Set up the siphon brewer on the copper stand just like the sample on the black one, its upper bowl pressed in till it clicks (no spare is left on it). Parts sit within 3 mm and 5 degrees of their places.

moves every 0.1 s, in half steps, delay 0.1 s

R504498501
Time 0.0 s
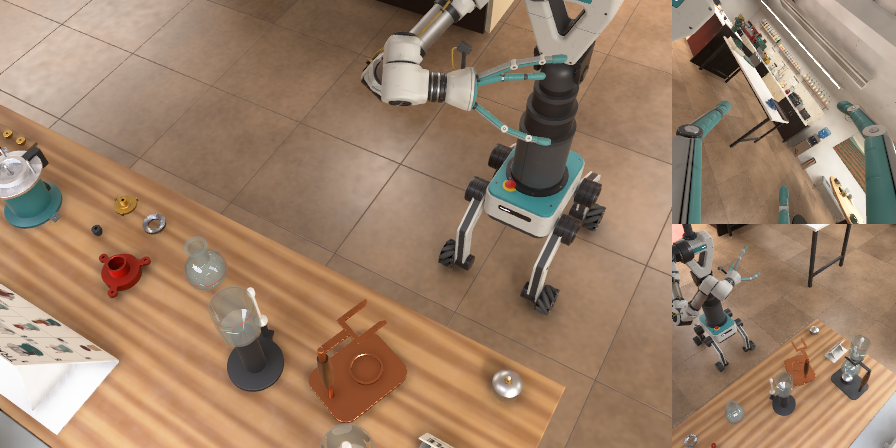C554 R586747500599507491495461408175t500404700i583548700m417548700e509799578

B503500500
B512500500
B524500500
B536500500
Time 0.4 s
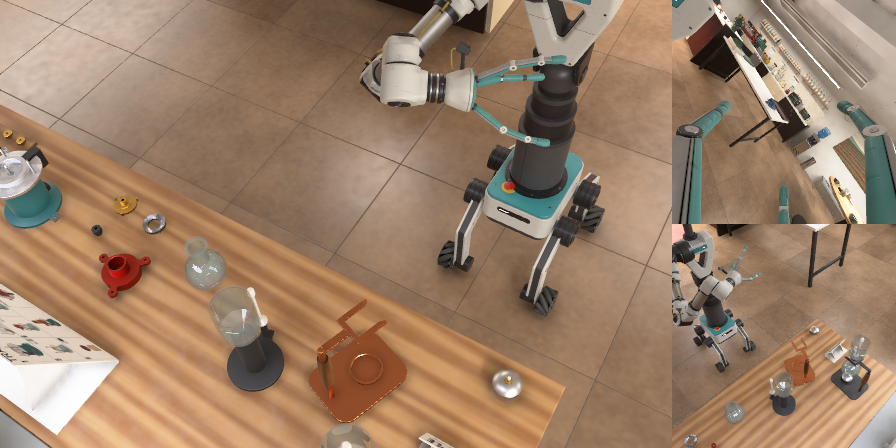C554 R585747498599507491495461408175t500404700i583548700m417548700e508799576

B546500499
B555500499
B561500500
B565500500
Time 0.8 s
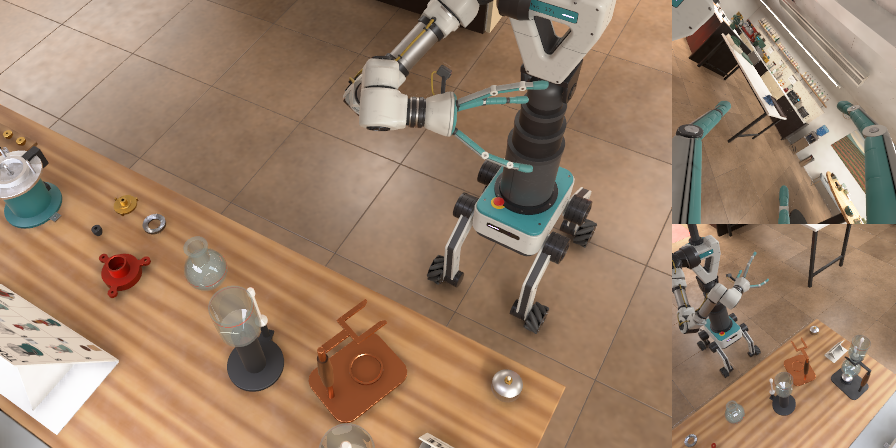C554 R573747481599507491494461408175t500404700i583548700m417548700e497799561

B567500499
B567500499
B564500500
B559500500
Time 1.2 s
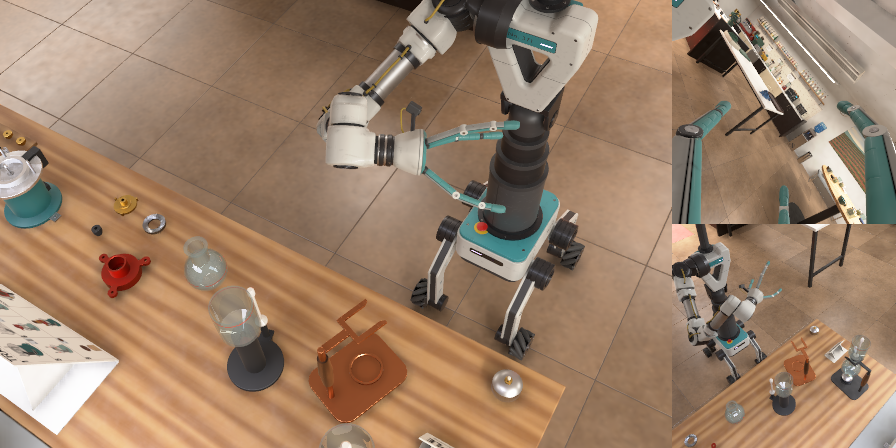C554 R557747458599507491494461408175t500404700i583548700m417548700e482799538

B551500500
B542500500
B531500500
B519500500
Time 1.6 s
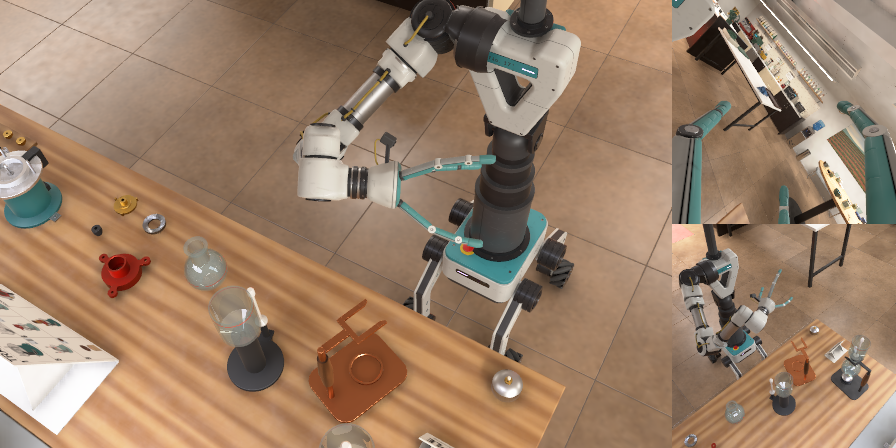C554 R545747441599507491494461408175t500404700i583548700m417548700e469799520

hold
hold
hold
hold
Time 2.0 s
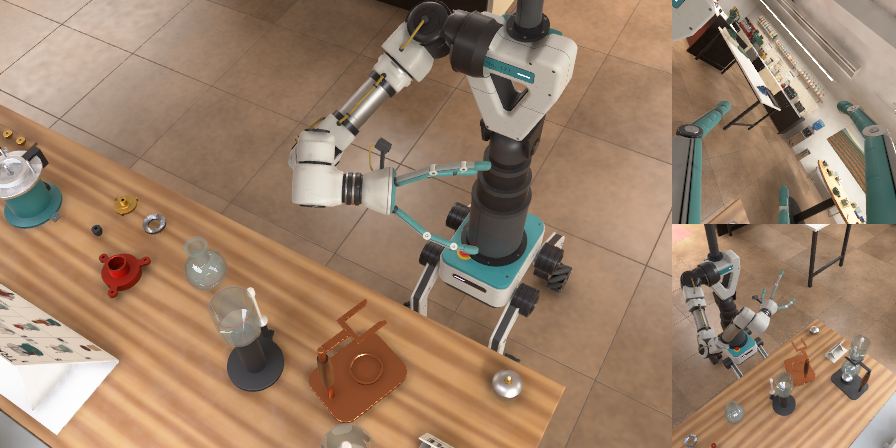C554 R544747439599507491495461408175t500404700i583548700m417548700e466799516

hold
R504498501495502505500t500506500i495497500m505497500
R506496501489504510500t500512500i490494500m510494500
R506496501481506518500t500512500i490494500m510494500
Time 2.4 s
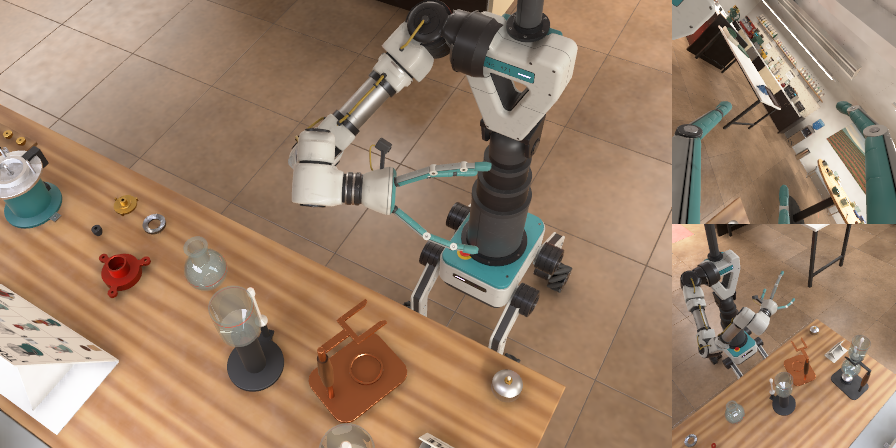C554 R544747438599508491494460409172t500408700i580546700m420546700e466799516

R506498499474506522500t500511500i491495500m509495500
R507498498469506527500t500511500i490495500m510495500
R507498496466506531500t500511500i490495500m510495500
R508500494465504533500t500511500i491495500m509495500
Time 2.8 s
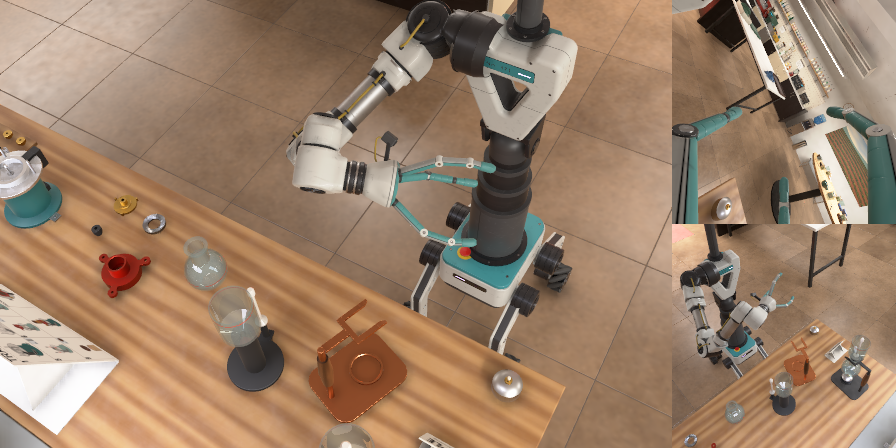C554 R544748438597519485498445416140t500424700i566539700m434539700e465796516

R510502494465502533500t500511500i491494500m509494500
R510506492465500533500t500511500i491494500m509494500
R511508490465500533500t500511500i490494500m510494500
R511508488465498533500t500510500i490494500m510494500
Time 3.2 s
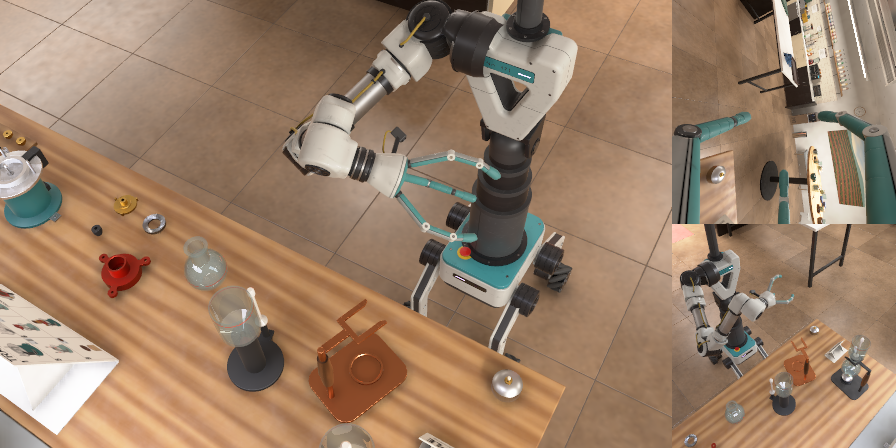C554 R545749436592533478509429430113t500438700i555531700m445531700e463792514

R513510489467496533500t500505500i493496500m507496500
R514512487467494533500t500520498i476486497m524486497
R514516485467494535500t500501500i498499500m502499500
R512518484467494535500i504502500m496502500
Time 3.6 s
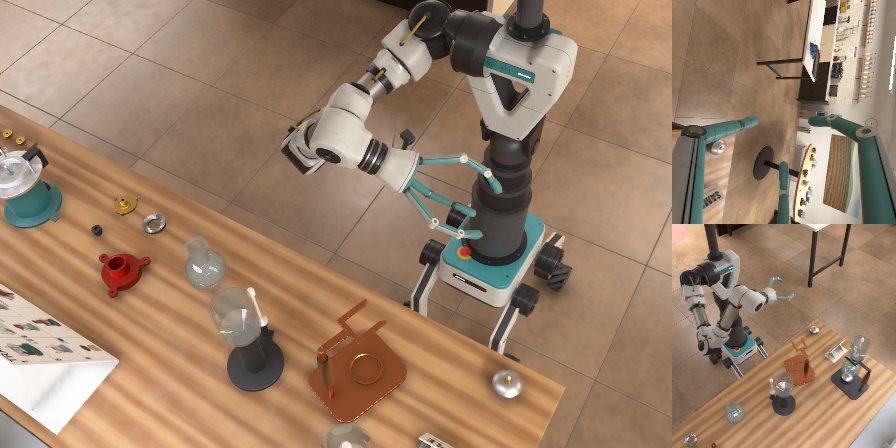C554 R546752433585546472525420446073t500455699i536521699m464521699e463788511

R514520485467492535500
R514524483469490534500
R514526483469488534500i501501500m499501500
R515528481469488534500
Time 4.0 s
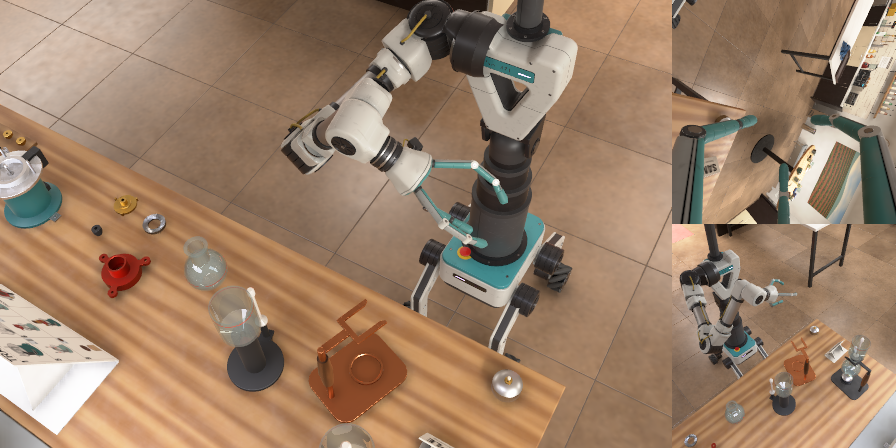C554 R547757430576556467544418463093t500447700i546526699m454526699e464785509

R517530481469486534500
R517534481469486534500
R517536481471486534500
R517538481471484536500
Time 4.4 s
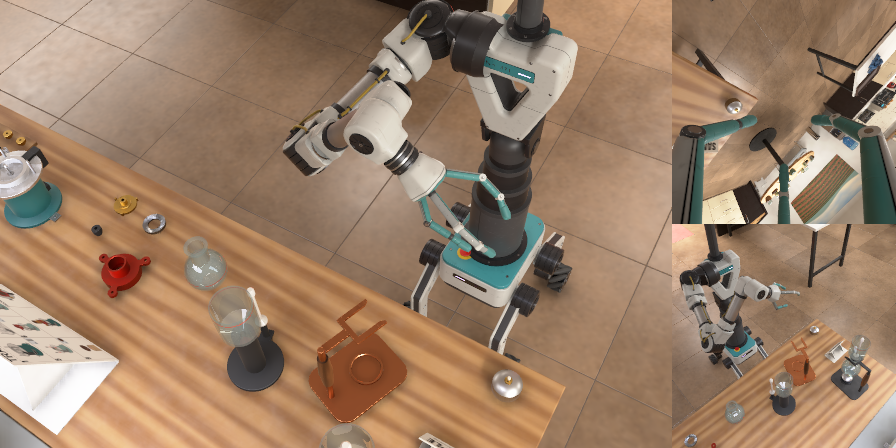C554 R549764426567564462563424483094t500447700i546527699m454527699e465784507

R515538479471484536500
R517542480471482534500
R517544480473482535500
R517546480473482535500
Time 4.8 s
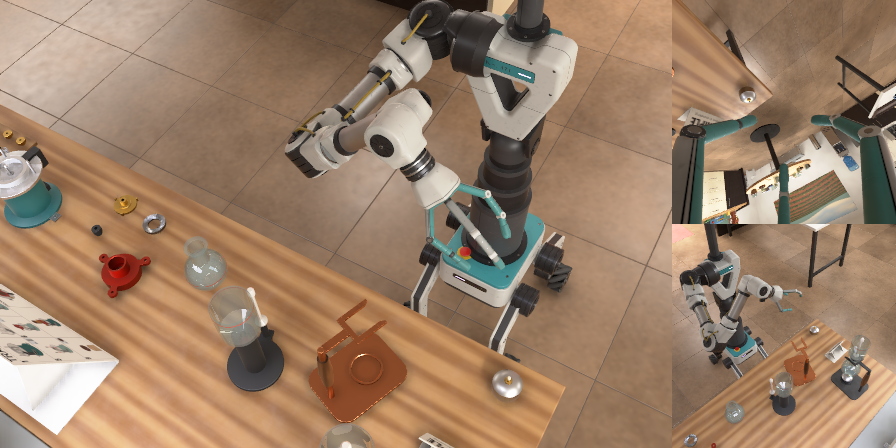C554 R550771422557569456578437502094t500447700i546527699m454527699e466783505

R518546478473480535500
R515548479475480535500
R515550479475480535500
R515550479475480535500
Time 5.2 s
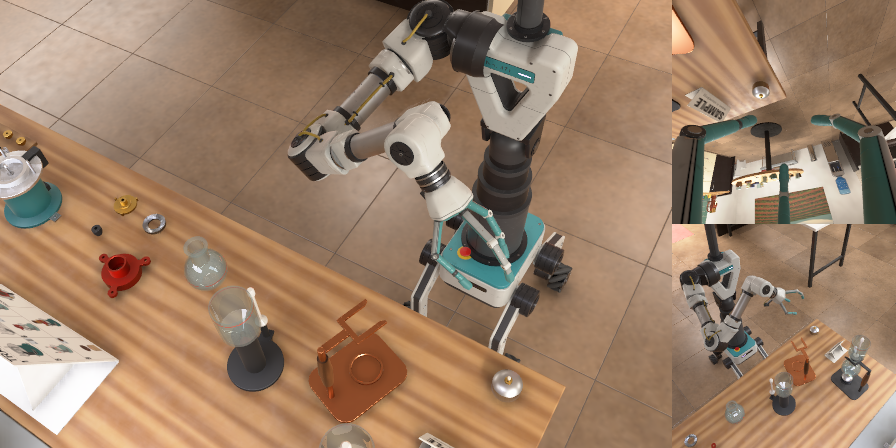C554 R552780418548573451588456521094t500447700i546527699m454527699e468785504

R515550479475478535500
R515550479477478536500
R515552479477478536500
R515552479477476534500
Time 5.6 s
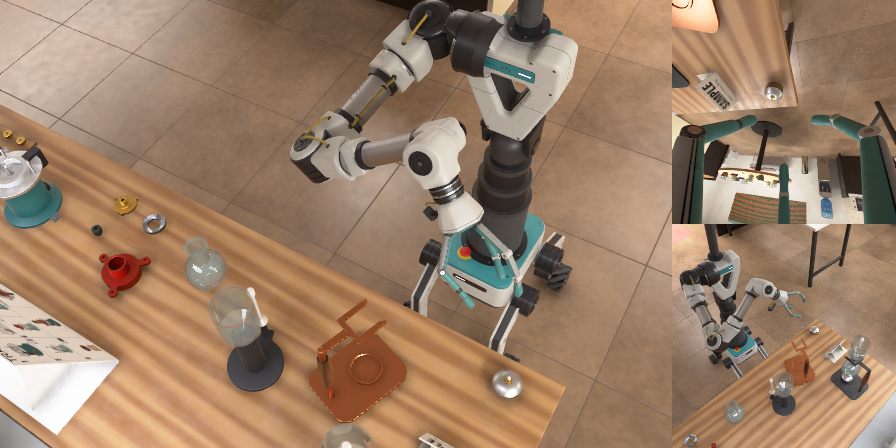C554 R553789414539575446591480537094t500447700i546527699m454527699e469786503

R515552479477476534500
R513550481477476534500
R513550481477476536500
R513548481479476536500
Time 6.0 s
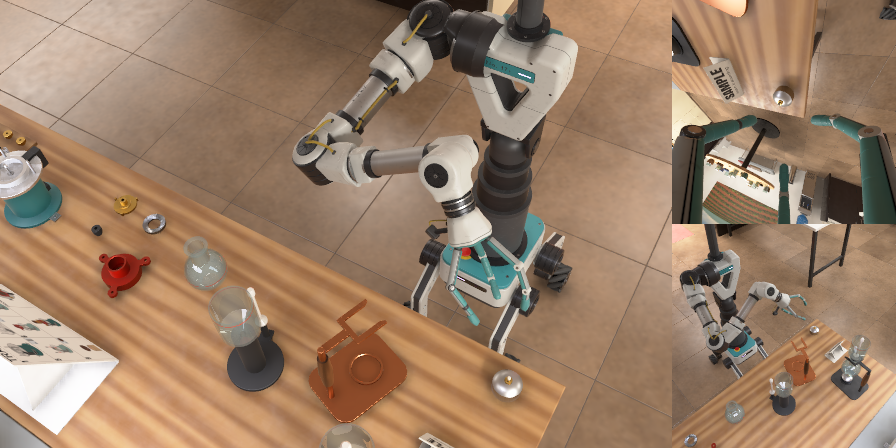C554 R555798410532574441586504551094t500447700i546527699m454527699e470788503

R513546481479476536500
R513544482479476534500
R513544482479474534500
R510542484479474534500
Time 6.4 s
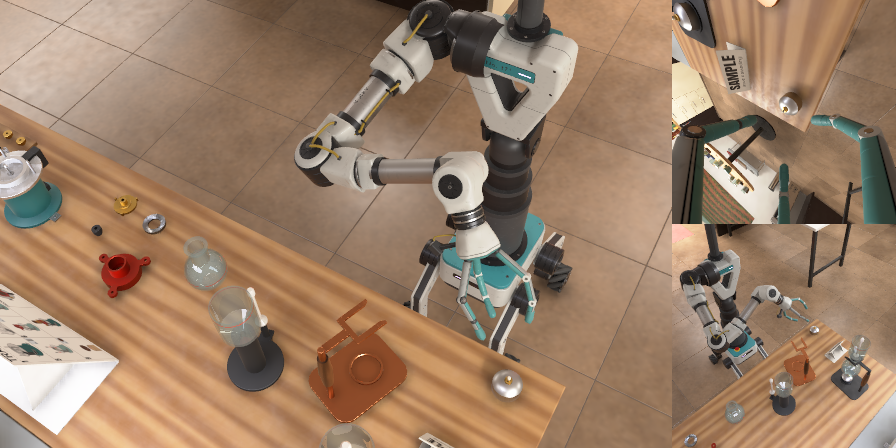C554 R556806406525573436574528561094t500447700i546527699m454527699e471788503

R510540484479474536500
R510538484481476536500
R510536486481474535500
R508534485481474535500
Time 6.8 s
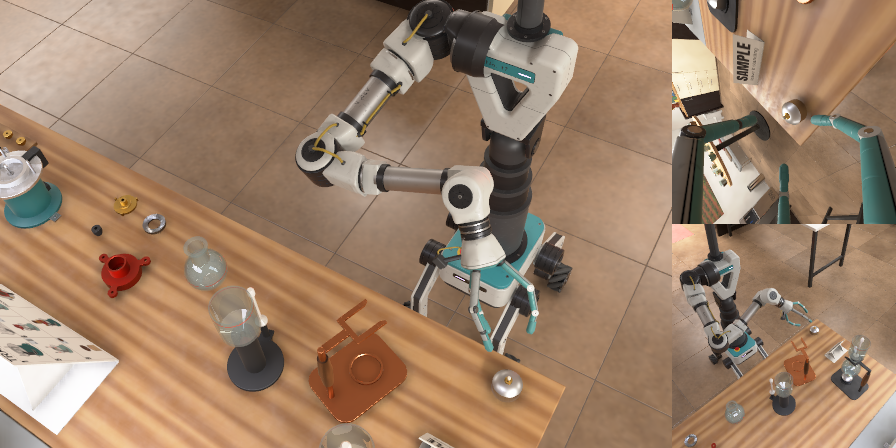C554 R557814403520570431556550567094t500447700i546527699m454527699e471789502

R507532487481474535500
R507528487481474535500
R507526489481474535500
R507524489481474536500
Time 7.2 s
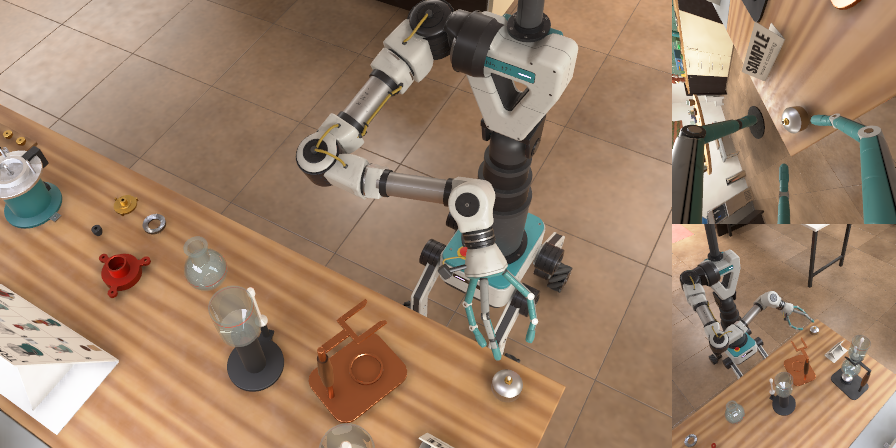C554 R558819400517566427533566567094t500447700i546527699m454527699e471788502

R504522491481474535500
R506518493483476535500
R504516493484476531500
R505512495487480528500
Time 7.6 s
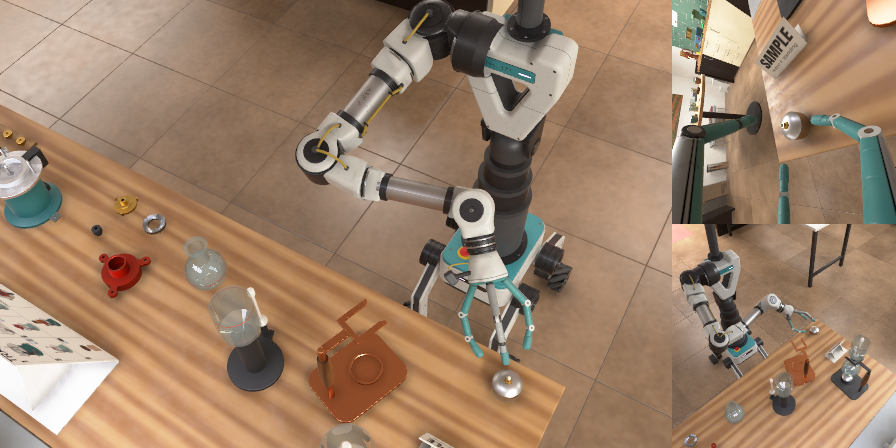C554 R558823398516561422507578563094t500447700i546527699m454527699e471787502

R503510497488484522500
R504506499492488517500
R502504499495492511500
hold
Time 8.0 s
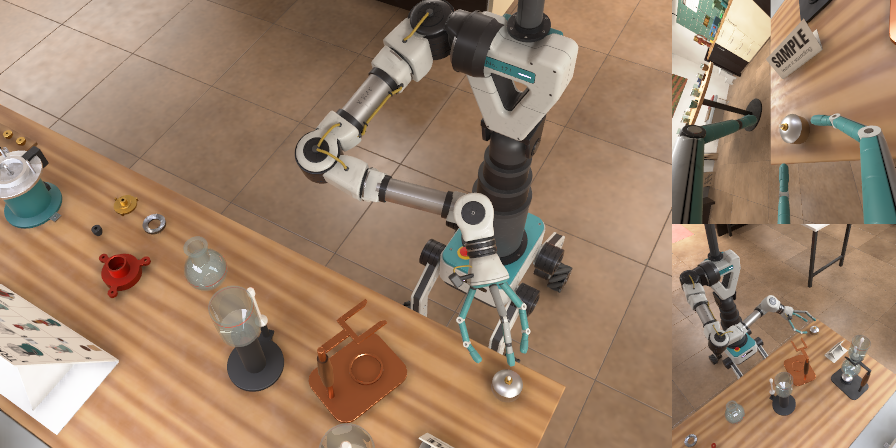C554 R559824397515558420491582557094t500447700i546527699m454527699e470786502

hold
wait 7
R504496499
hold
hold
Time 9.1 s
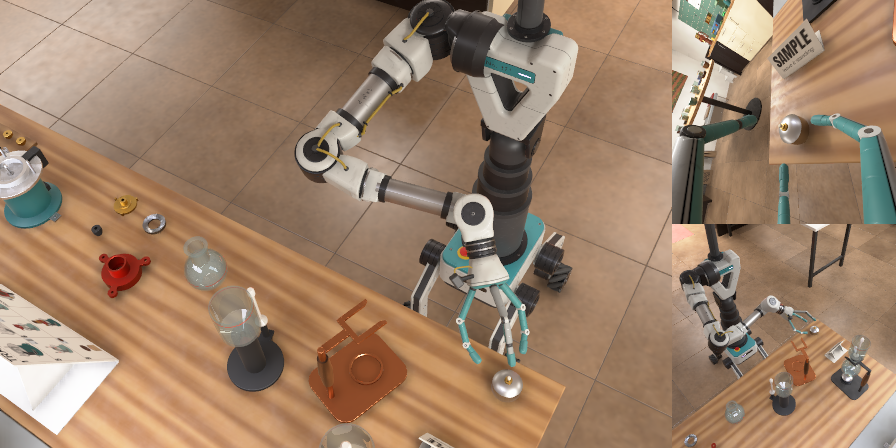C554 R559824397515558420490582557094t500447700i546527699m454527699e470785502

R504498501
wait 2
R504506493
R506514483498498501500
R509528465
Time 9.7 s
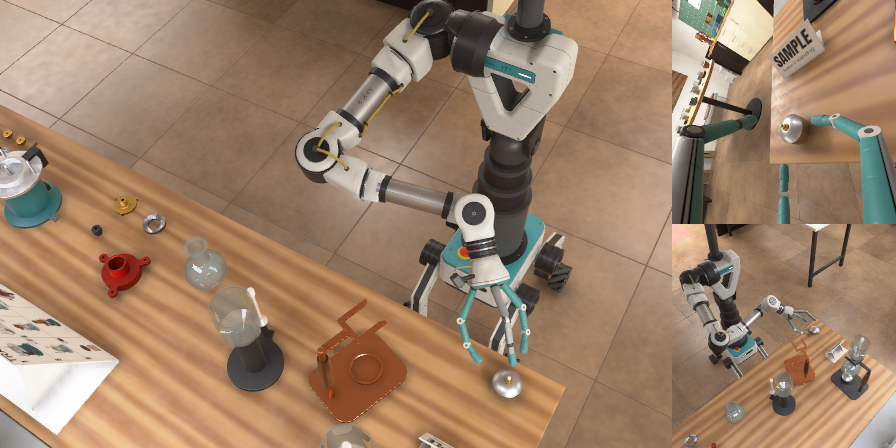C554 R559824397515558420490582557094t500447700i546527699m454527699e470785501

R511538453
R512538451
R510534457
R508522469
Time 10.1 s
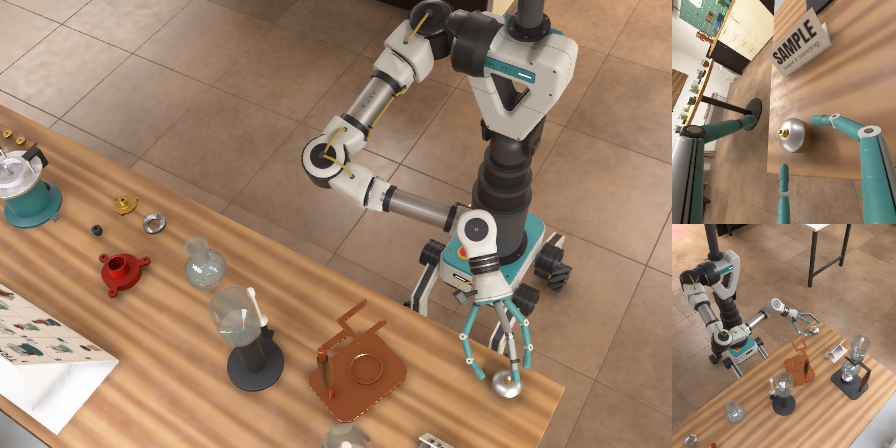C554 R560830390516557420489582556094t500447700i546527699m454527699e474788499

R507514479
R505506489
hold
hold
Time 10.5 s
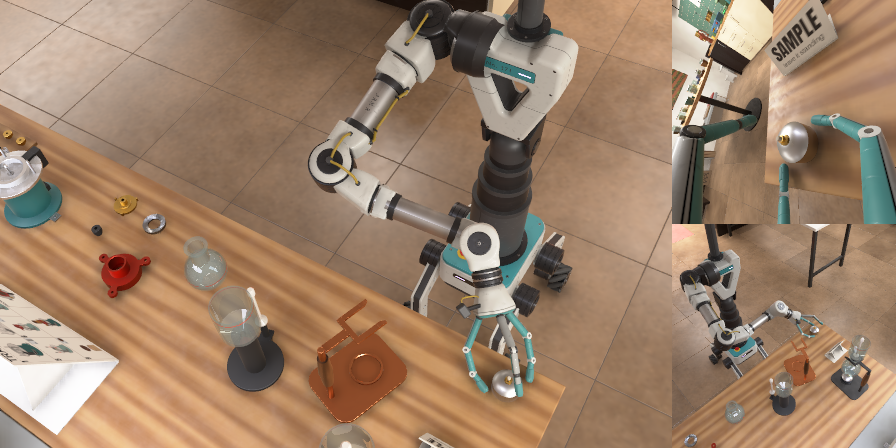C554 R561833385516557420489582556094t500447700i546527699m454527699e477790497

hold
Ri489494500m511494500
Ri488493500m512493500
Ri488493500m512493500
Ri490494500m510494500
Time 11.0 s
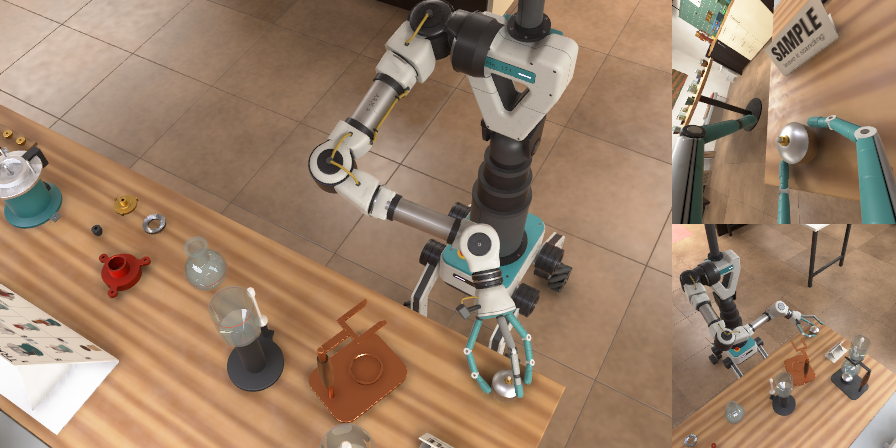C554 R561834385516557419489582556081t500447700i538522700m462522700e477790497

Ri490494500m510494500
Ri490495500m510495500
R502498500i490497500m510497500
Ri491499499m509499499
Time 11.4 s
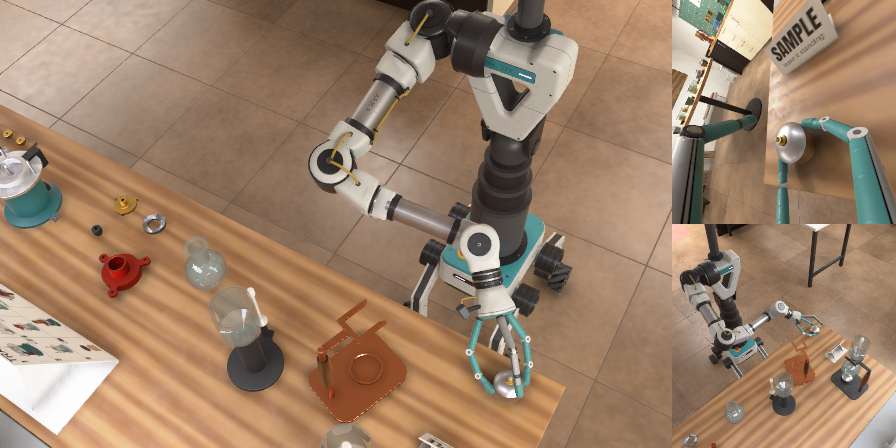C554 R561834385516557419489582556073t500447700i534517701m466517701e477790497

hold
hold
R502488500i491498499
R502476500
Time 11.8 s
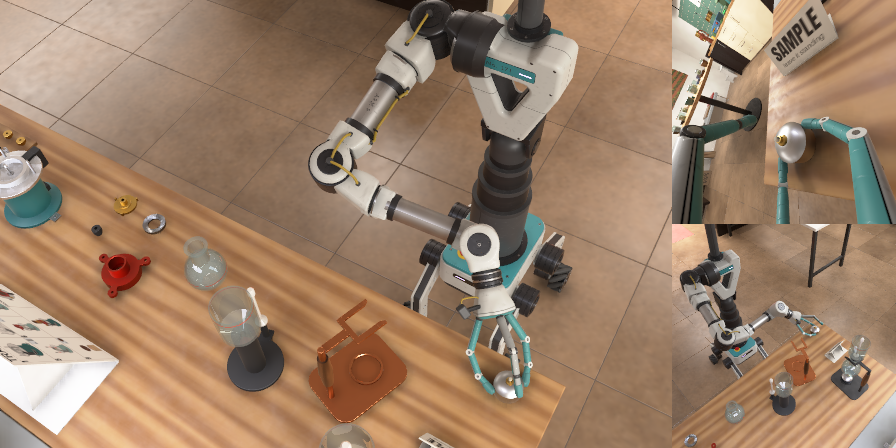C554 R561834385516557419489582556074t500447700i534518701m466517701e477790497

R502458500
R502448500
R504452501e495480495
R504462501e497486497
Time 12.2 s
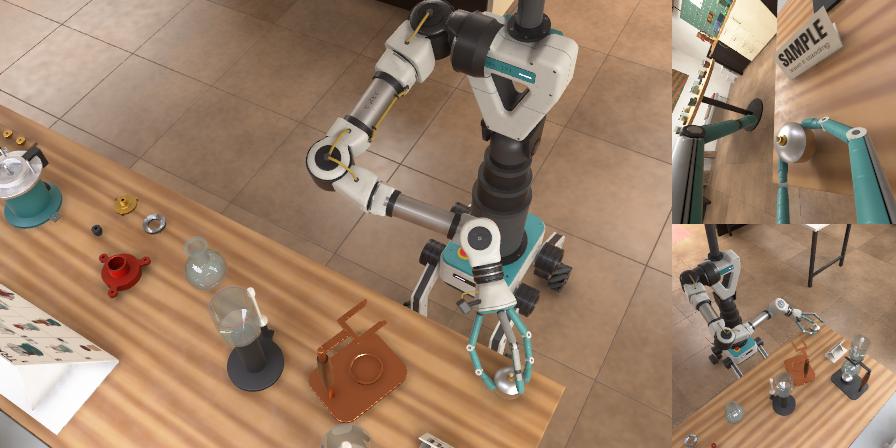C554 R561827385516557419489582556074t500447700i534518701m466518701e476786496

Re498494500
R502488500
hold
hold
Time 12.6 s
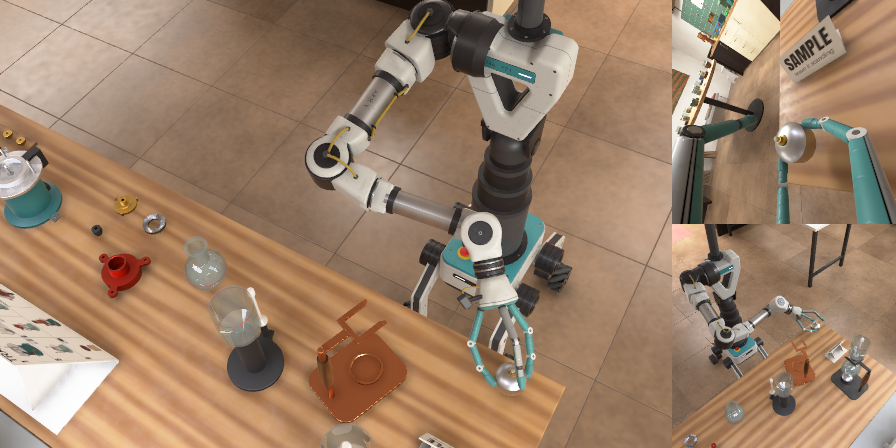C554 R561824385516557419489582556074t500447700i534518701m466518701e476784496

hold
R495498505
R485498509
R465496516500502500500
R447494522500504500500
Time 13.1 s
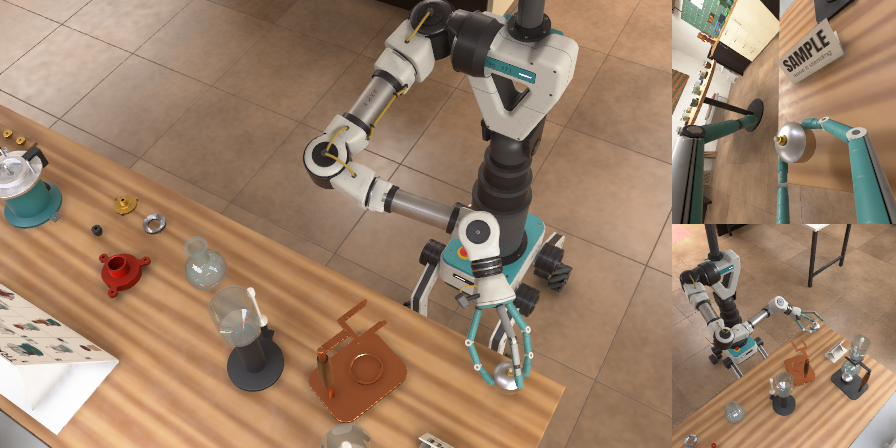C554 R559824386516557419489582556074t500447700i534518701m466518701e475784497

R425492531500508500500
R408492539500510500500
R393492544500514500500
R386490544502516500500
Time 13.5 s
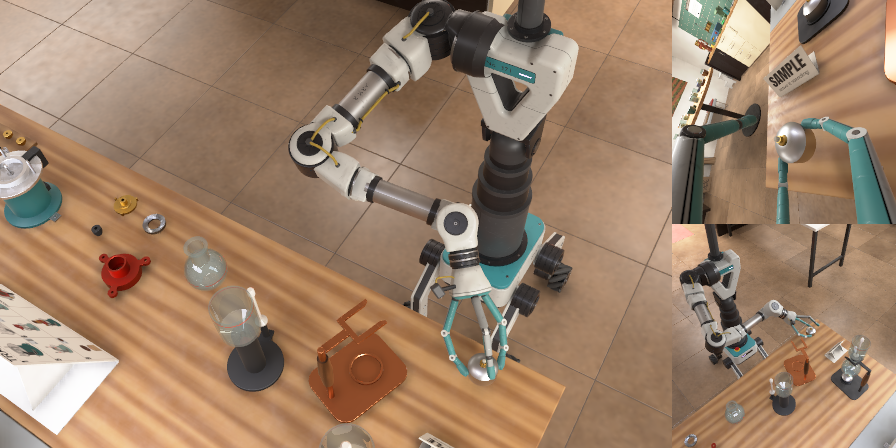C554 R546823391512557419491582556074t500447700i534518701m466518701e467783504

R383490541502518500500
R382490537502520500500
R381494533501520502500
R380496526501518502500
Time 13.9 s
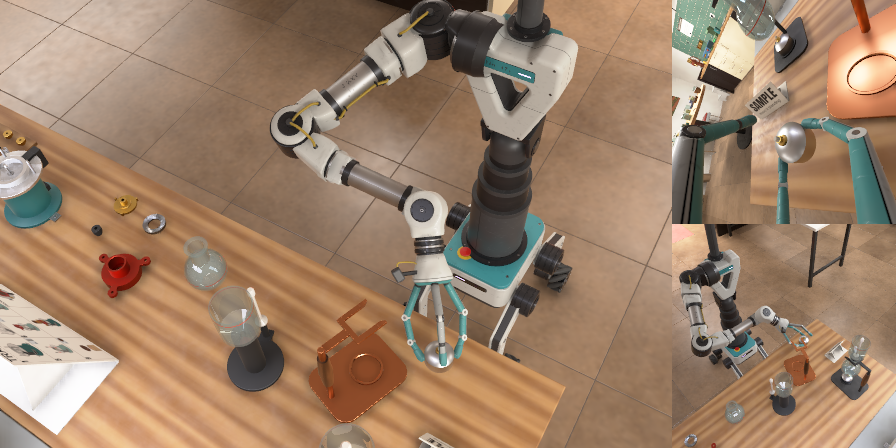C554 R524822398503558418498582558074t500447700i534518701m466518701e457781517

R385502515501516502500
R392510503500514500500
R403514493500510500500
R416516488
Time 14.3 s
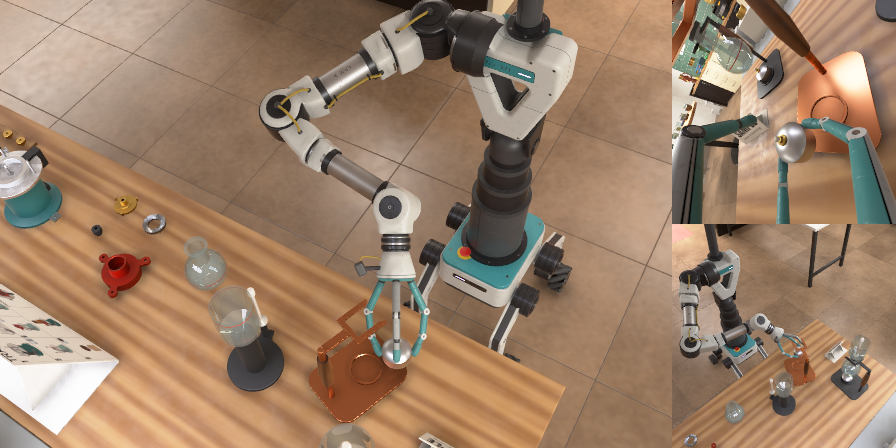C554 R503823400496558419503581558074t500447700i534518701m466517701e450779529

R431512487
R447510489
R465506491
R479504495
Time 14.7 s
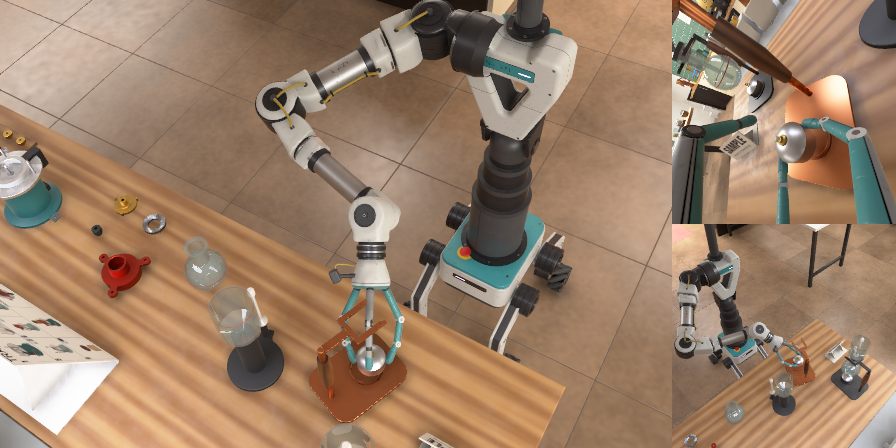C554 R491825398494558419504581558074t500447700i534518701m466518701e448778534

R490500498
hold
hold
hold
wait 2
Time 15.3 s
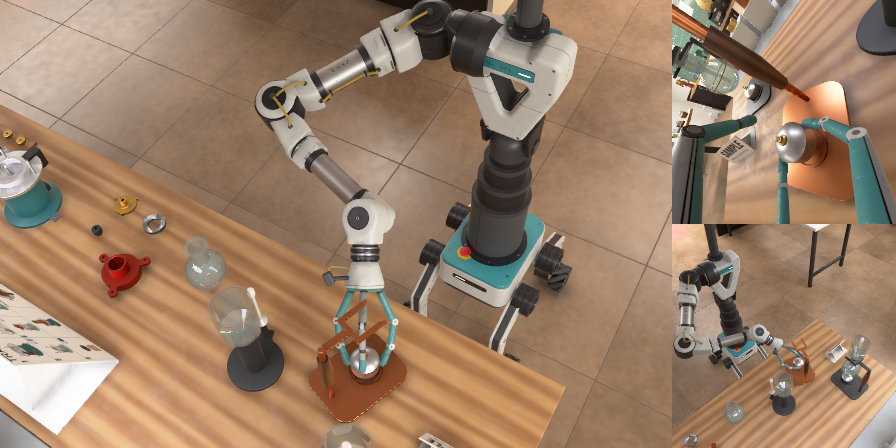C554 R489826397494558419504581558074t500447700i534518701m466518701e448778535

hold
R504504501
R504510501
R503518503
R503520503
R503518503
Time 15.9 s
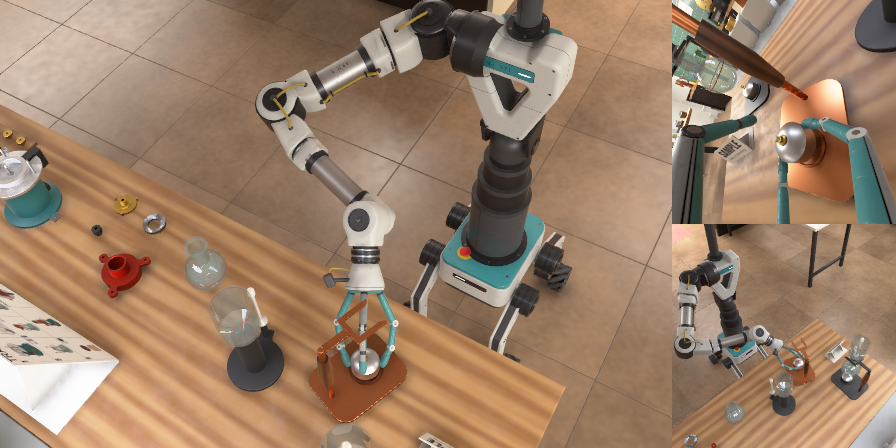C554 R489828398494558419504581558074t500447700i534518701m466518701e448779535

R504514501
R504510501
R504506501
hold
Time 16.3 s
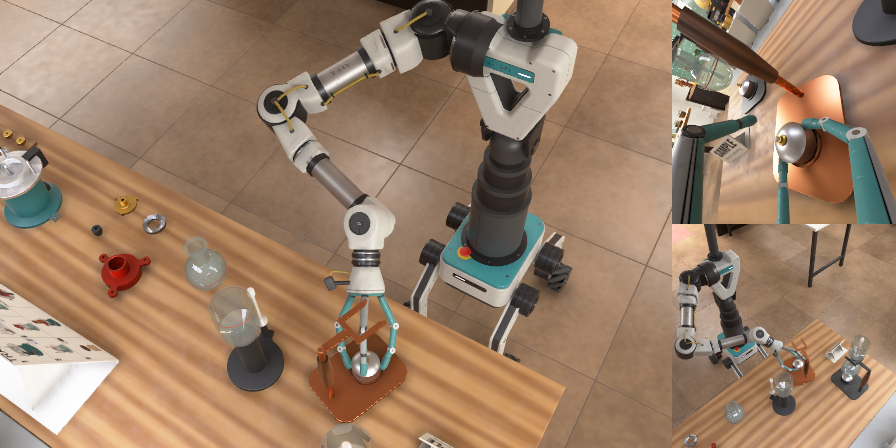C554 R489831398494558419504581558074t500447700i534518701m466518701e449781535

R502500500
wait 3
Ri512507500m488507500
Ri515509501m485509501
hold
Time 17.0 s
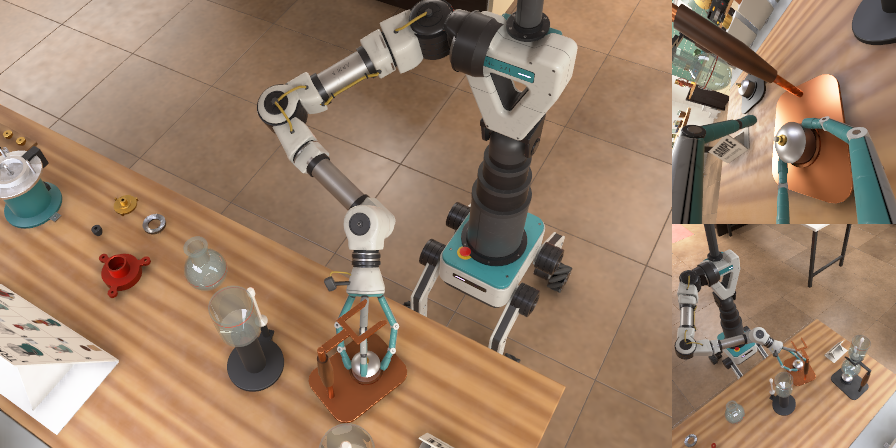C554 R489832398494558419504581558080t500447700i538520701m462520701e449781535

Ri509506499m491506499
Ri501502498m499502498
Ri498500498m502500498
hold
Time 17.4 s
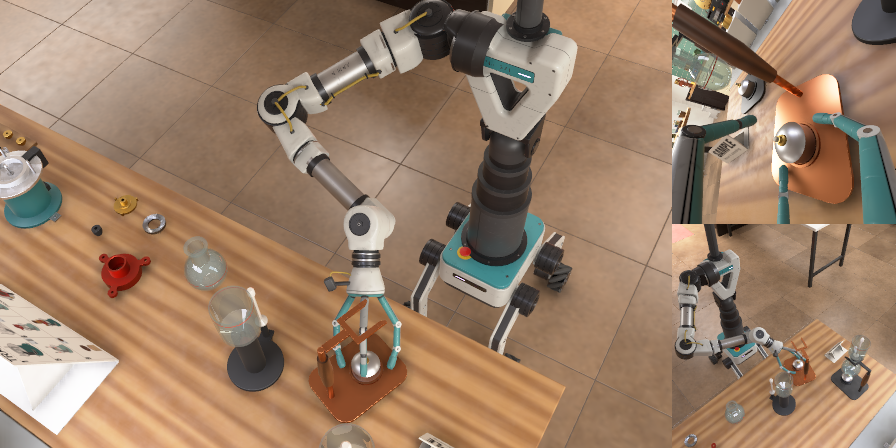C554 R489832398494558419504581558097t500447700i548527700m452527700e449781535

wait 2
R503490511t500502500i498499500m502499500
R505482522t500505499i494497499m506497499
R505468540t500516499i481490498m519489498
R505458557t500503500i496498500m505498500
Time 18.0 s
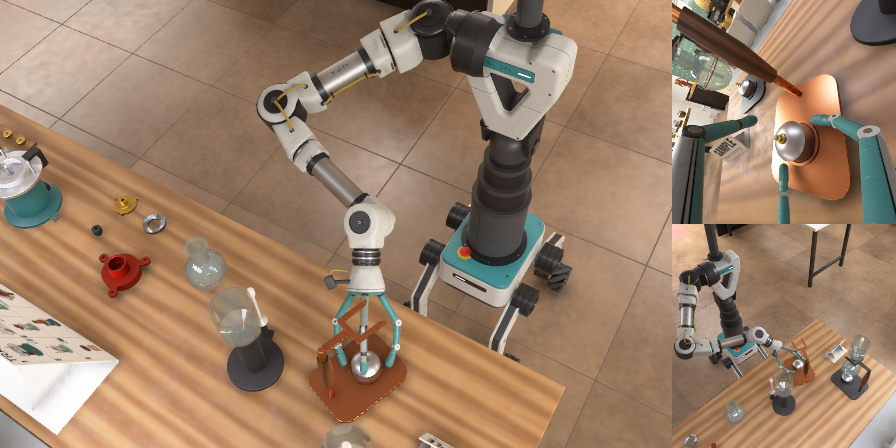C554 R489831399494558419504581558090t500449700i545525700m455525699e448781536

R500454566500502500500t500495501i505503501m495503501
R487456571500504500500
R464462573500510500500t500496500
R439468580500516500500
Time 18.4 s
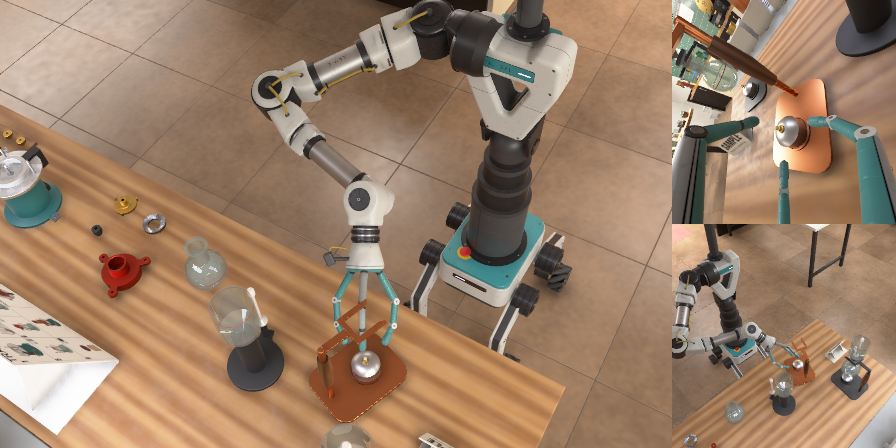C554 R489824410493558419504582558087t500449700i543525700m457524700e445777545

R420470583500522500500
R407472584500528500500
R400472581500530500500
R397472578500532500500
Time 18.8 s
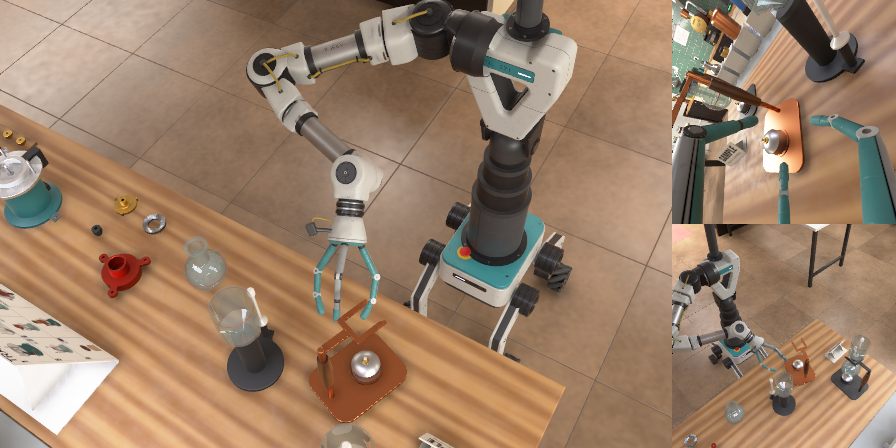C554 R475819424484558420511582557089t500449700i544526700m456525700e442773560

R396472573500530502500
R394474573501530502500
R394474571502530500500
R392474570500530500500
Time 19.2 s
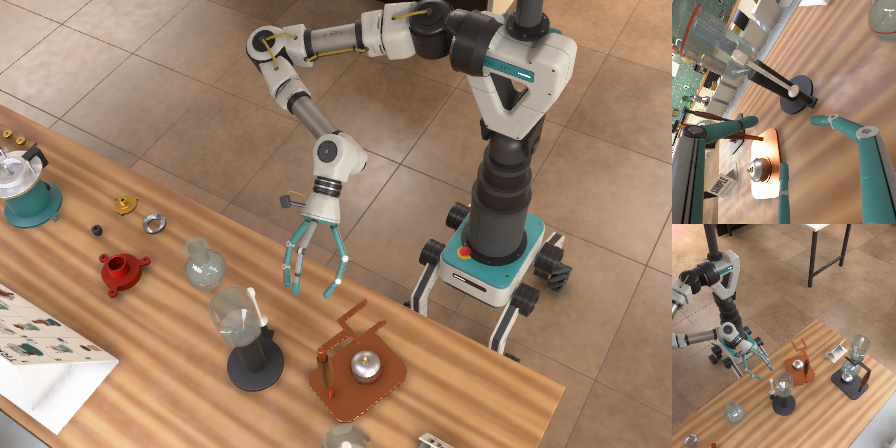C554 R456814437470558424521582554089t500449700i544526700m456525700e442770575

R392476570500530500500
R392476572500530502500
R392474570500530502500
R392476570500528502500
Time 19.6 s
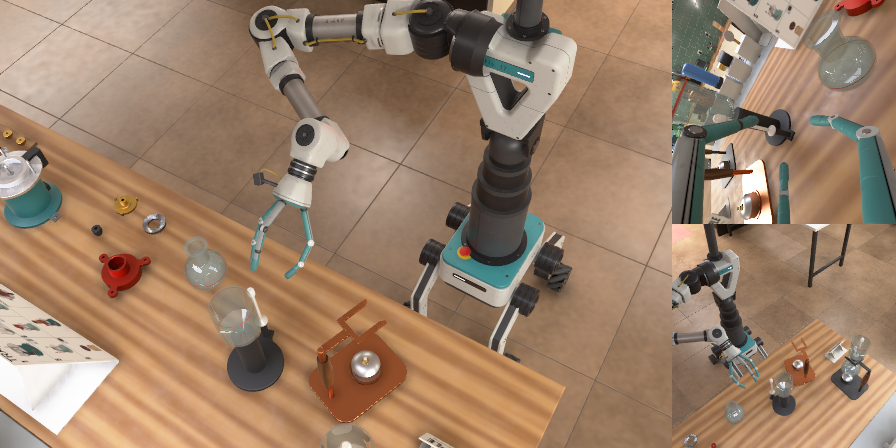C554 R435810450457558431530582549089t500449700i544526700m456525700e444765588

R398476566500524500500
R407478562500518500500
R424480551500512500500
R438484543
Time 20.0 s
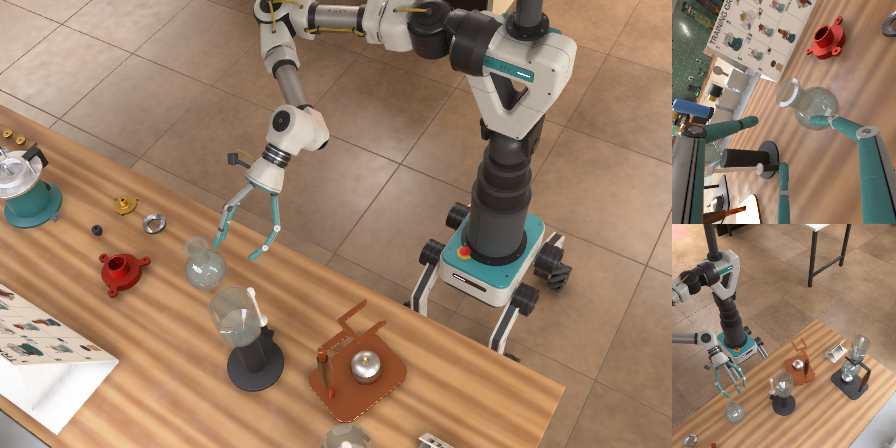C554 R416807462447558437537582544089t500449700i544526700m456525700e446762598

R456488528
R471492518
R487494509
hold
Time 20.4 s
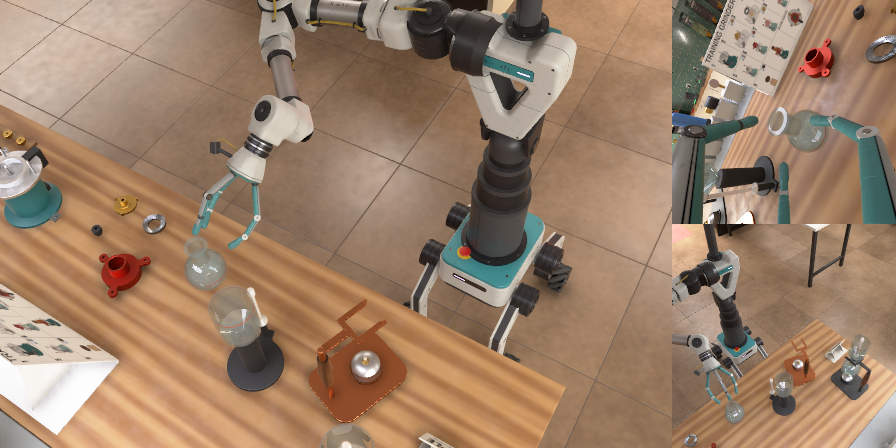C554 R407805468446558439538582543089t500449700i544526700m456525700e448760603

hold
hold
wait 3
R498502493
R489510485
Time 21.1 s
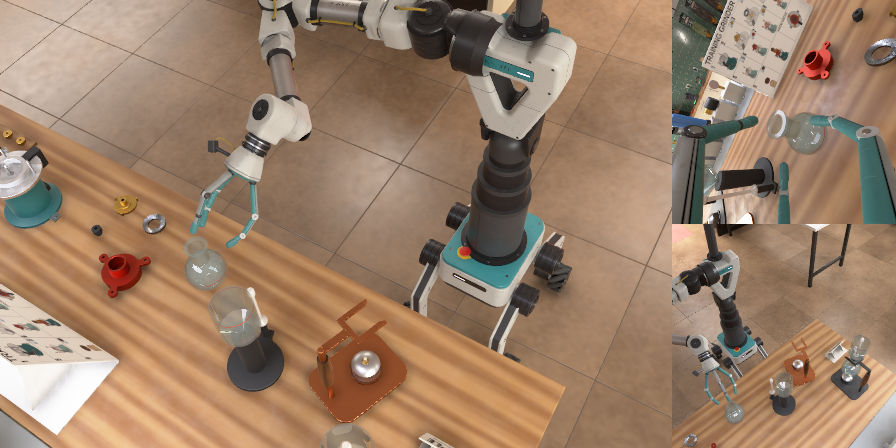C554 R406805468446558439538582543089t500449700i544526700m456525700e448760603

R480524472
R472532464500502502500e486512464
R470534462e485510459
R473528467
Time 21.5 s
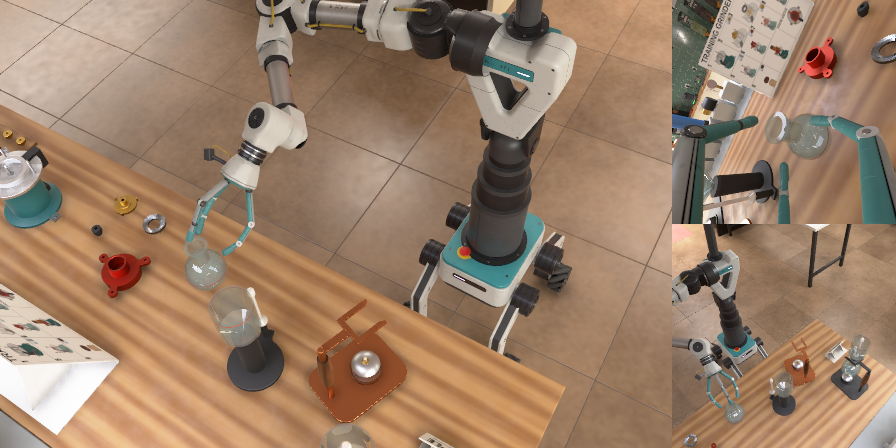C554 R403809464445558439538582543089t500449700i544526700m456525700e447762599

R481520477
R489512485
R496504493
hold
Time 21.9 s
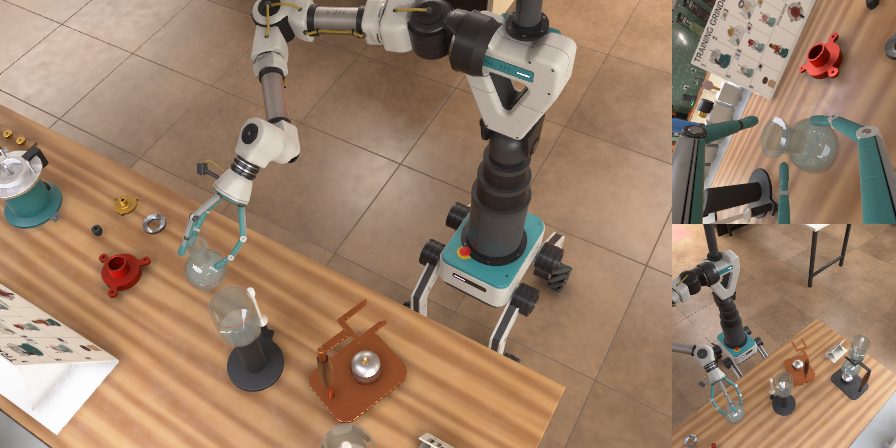C554 R398813460445557439538582543089t500449700i544526700m456525700e445763594

hold
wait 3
Ri487493500m512493500
Ri489494501m510494501
Ri490494501m510494501
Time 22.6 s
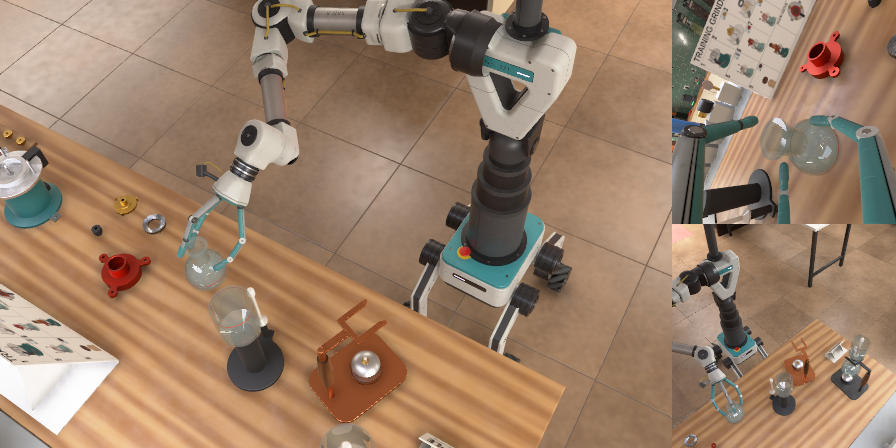C554 R398814459445557439538582543086t500449700i542524700m458524700e445763594

Ri491494501m509495501
Ri490494500m510495500
Ri489494500m510494500
Ri489494499m510494499
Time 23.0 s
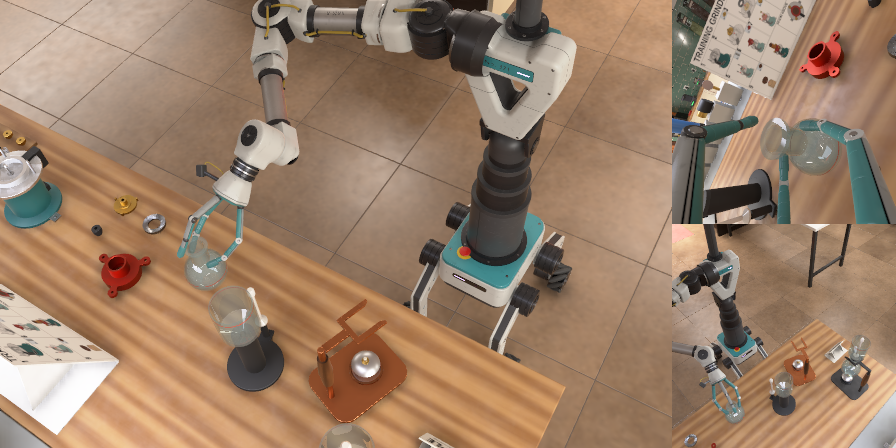C554 R398814459445557439538582543064t500449700i528516701m472516701e445763594

Ri488494498m510494499
Ri488495498m511495499
Ri489496498
Ri490497498m512497498
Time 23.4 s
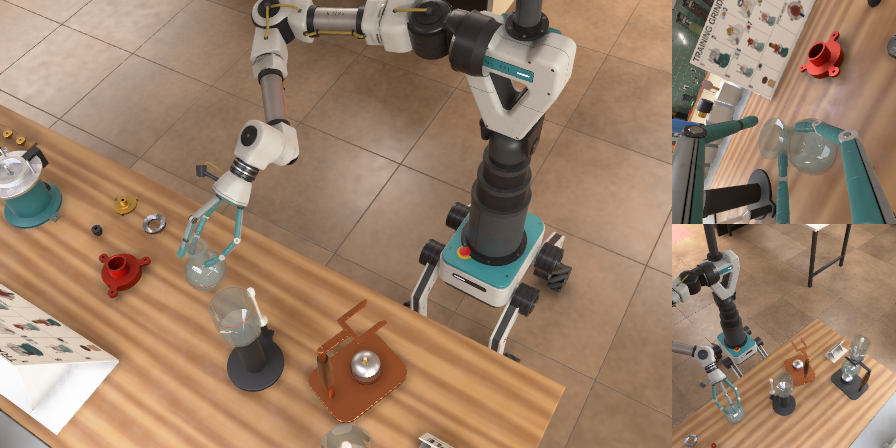C554 R398814459445557439538582543058t500449700i524512702m474512702e445763594

hold
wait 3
R504494501
hold
hold
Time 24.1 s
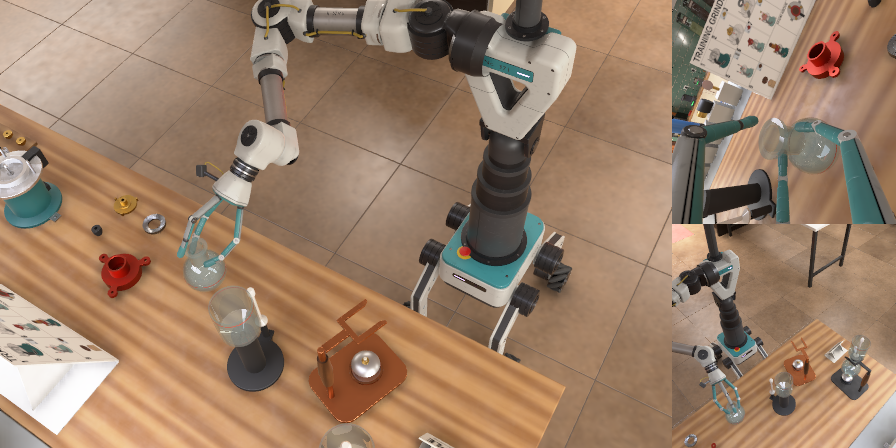C554 R398814459445557439538582543058t500449700i524512702m475512702e445763594

R504482501
R504470499
R504450499
R504440501
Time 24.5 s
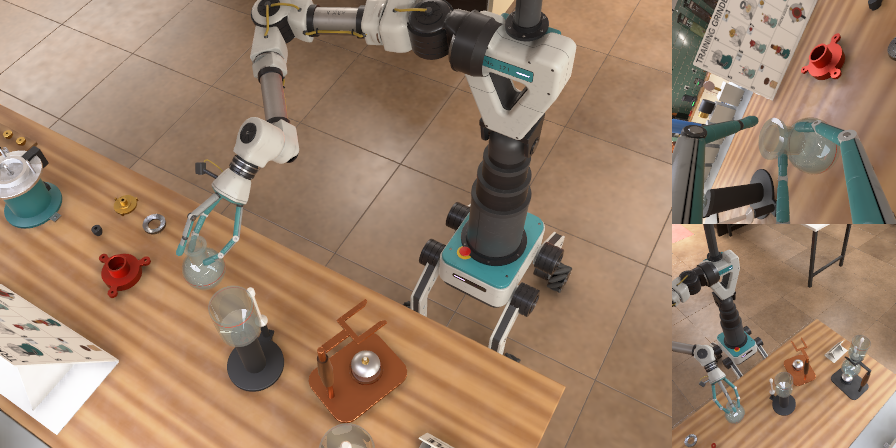C554 R398811459445557439538582542058t500449700i524512702m475512702e445763594

R504444501
R504456501
R502474500
R502486500500500500500
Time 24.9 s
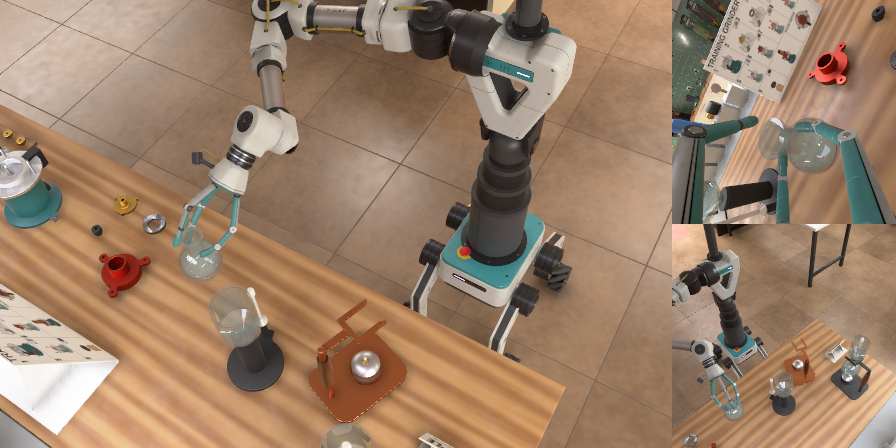C554 R398803459445557439538582543058t500449700i524512702m475512702e445761594

hold
hold
R511494498
R522494495
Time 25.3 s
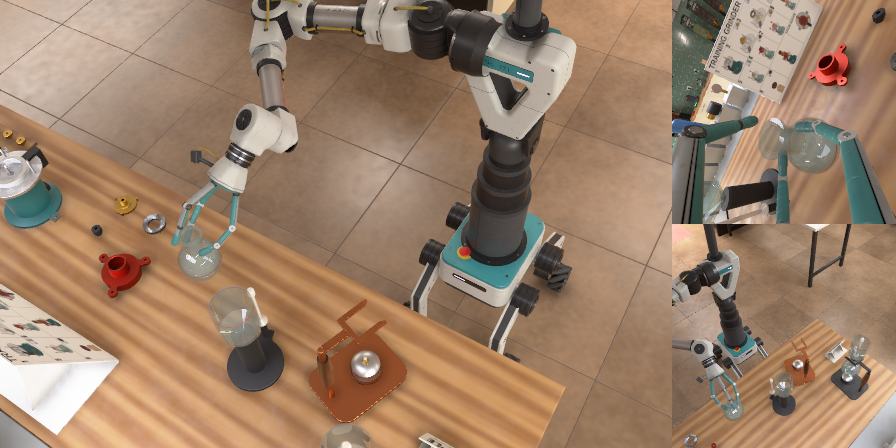C554 R398802459445557439538582543058t500449700i524512702m475512702e445760594

R544490490
R563488485
R586482476500498500500
R606480472500496500500
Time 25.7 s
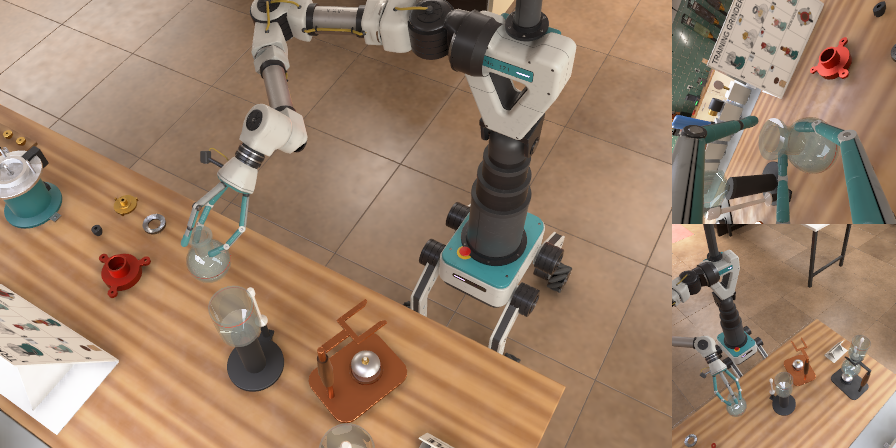C554 R405801457445557439538582543058t500449700i524512702m475512702e445761593

R619478467500494500500
R625478467500492500500e490500458
R626478465500490500500
R628478465500490500500
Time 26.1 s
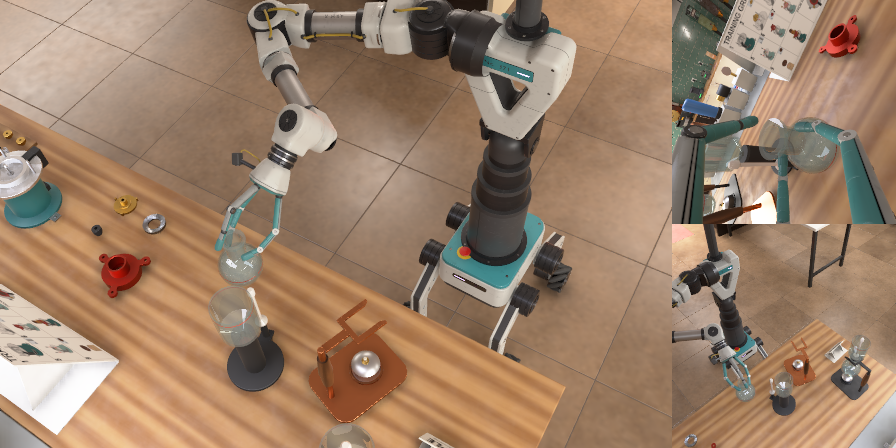C554 R425798451447557437537582544058t500449700i524512702m475512702e443762586

R628478465500490500500
R628478465500490500500
R626478463500490500500
R628480463500490500500e495500412
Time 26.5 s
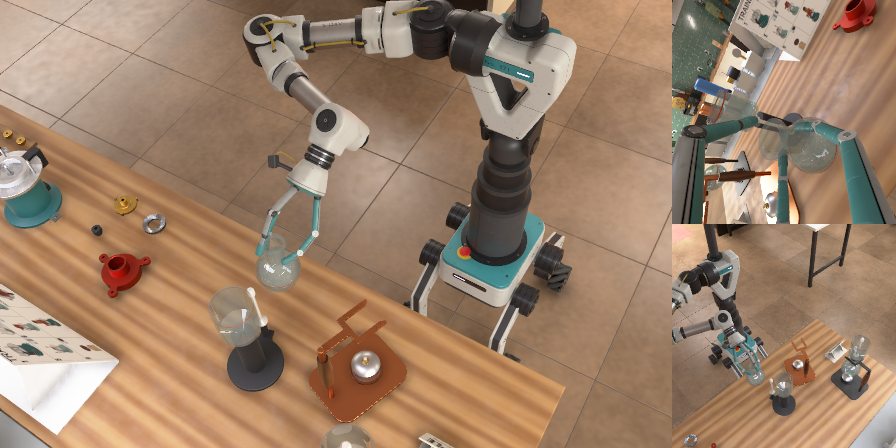C554 R447795445451557434534582546058t500449700i524512702m475512702e441763574

R627480461500490500500
R627480461502490500500
R625480459502490500500
R626480457500488500500
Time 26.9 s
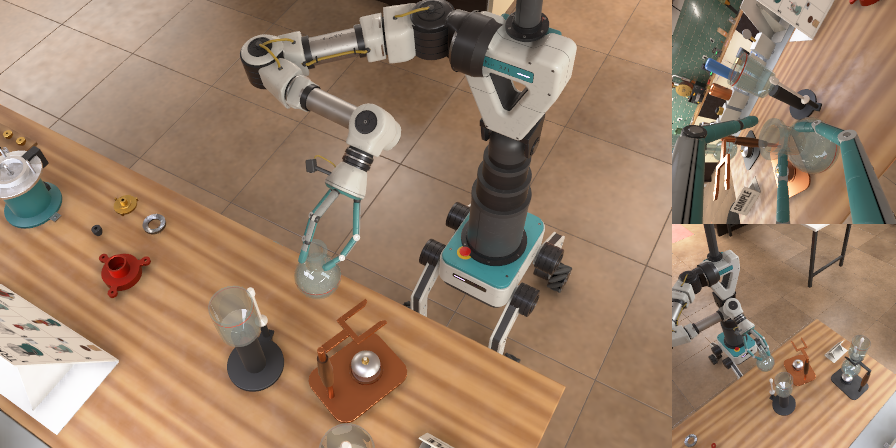C554 R469792438455557431531582548058t500449700i524512702m475512702e441763556

R623484452500488500500
R618488446500488500500
R606492437500490500500
R591496432500490500500
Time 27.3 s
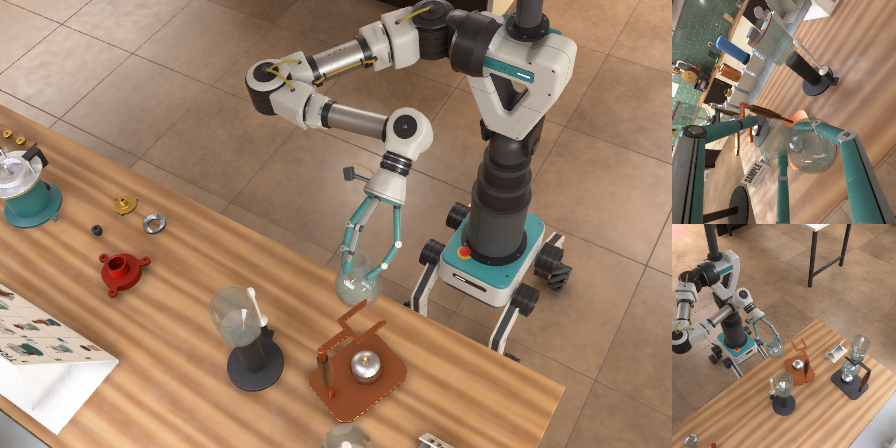C554 R490790429460557429528582550058t500449700i524512702m475512702e445763535

R569498428e535494422
R550502430500494500500
R530504435
R517506447
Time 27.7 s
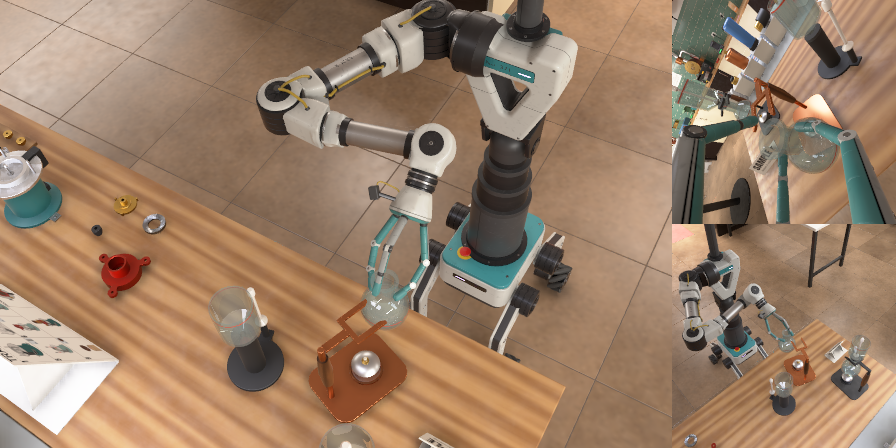C554 R501790417463557427526582551058t500449700i524512702m475512702e452762518

R509502461
R504500474498500500500
hold
hold
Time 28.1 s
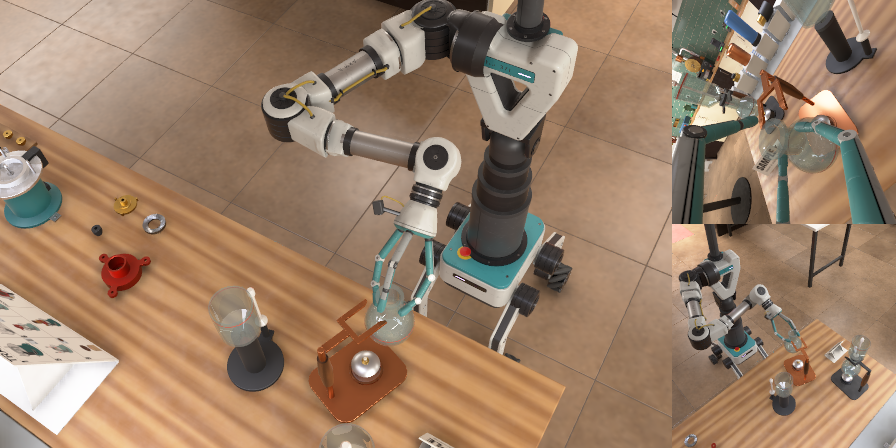C554 R503791410463557427526582551058t500449700i524512702m475512702e455762513

hold
hold
hold
hold
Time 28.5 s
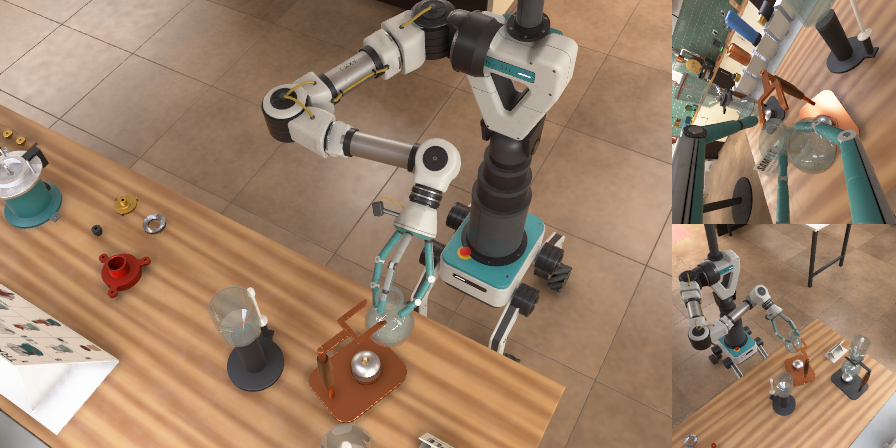C554 R503791409463557427526582551058t500449700i524512702m475512702e455762513

hold
hold
hold
R504498501
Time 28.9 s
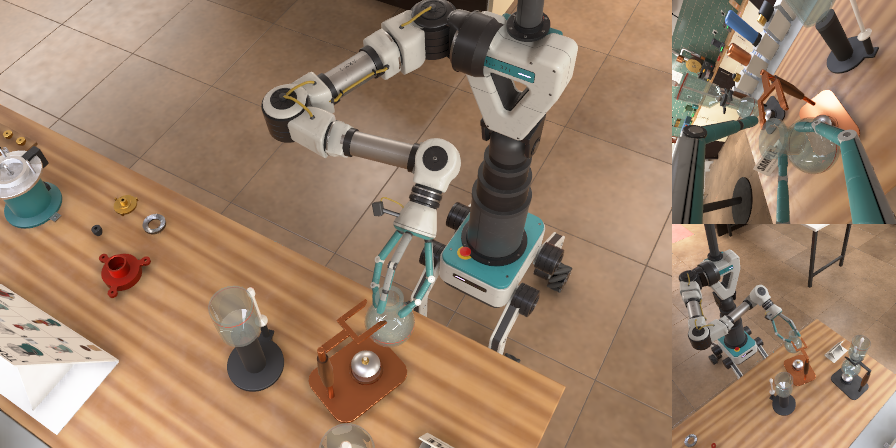C554 R503791409463557427526582551058t500449700i524512702m475512702e455762513

hold
hold
R499498498
R493498494
R481498485
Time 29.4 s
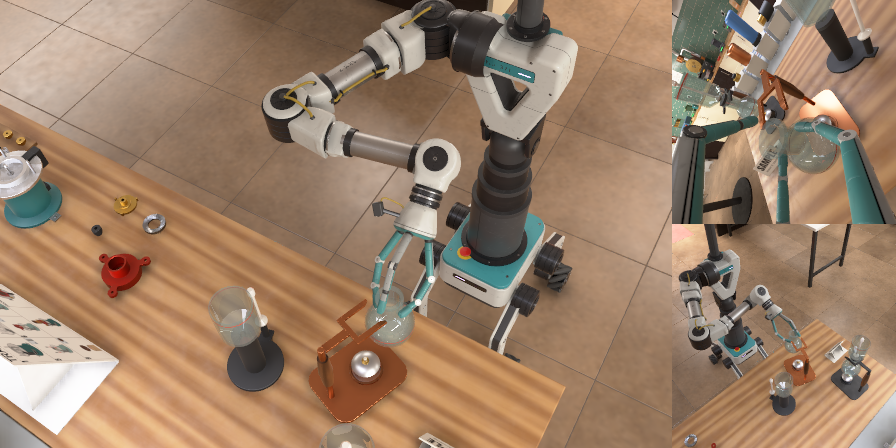C554 R503791409463557427526582551058t500449700i524512702m475512702e455762513

R473498477
R464496471
R462496470
R462496470
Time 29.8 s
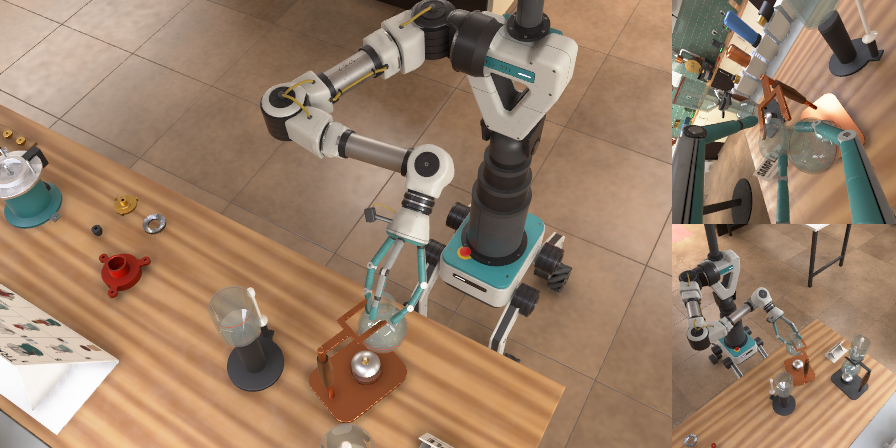C554 R498792406463557427526582551058t500449700i524512702m475512702e455762515

R467496474
R472496479
R480496483
R486500488
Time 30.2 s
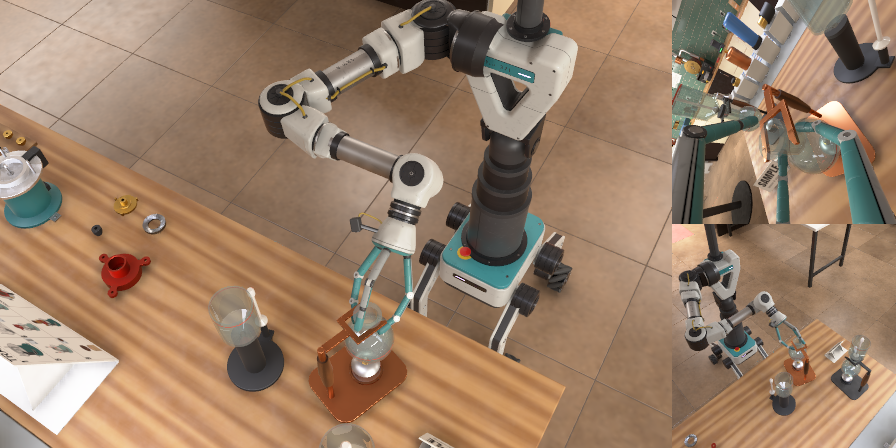C554 R491791401463557427526582551058t500449700i524512702m475512702e454762516

R492502492
R497506497
R500504500
hold
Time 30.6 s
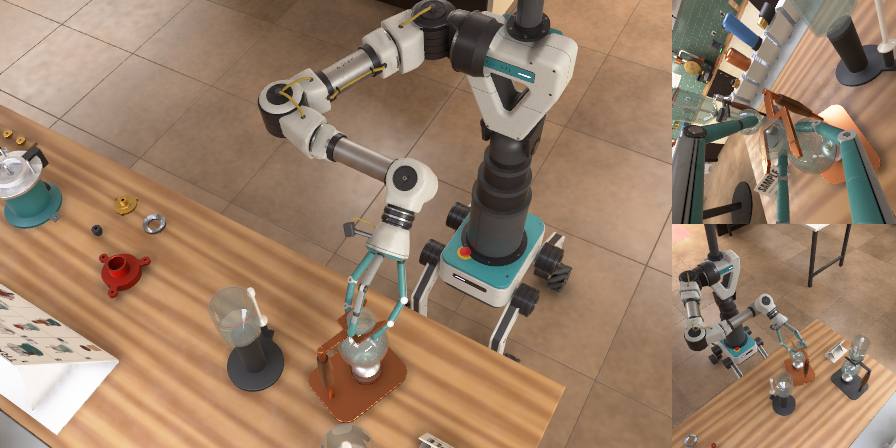C554 R489792399463557427526582551058t500449700i524512702m475512702e453762517

R504500501
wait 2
Ri513507501m487507501
Ri514509502m486509502
Ri514509502m486509502
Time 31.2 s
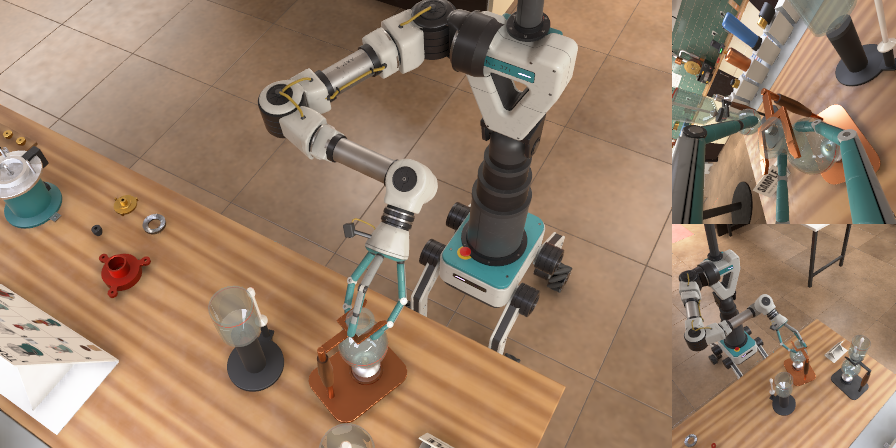C554 R489793399463557427526582551059t500449700i525512702m474512702e453763517

Ri509507499m491507499
Ri505504497m495504497
Ri505504497m495504497
Ri504503498m497503497
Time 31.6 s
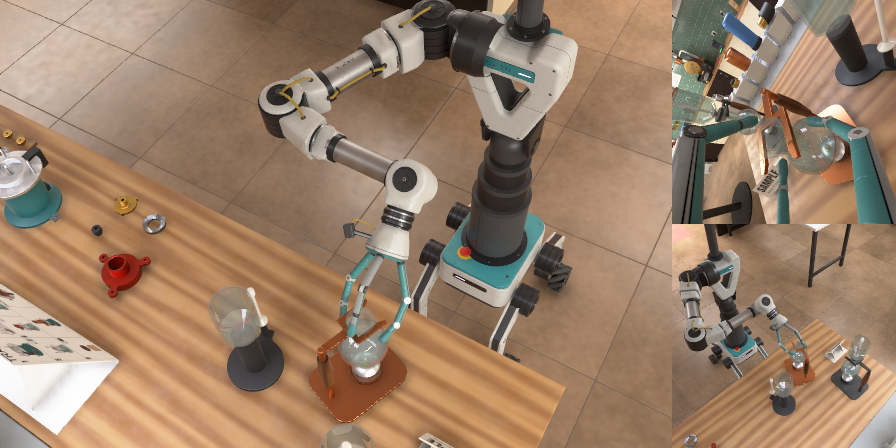C554 R489793399463557427526582551084t500449700i541522702m459522702e453763517

hold
hold
hold
R508498510t500494500i505503499m495503500
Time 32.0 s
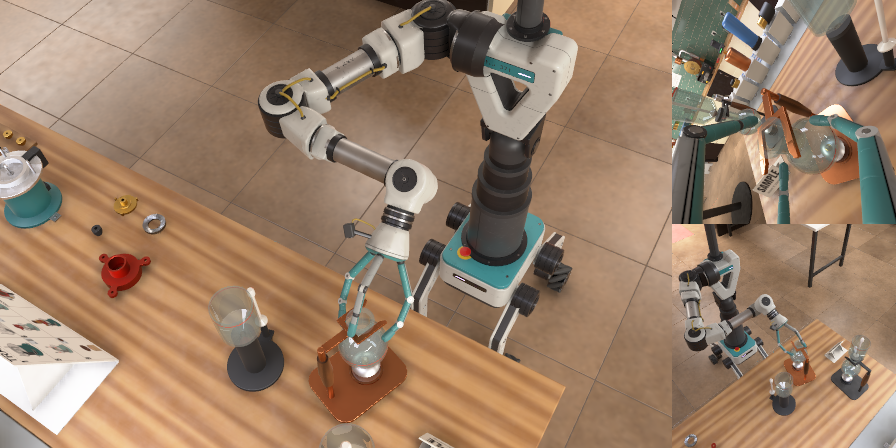C554 R489793399463557427526582551089t500449700i544525700m456525700e453763517

R515498522t500489500i509506499m490506500
R525498543
R530498561
R531496567
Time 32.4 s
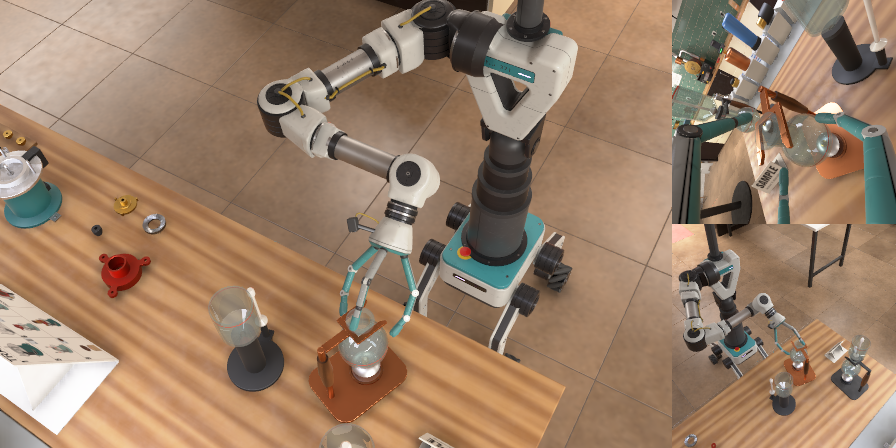C554 R491793404463557426526582551110t500439700i553530699m447530700e453763518

R524492563502500499500
R501484556507502498500
R473472551514502493500
R435460546523504489500
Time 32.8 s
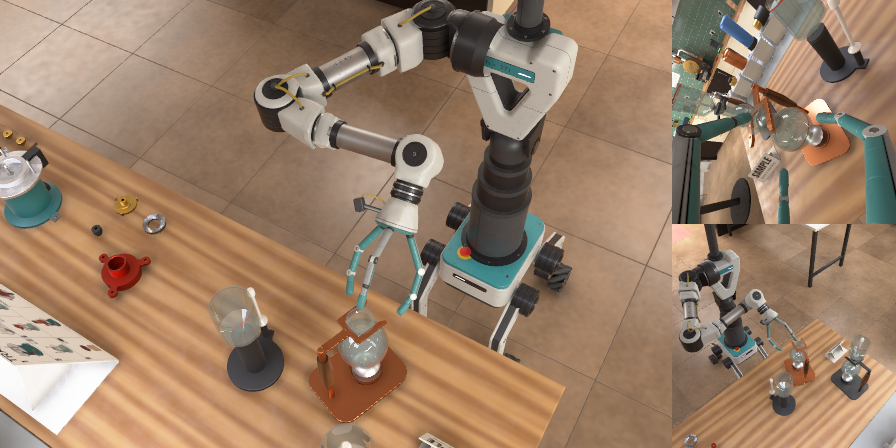C554 R493792414464559428527581552111t500438700i553531699m446531700e451763522

R408450539531504483500
R387446524536506480500
R379442506536508480500
R378440487534508479500
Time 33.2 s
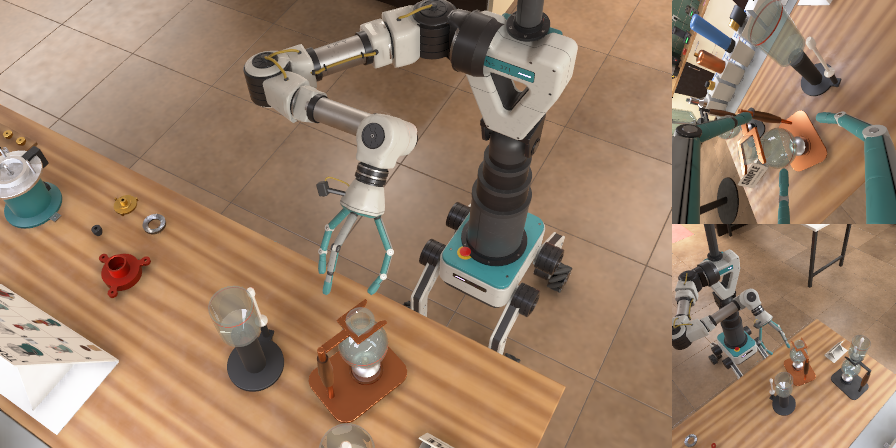C554 R477785421468574441535567565111t500438700i553531699m446531700e446754532

R379440475533508481500
R377442466533510481500
R378446460531510483500
R386456460526508486500e534450438
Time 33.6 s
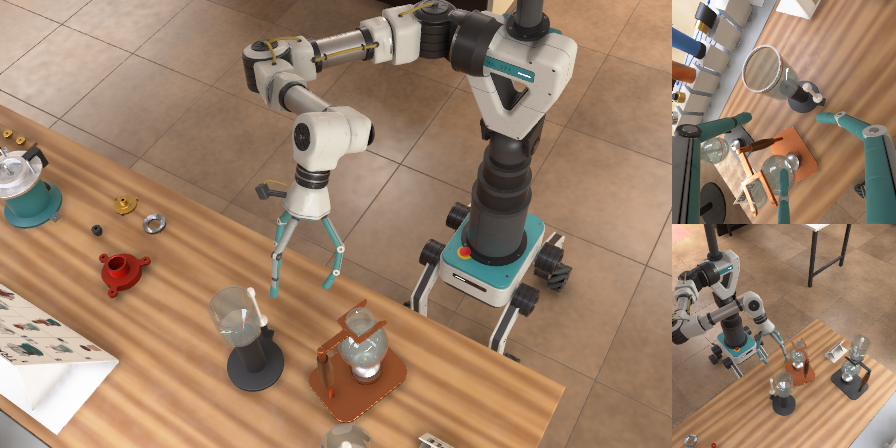C554 R456776418475588459546548575111t500438700i553531699m446531700e447745531

R396464460521508489500
R413472467514506493500
R430480473
R451488480502502500500
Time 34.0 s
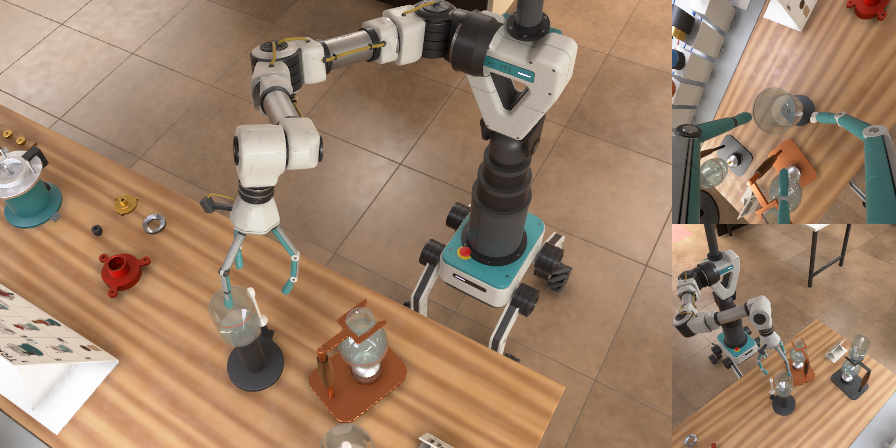C554 R438771412481594471552535578111t500438700i553531699m446531700e453737520

R468492486
hold
R497496497
hold
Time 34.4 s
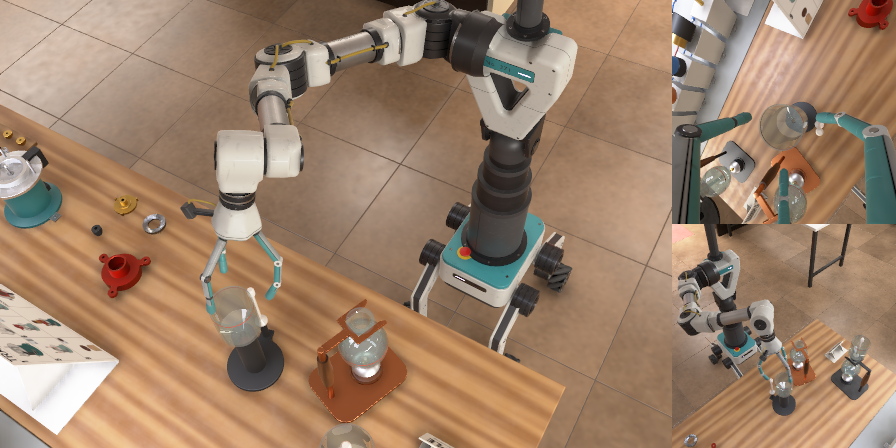C554 R433770409481594472553534578111t500438700i553531699m446531700e456735516

hold
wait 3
R502508499
R499520496
R495540488502502500500
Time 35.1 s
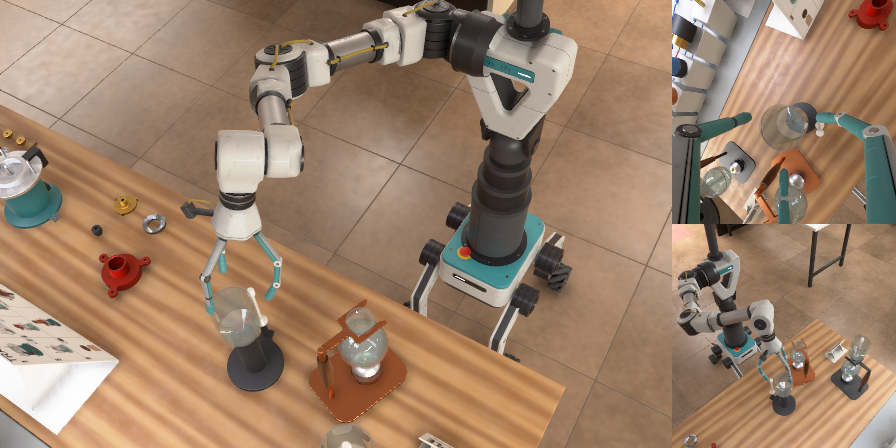C554 R432770409481594471552535578111t500438700i553531699m446531700e456735516

R491552485
R494556484
R495550486500500500500
R496534491
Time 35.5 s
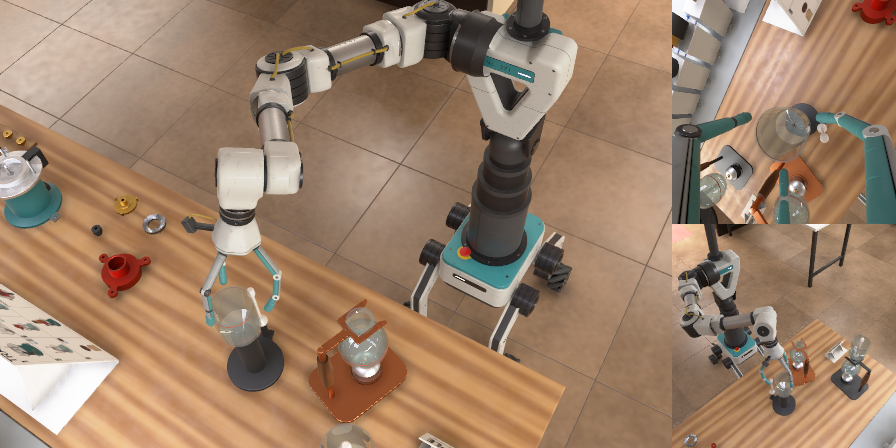C554 R431779407480594472553534578111t500438700i553531699m446531700e456739514

R499522494
hold
R502502500
hold
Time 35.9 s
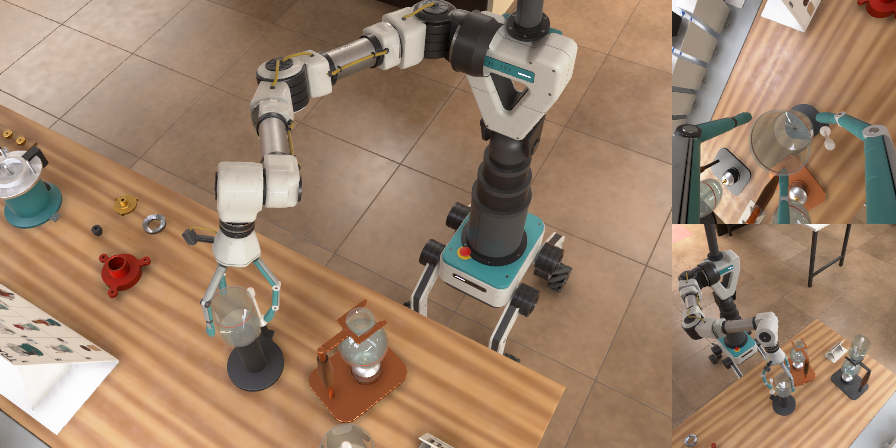C554 R430784405481594472553534578111t500438700i553531699m446531700e456742513

hold
Rt500505500i495497500m504498500
hold
Rt500505500i495497500m504498500
Rt500505500i495497500m504498500
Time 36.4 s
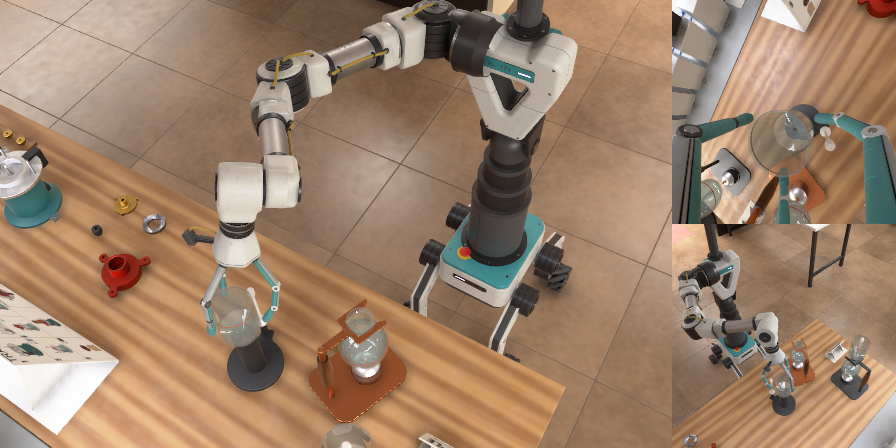C554 R430784405480594472553534578104t500442700i550529699m449529700e456742513

Rt500505500i495497500m504498500
Rt500505500i495497500m504498500
Rt500505500i496497500m504497500
Rt500505500i496497500m504497500
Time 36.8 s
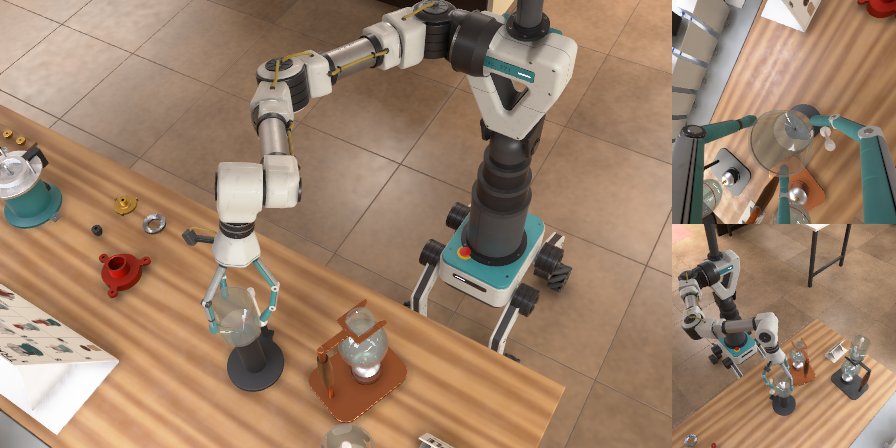C554 R430784405480594472553534578092t500448700i544526699m453527700e456742513

Rt500505500i496497500m504497500
Rt500500499i496498500m504498500
Rt500499500i500500501m505498500
hold
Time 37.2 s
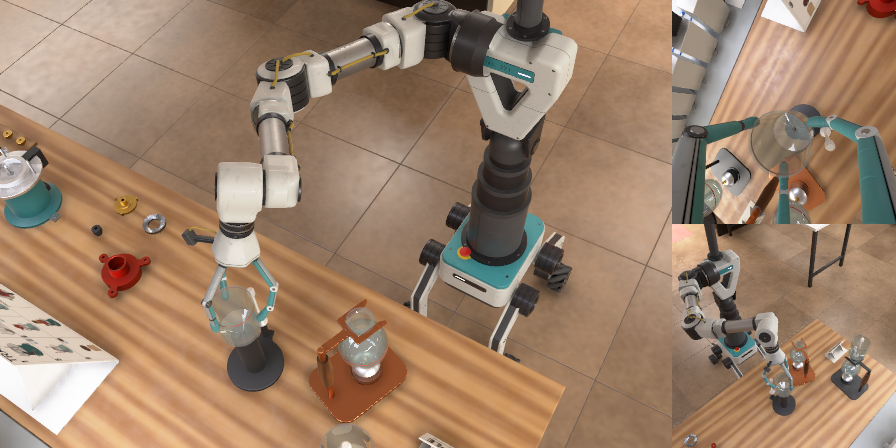C554 R430784405480594472553534578084t500451699i541523699m458524700e456742513

Rt500509500i489494499m510495499
Rt500527495i467482492m531483493
Rt500542489i449471482m549472483
Rt500544488i445467478m555468479
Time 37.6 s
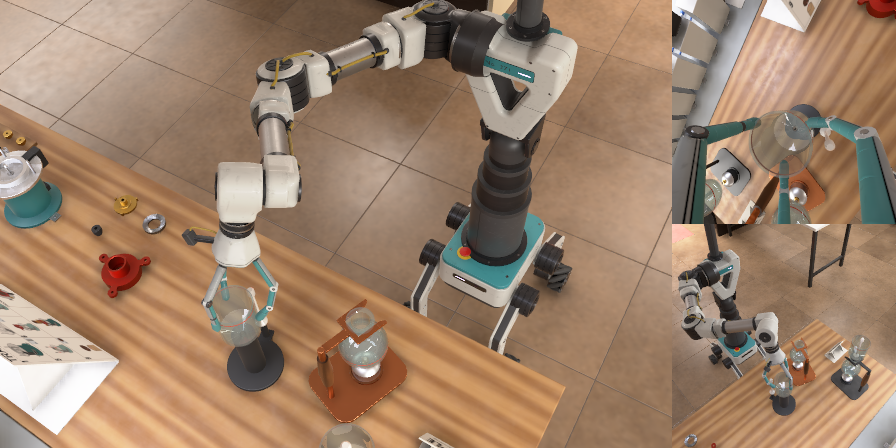C554 R430784406481594472553534578079t500455699i540524699m460524699e456742513

Rt500540490i445466478m555466478
Rm555466478
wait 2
R502486499
R502470499
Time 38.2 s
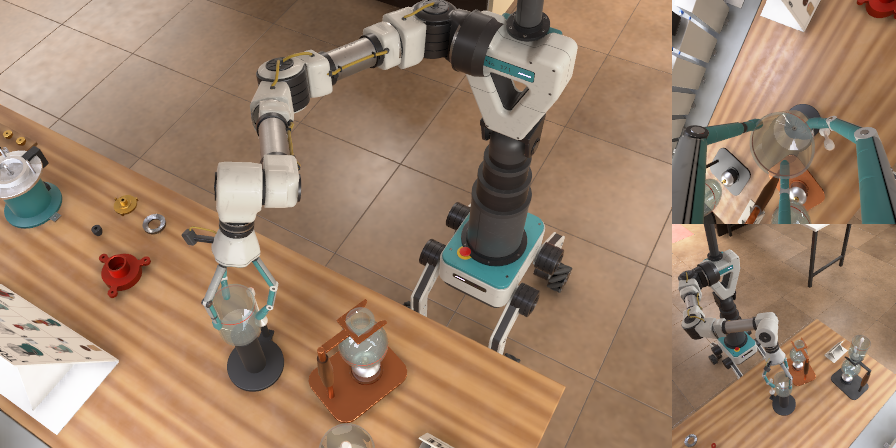C554 R430784406481594473553533578078t500457698i539524699m461524699e456742513

R504438499
R504408501e520450484
R506382501i444467478m556468478
R503372503
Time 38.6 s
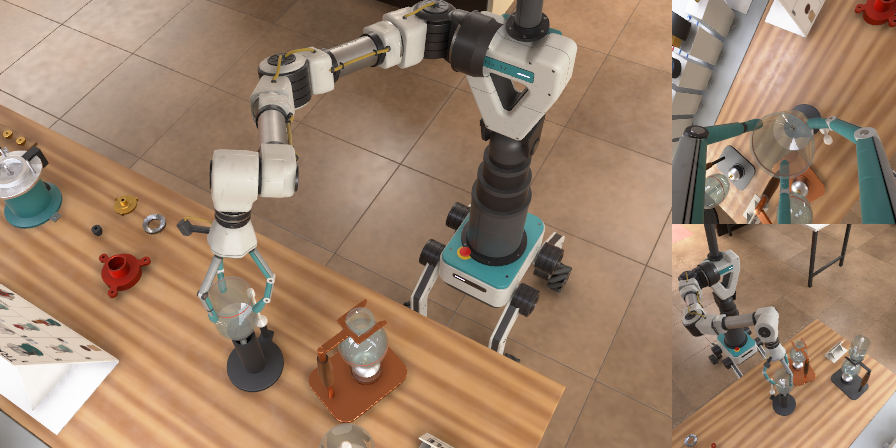C554 R430774405481594472553534578077t500457698i539524699m460524699e458738512

R506380501
R505398503
R505428503
R504452501
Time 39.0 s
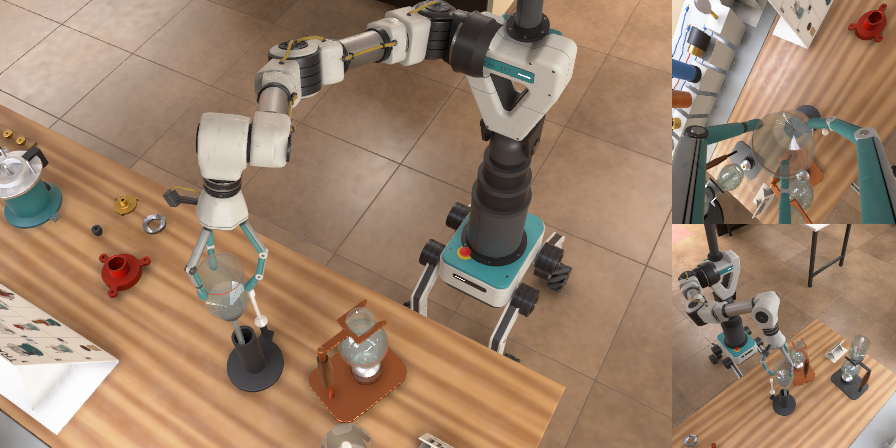C554 R430754405481594472553534578077t500458698i539524699m461524699e465726507

R504474501
hold
Rt500538491i443468478
hold
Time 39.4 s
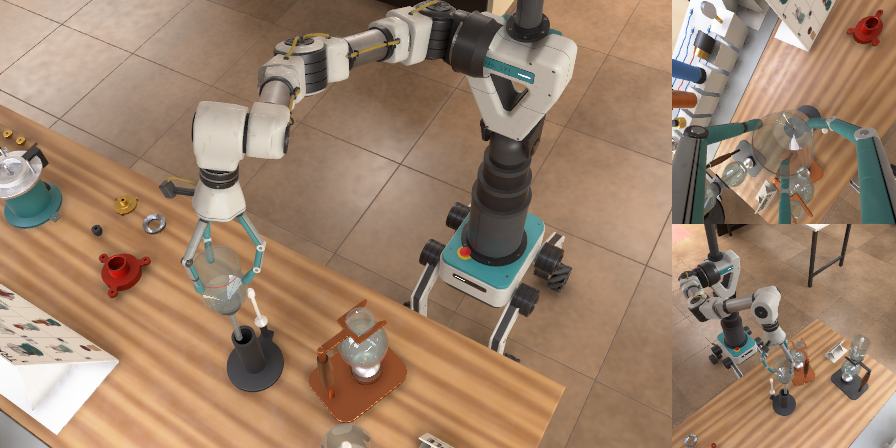C554 R430750405481594472553534578077t500458698i539525699m461524699e468723505

hold
R512492503m557469478
R523488506
R545478511500498500500
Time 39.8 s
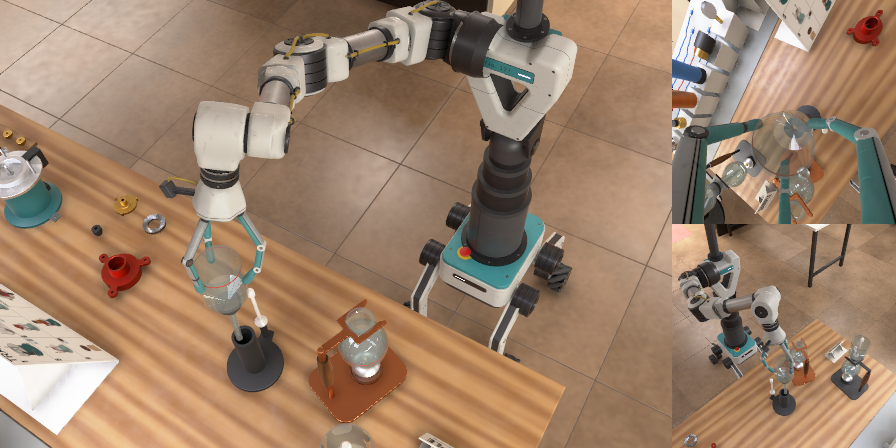C554 R430750405481594472553534578077t500458698i539525699m461525699e468723505

R565468514500496500500
R588456517502492499500e499482512
R607446516502488499500e507474506
R618436512504484499500e520462501
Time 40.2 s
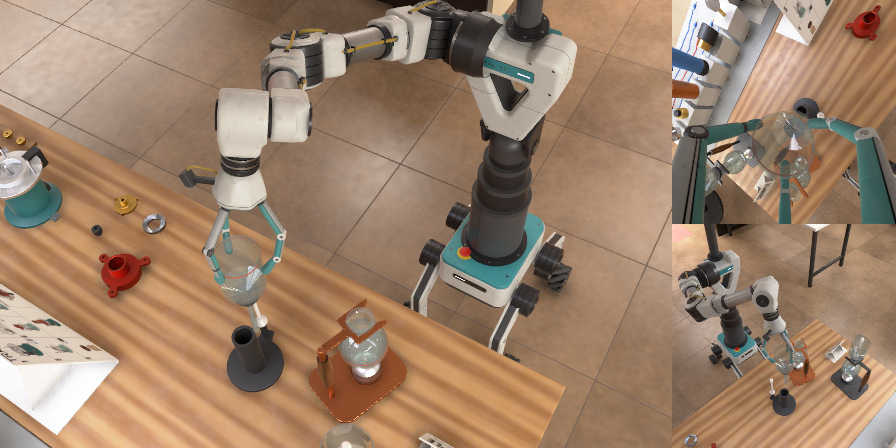C554 R441745407482594472551533579077t500458698i539525699m461525699e466722508

R622430507504480499500e532454495
R620426498505480497500m558470478e548442487
R617424492505480497500e561442476
R611432486505480497500i443469477e568450467
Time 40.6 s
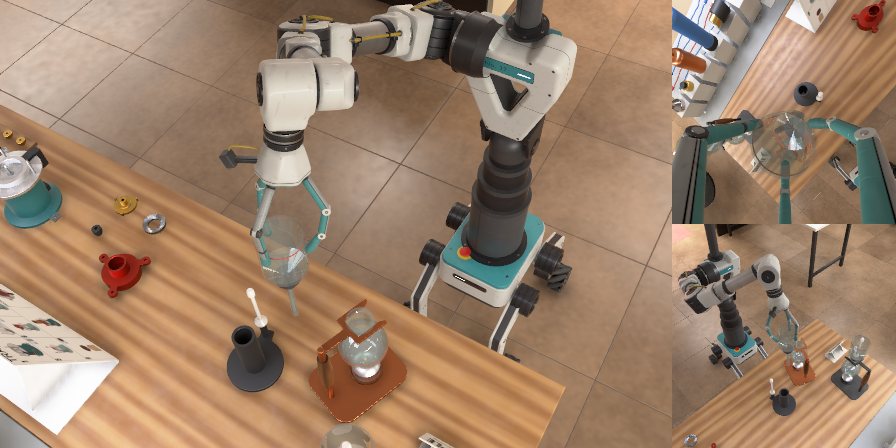C554 R462733408485595472542531585077t500458698i539525699m461525699e471714507

R602442478505480497500
R591462473503484497500
R582478468502488499500
R569494470502492500500
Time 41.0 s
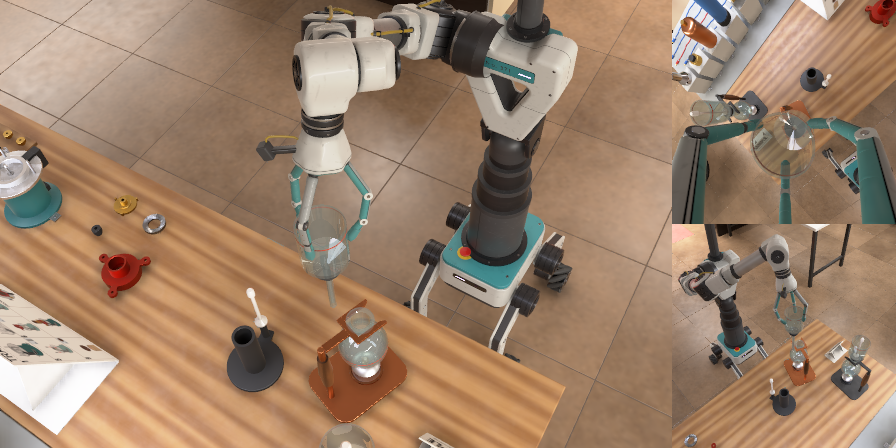C554 R479725404490596473533528590077t500458698i539525699m461525699e483706501

R557502471500494500500
R542506479t500537491i443470478m558470477
R528504486
hold
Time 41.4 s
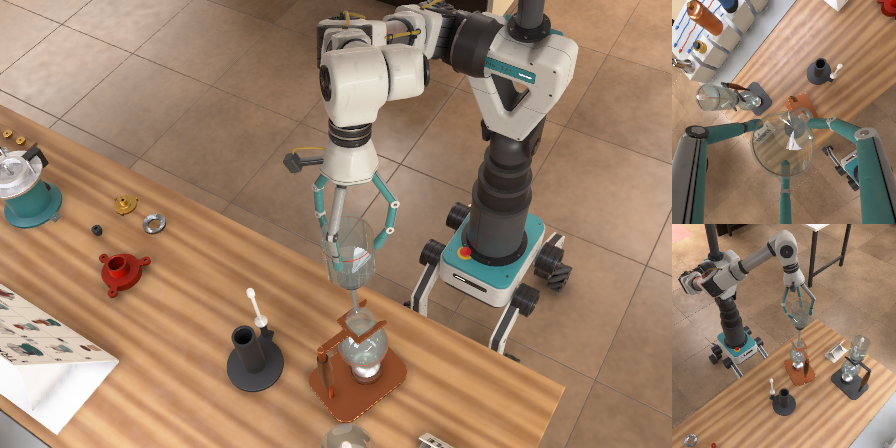C554 R488725399491596474530528591077t500458698i539525699m461525699e490705496

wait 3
R504498501
hold
Ri442471477
hold
hold
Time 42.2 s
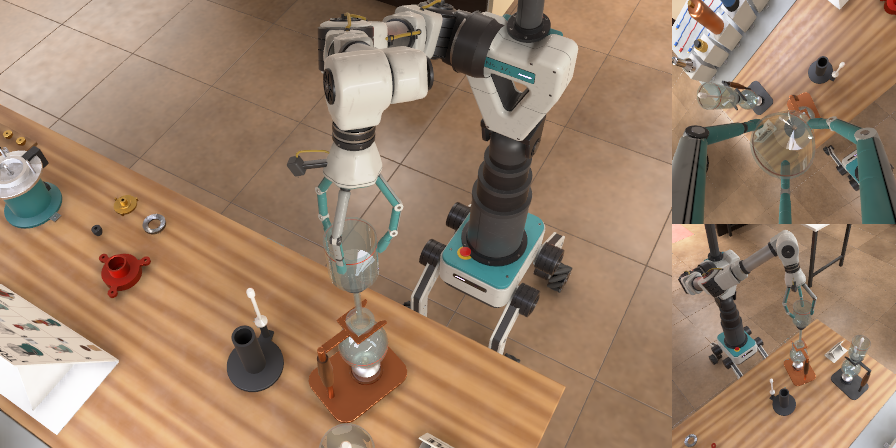C554 R489726398491596473530528591077t500458698i539526699m461525699e491706496

Ri443470478m557471478
hold
R505498503
Ri442470477m558471477
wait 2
R503506503t500536492i443471478m558472478
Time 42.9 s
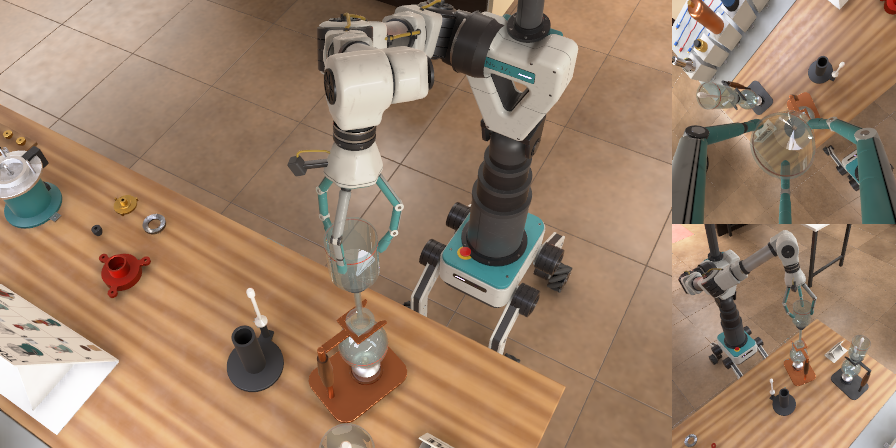C554 R489726399491596473530528591077t500458698i539526699m461525699e490706496

R503522503
R503548503e464524506
R501572502e448540512
R503590503e444546511
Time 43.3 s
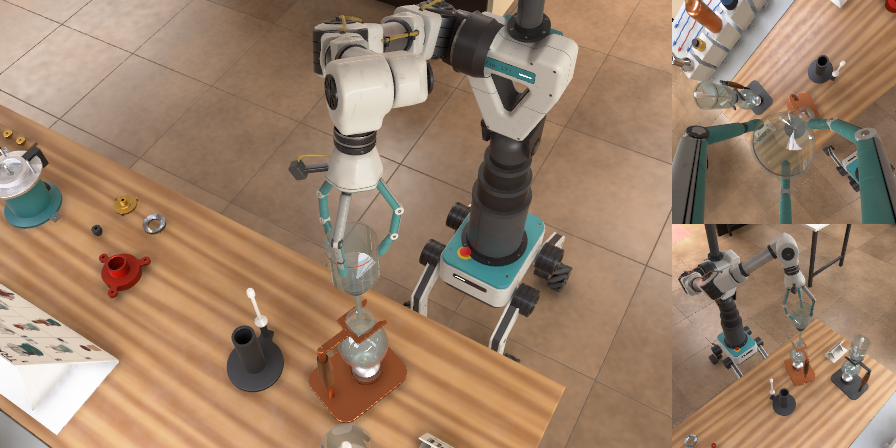C554 R489730399491596473530528591077t500458698i539526699m461526699e487708497

R503596503
R504592501
R504580501
R506566501
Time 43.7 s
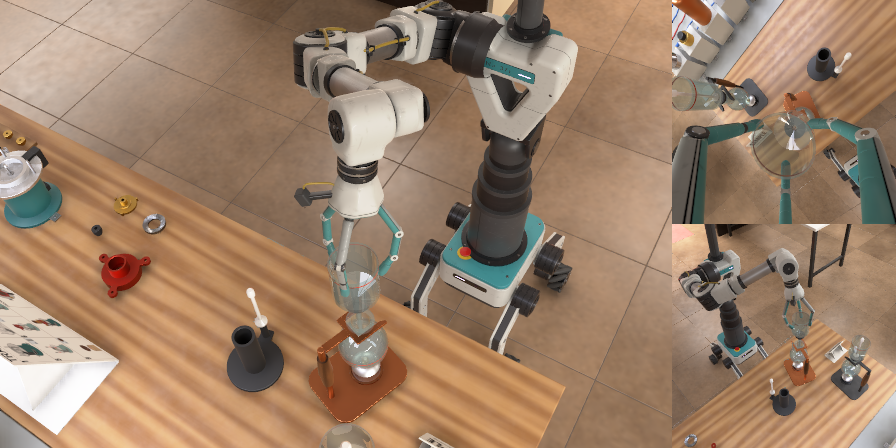C554 R489746399491596473530528591077t500459698i539526699m461526699e477716499

R505556503
R503546503
R503538503
R504530501
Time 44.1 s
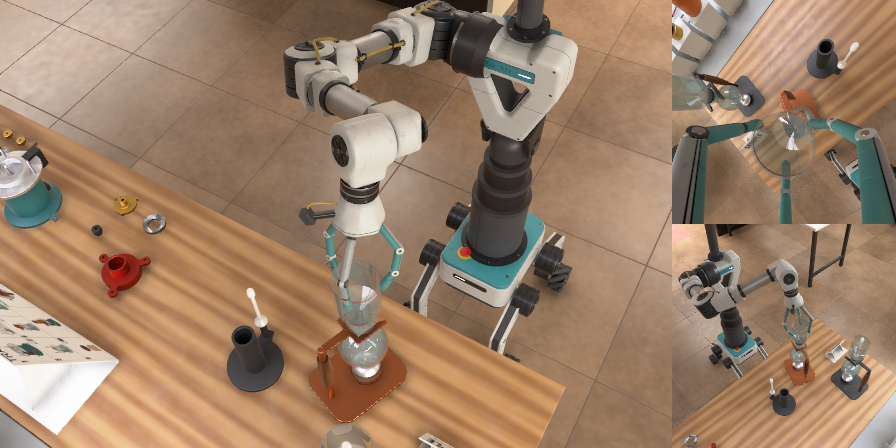C554 R489757399491596473530528591077t500458698i539526699m461526699e472723500

R504526499t500534492i442472478m558471477e494512499
R502524499e494512501
R502526499m557472478e497510497
R501532496
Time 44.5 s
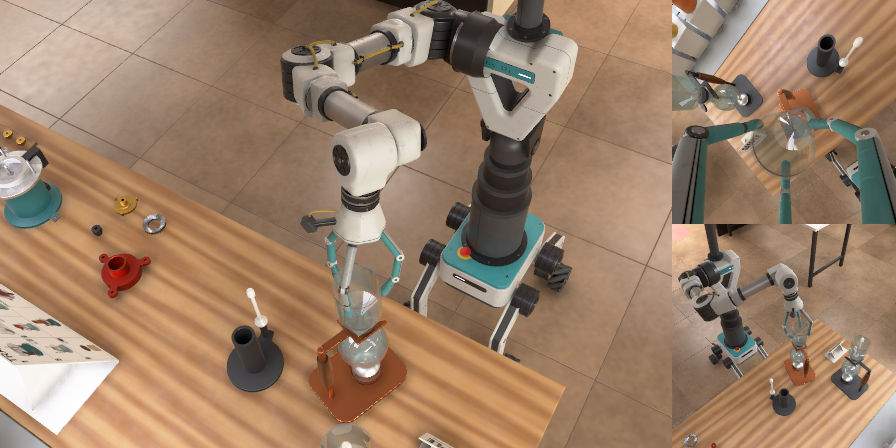C554 R489761399491596473530529591077t500458698i539526699m461525699e471725501

R501534496t500540489i446466479m553467480
hold
hold
hold
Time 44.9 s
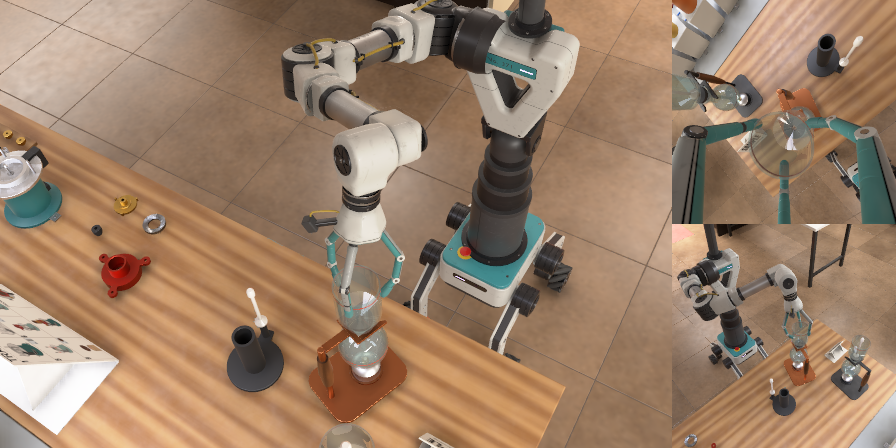C554 R489762399491596473530529591077t500456698i539523699m461523699e471725501

R501522496
R503512497
R502502499
R504492501
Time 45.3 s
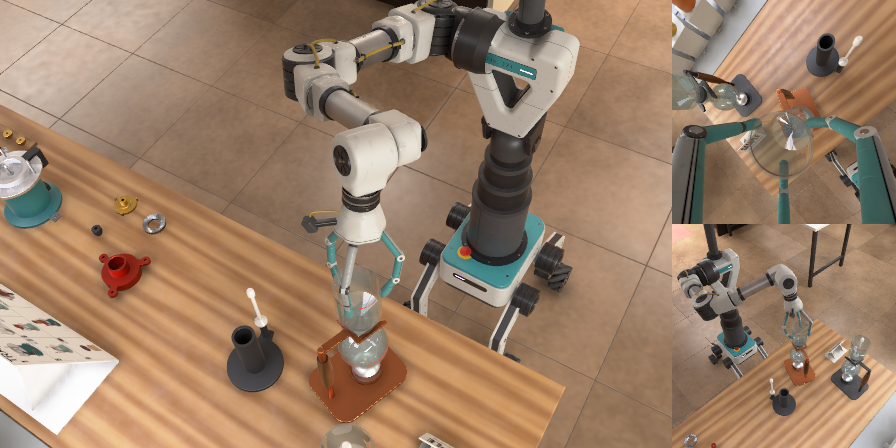C554 R489762399491596473530528591077t500456698i539522699m461522699e471725500

R505488503500500500500
R505486505
R505486505
hold
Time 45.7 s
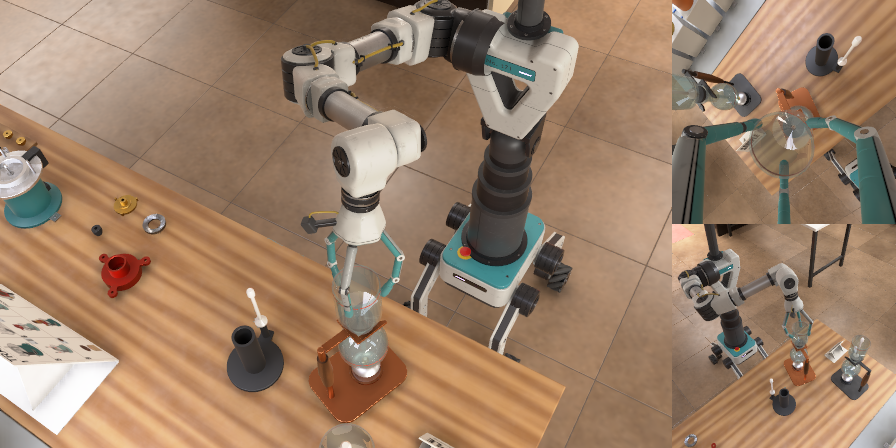C554 R489762399491596474530527591077t500456698i539523699m461523699e471724500

hold
hold
R504494501
hold
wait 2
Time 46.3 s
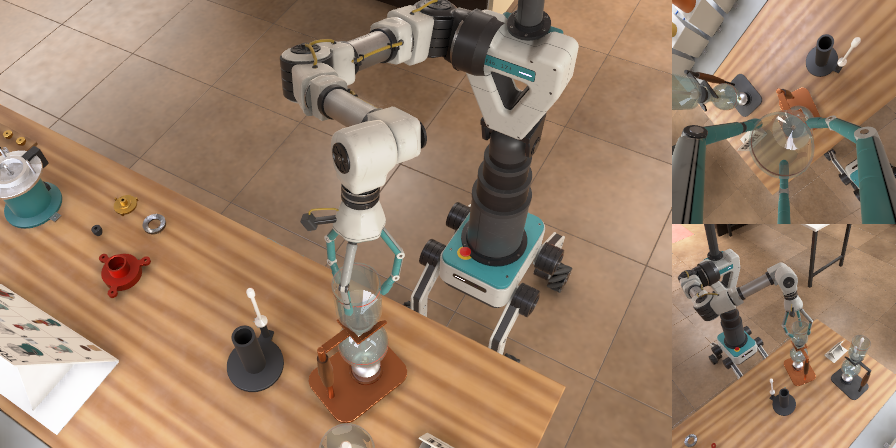C554 R489760399491596474530528591077t500456698i539523699m461523699e471724501

R504500499502500500500
R502502499
R502504499
R502504499
hold
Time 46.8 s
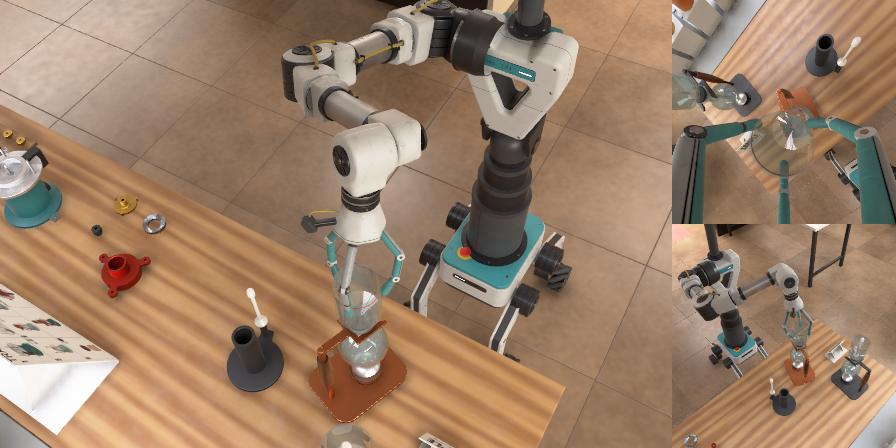C554 R489761399491596475530527592077t500456698i539523699m461523699e472724500

hold
R504496501
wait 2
Rt500476500i520512500m480512500
Rt500473500i523514499m477514499
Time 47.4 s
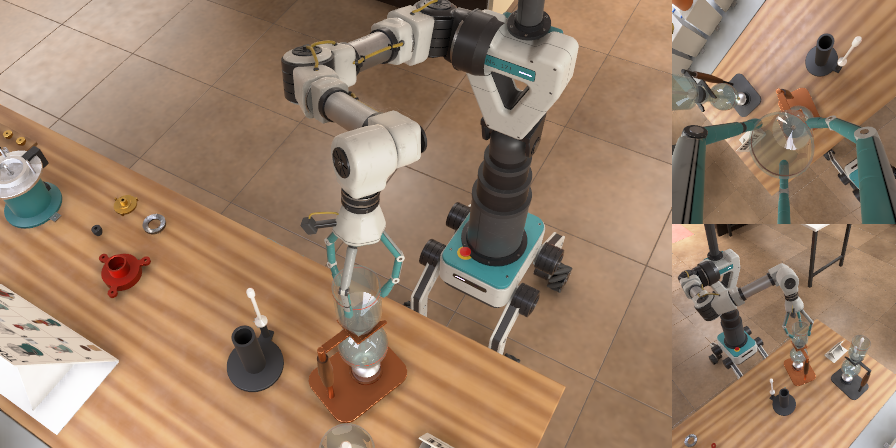C554 R489762399491596475530527592077t500456698i539523699m460523699e472724500

Rt500473500i524514499m476514499
R504500501t500484499i519511498m481511498
Rt500500501i502501500m498501500
Rt500505502i496497501m505497501
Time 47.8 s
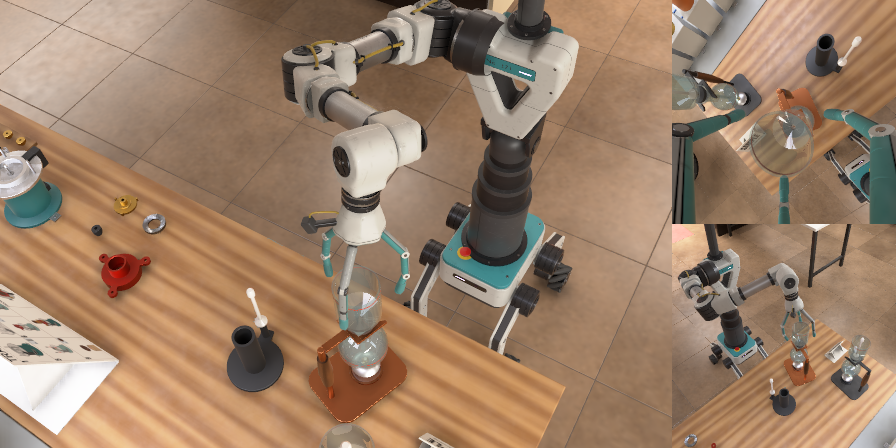C554 R489761399491596474530527591138t500427697i565539698m434538698e472724500

Ri493495501
hold
hold
Rm501499500
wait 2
R504488501t500505500i494497500m505497500
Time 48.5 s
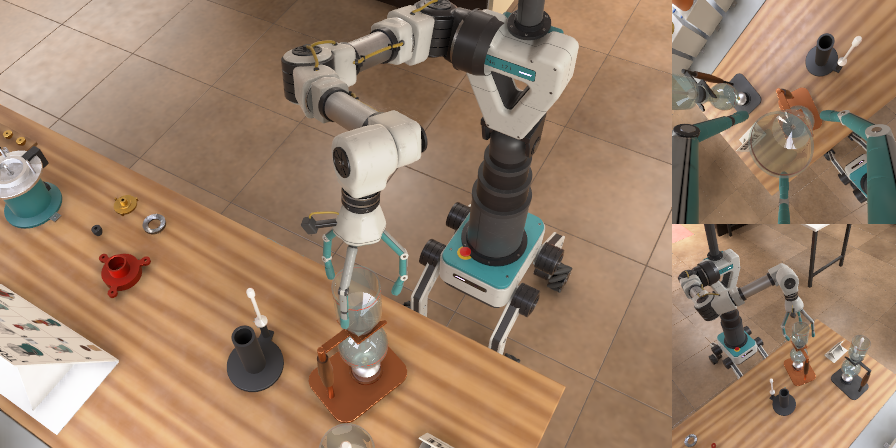C554 R489762399491596474530527592123t500433700i559534699m441534699e472725500

R504474501t500511500i489494500m510494500
R504450501t500512500i489493500m511493500
R504432501t500512500i489493500m511494500
R503428505t500512500i489494500m511494500
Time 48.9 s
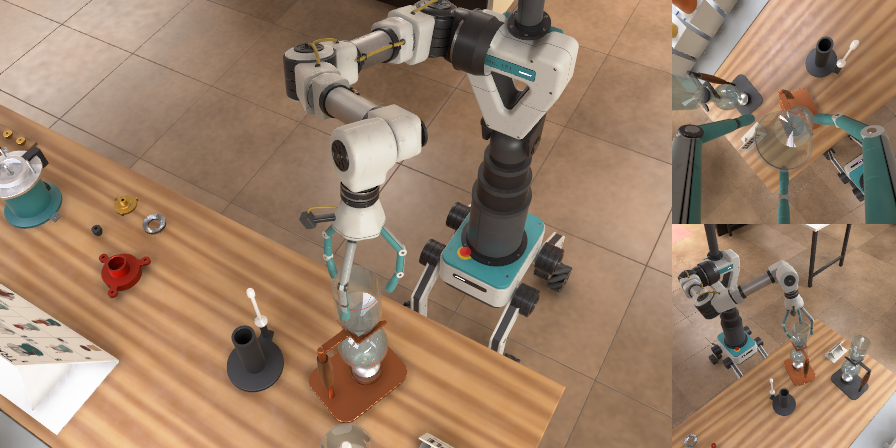C554 R489757399491596474530527591098t500445700i548528699m452528699e473723500

R502432511t500512500i489494500m511494500e517466504
R495446528495500503500t500512500i490494501m510494501e490476522
R486456548490500506500t500506500i493496500m507496500e461486548
R474476572482502508500t500519496i476486495m524486495e425506579
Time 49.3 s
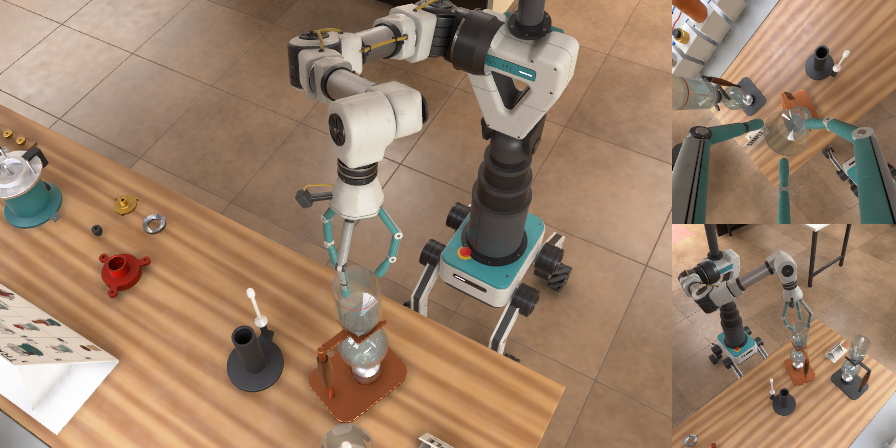C554 R489746401490596473530529591068t500460700i535520700m465520700e476717500

R460494587475502510500t500502500i498499500m502499500e402528608
R445522592468504513500t500498501i504502501e391550626
R434544585464506514500t500491502e396568633
R425566572464508514500
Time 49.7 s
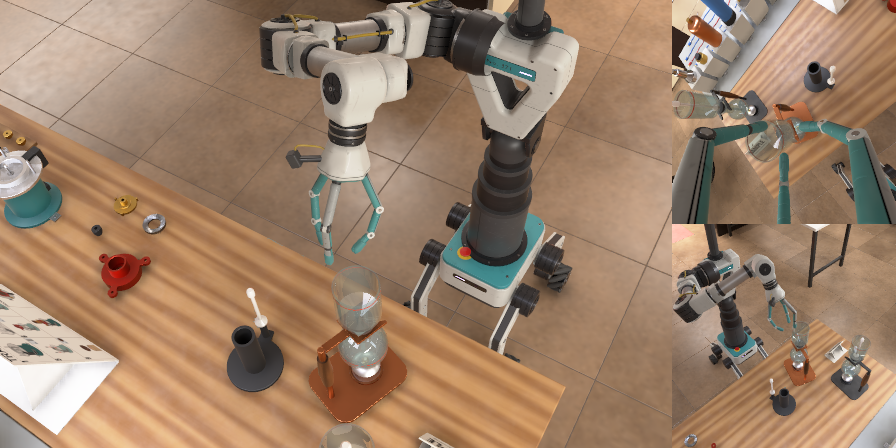C554 R480746415483589458529545585058t500464700i530517699m470518699e460720517

R419580561464508512500
R418590550466508512500
R417594546466510512500
R418594542466510514500
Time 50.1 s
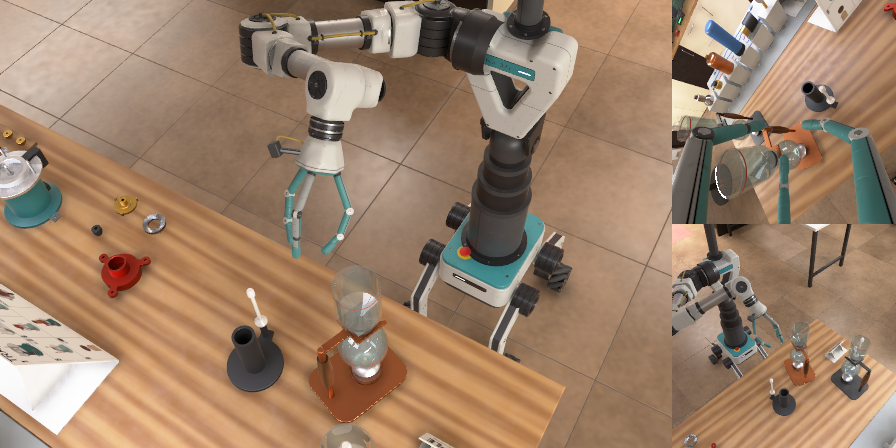C554 R464759424474577441529564571062t500462700i532518699m468519700e446735540

R421594538468510513500m499500500
R426588535472508512500
R433580531479506509500
R442566525486504507500
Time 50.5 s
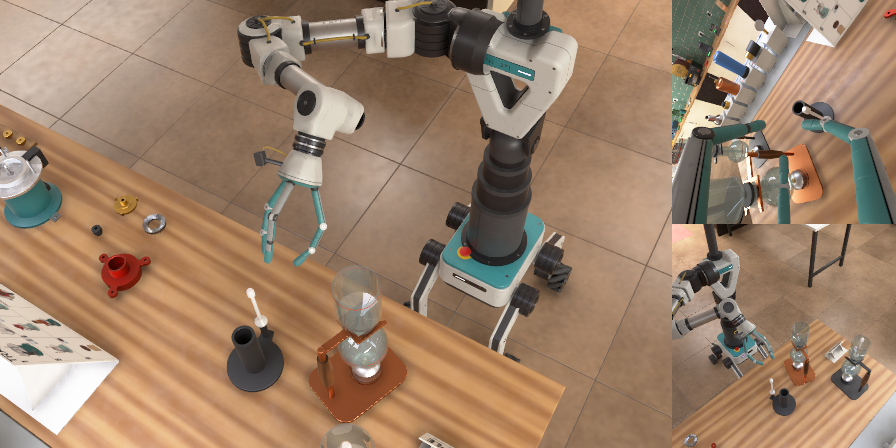C554 R449774429465563430527578556063t500462700i532518699m467519700e441751559

R454552520491502504500e502528560
R468536513
R480522507
R491510504
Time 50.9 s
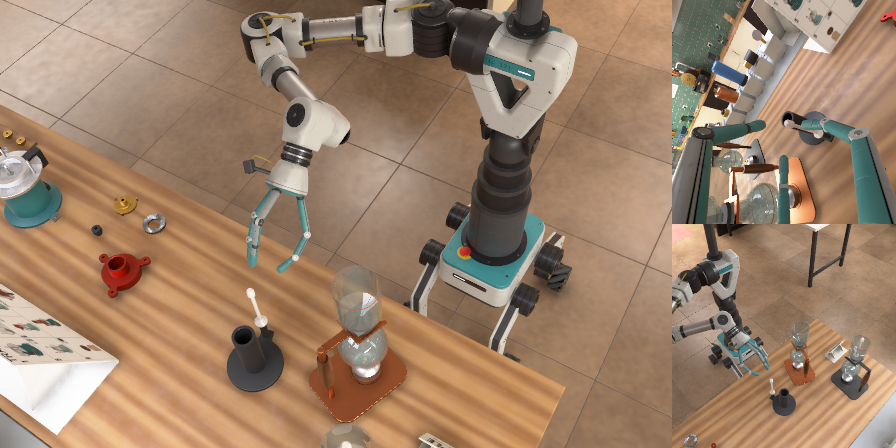C554 R441783433463558427526581552063t500462700i532518699m467519700e441757570

hold
hold
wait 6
R502496499
hold
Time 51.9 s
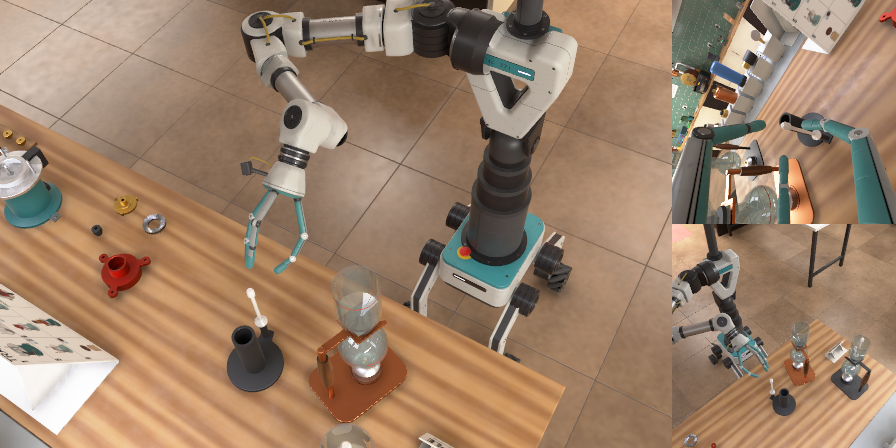C554 R440784433463558427526582552063t500462700i532518699m467519700e441758571

hold
hold
hold
R500504492
R494510482
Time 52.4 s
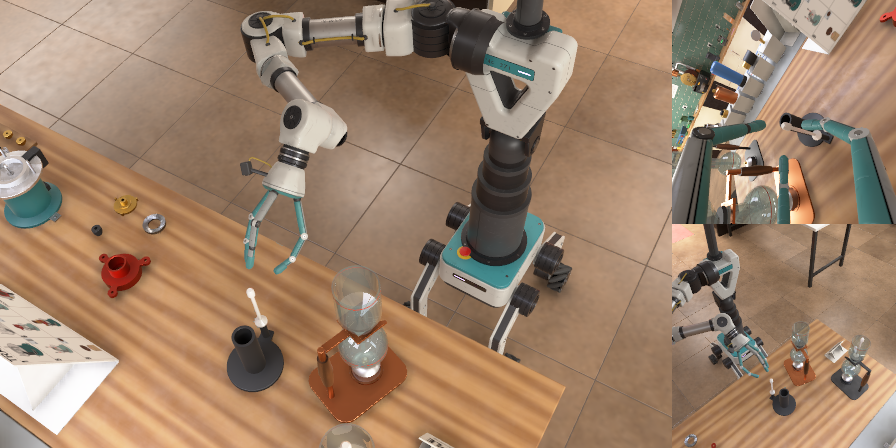C554 R440784433463558427526582552063t500462700i532518699m467519700e441757571

R488524466500500502500
R482532455
R480534454
R481530458
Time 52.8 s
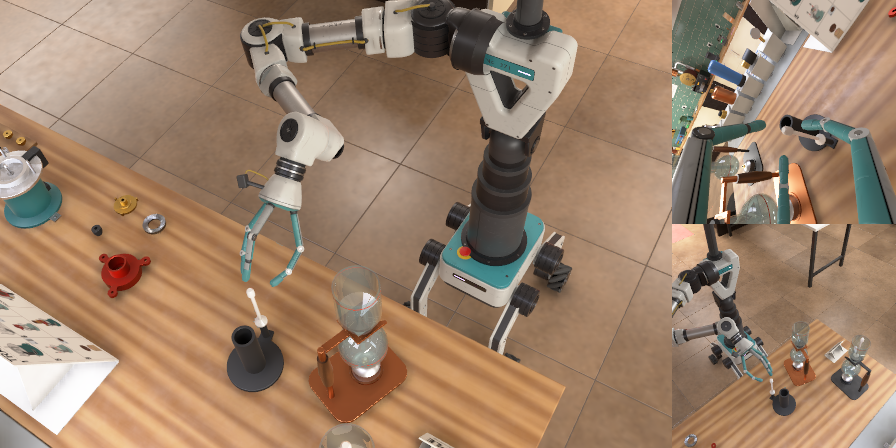C554 R437788427463558427526582552063t500462700i532518699m467519700e441759567

R489520470
R494512482
R498504491
hold
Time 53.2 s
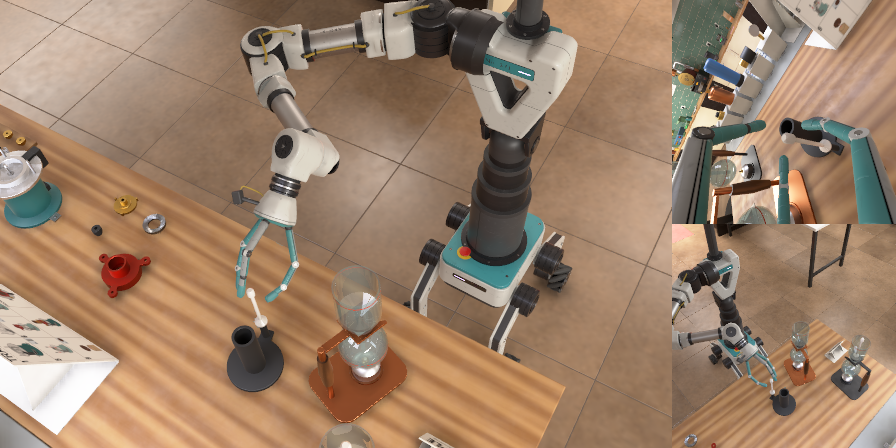C554 R435792421463558427526582552063t500462700i532518699m467519700e441761562

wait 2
Ri496498502m505498502
R504498501i493496500m507496500
Ri492496500m508496500
Ri491495499m509495499
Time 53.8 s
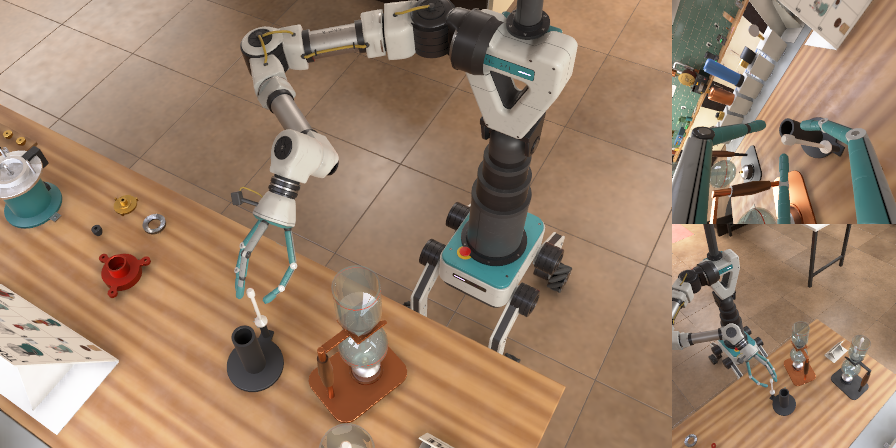C554 R434792421463557427526582551058t500462700i529517701m471517701e441762562

Ri492496499m508495499
Ri492496499m508495499
Ri492496499m508496499
Ri493496499m507496499
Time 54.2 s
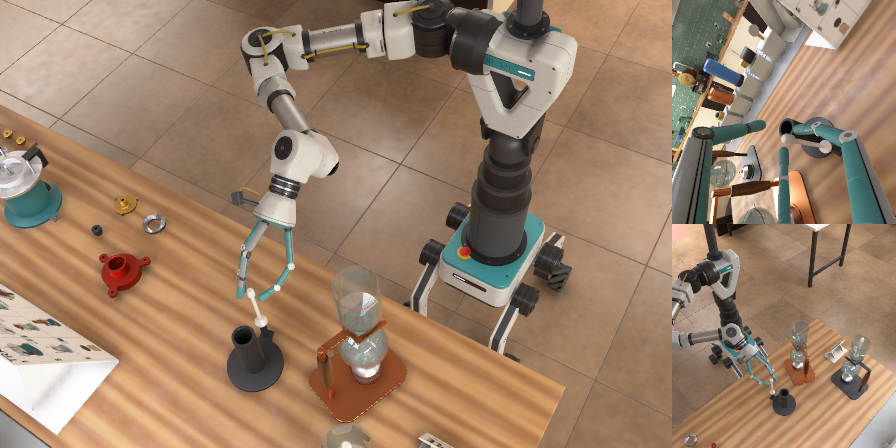C554 R434793421463557427526582551042t500462700i519511699m481511699e441762562

Ri493496499m507496499
Ri493496499m507496499
Ri493496499m507496499
Rm507497498
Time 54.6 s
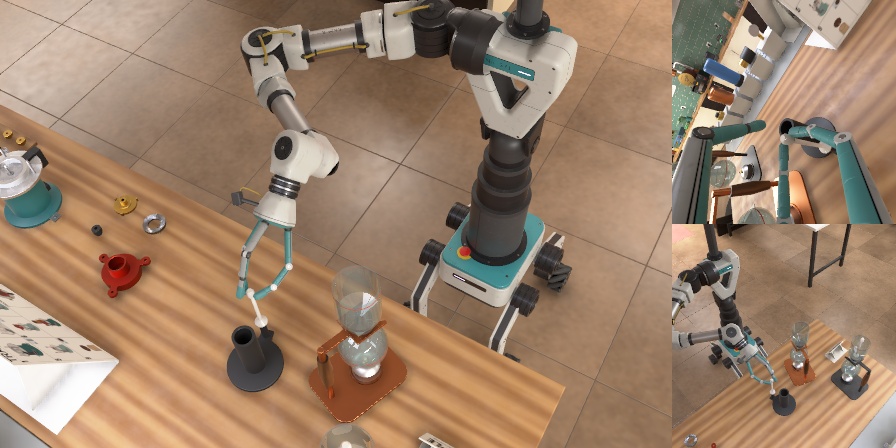C554 R434793421463557427526582551032t500462700i513507699m487507699e441762562

hold
R502494500m507499498
R502488500i493499498
R502476500
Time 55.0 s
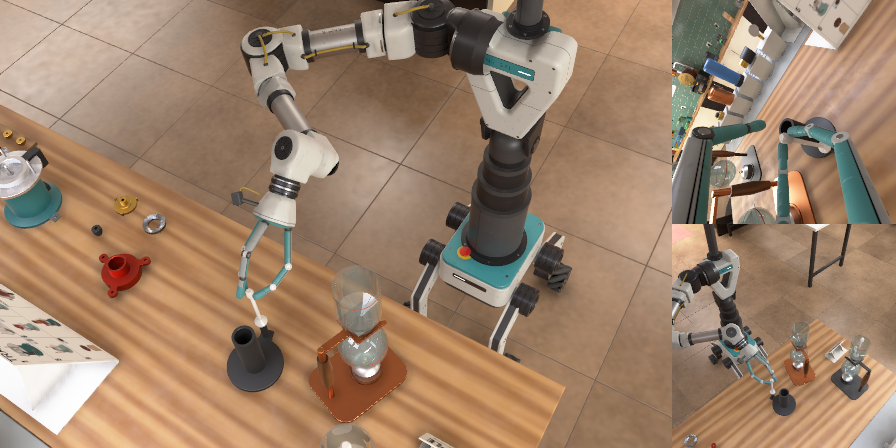C554 R434793421463557427526582551031t500462700i513505699m488505699e441762562

R504456499
R504438499
R504430499
R504432501
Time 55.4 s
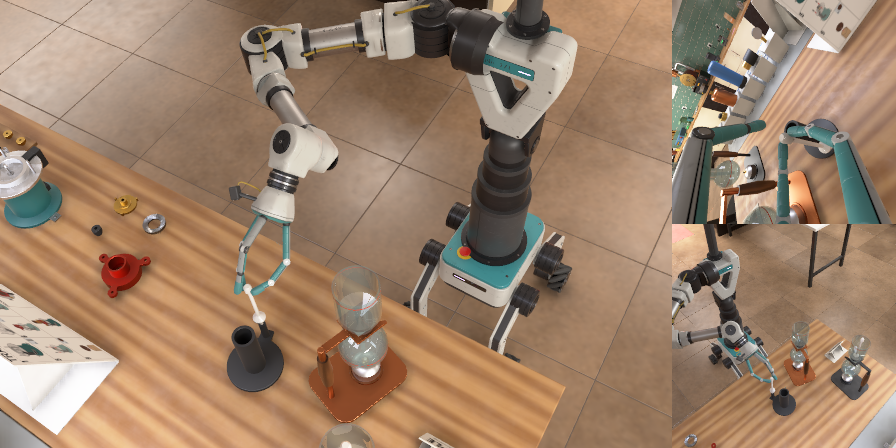C554 R434787421463557427526582551031t500462700i513505699m488505699e441759561

R504446501
R504462501
hold
hold
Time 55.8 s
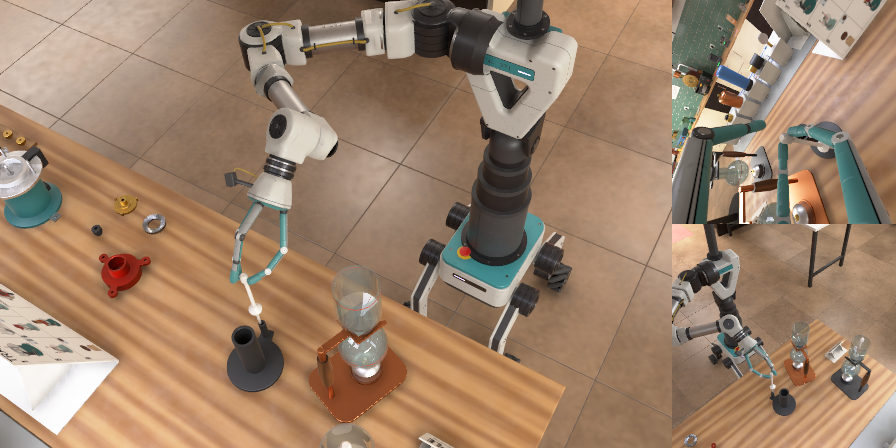C554 R434777421463557427526582551031t500462700i513505699m488505699e440755560

hold
hold
R506488499
R511478497
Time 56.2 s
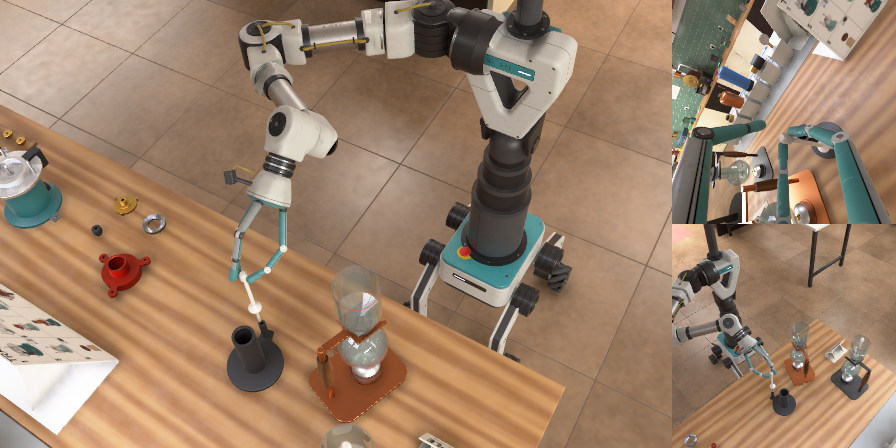C554 R434776421463557427526582551031t500462700i513505699m488505699e440755560

R520460495
R527444490e502470484
R538420487
R545404484500498500500
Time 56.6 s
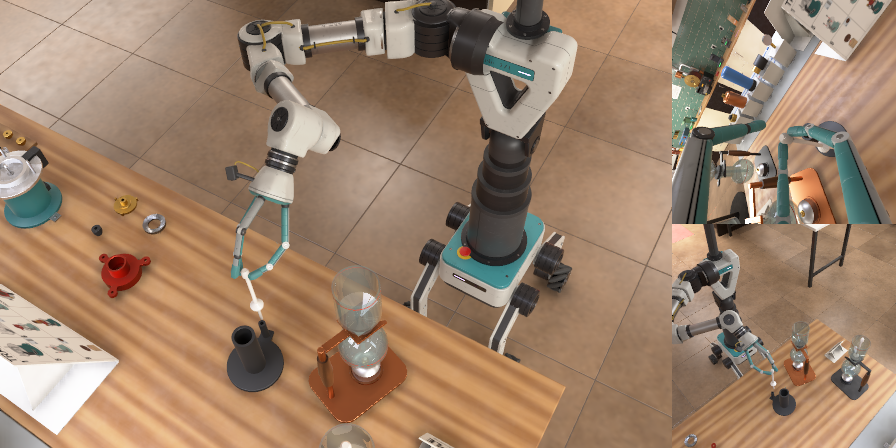C554 R437771420463557427526582551031t500462700i513505699m488505699e441753558

R552390480
R554386480500496500500
R557380479500496500500
R557380479500494500500
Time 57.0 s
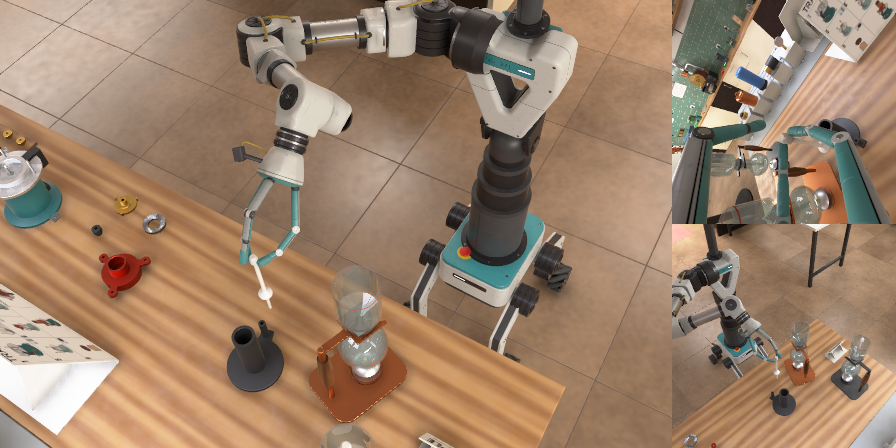C554 R445754417464557426525582551031t500462700i513505699m488505699e442744551

R559380479500494500500
R559382479500494500500
R561382478500494502500e527434455
R561384478500494502500e532434452
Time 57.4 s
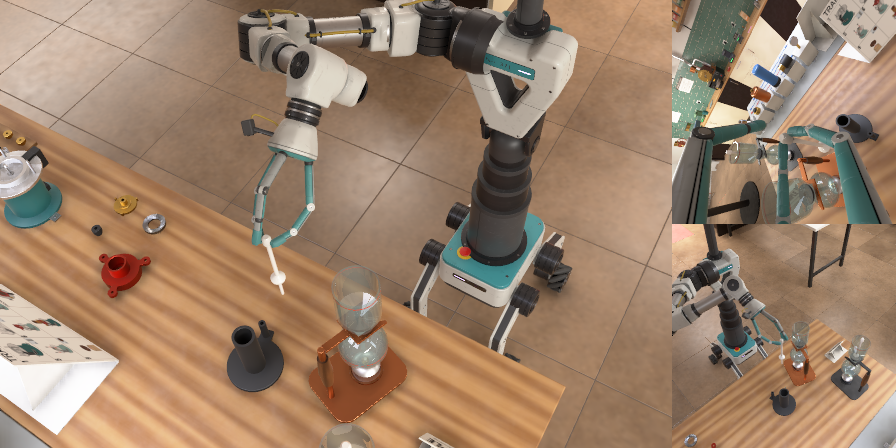C554 R454734413467557425523582552031t500462700i513505699m488505699e446733542

R563386476500494502500e535432457
R565388477500494500500
R565400477
R567414477500496500500
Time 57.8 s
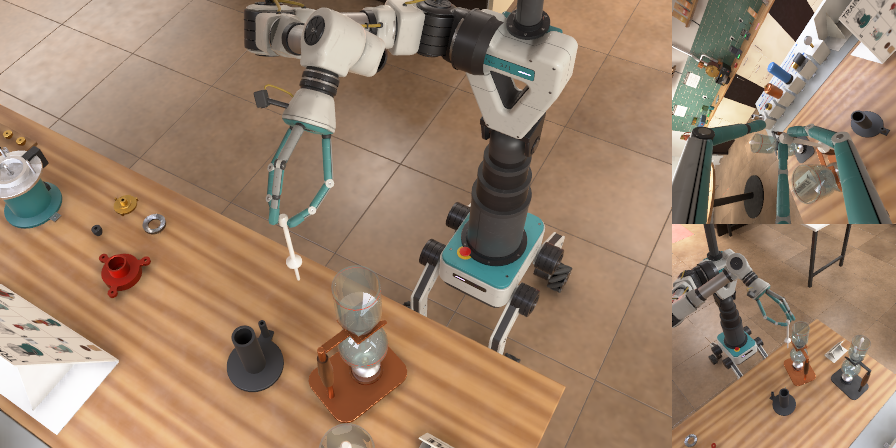C554 R464714409469557424521582553031t500462700i513505699m488505699e452721533

R565436477498496500500
R565454477498494500500
R567476477
R570494476
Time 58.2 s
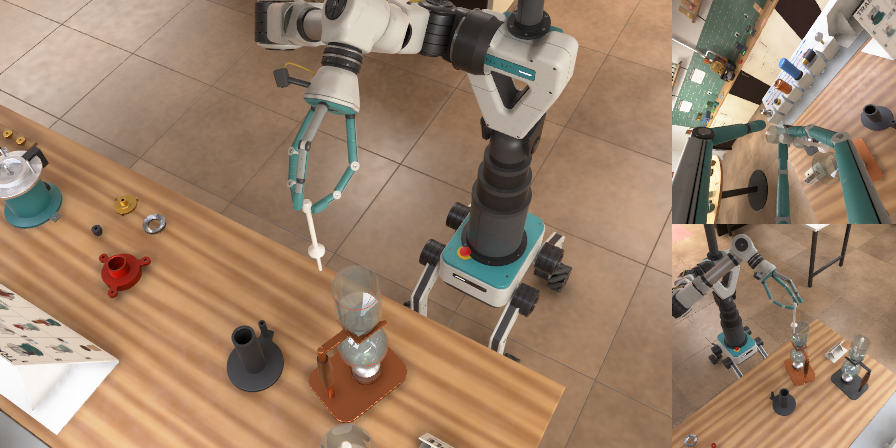C554 R475702405471557423520582554031t500462700i513505699m488505699e459712525

R563504476500498502500
R554508480
R538508487
R527506492
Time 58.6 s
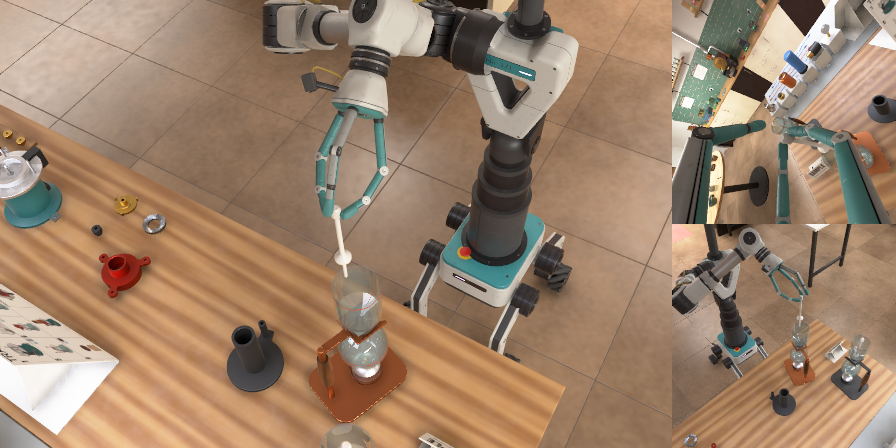C554 R486702400472557423519582554031t500462700i513505699m488505699e463710520

hold
hold
hold
hold
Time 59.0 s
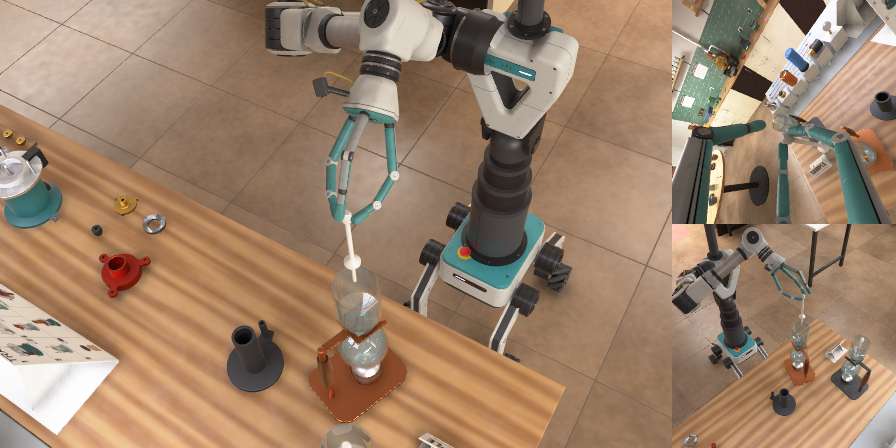C554 R489703399472557423519582554031t500462700i513505699m488505699e464710518

R504498501
hold
hold
hold
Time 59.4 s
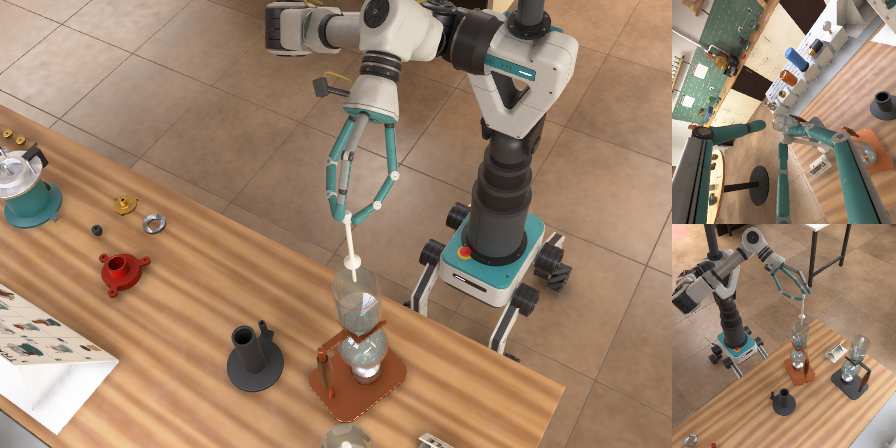C554 R489703399472557423519582554031t500462700i513505699m488505699e464711518

hold
R506498501
hold
hold
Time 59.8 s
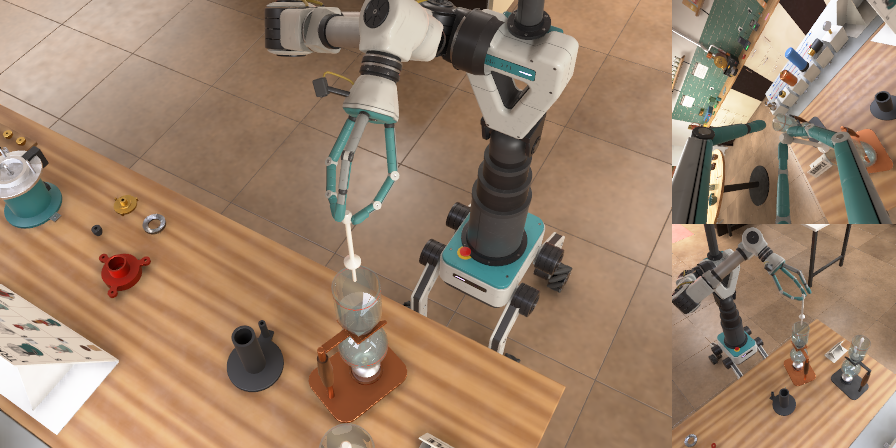C554 R489703399472557423519582554031t500462700i513505699m488505699e464711518

R504510501
R504526501
R504554501
R504578499502500500500e473540510
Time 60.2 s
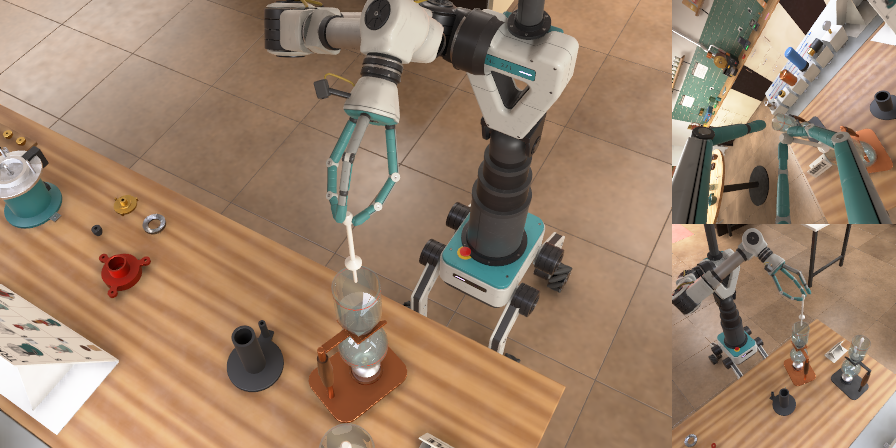C554 R489705399472557423519582554031t500462700i513505699m488505699e464712518

R504598499e470546511
R504608501
R504608501
R504602501
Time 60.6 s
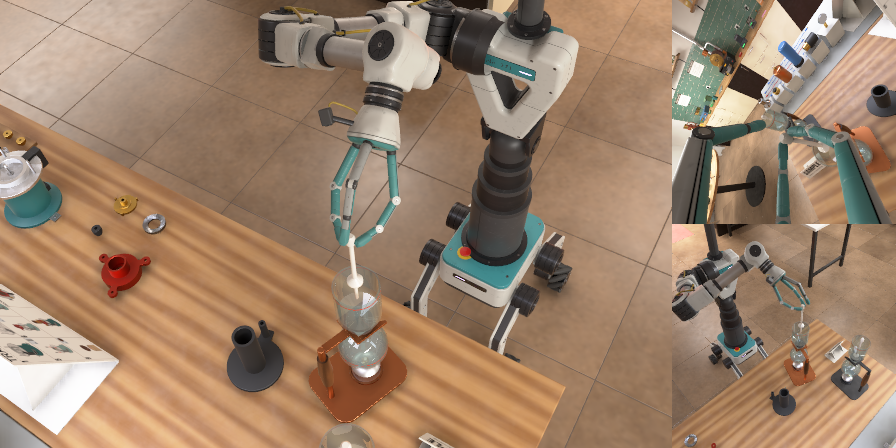C554 R489721399472557423518582554031t500462700i513505699m488505699e459719520

R504590501
R504580501
R504566501
R504558501
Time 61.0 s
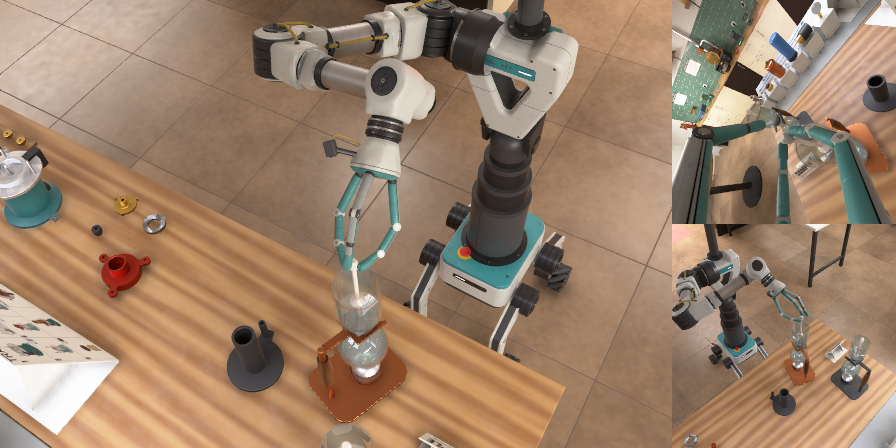C554 R489737399472557423518582554031t500462700i513505699m488505699e455728521

R504546501
R504536501
R504526501
R504518501
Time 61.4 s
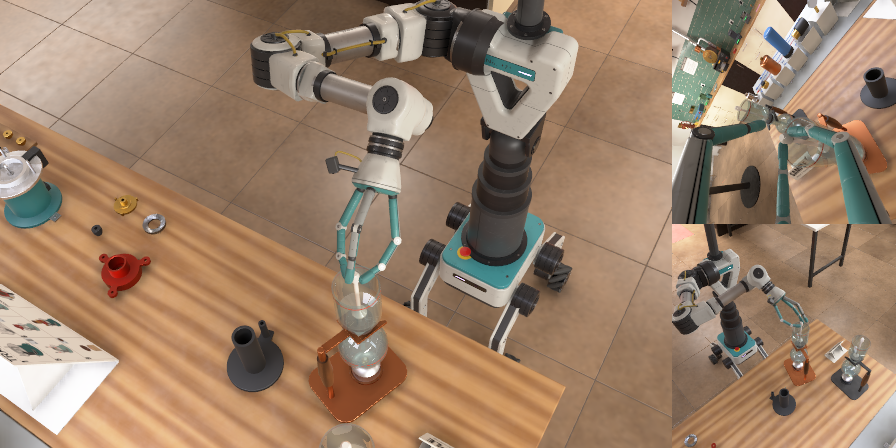C554 R489747399472557423519582554031t500462700i513505699m488505699e453733521

hold
hold
hold
Ri505503500m496503499
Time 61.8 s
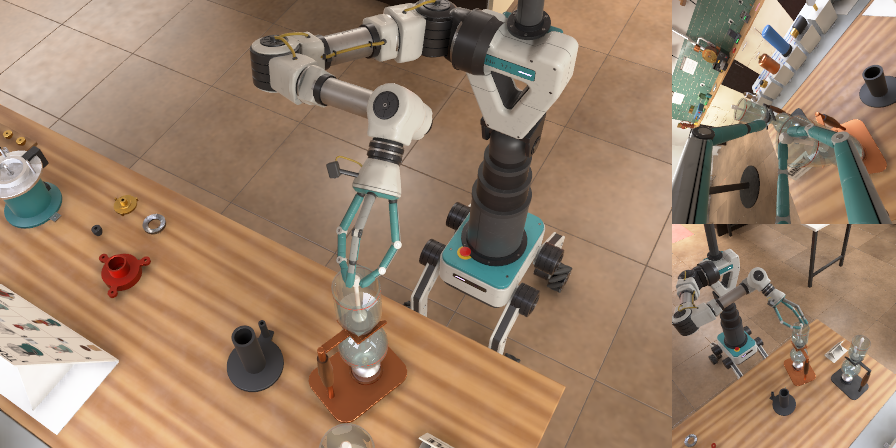C554 R489749399472557423518582554030t500462700i513505699m488505699e453734521

Ri504503499m496502499
Rm496503499
Ri505503500m494504500
Ri503503501m495504501
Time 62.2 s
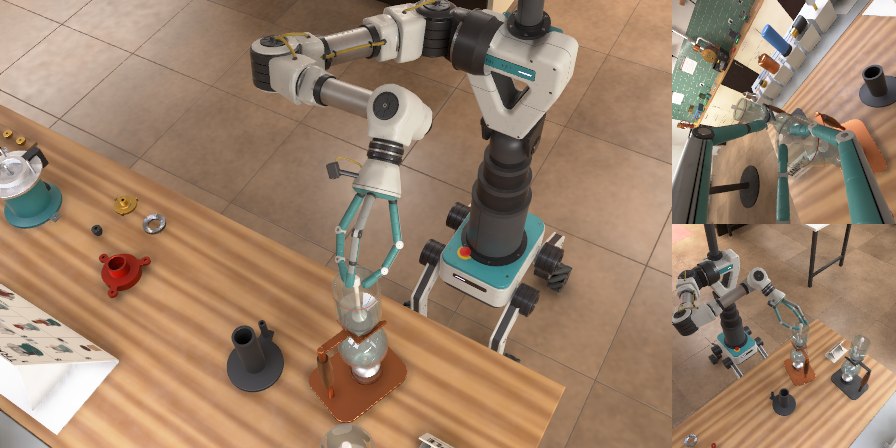C554 R489749399472558423518582555037t500462700i516508698m484507698e453734521

Rm497503502
hold
hold
Rm501500500
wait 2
R503488503t500502500i512507500m489507500
R504478507t500497500i517510500m484510500
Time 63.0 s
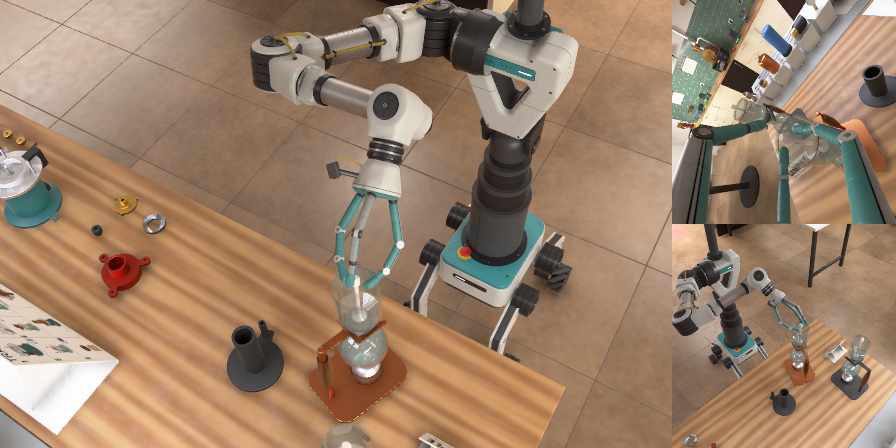C554 R489749399472558423518582555042t500462700i519511699m480511700e453734521

R507466512t500491500i519512500m481511500
R510460519t500485500i517510500m483510500
R513458524t500483500i515509500m484509500
R514460528t500486500i512507500m487507500
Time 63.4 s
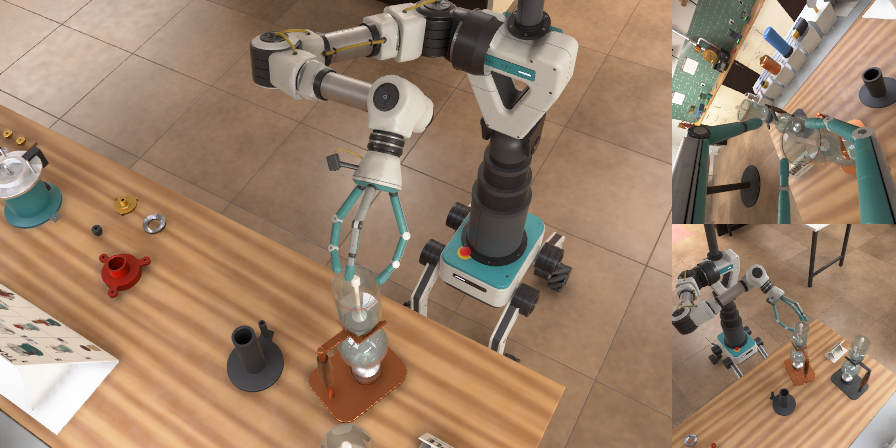C554 R490745401472557423518582554080t500453700i540523700m461523700e453732522

R516460537t500492500
R520460544
R523456557
R528450564
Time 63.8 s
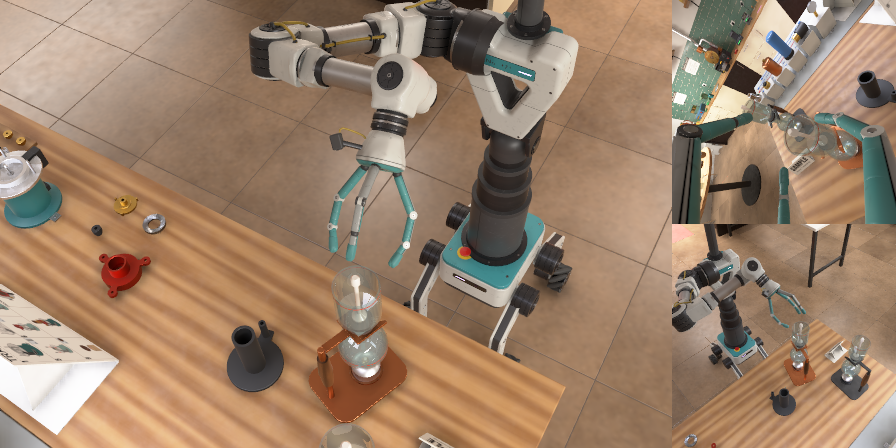C554 R492738407472557423518582554107t500440700i551530700m448530700e453728524

R526452562e495466536
R524458553e497472530
R518470537
R513480524
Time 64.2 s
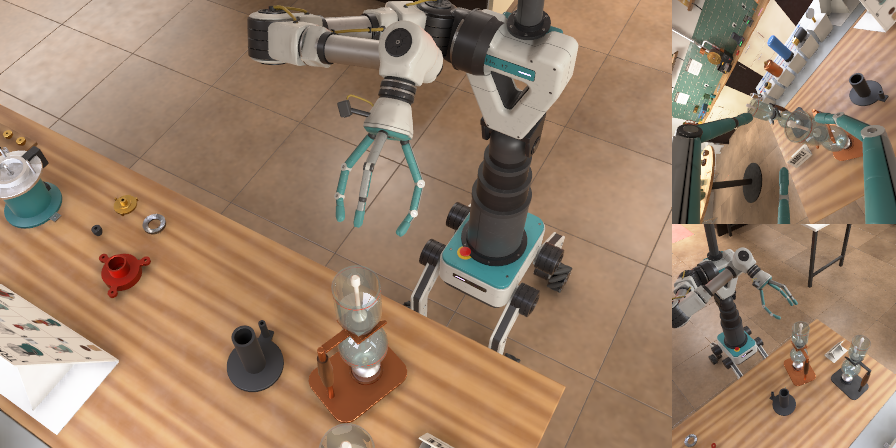C554 R496730417472557423518582554107t500440700i552530700m448530700e453723529

R507488512
hold
hold
hold
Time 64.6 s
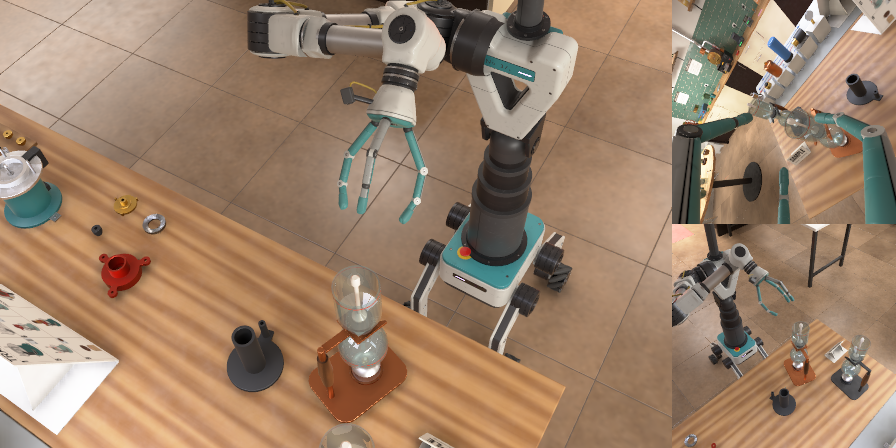C554 R497728420472557423518582554107t500440700i552530700m448530700e453721531

hold
hold
hold
hold
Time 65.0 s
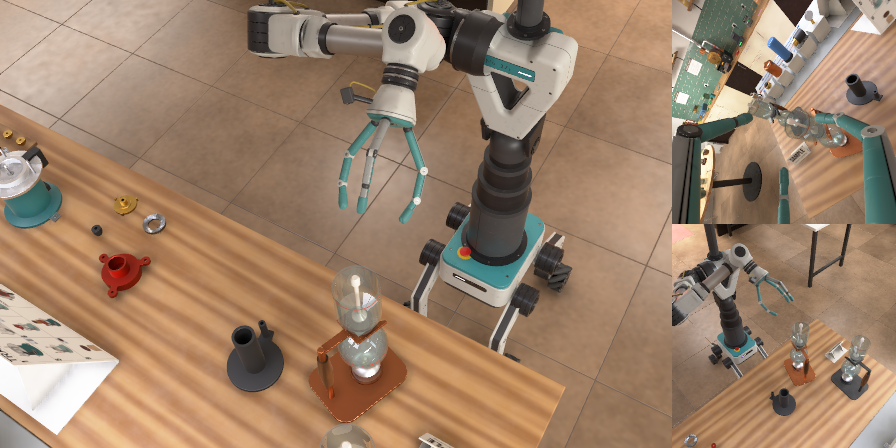C554 R497728420472558423518582555107t500440700i552530700m448530700e453721531

hold
hold
hold
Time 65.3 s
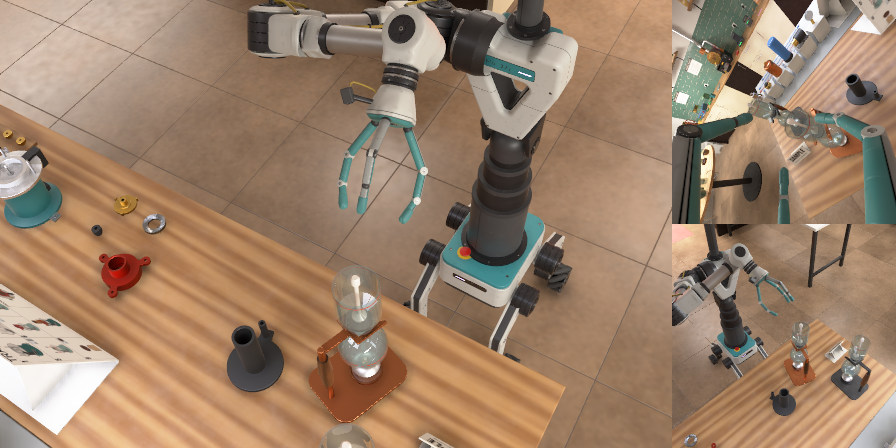C554 R497728420472558423518582555107t500440700i552530700m448530700e453721531

hold
hold
hold
R504498501
hold
hold
hold
R504498501
done
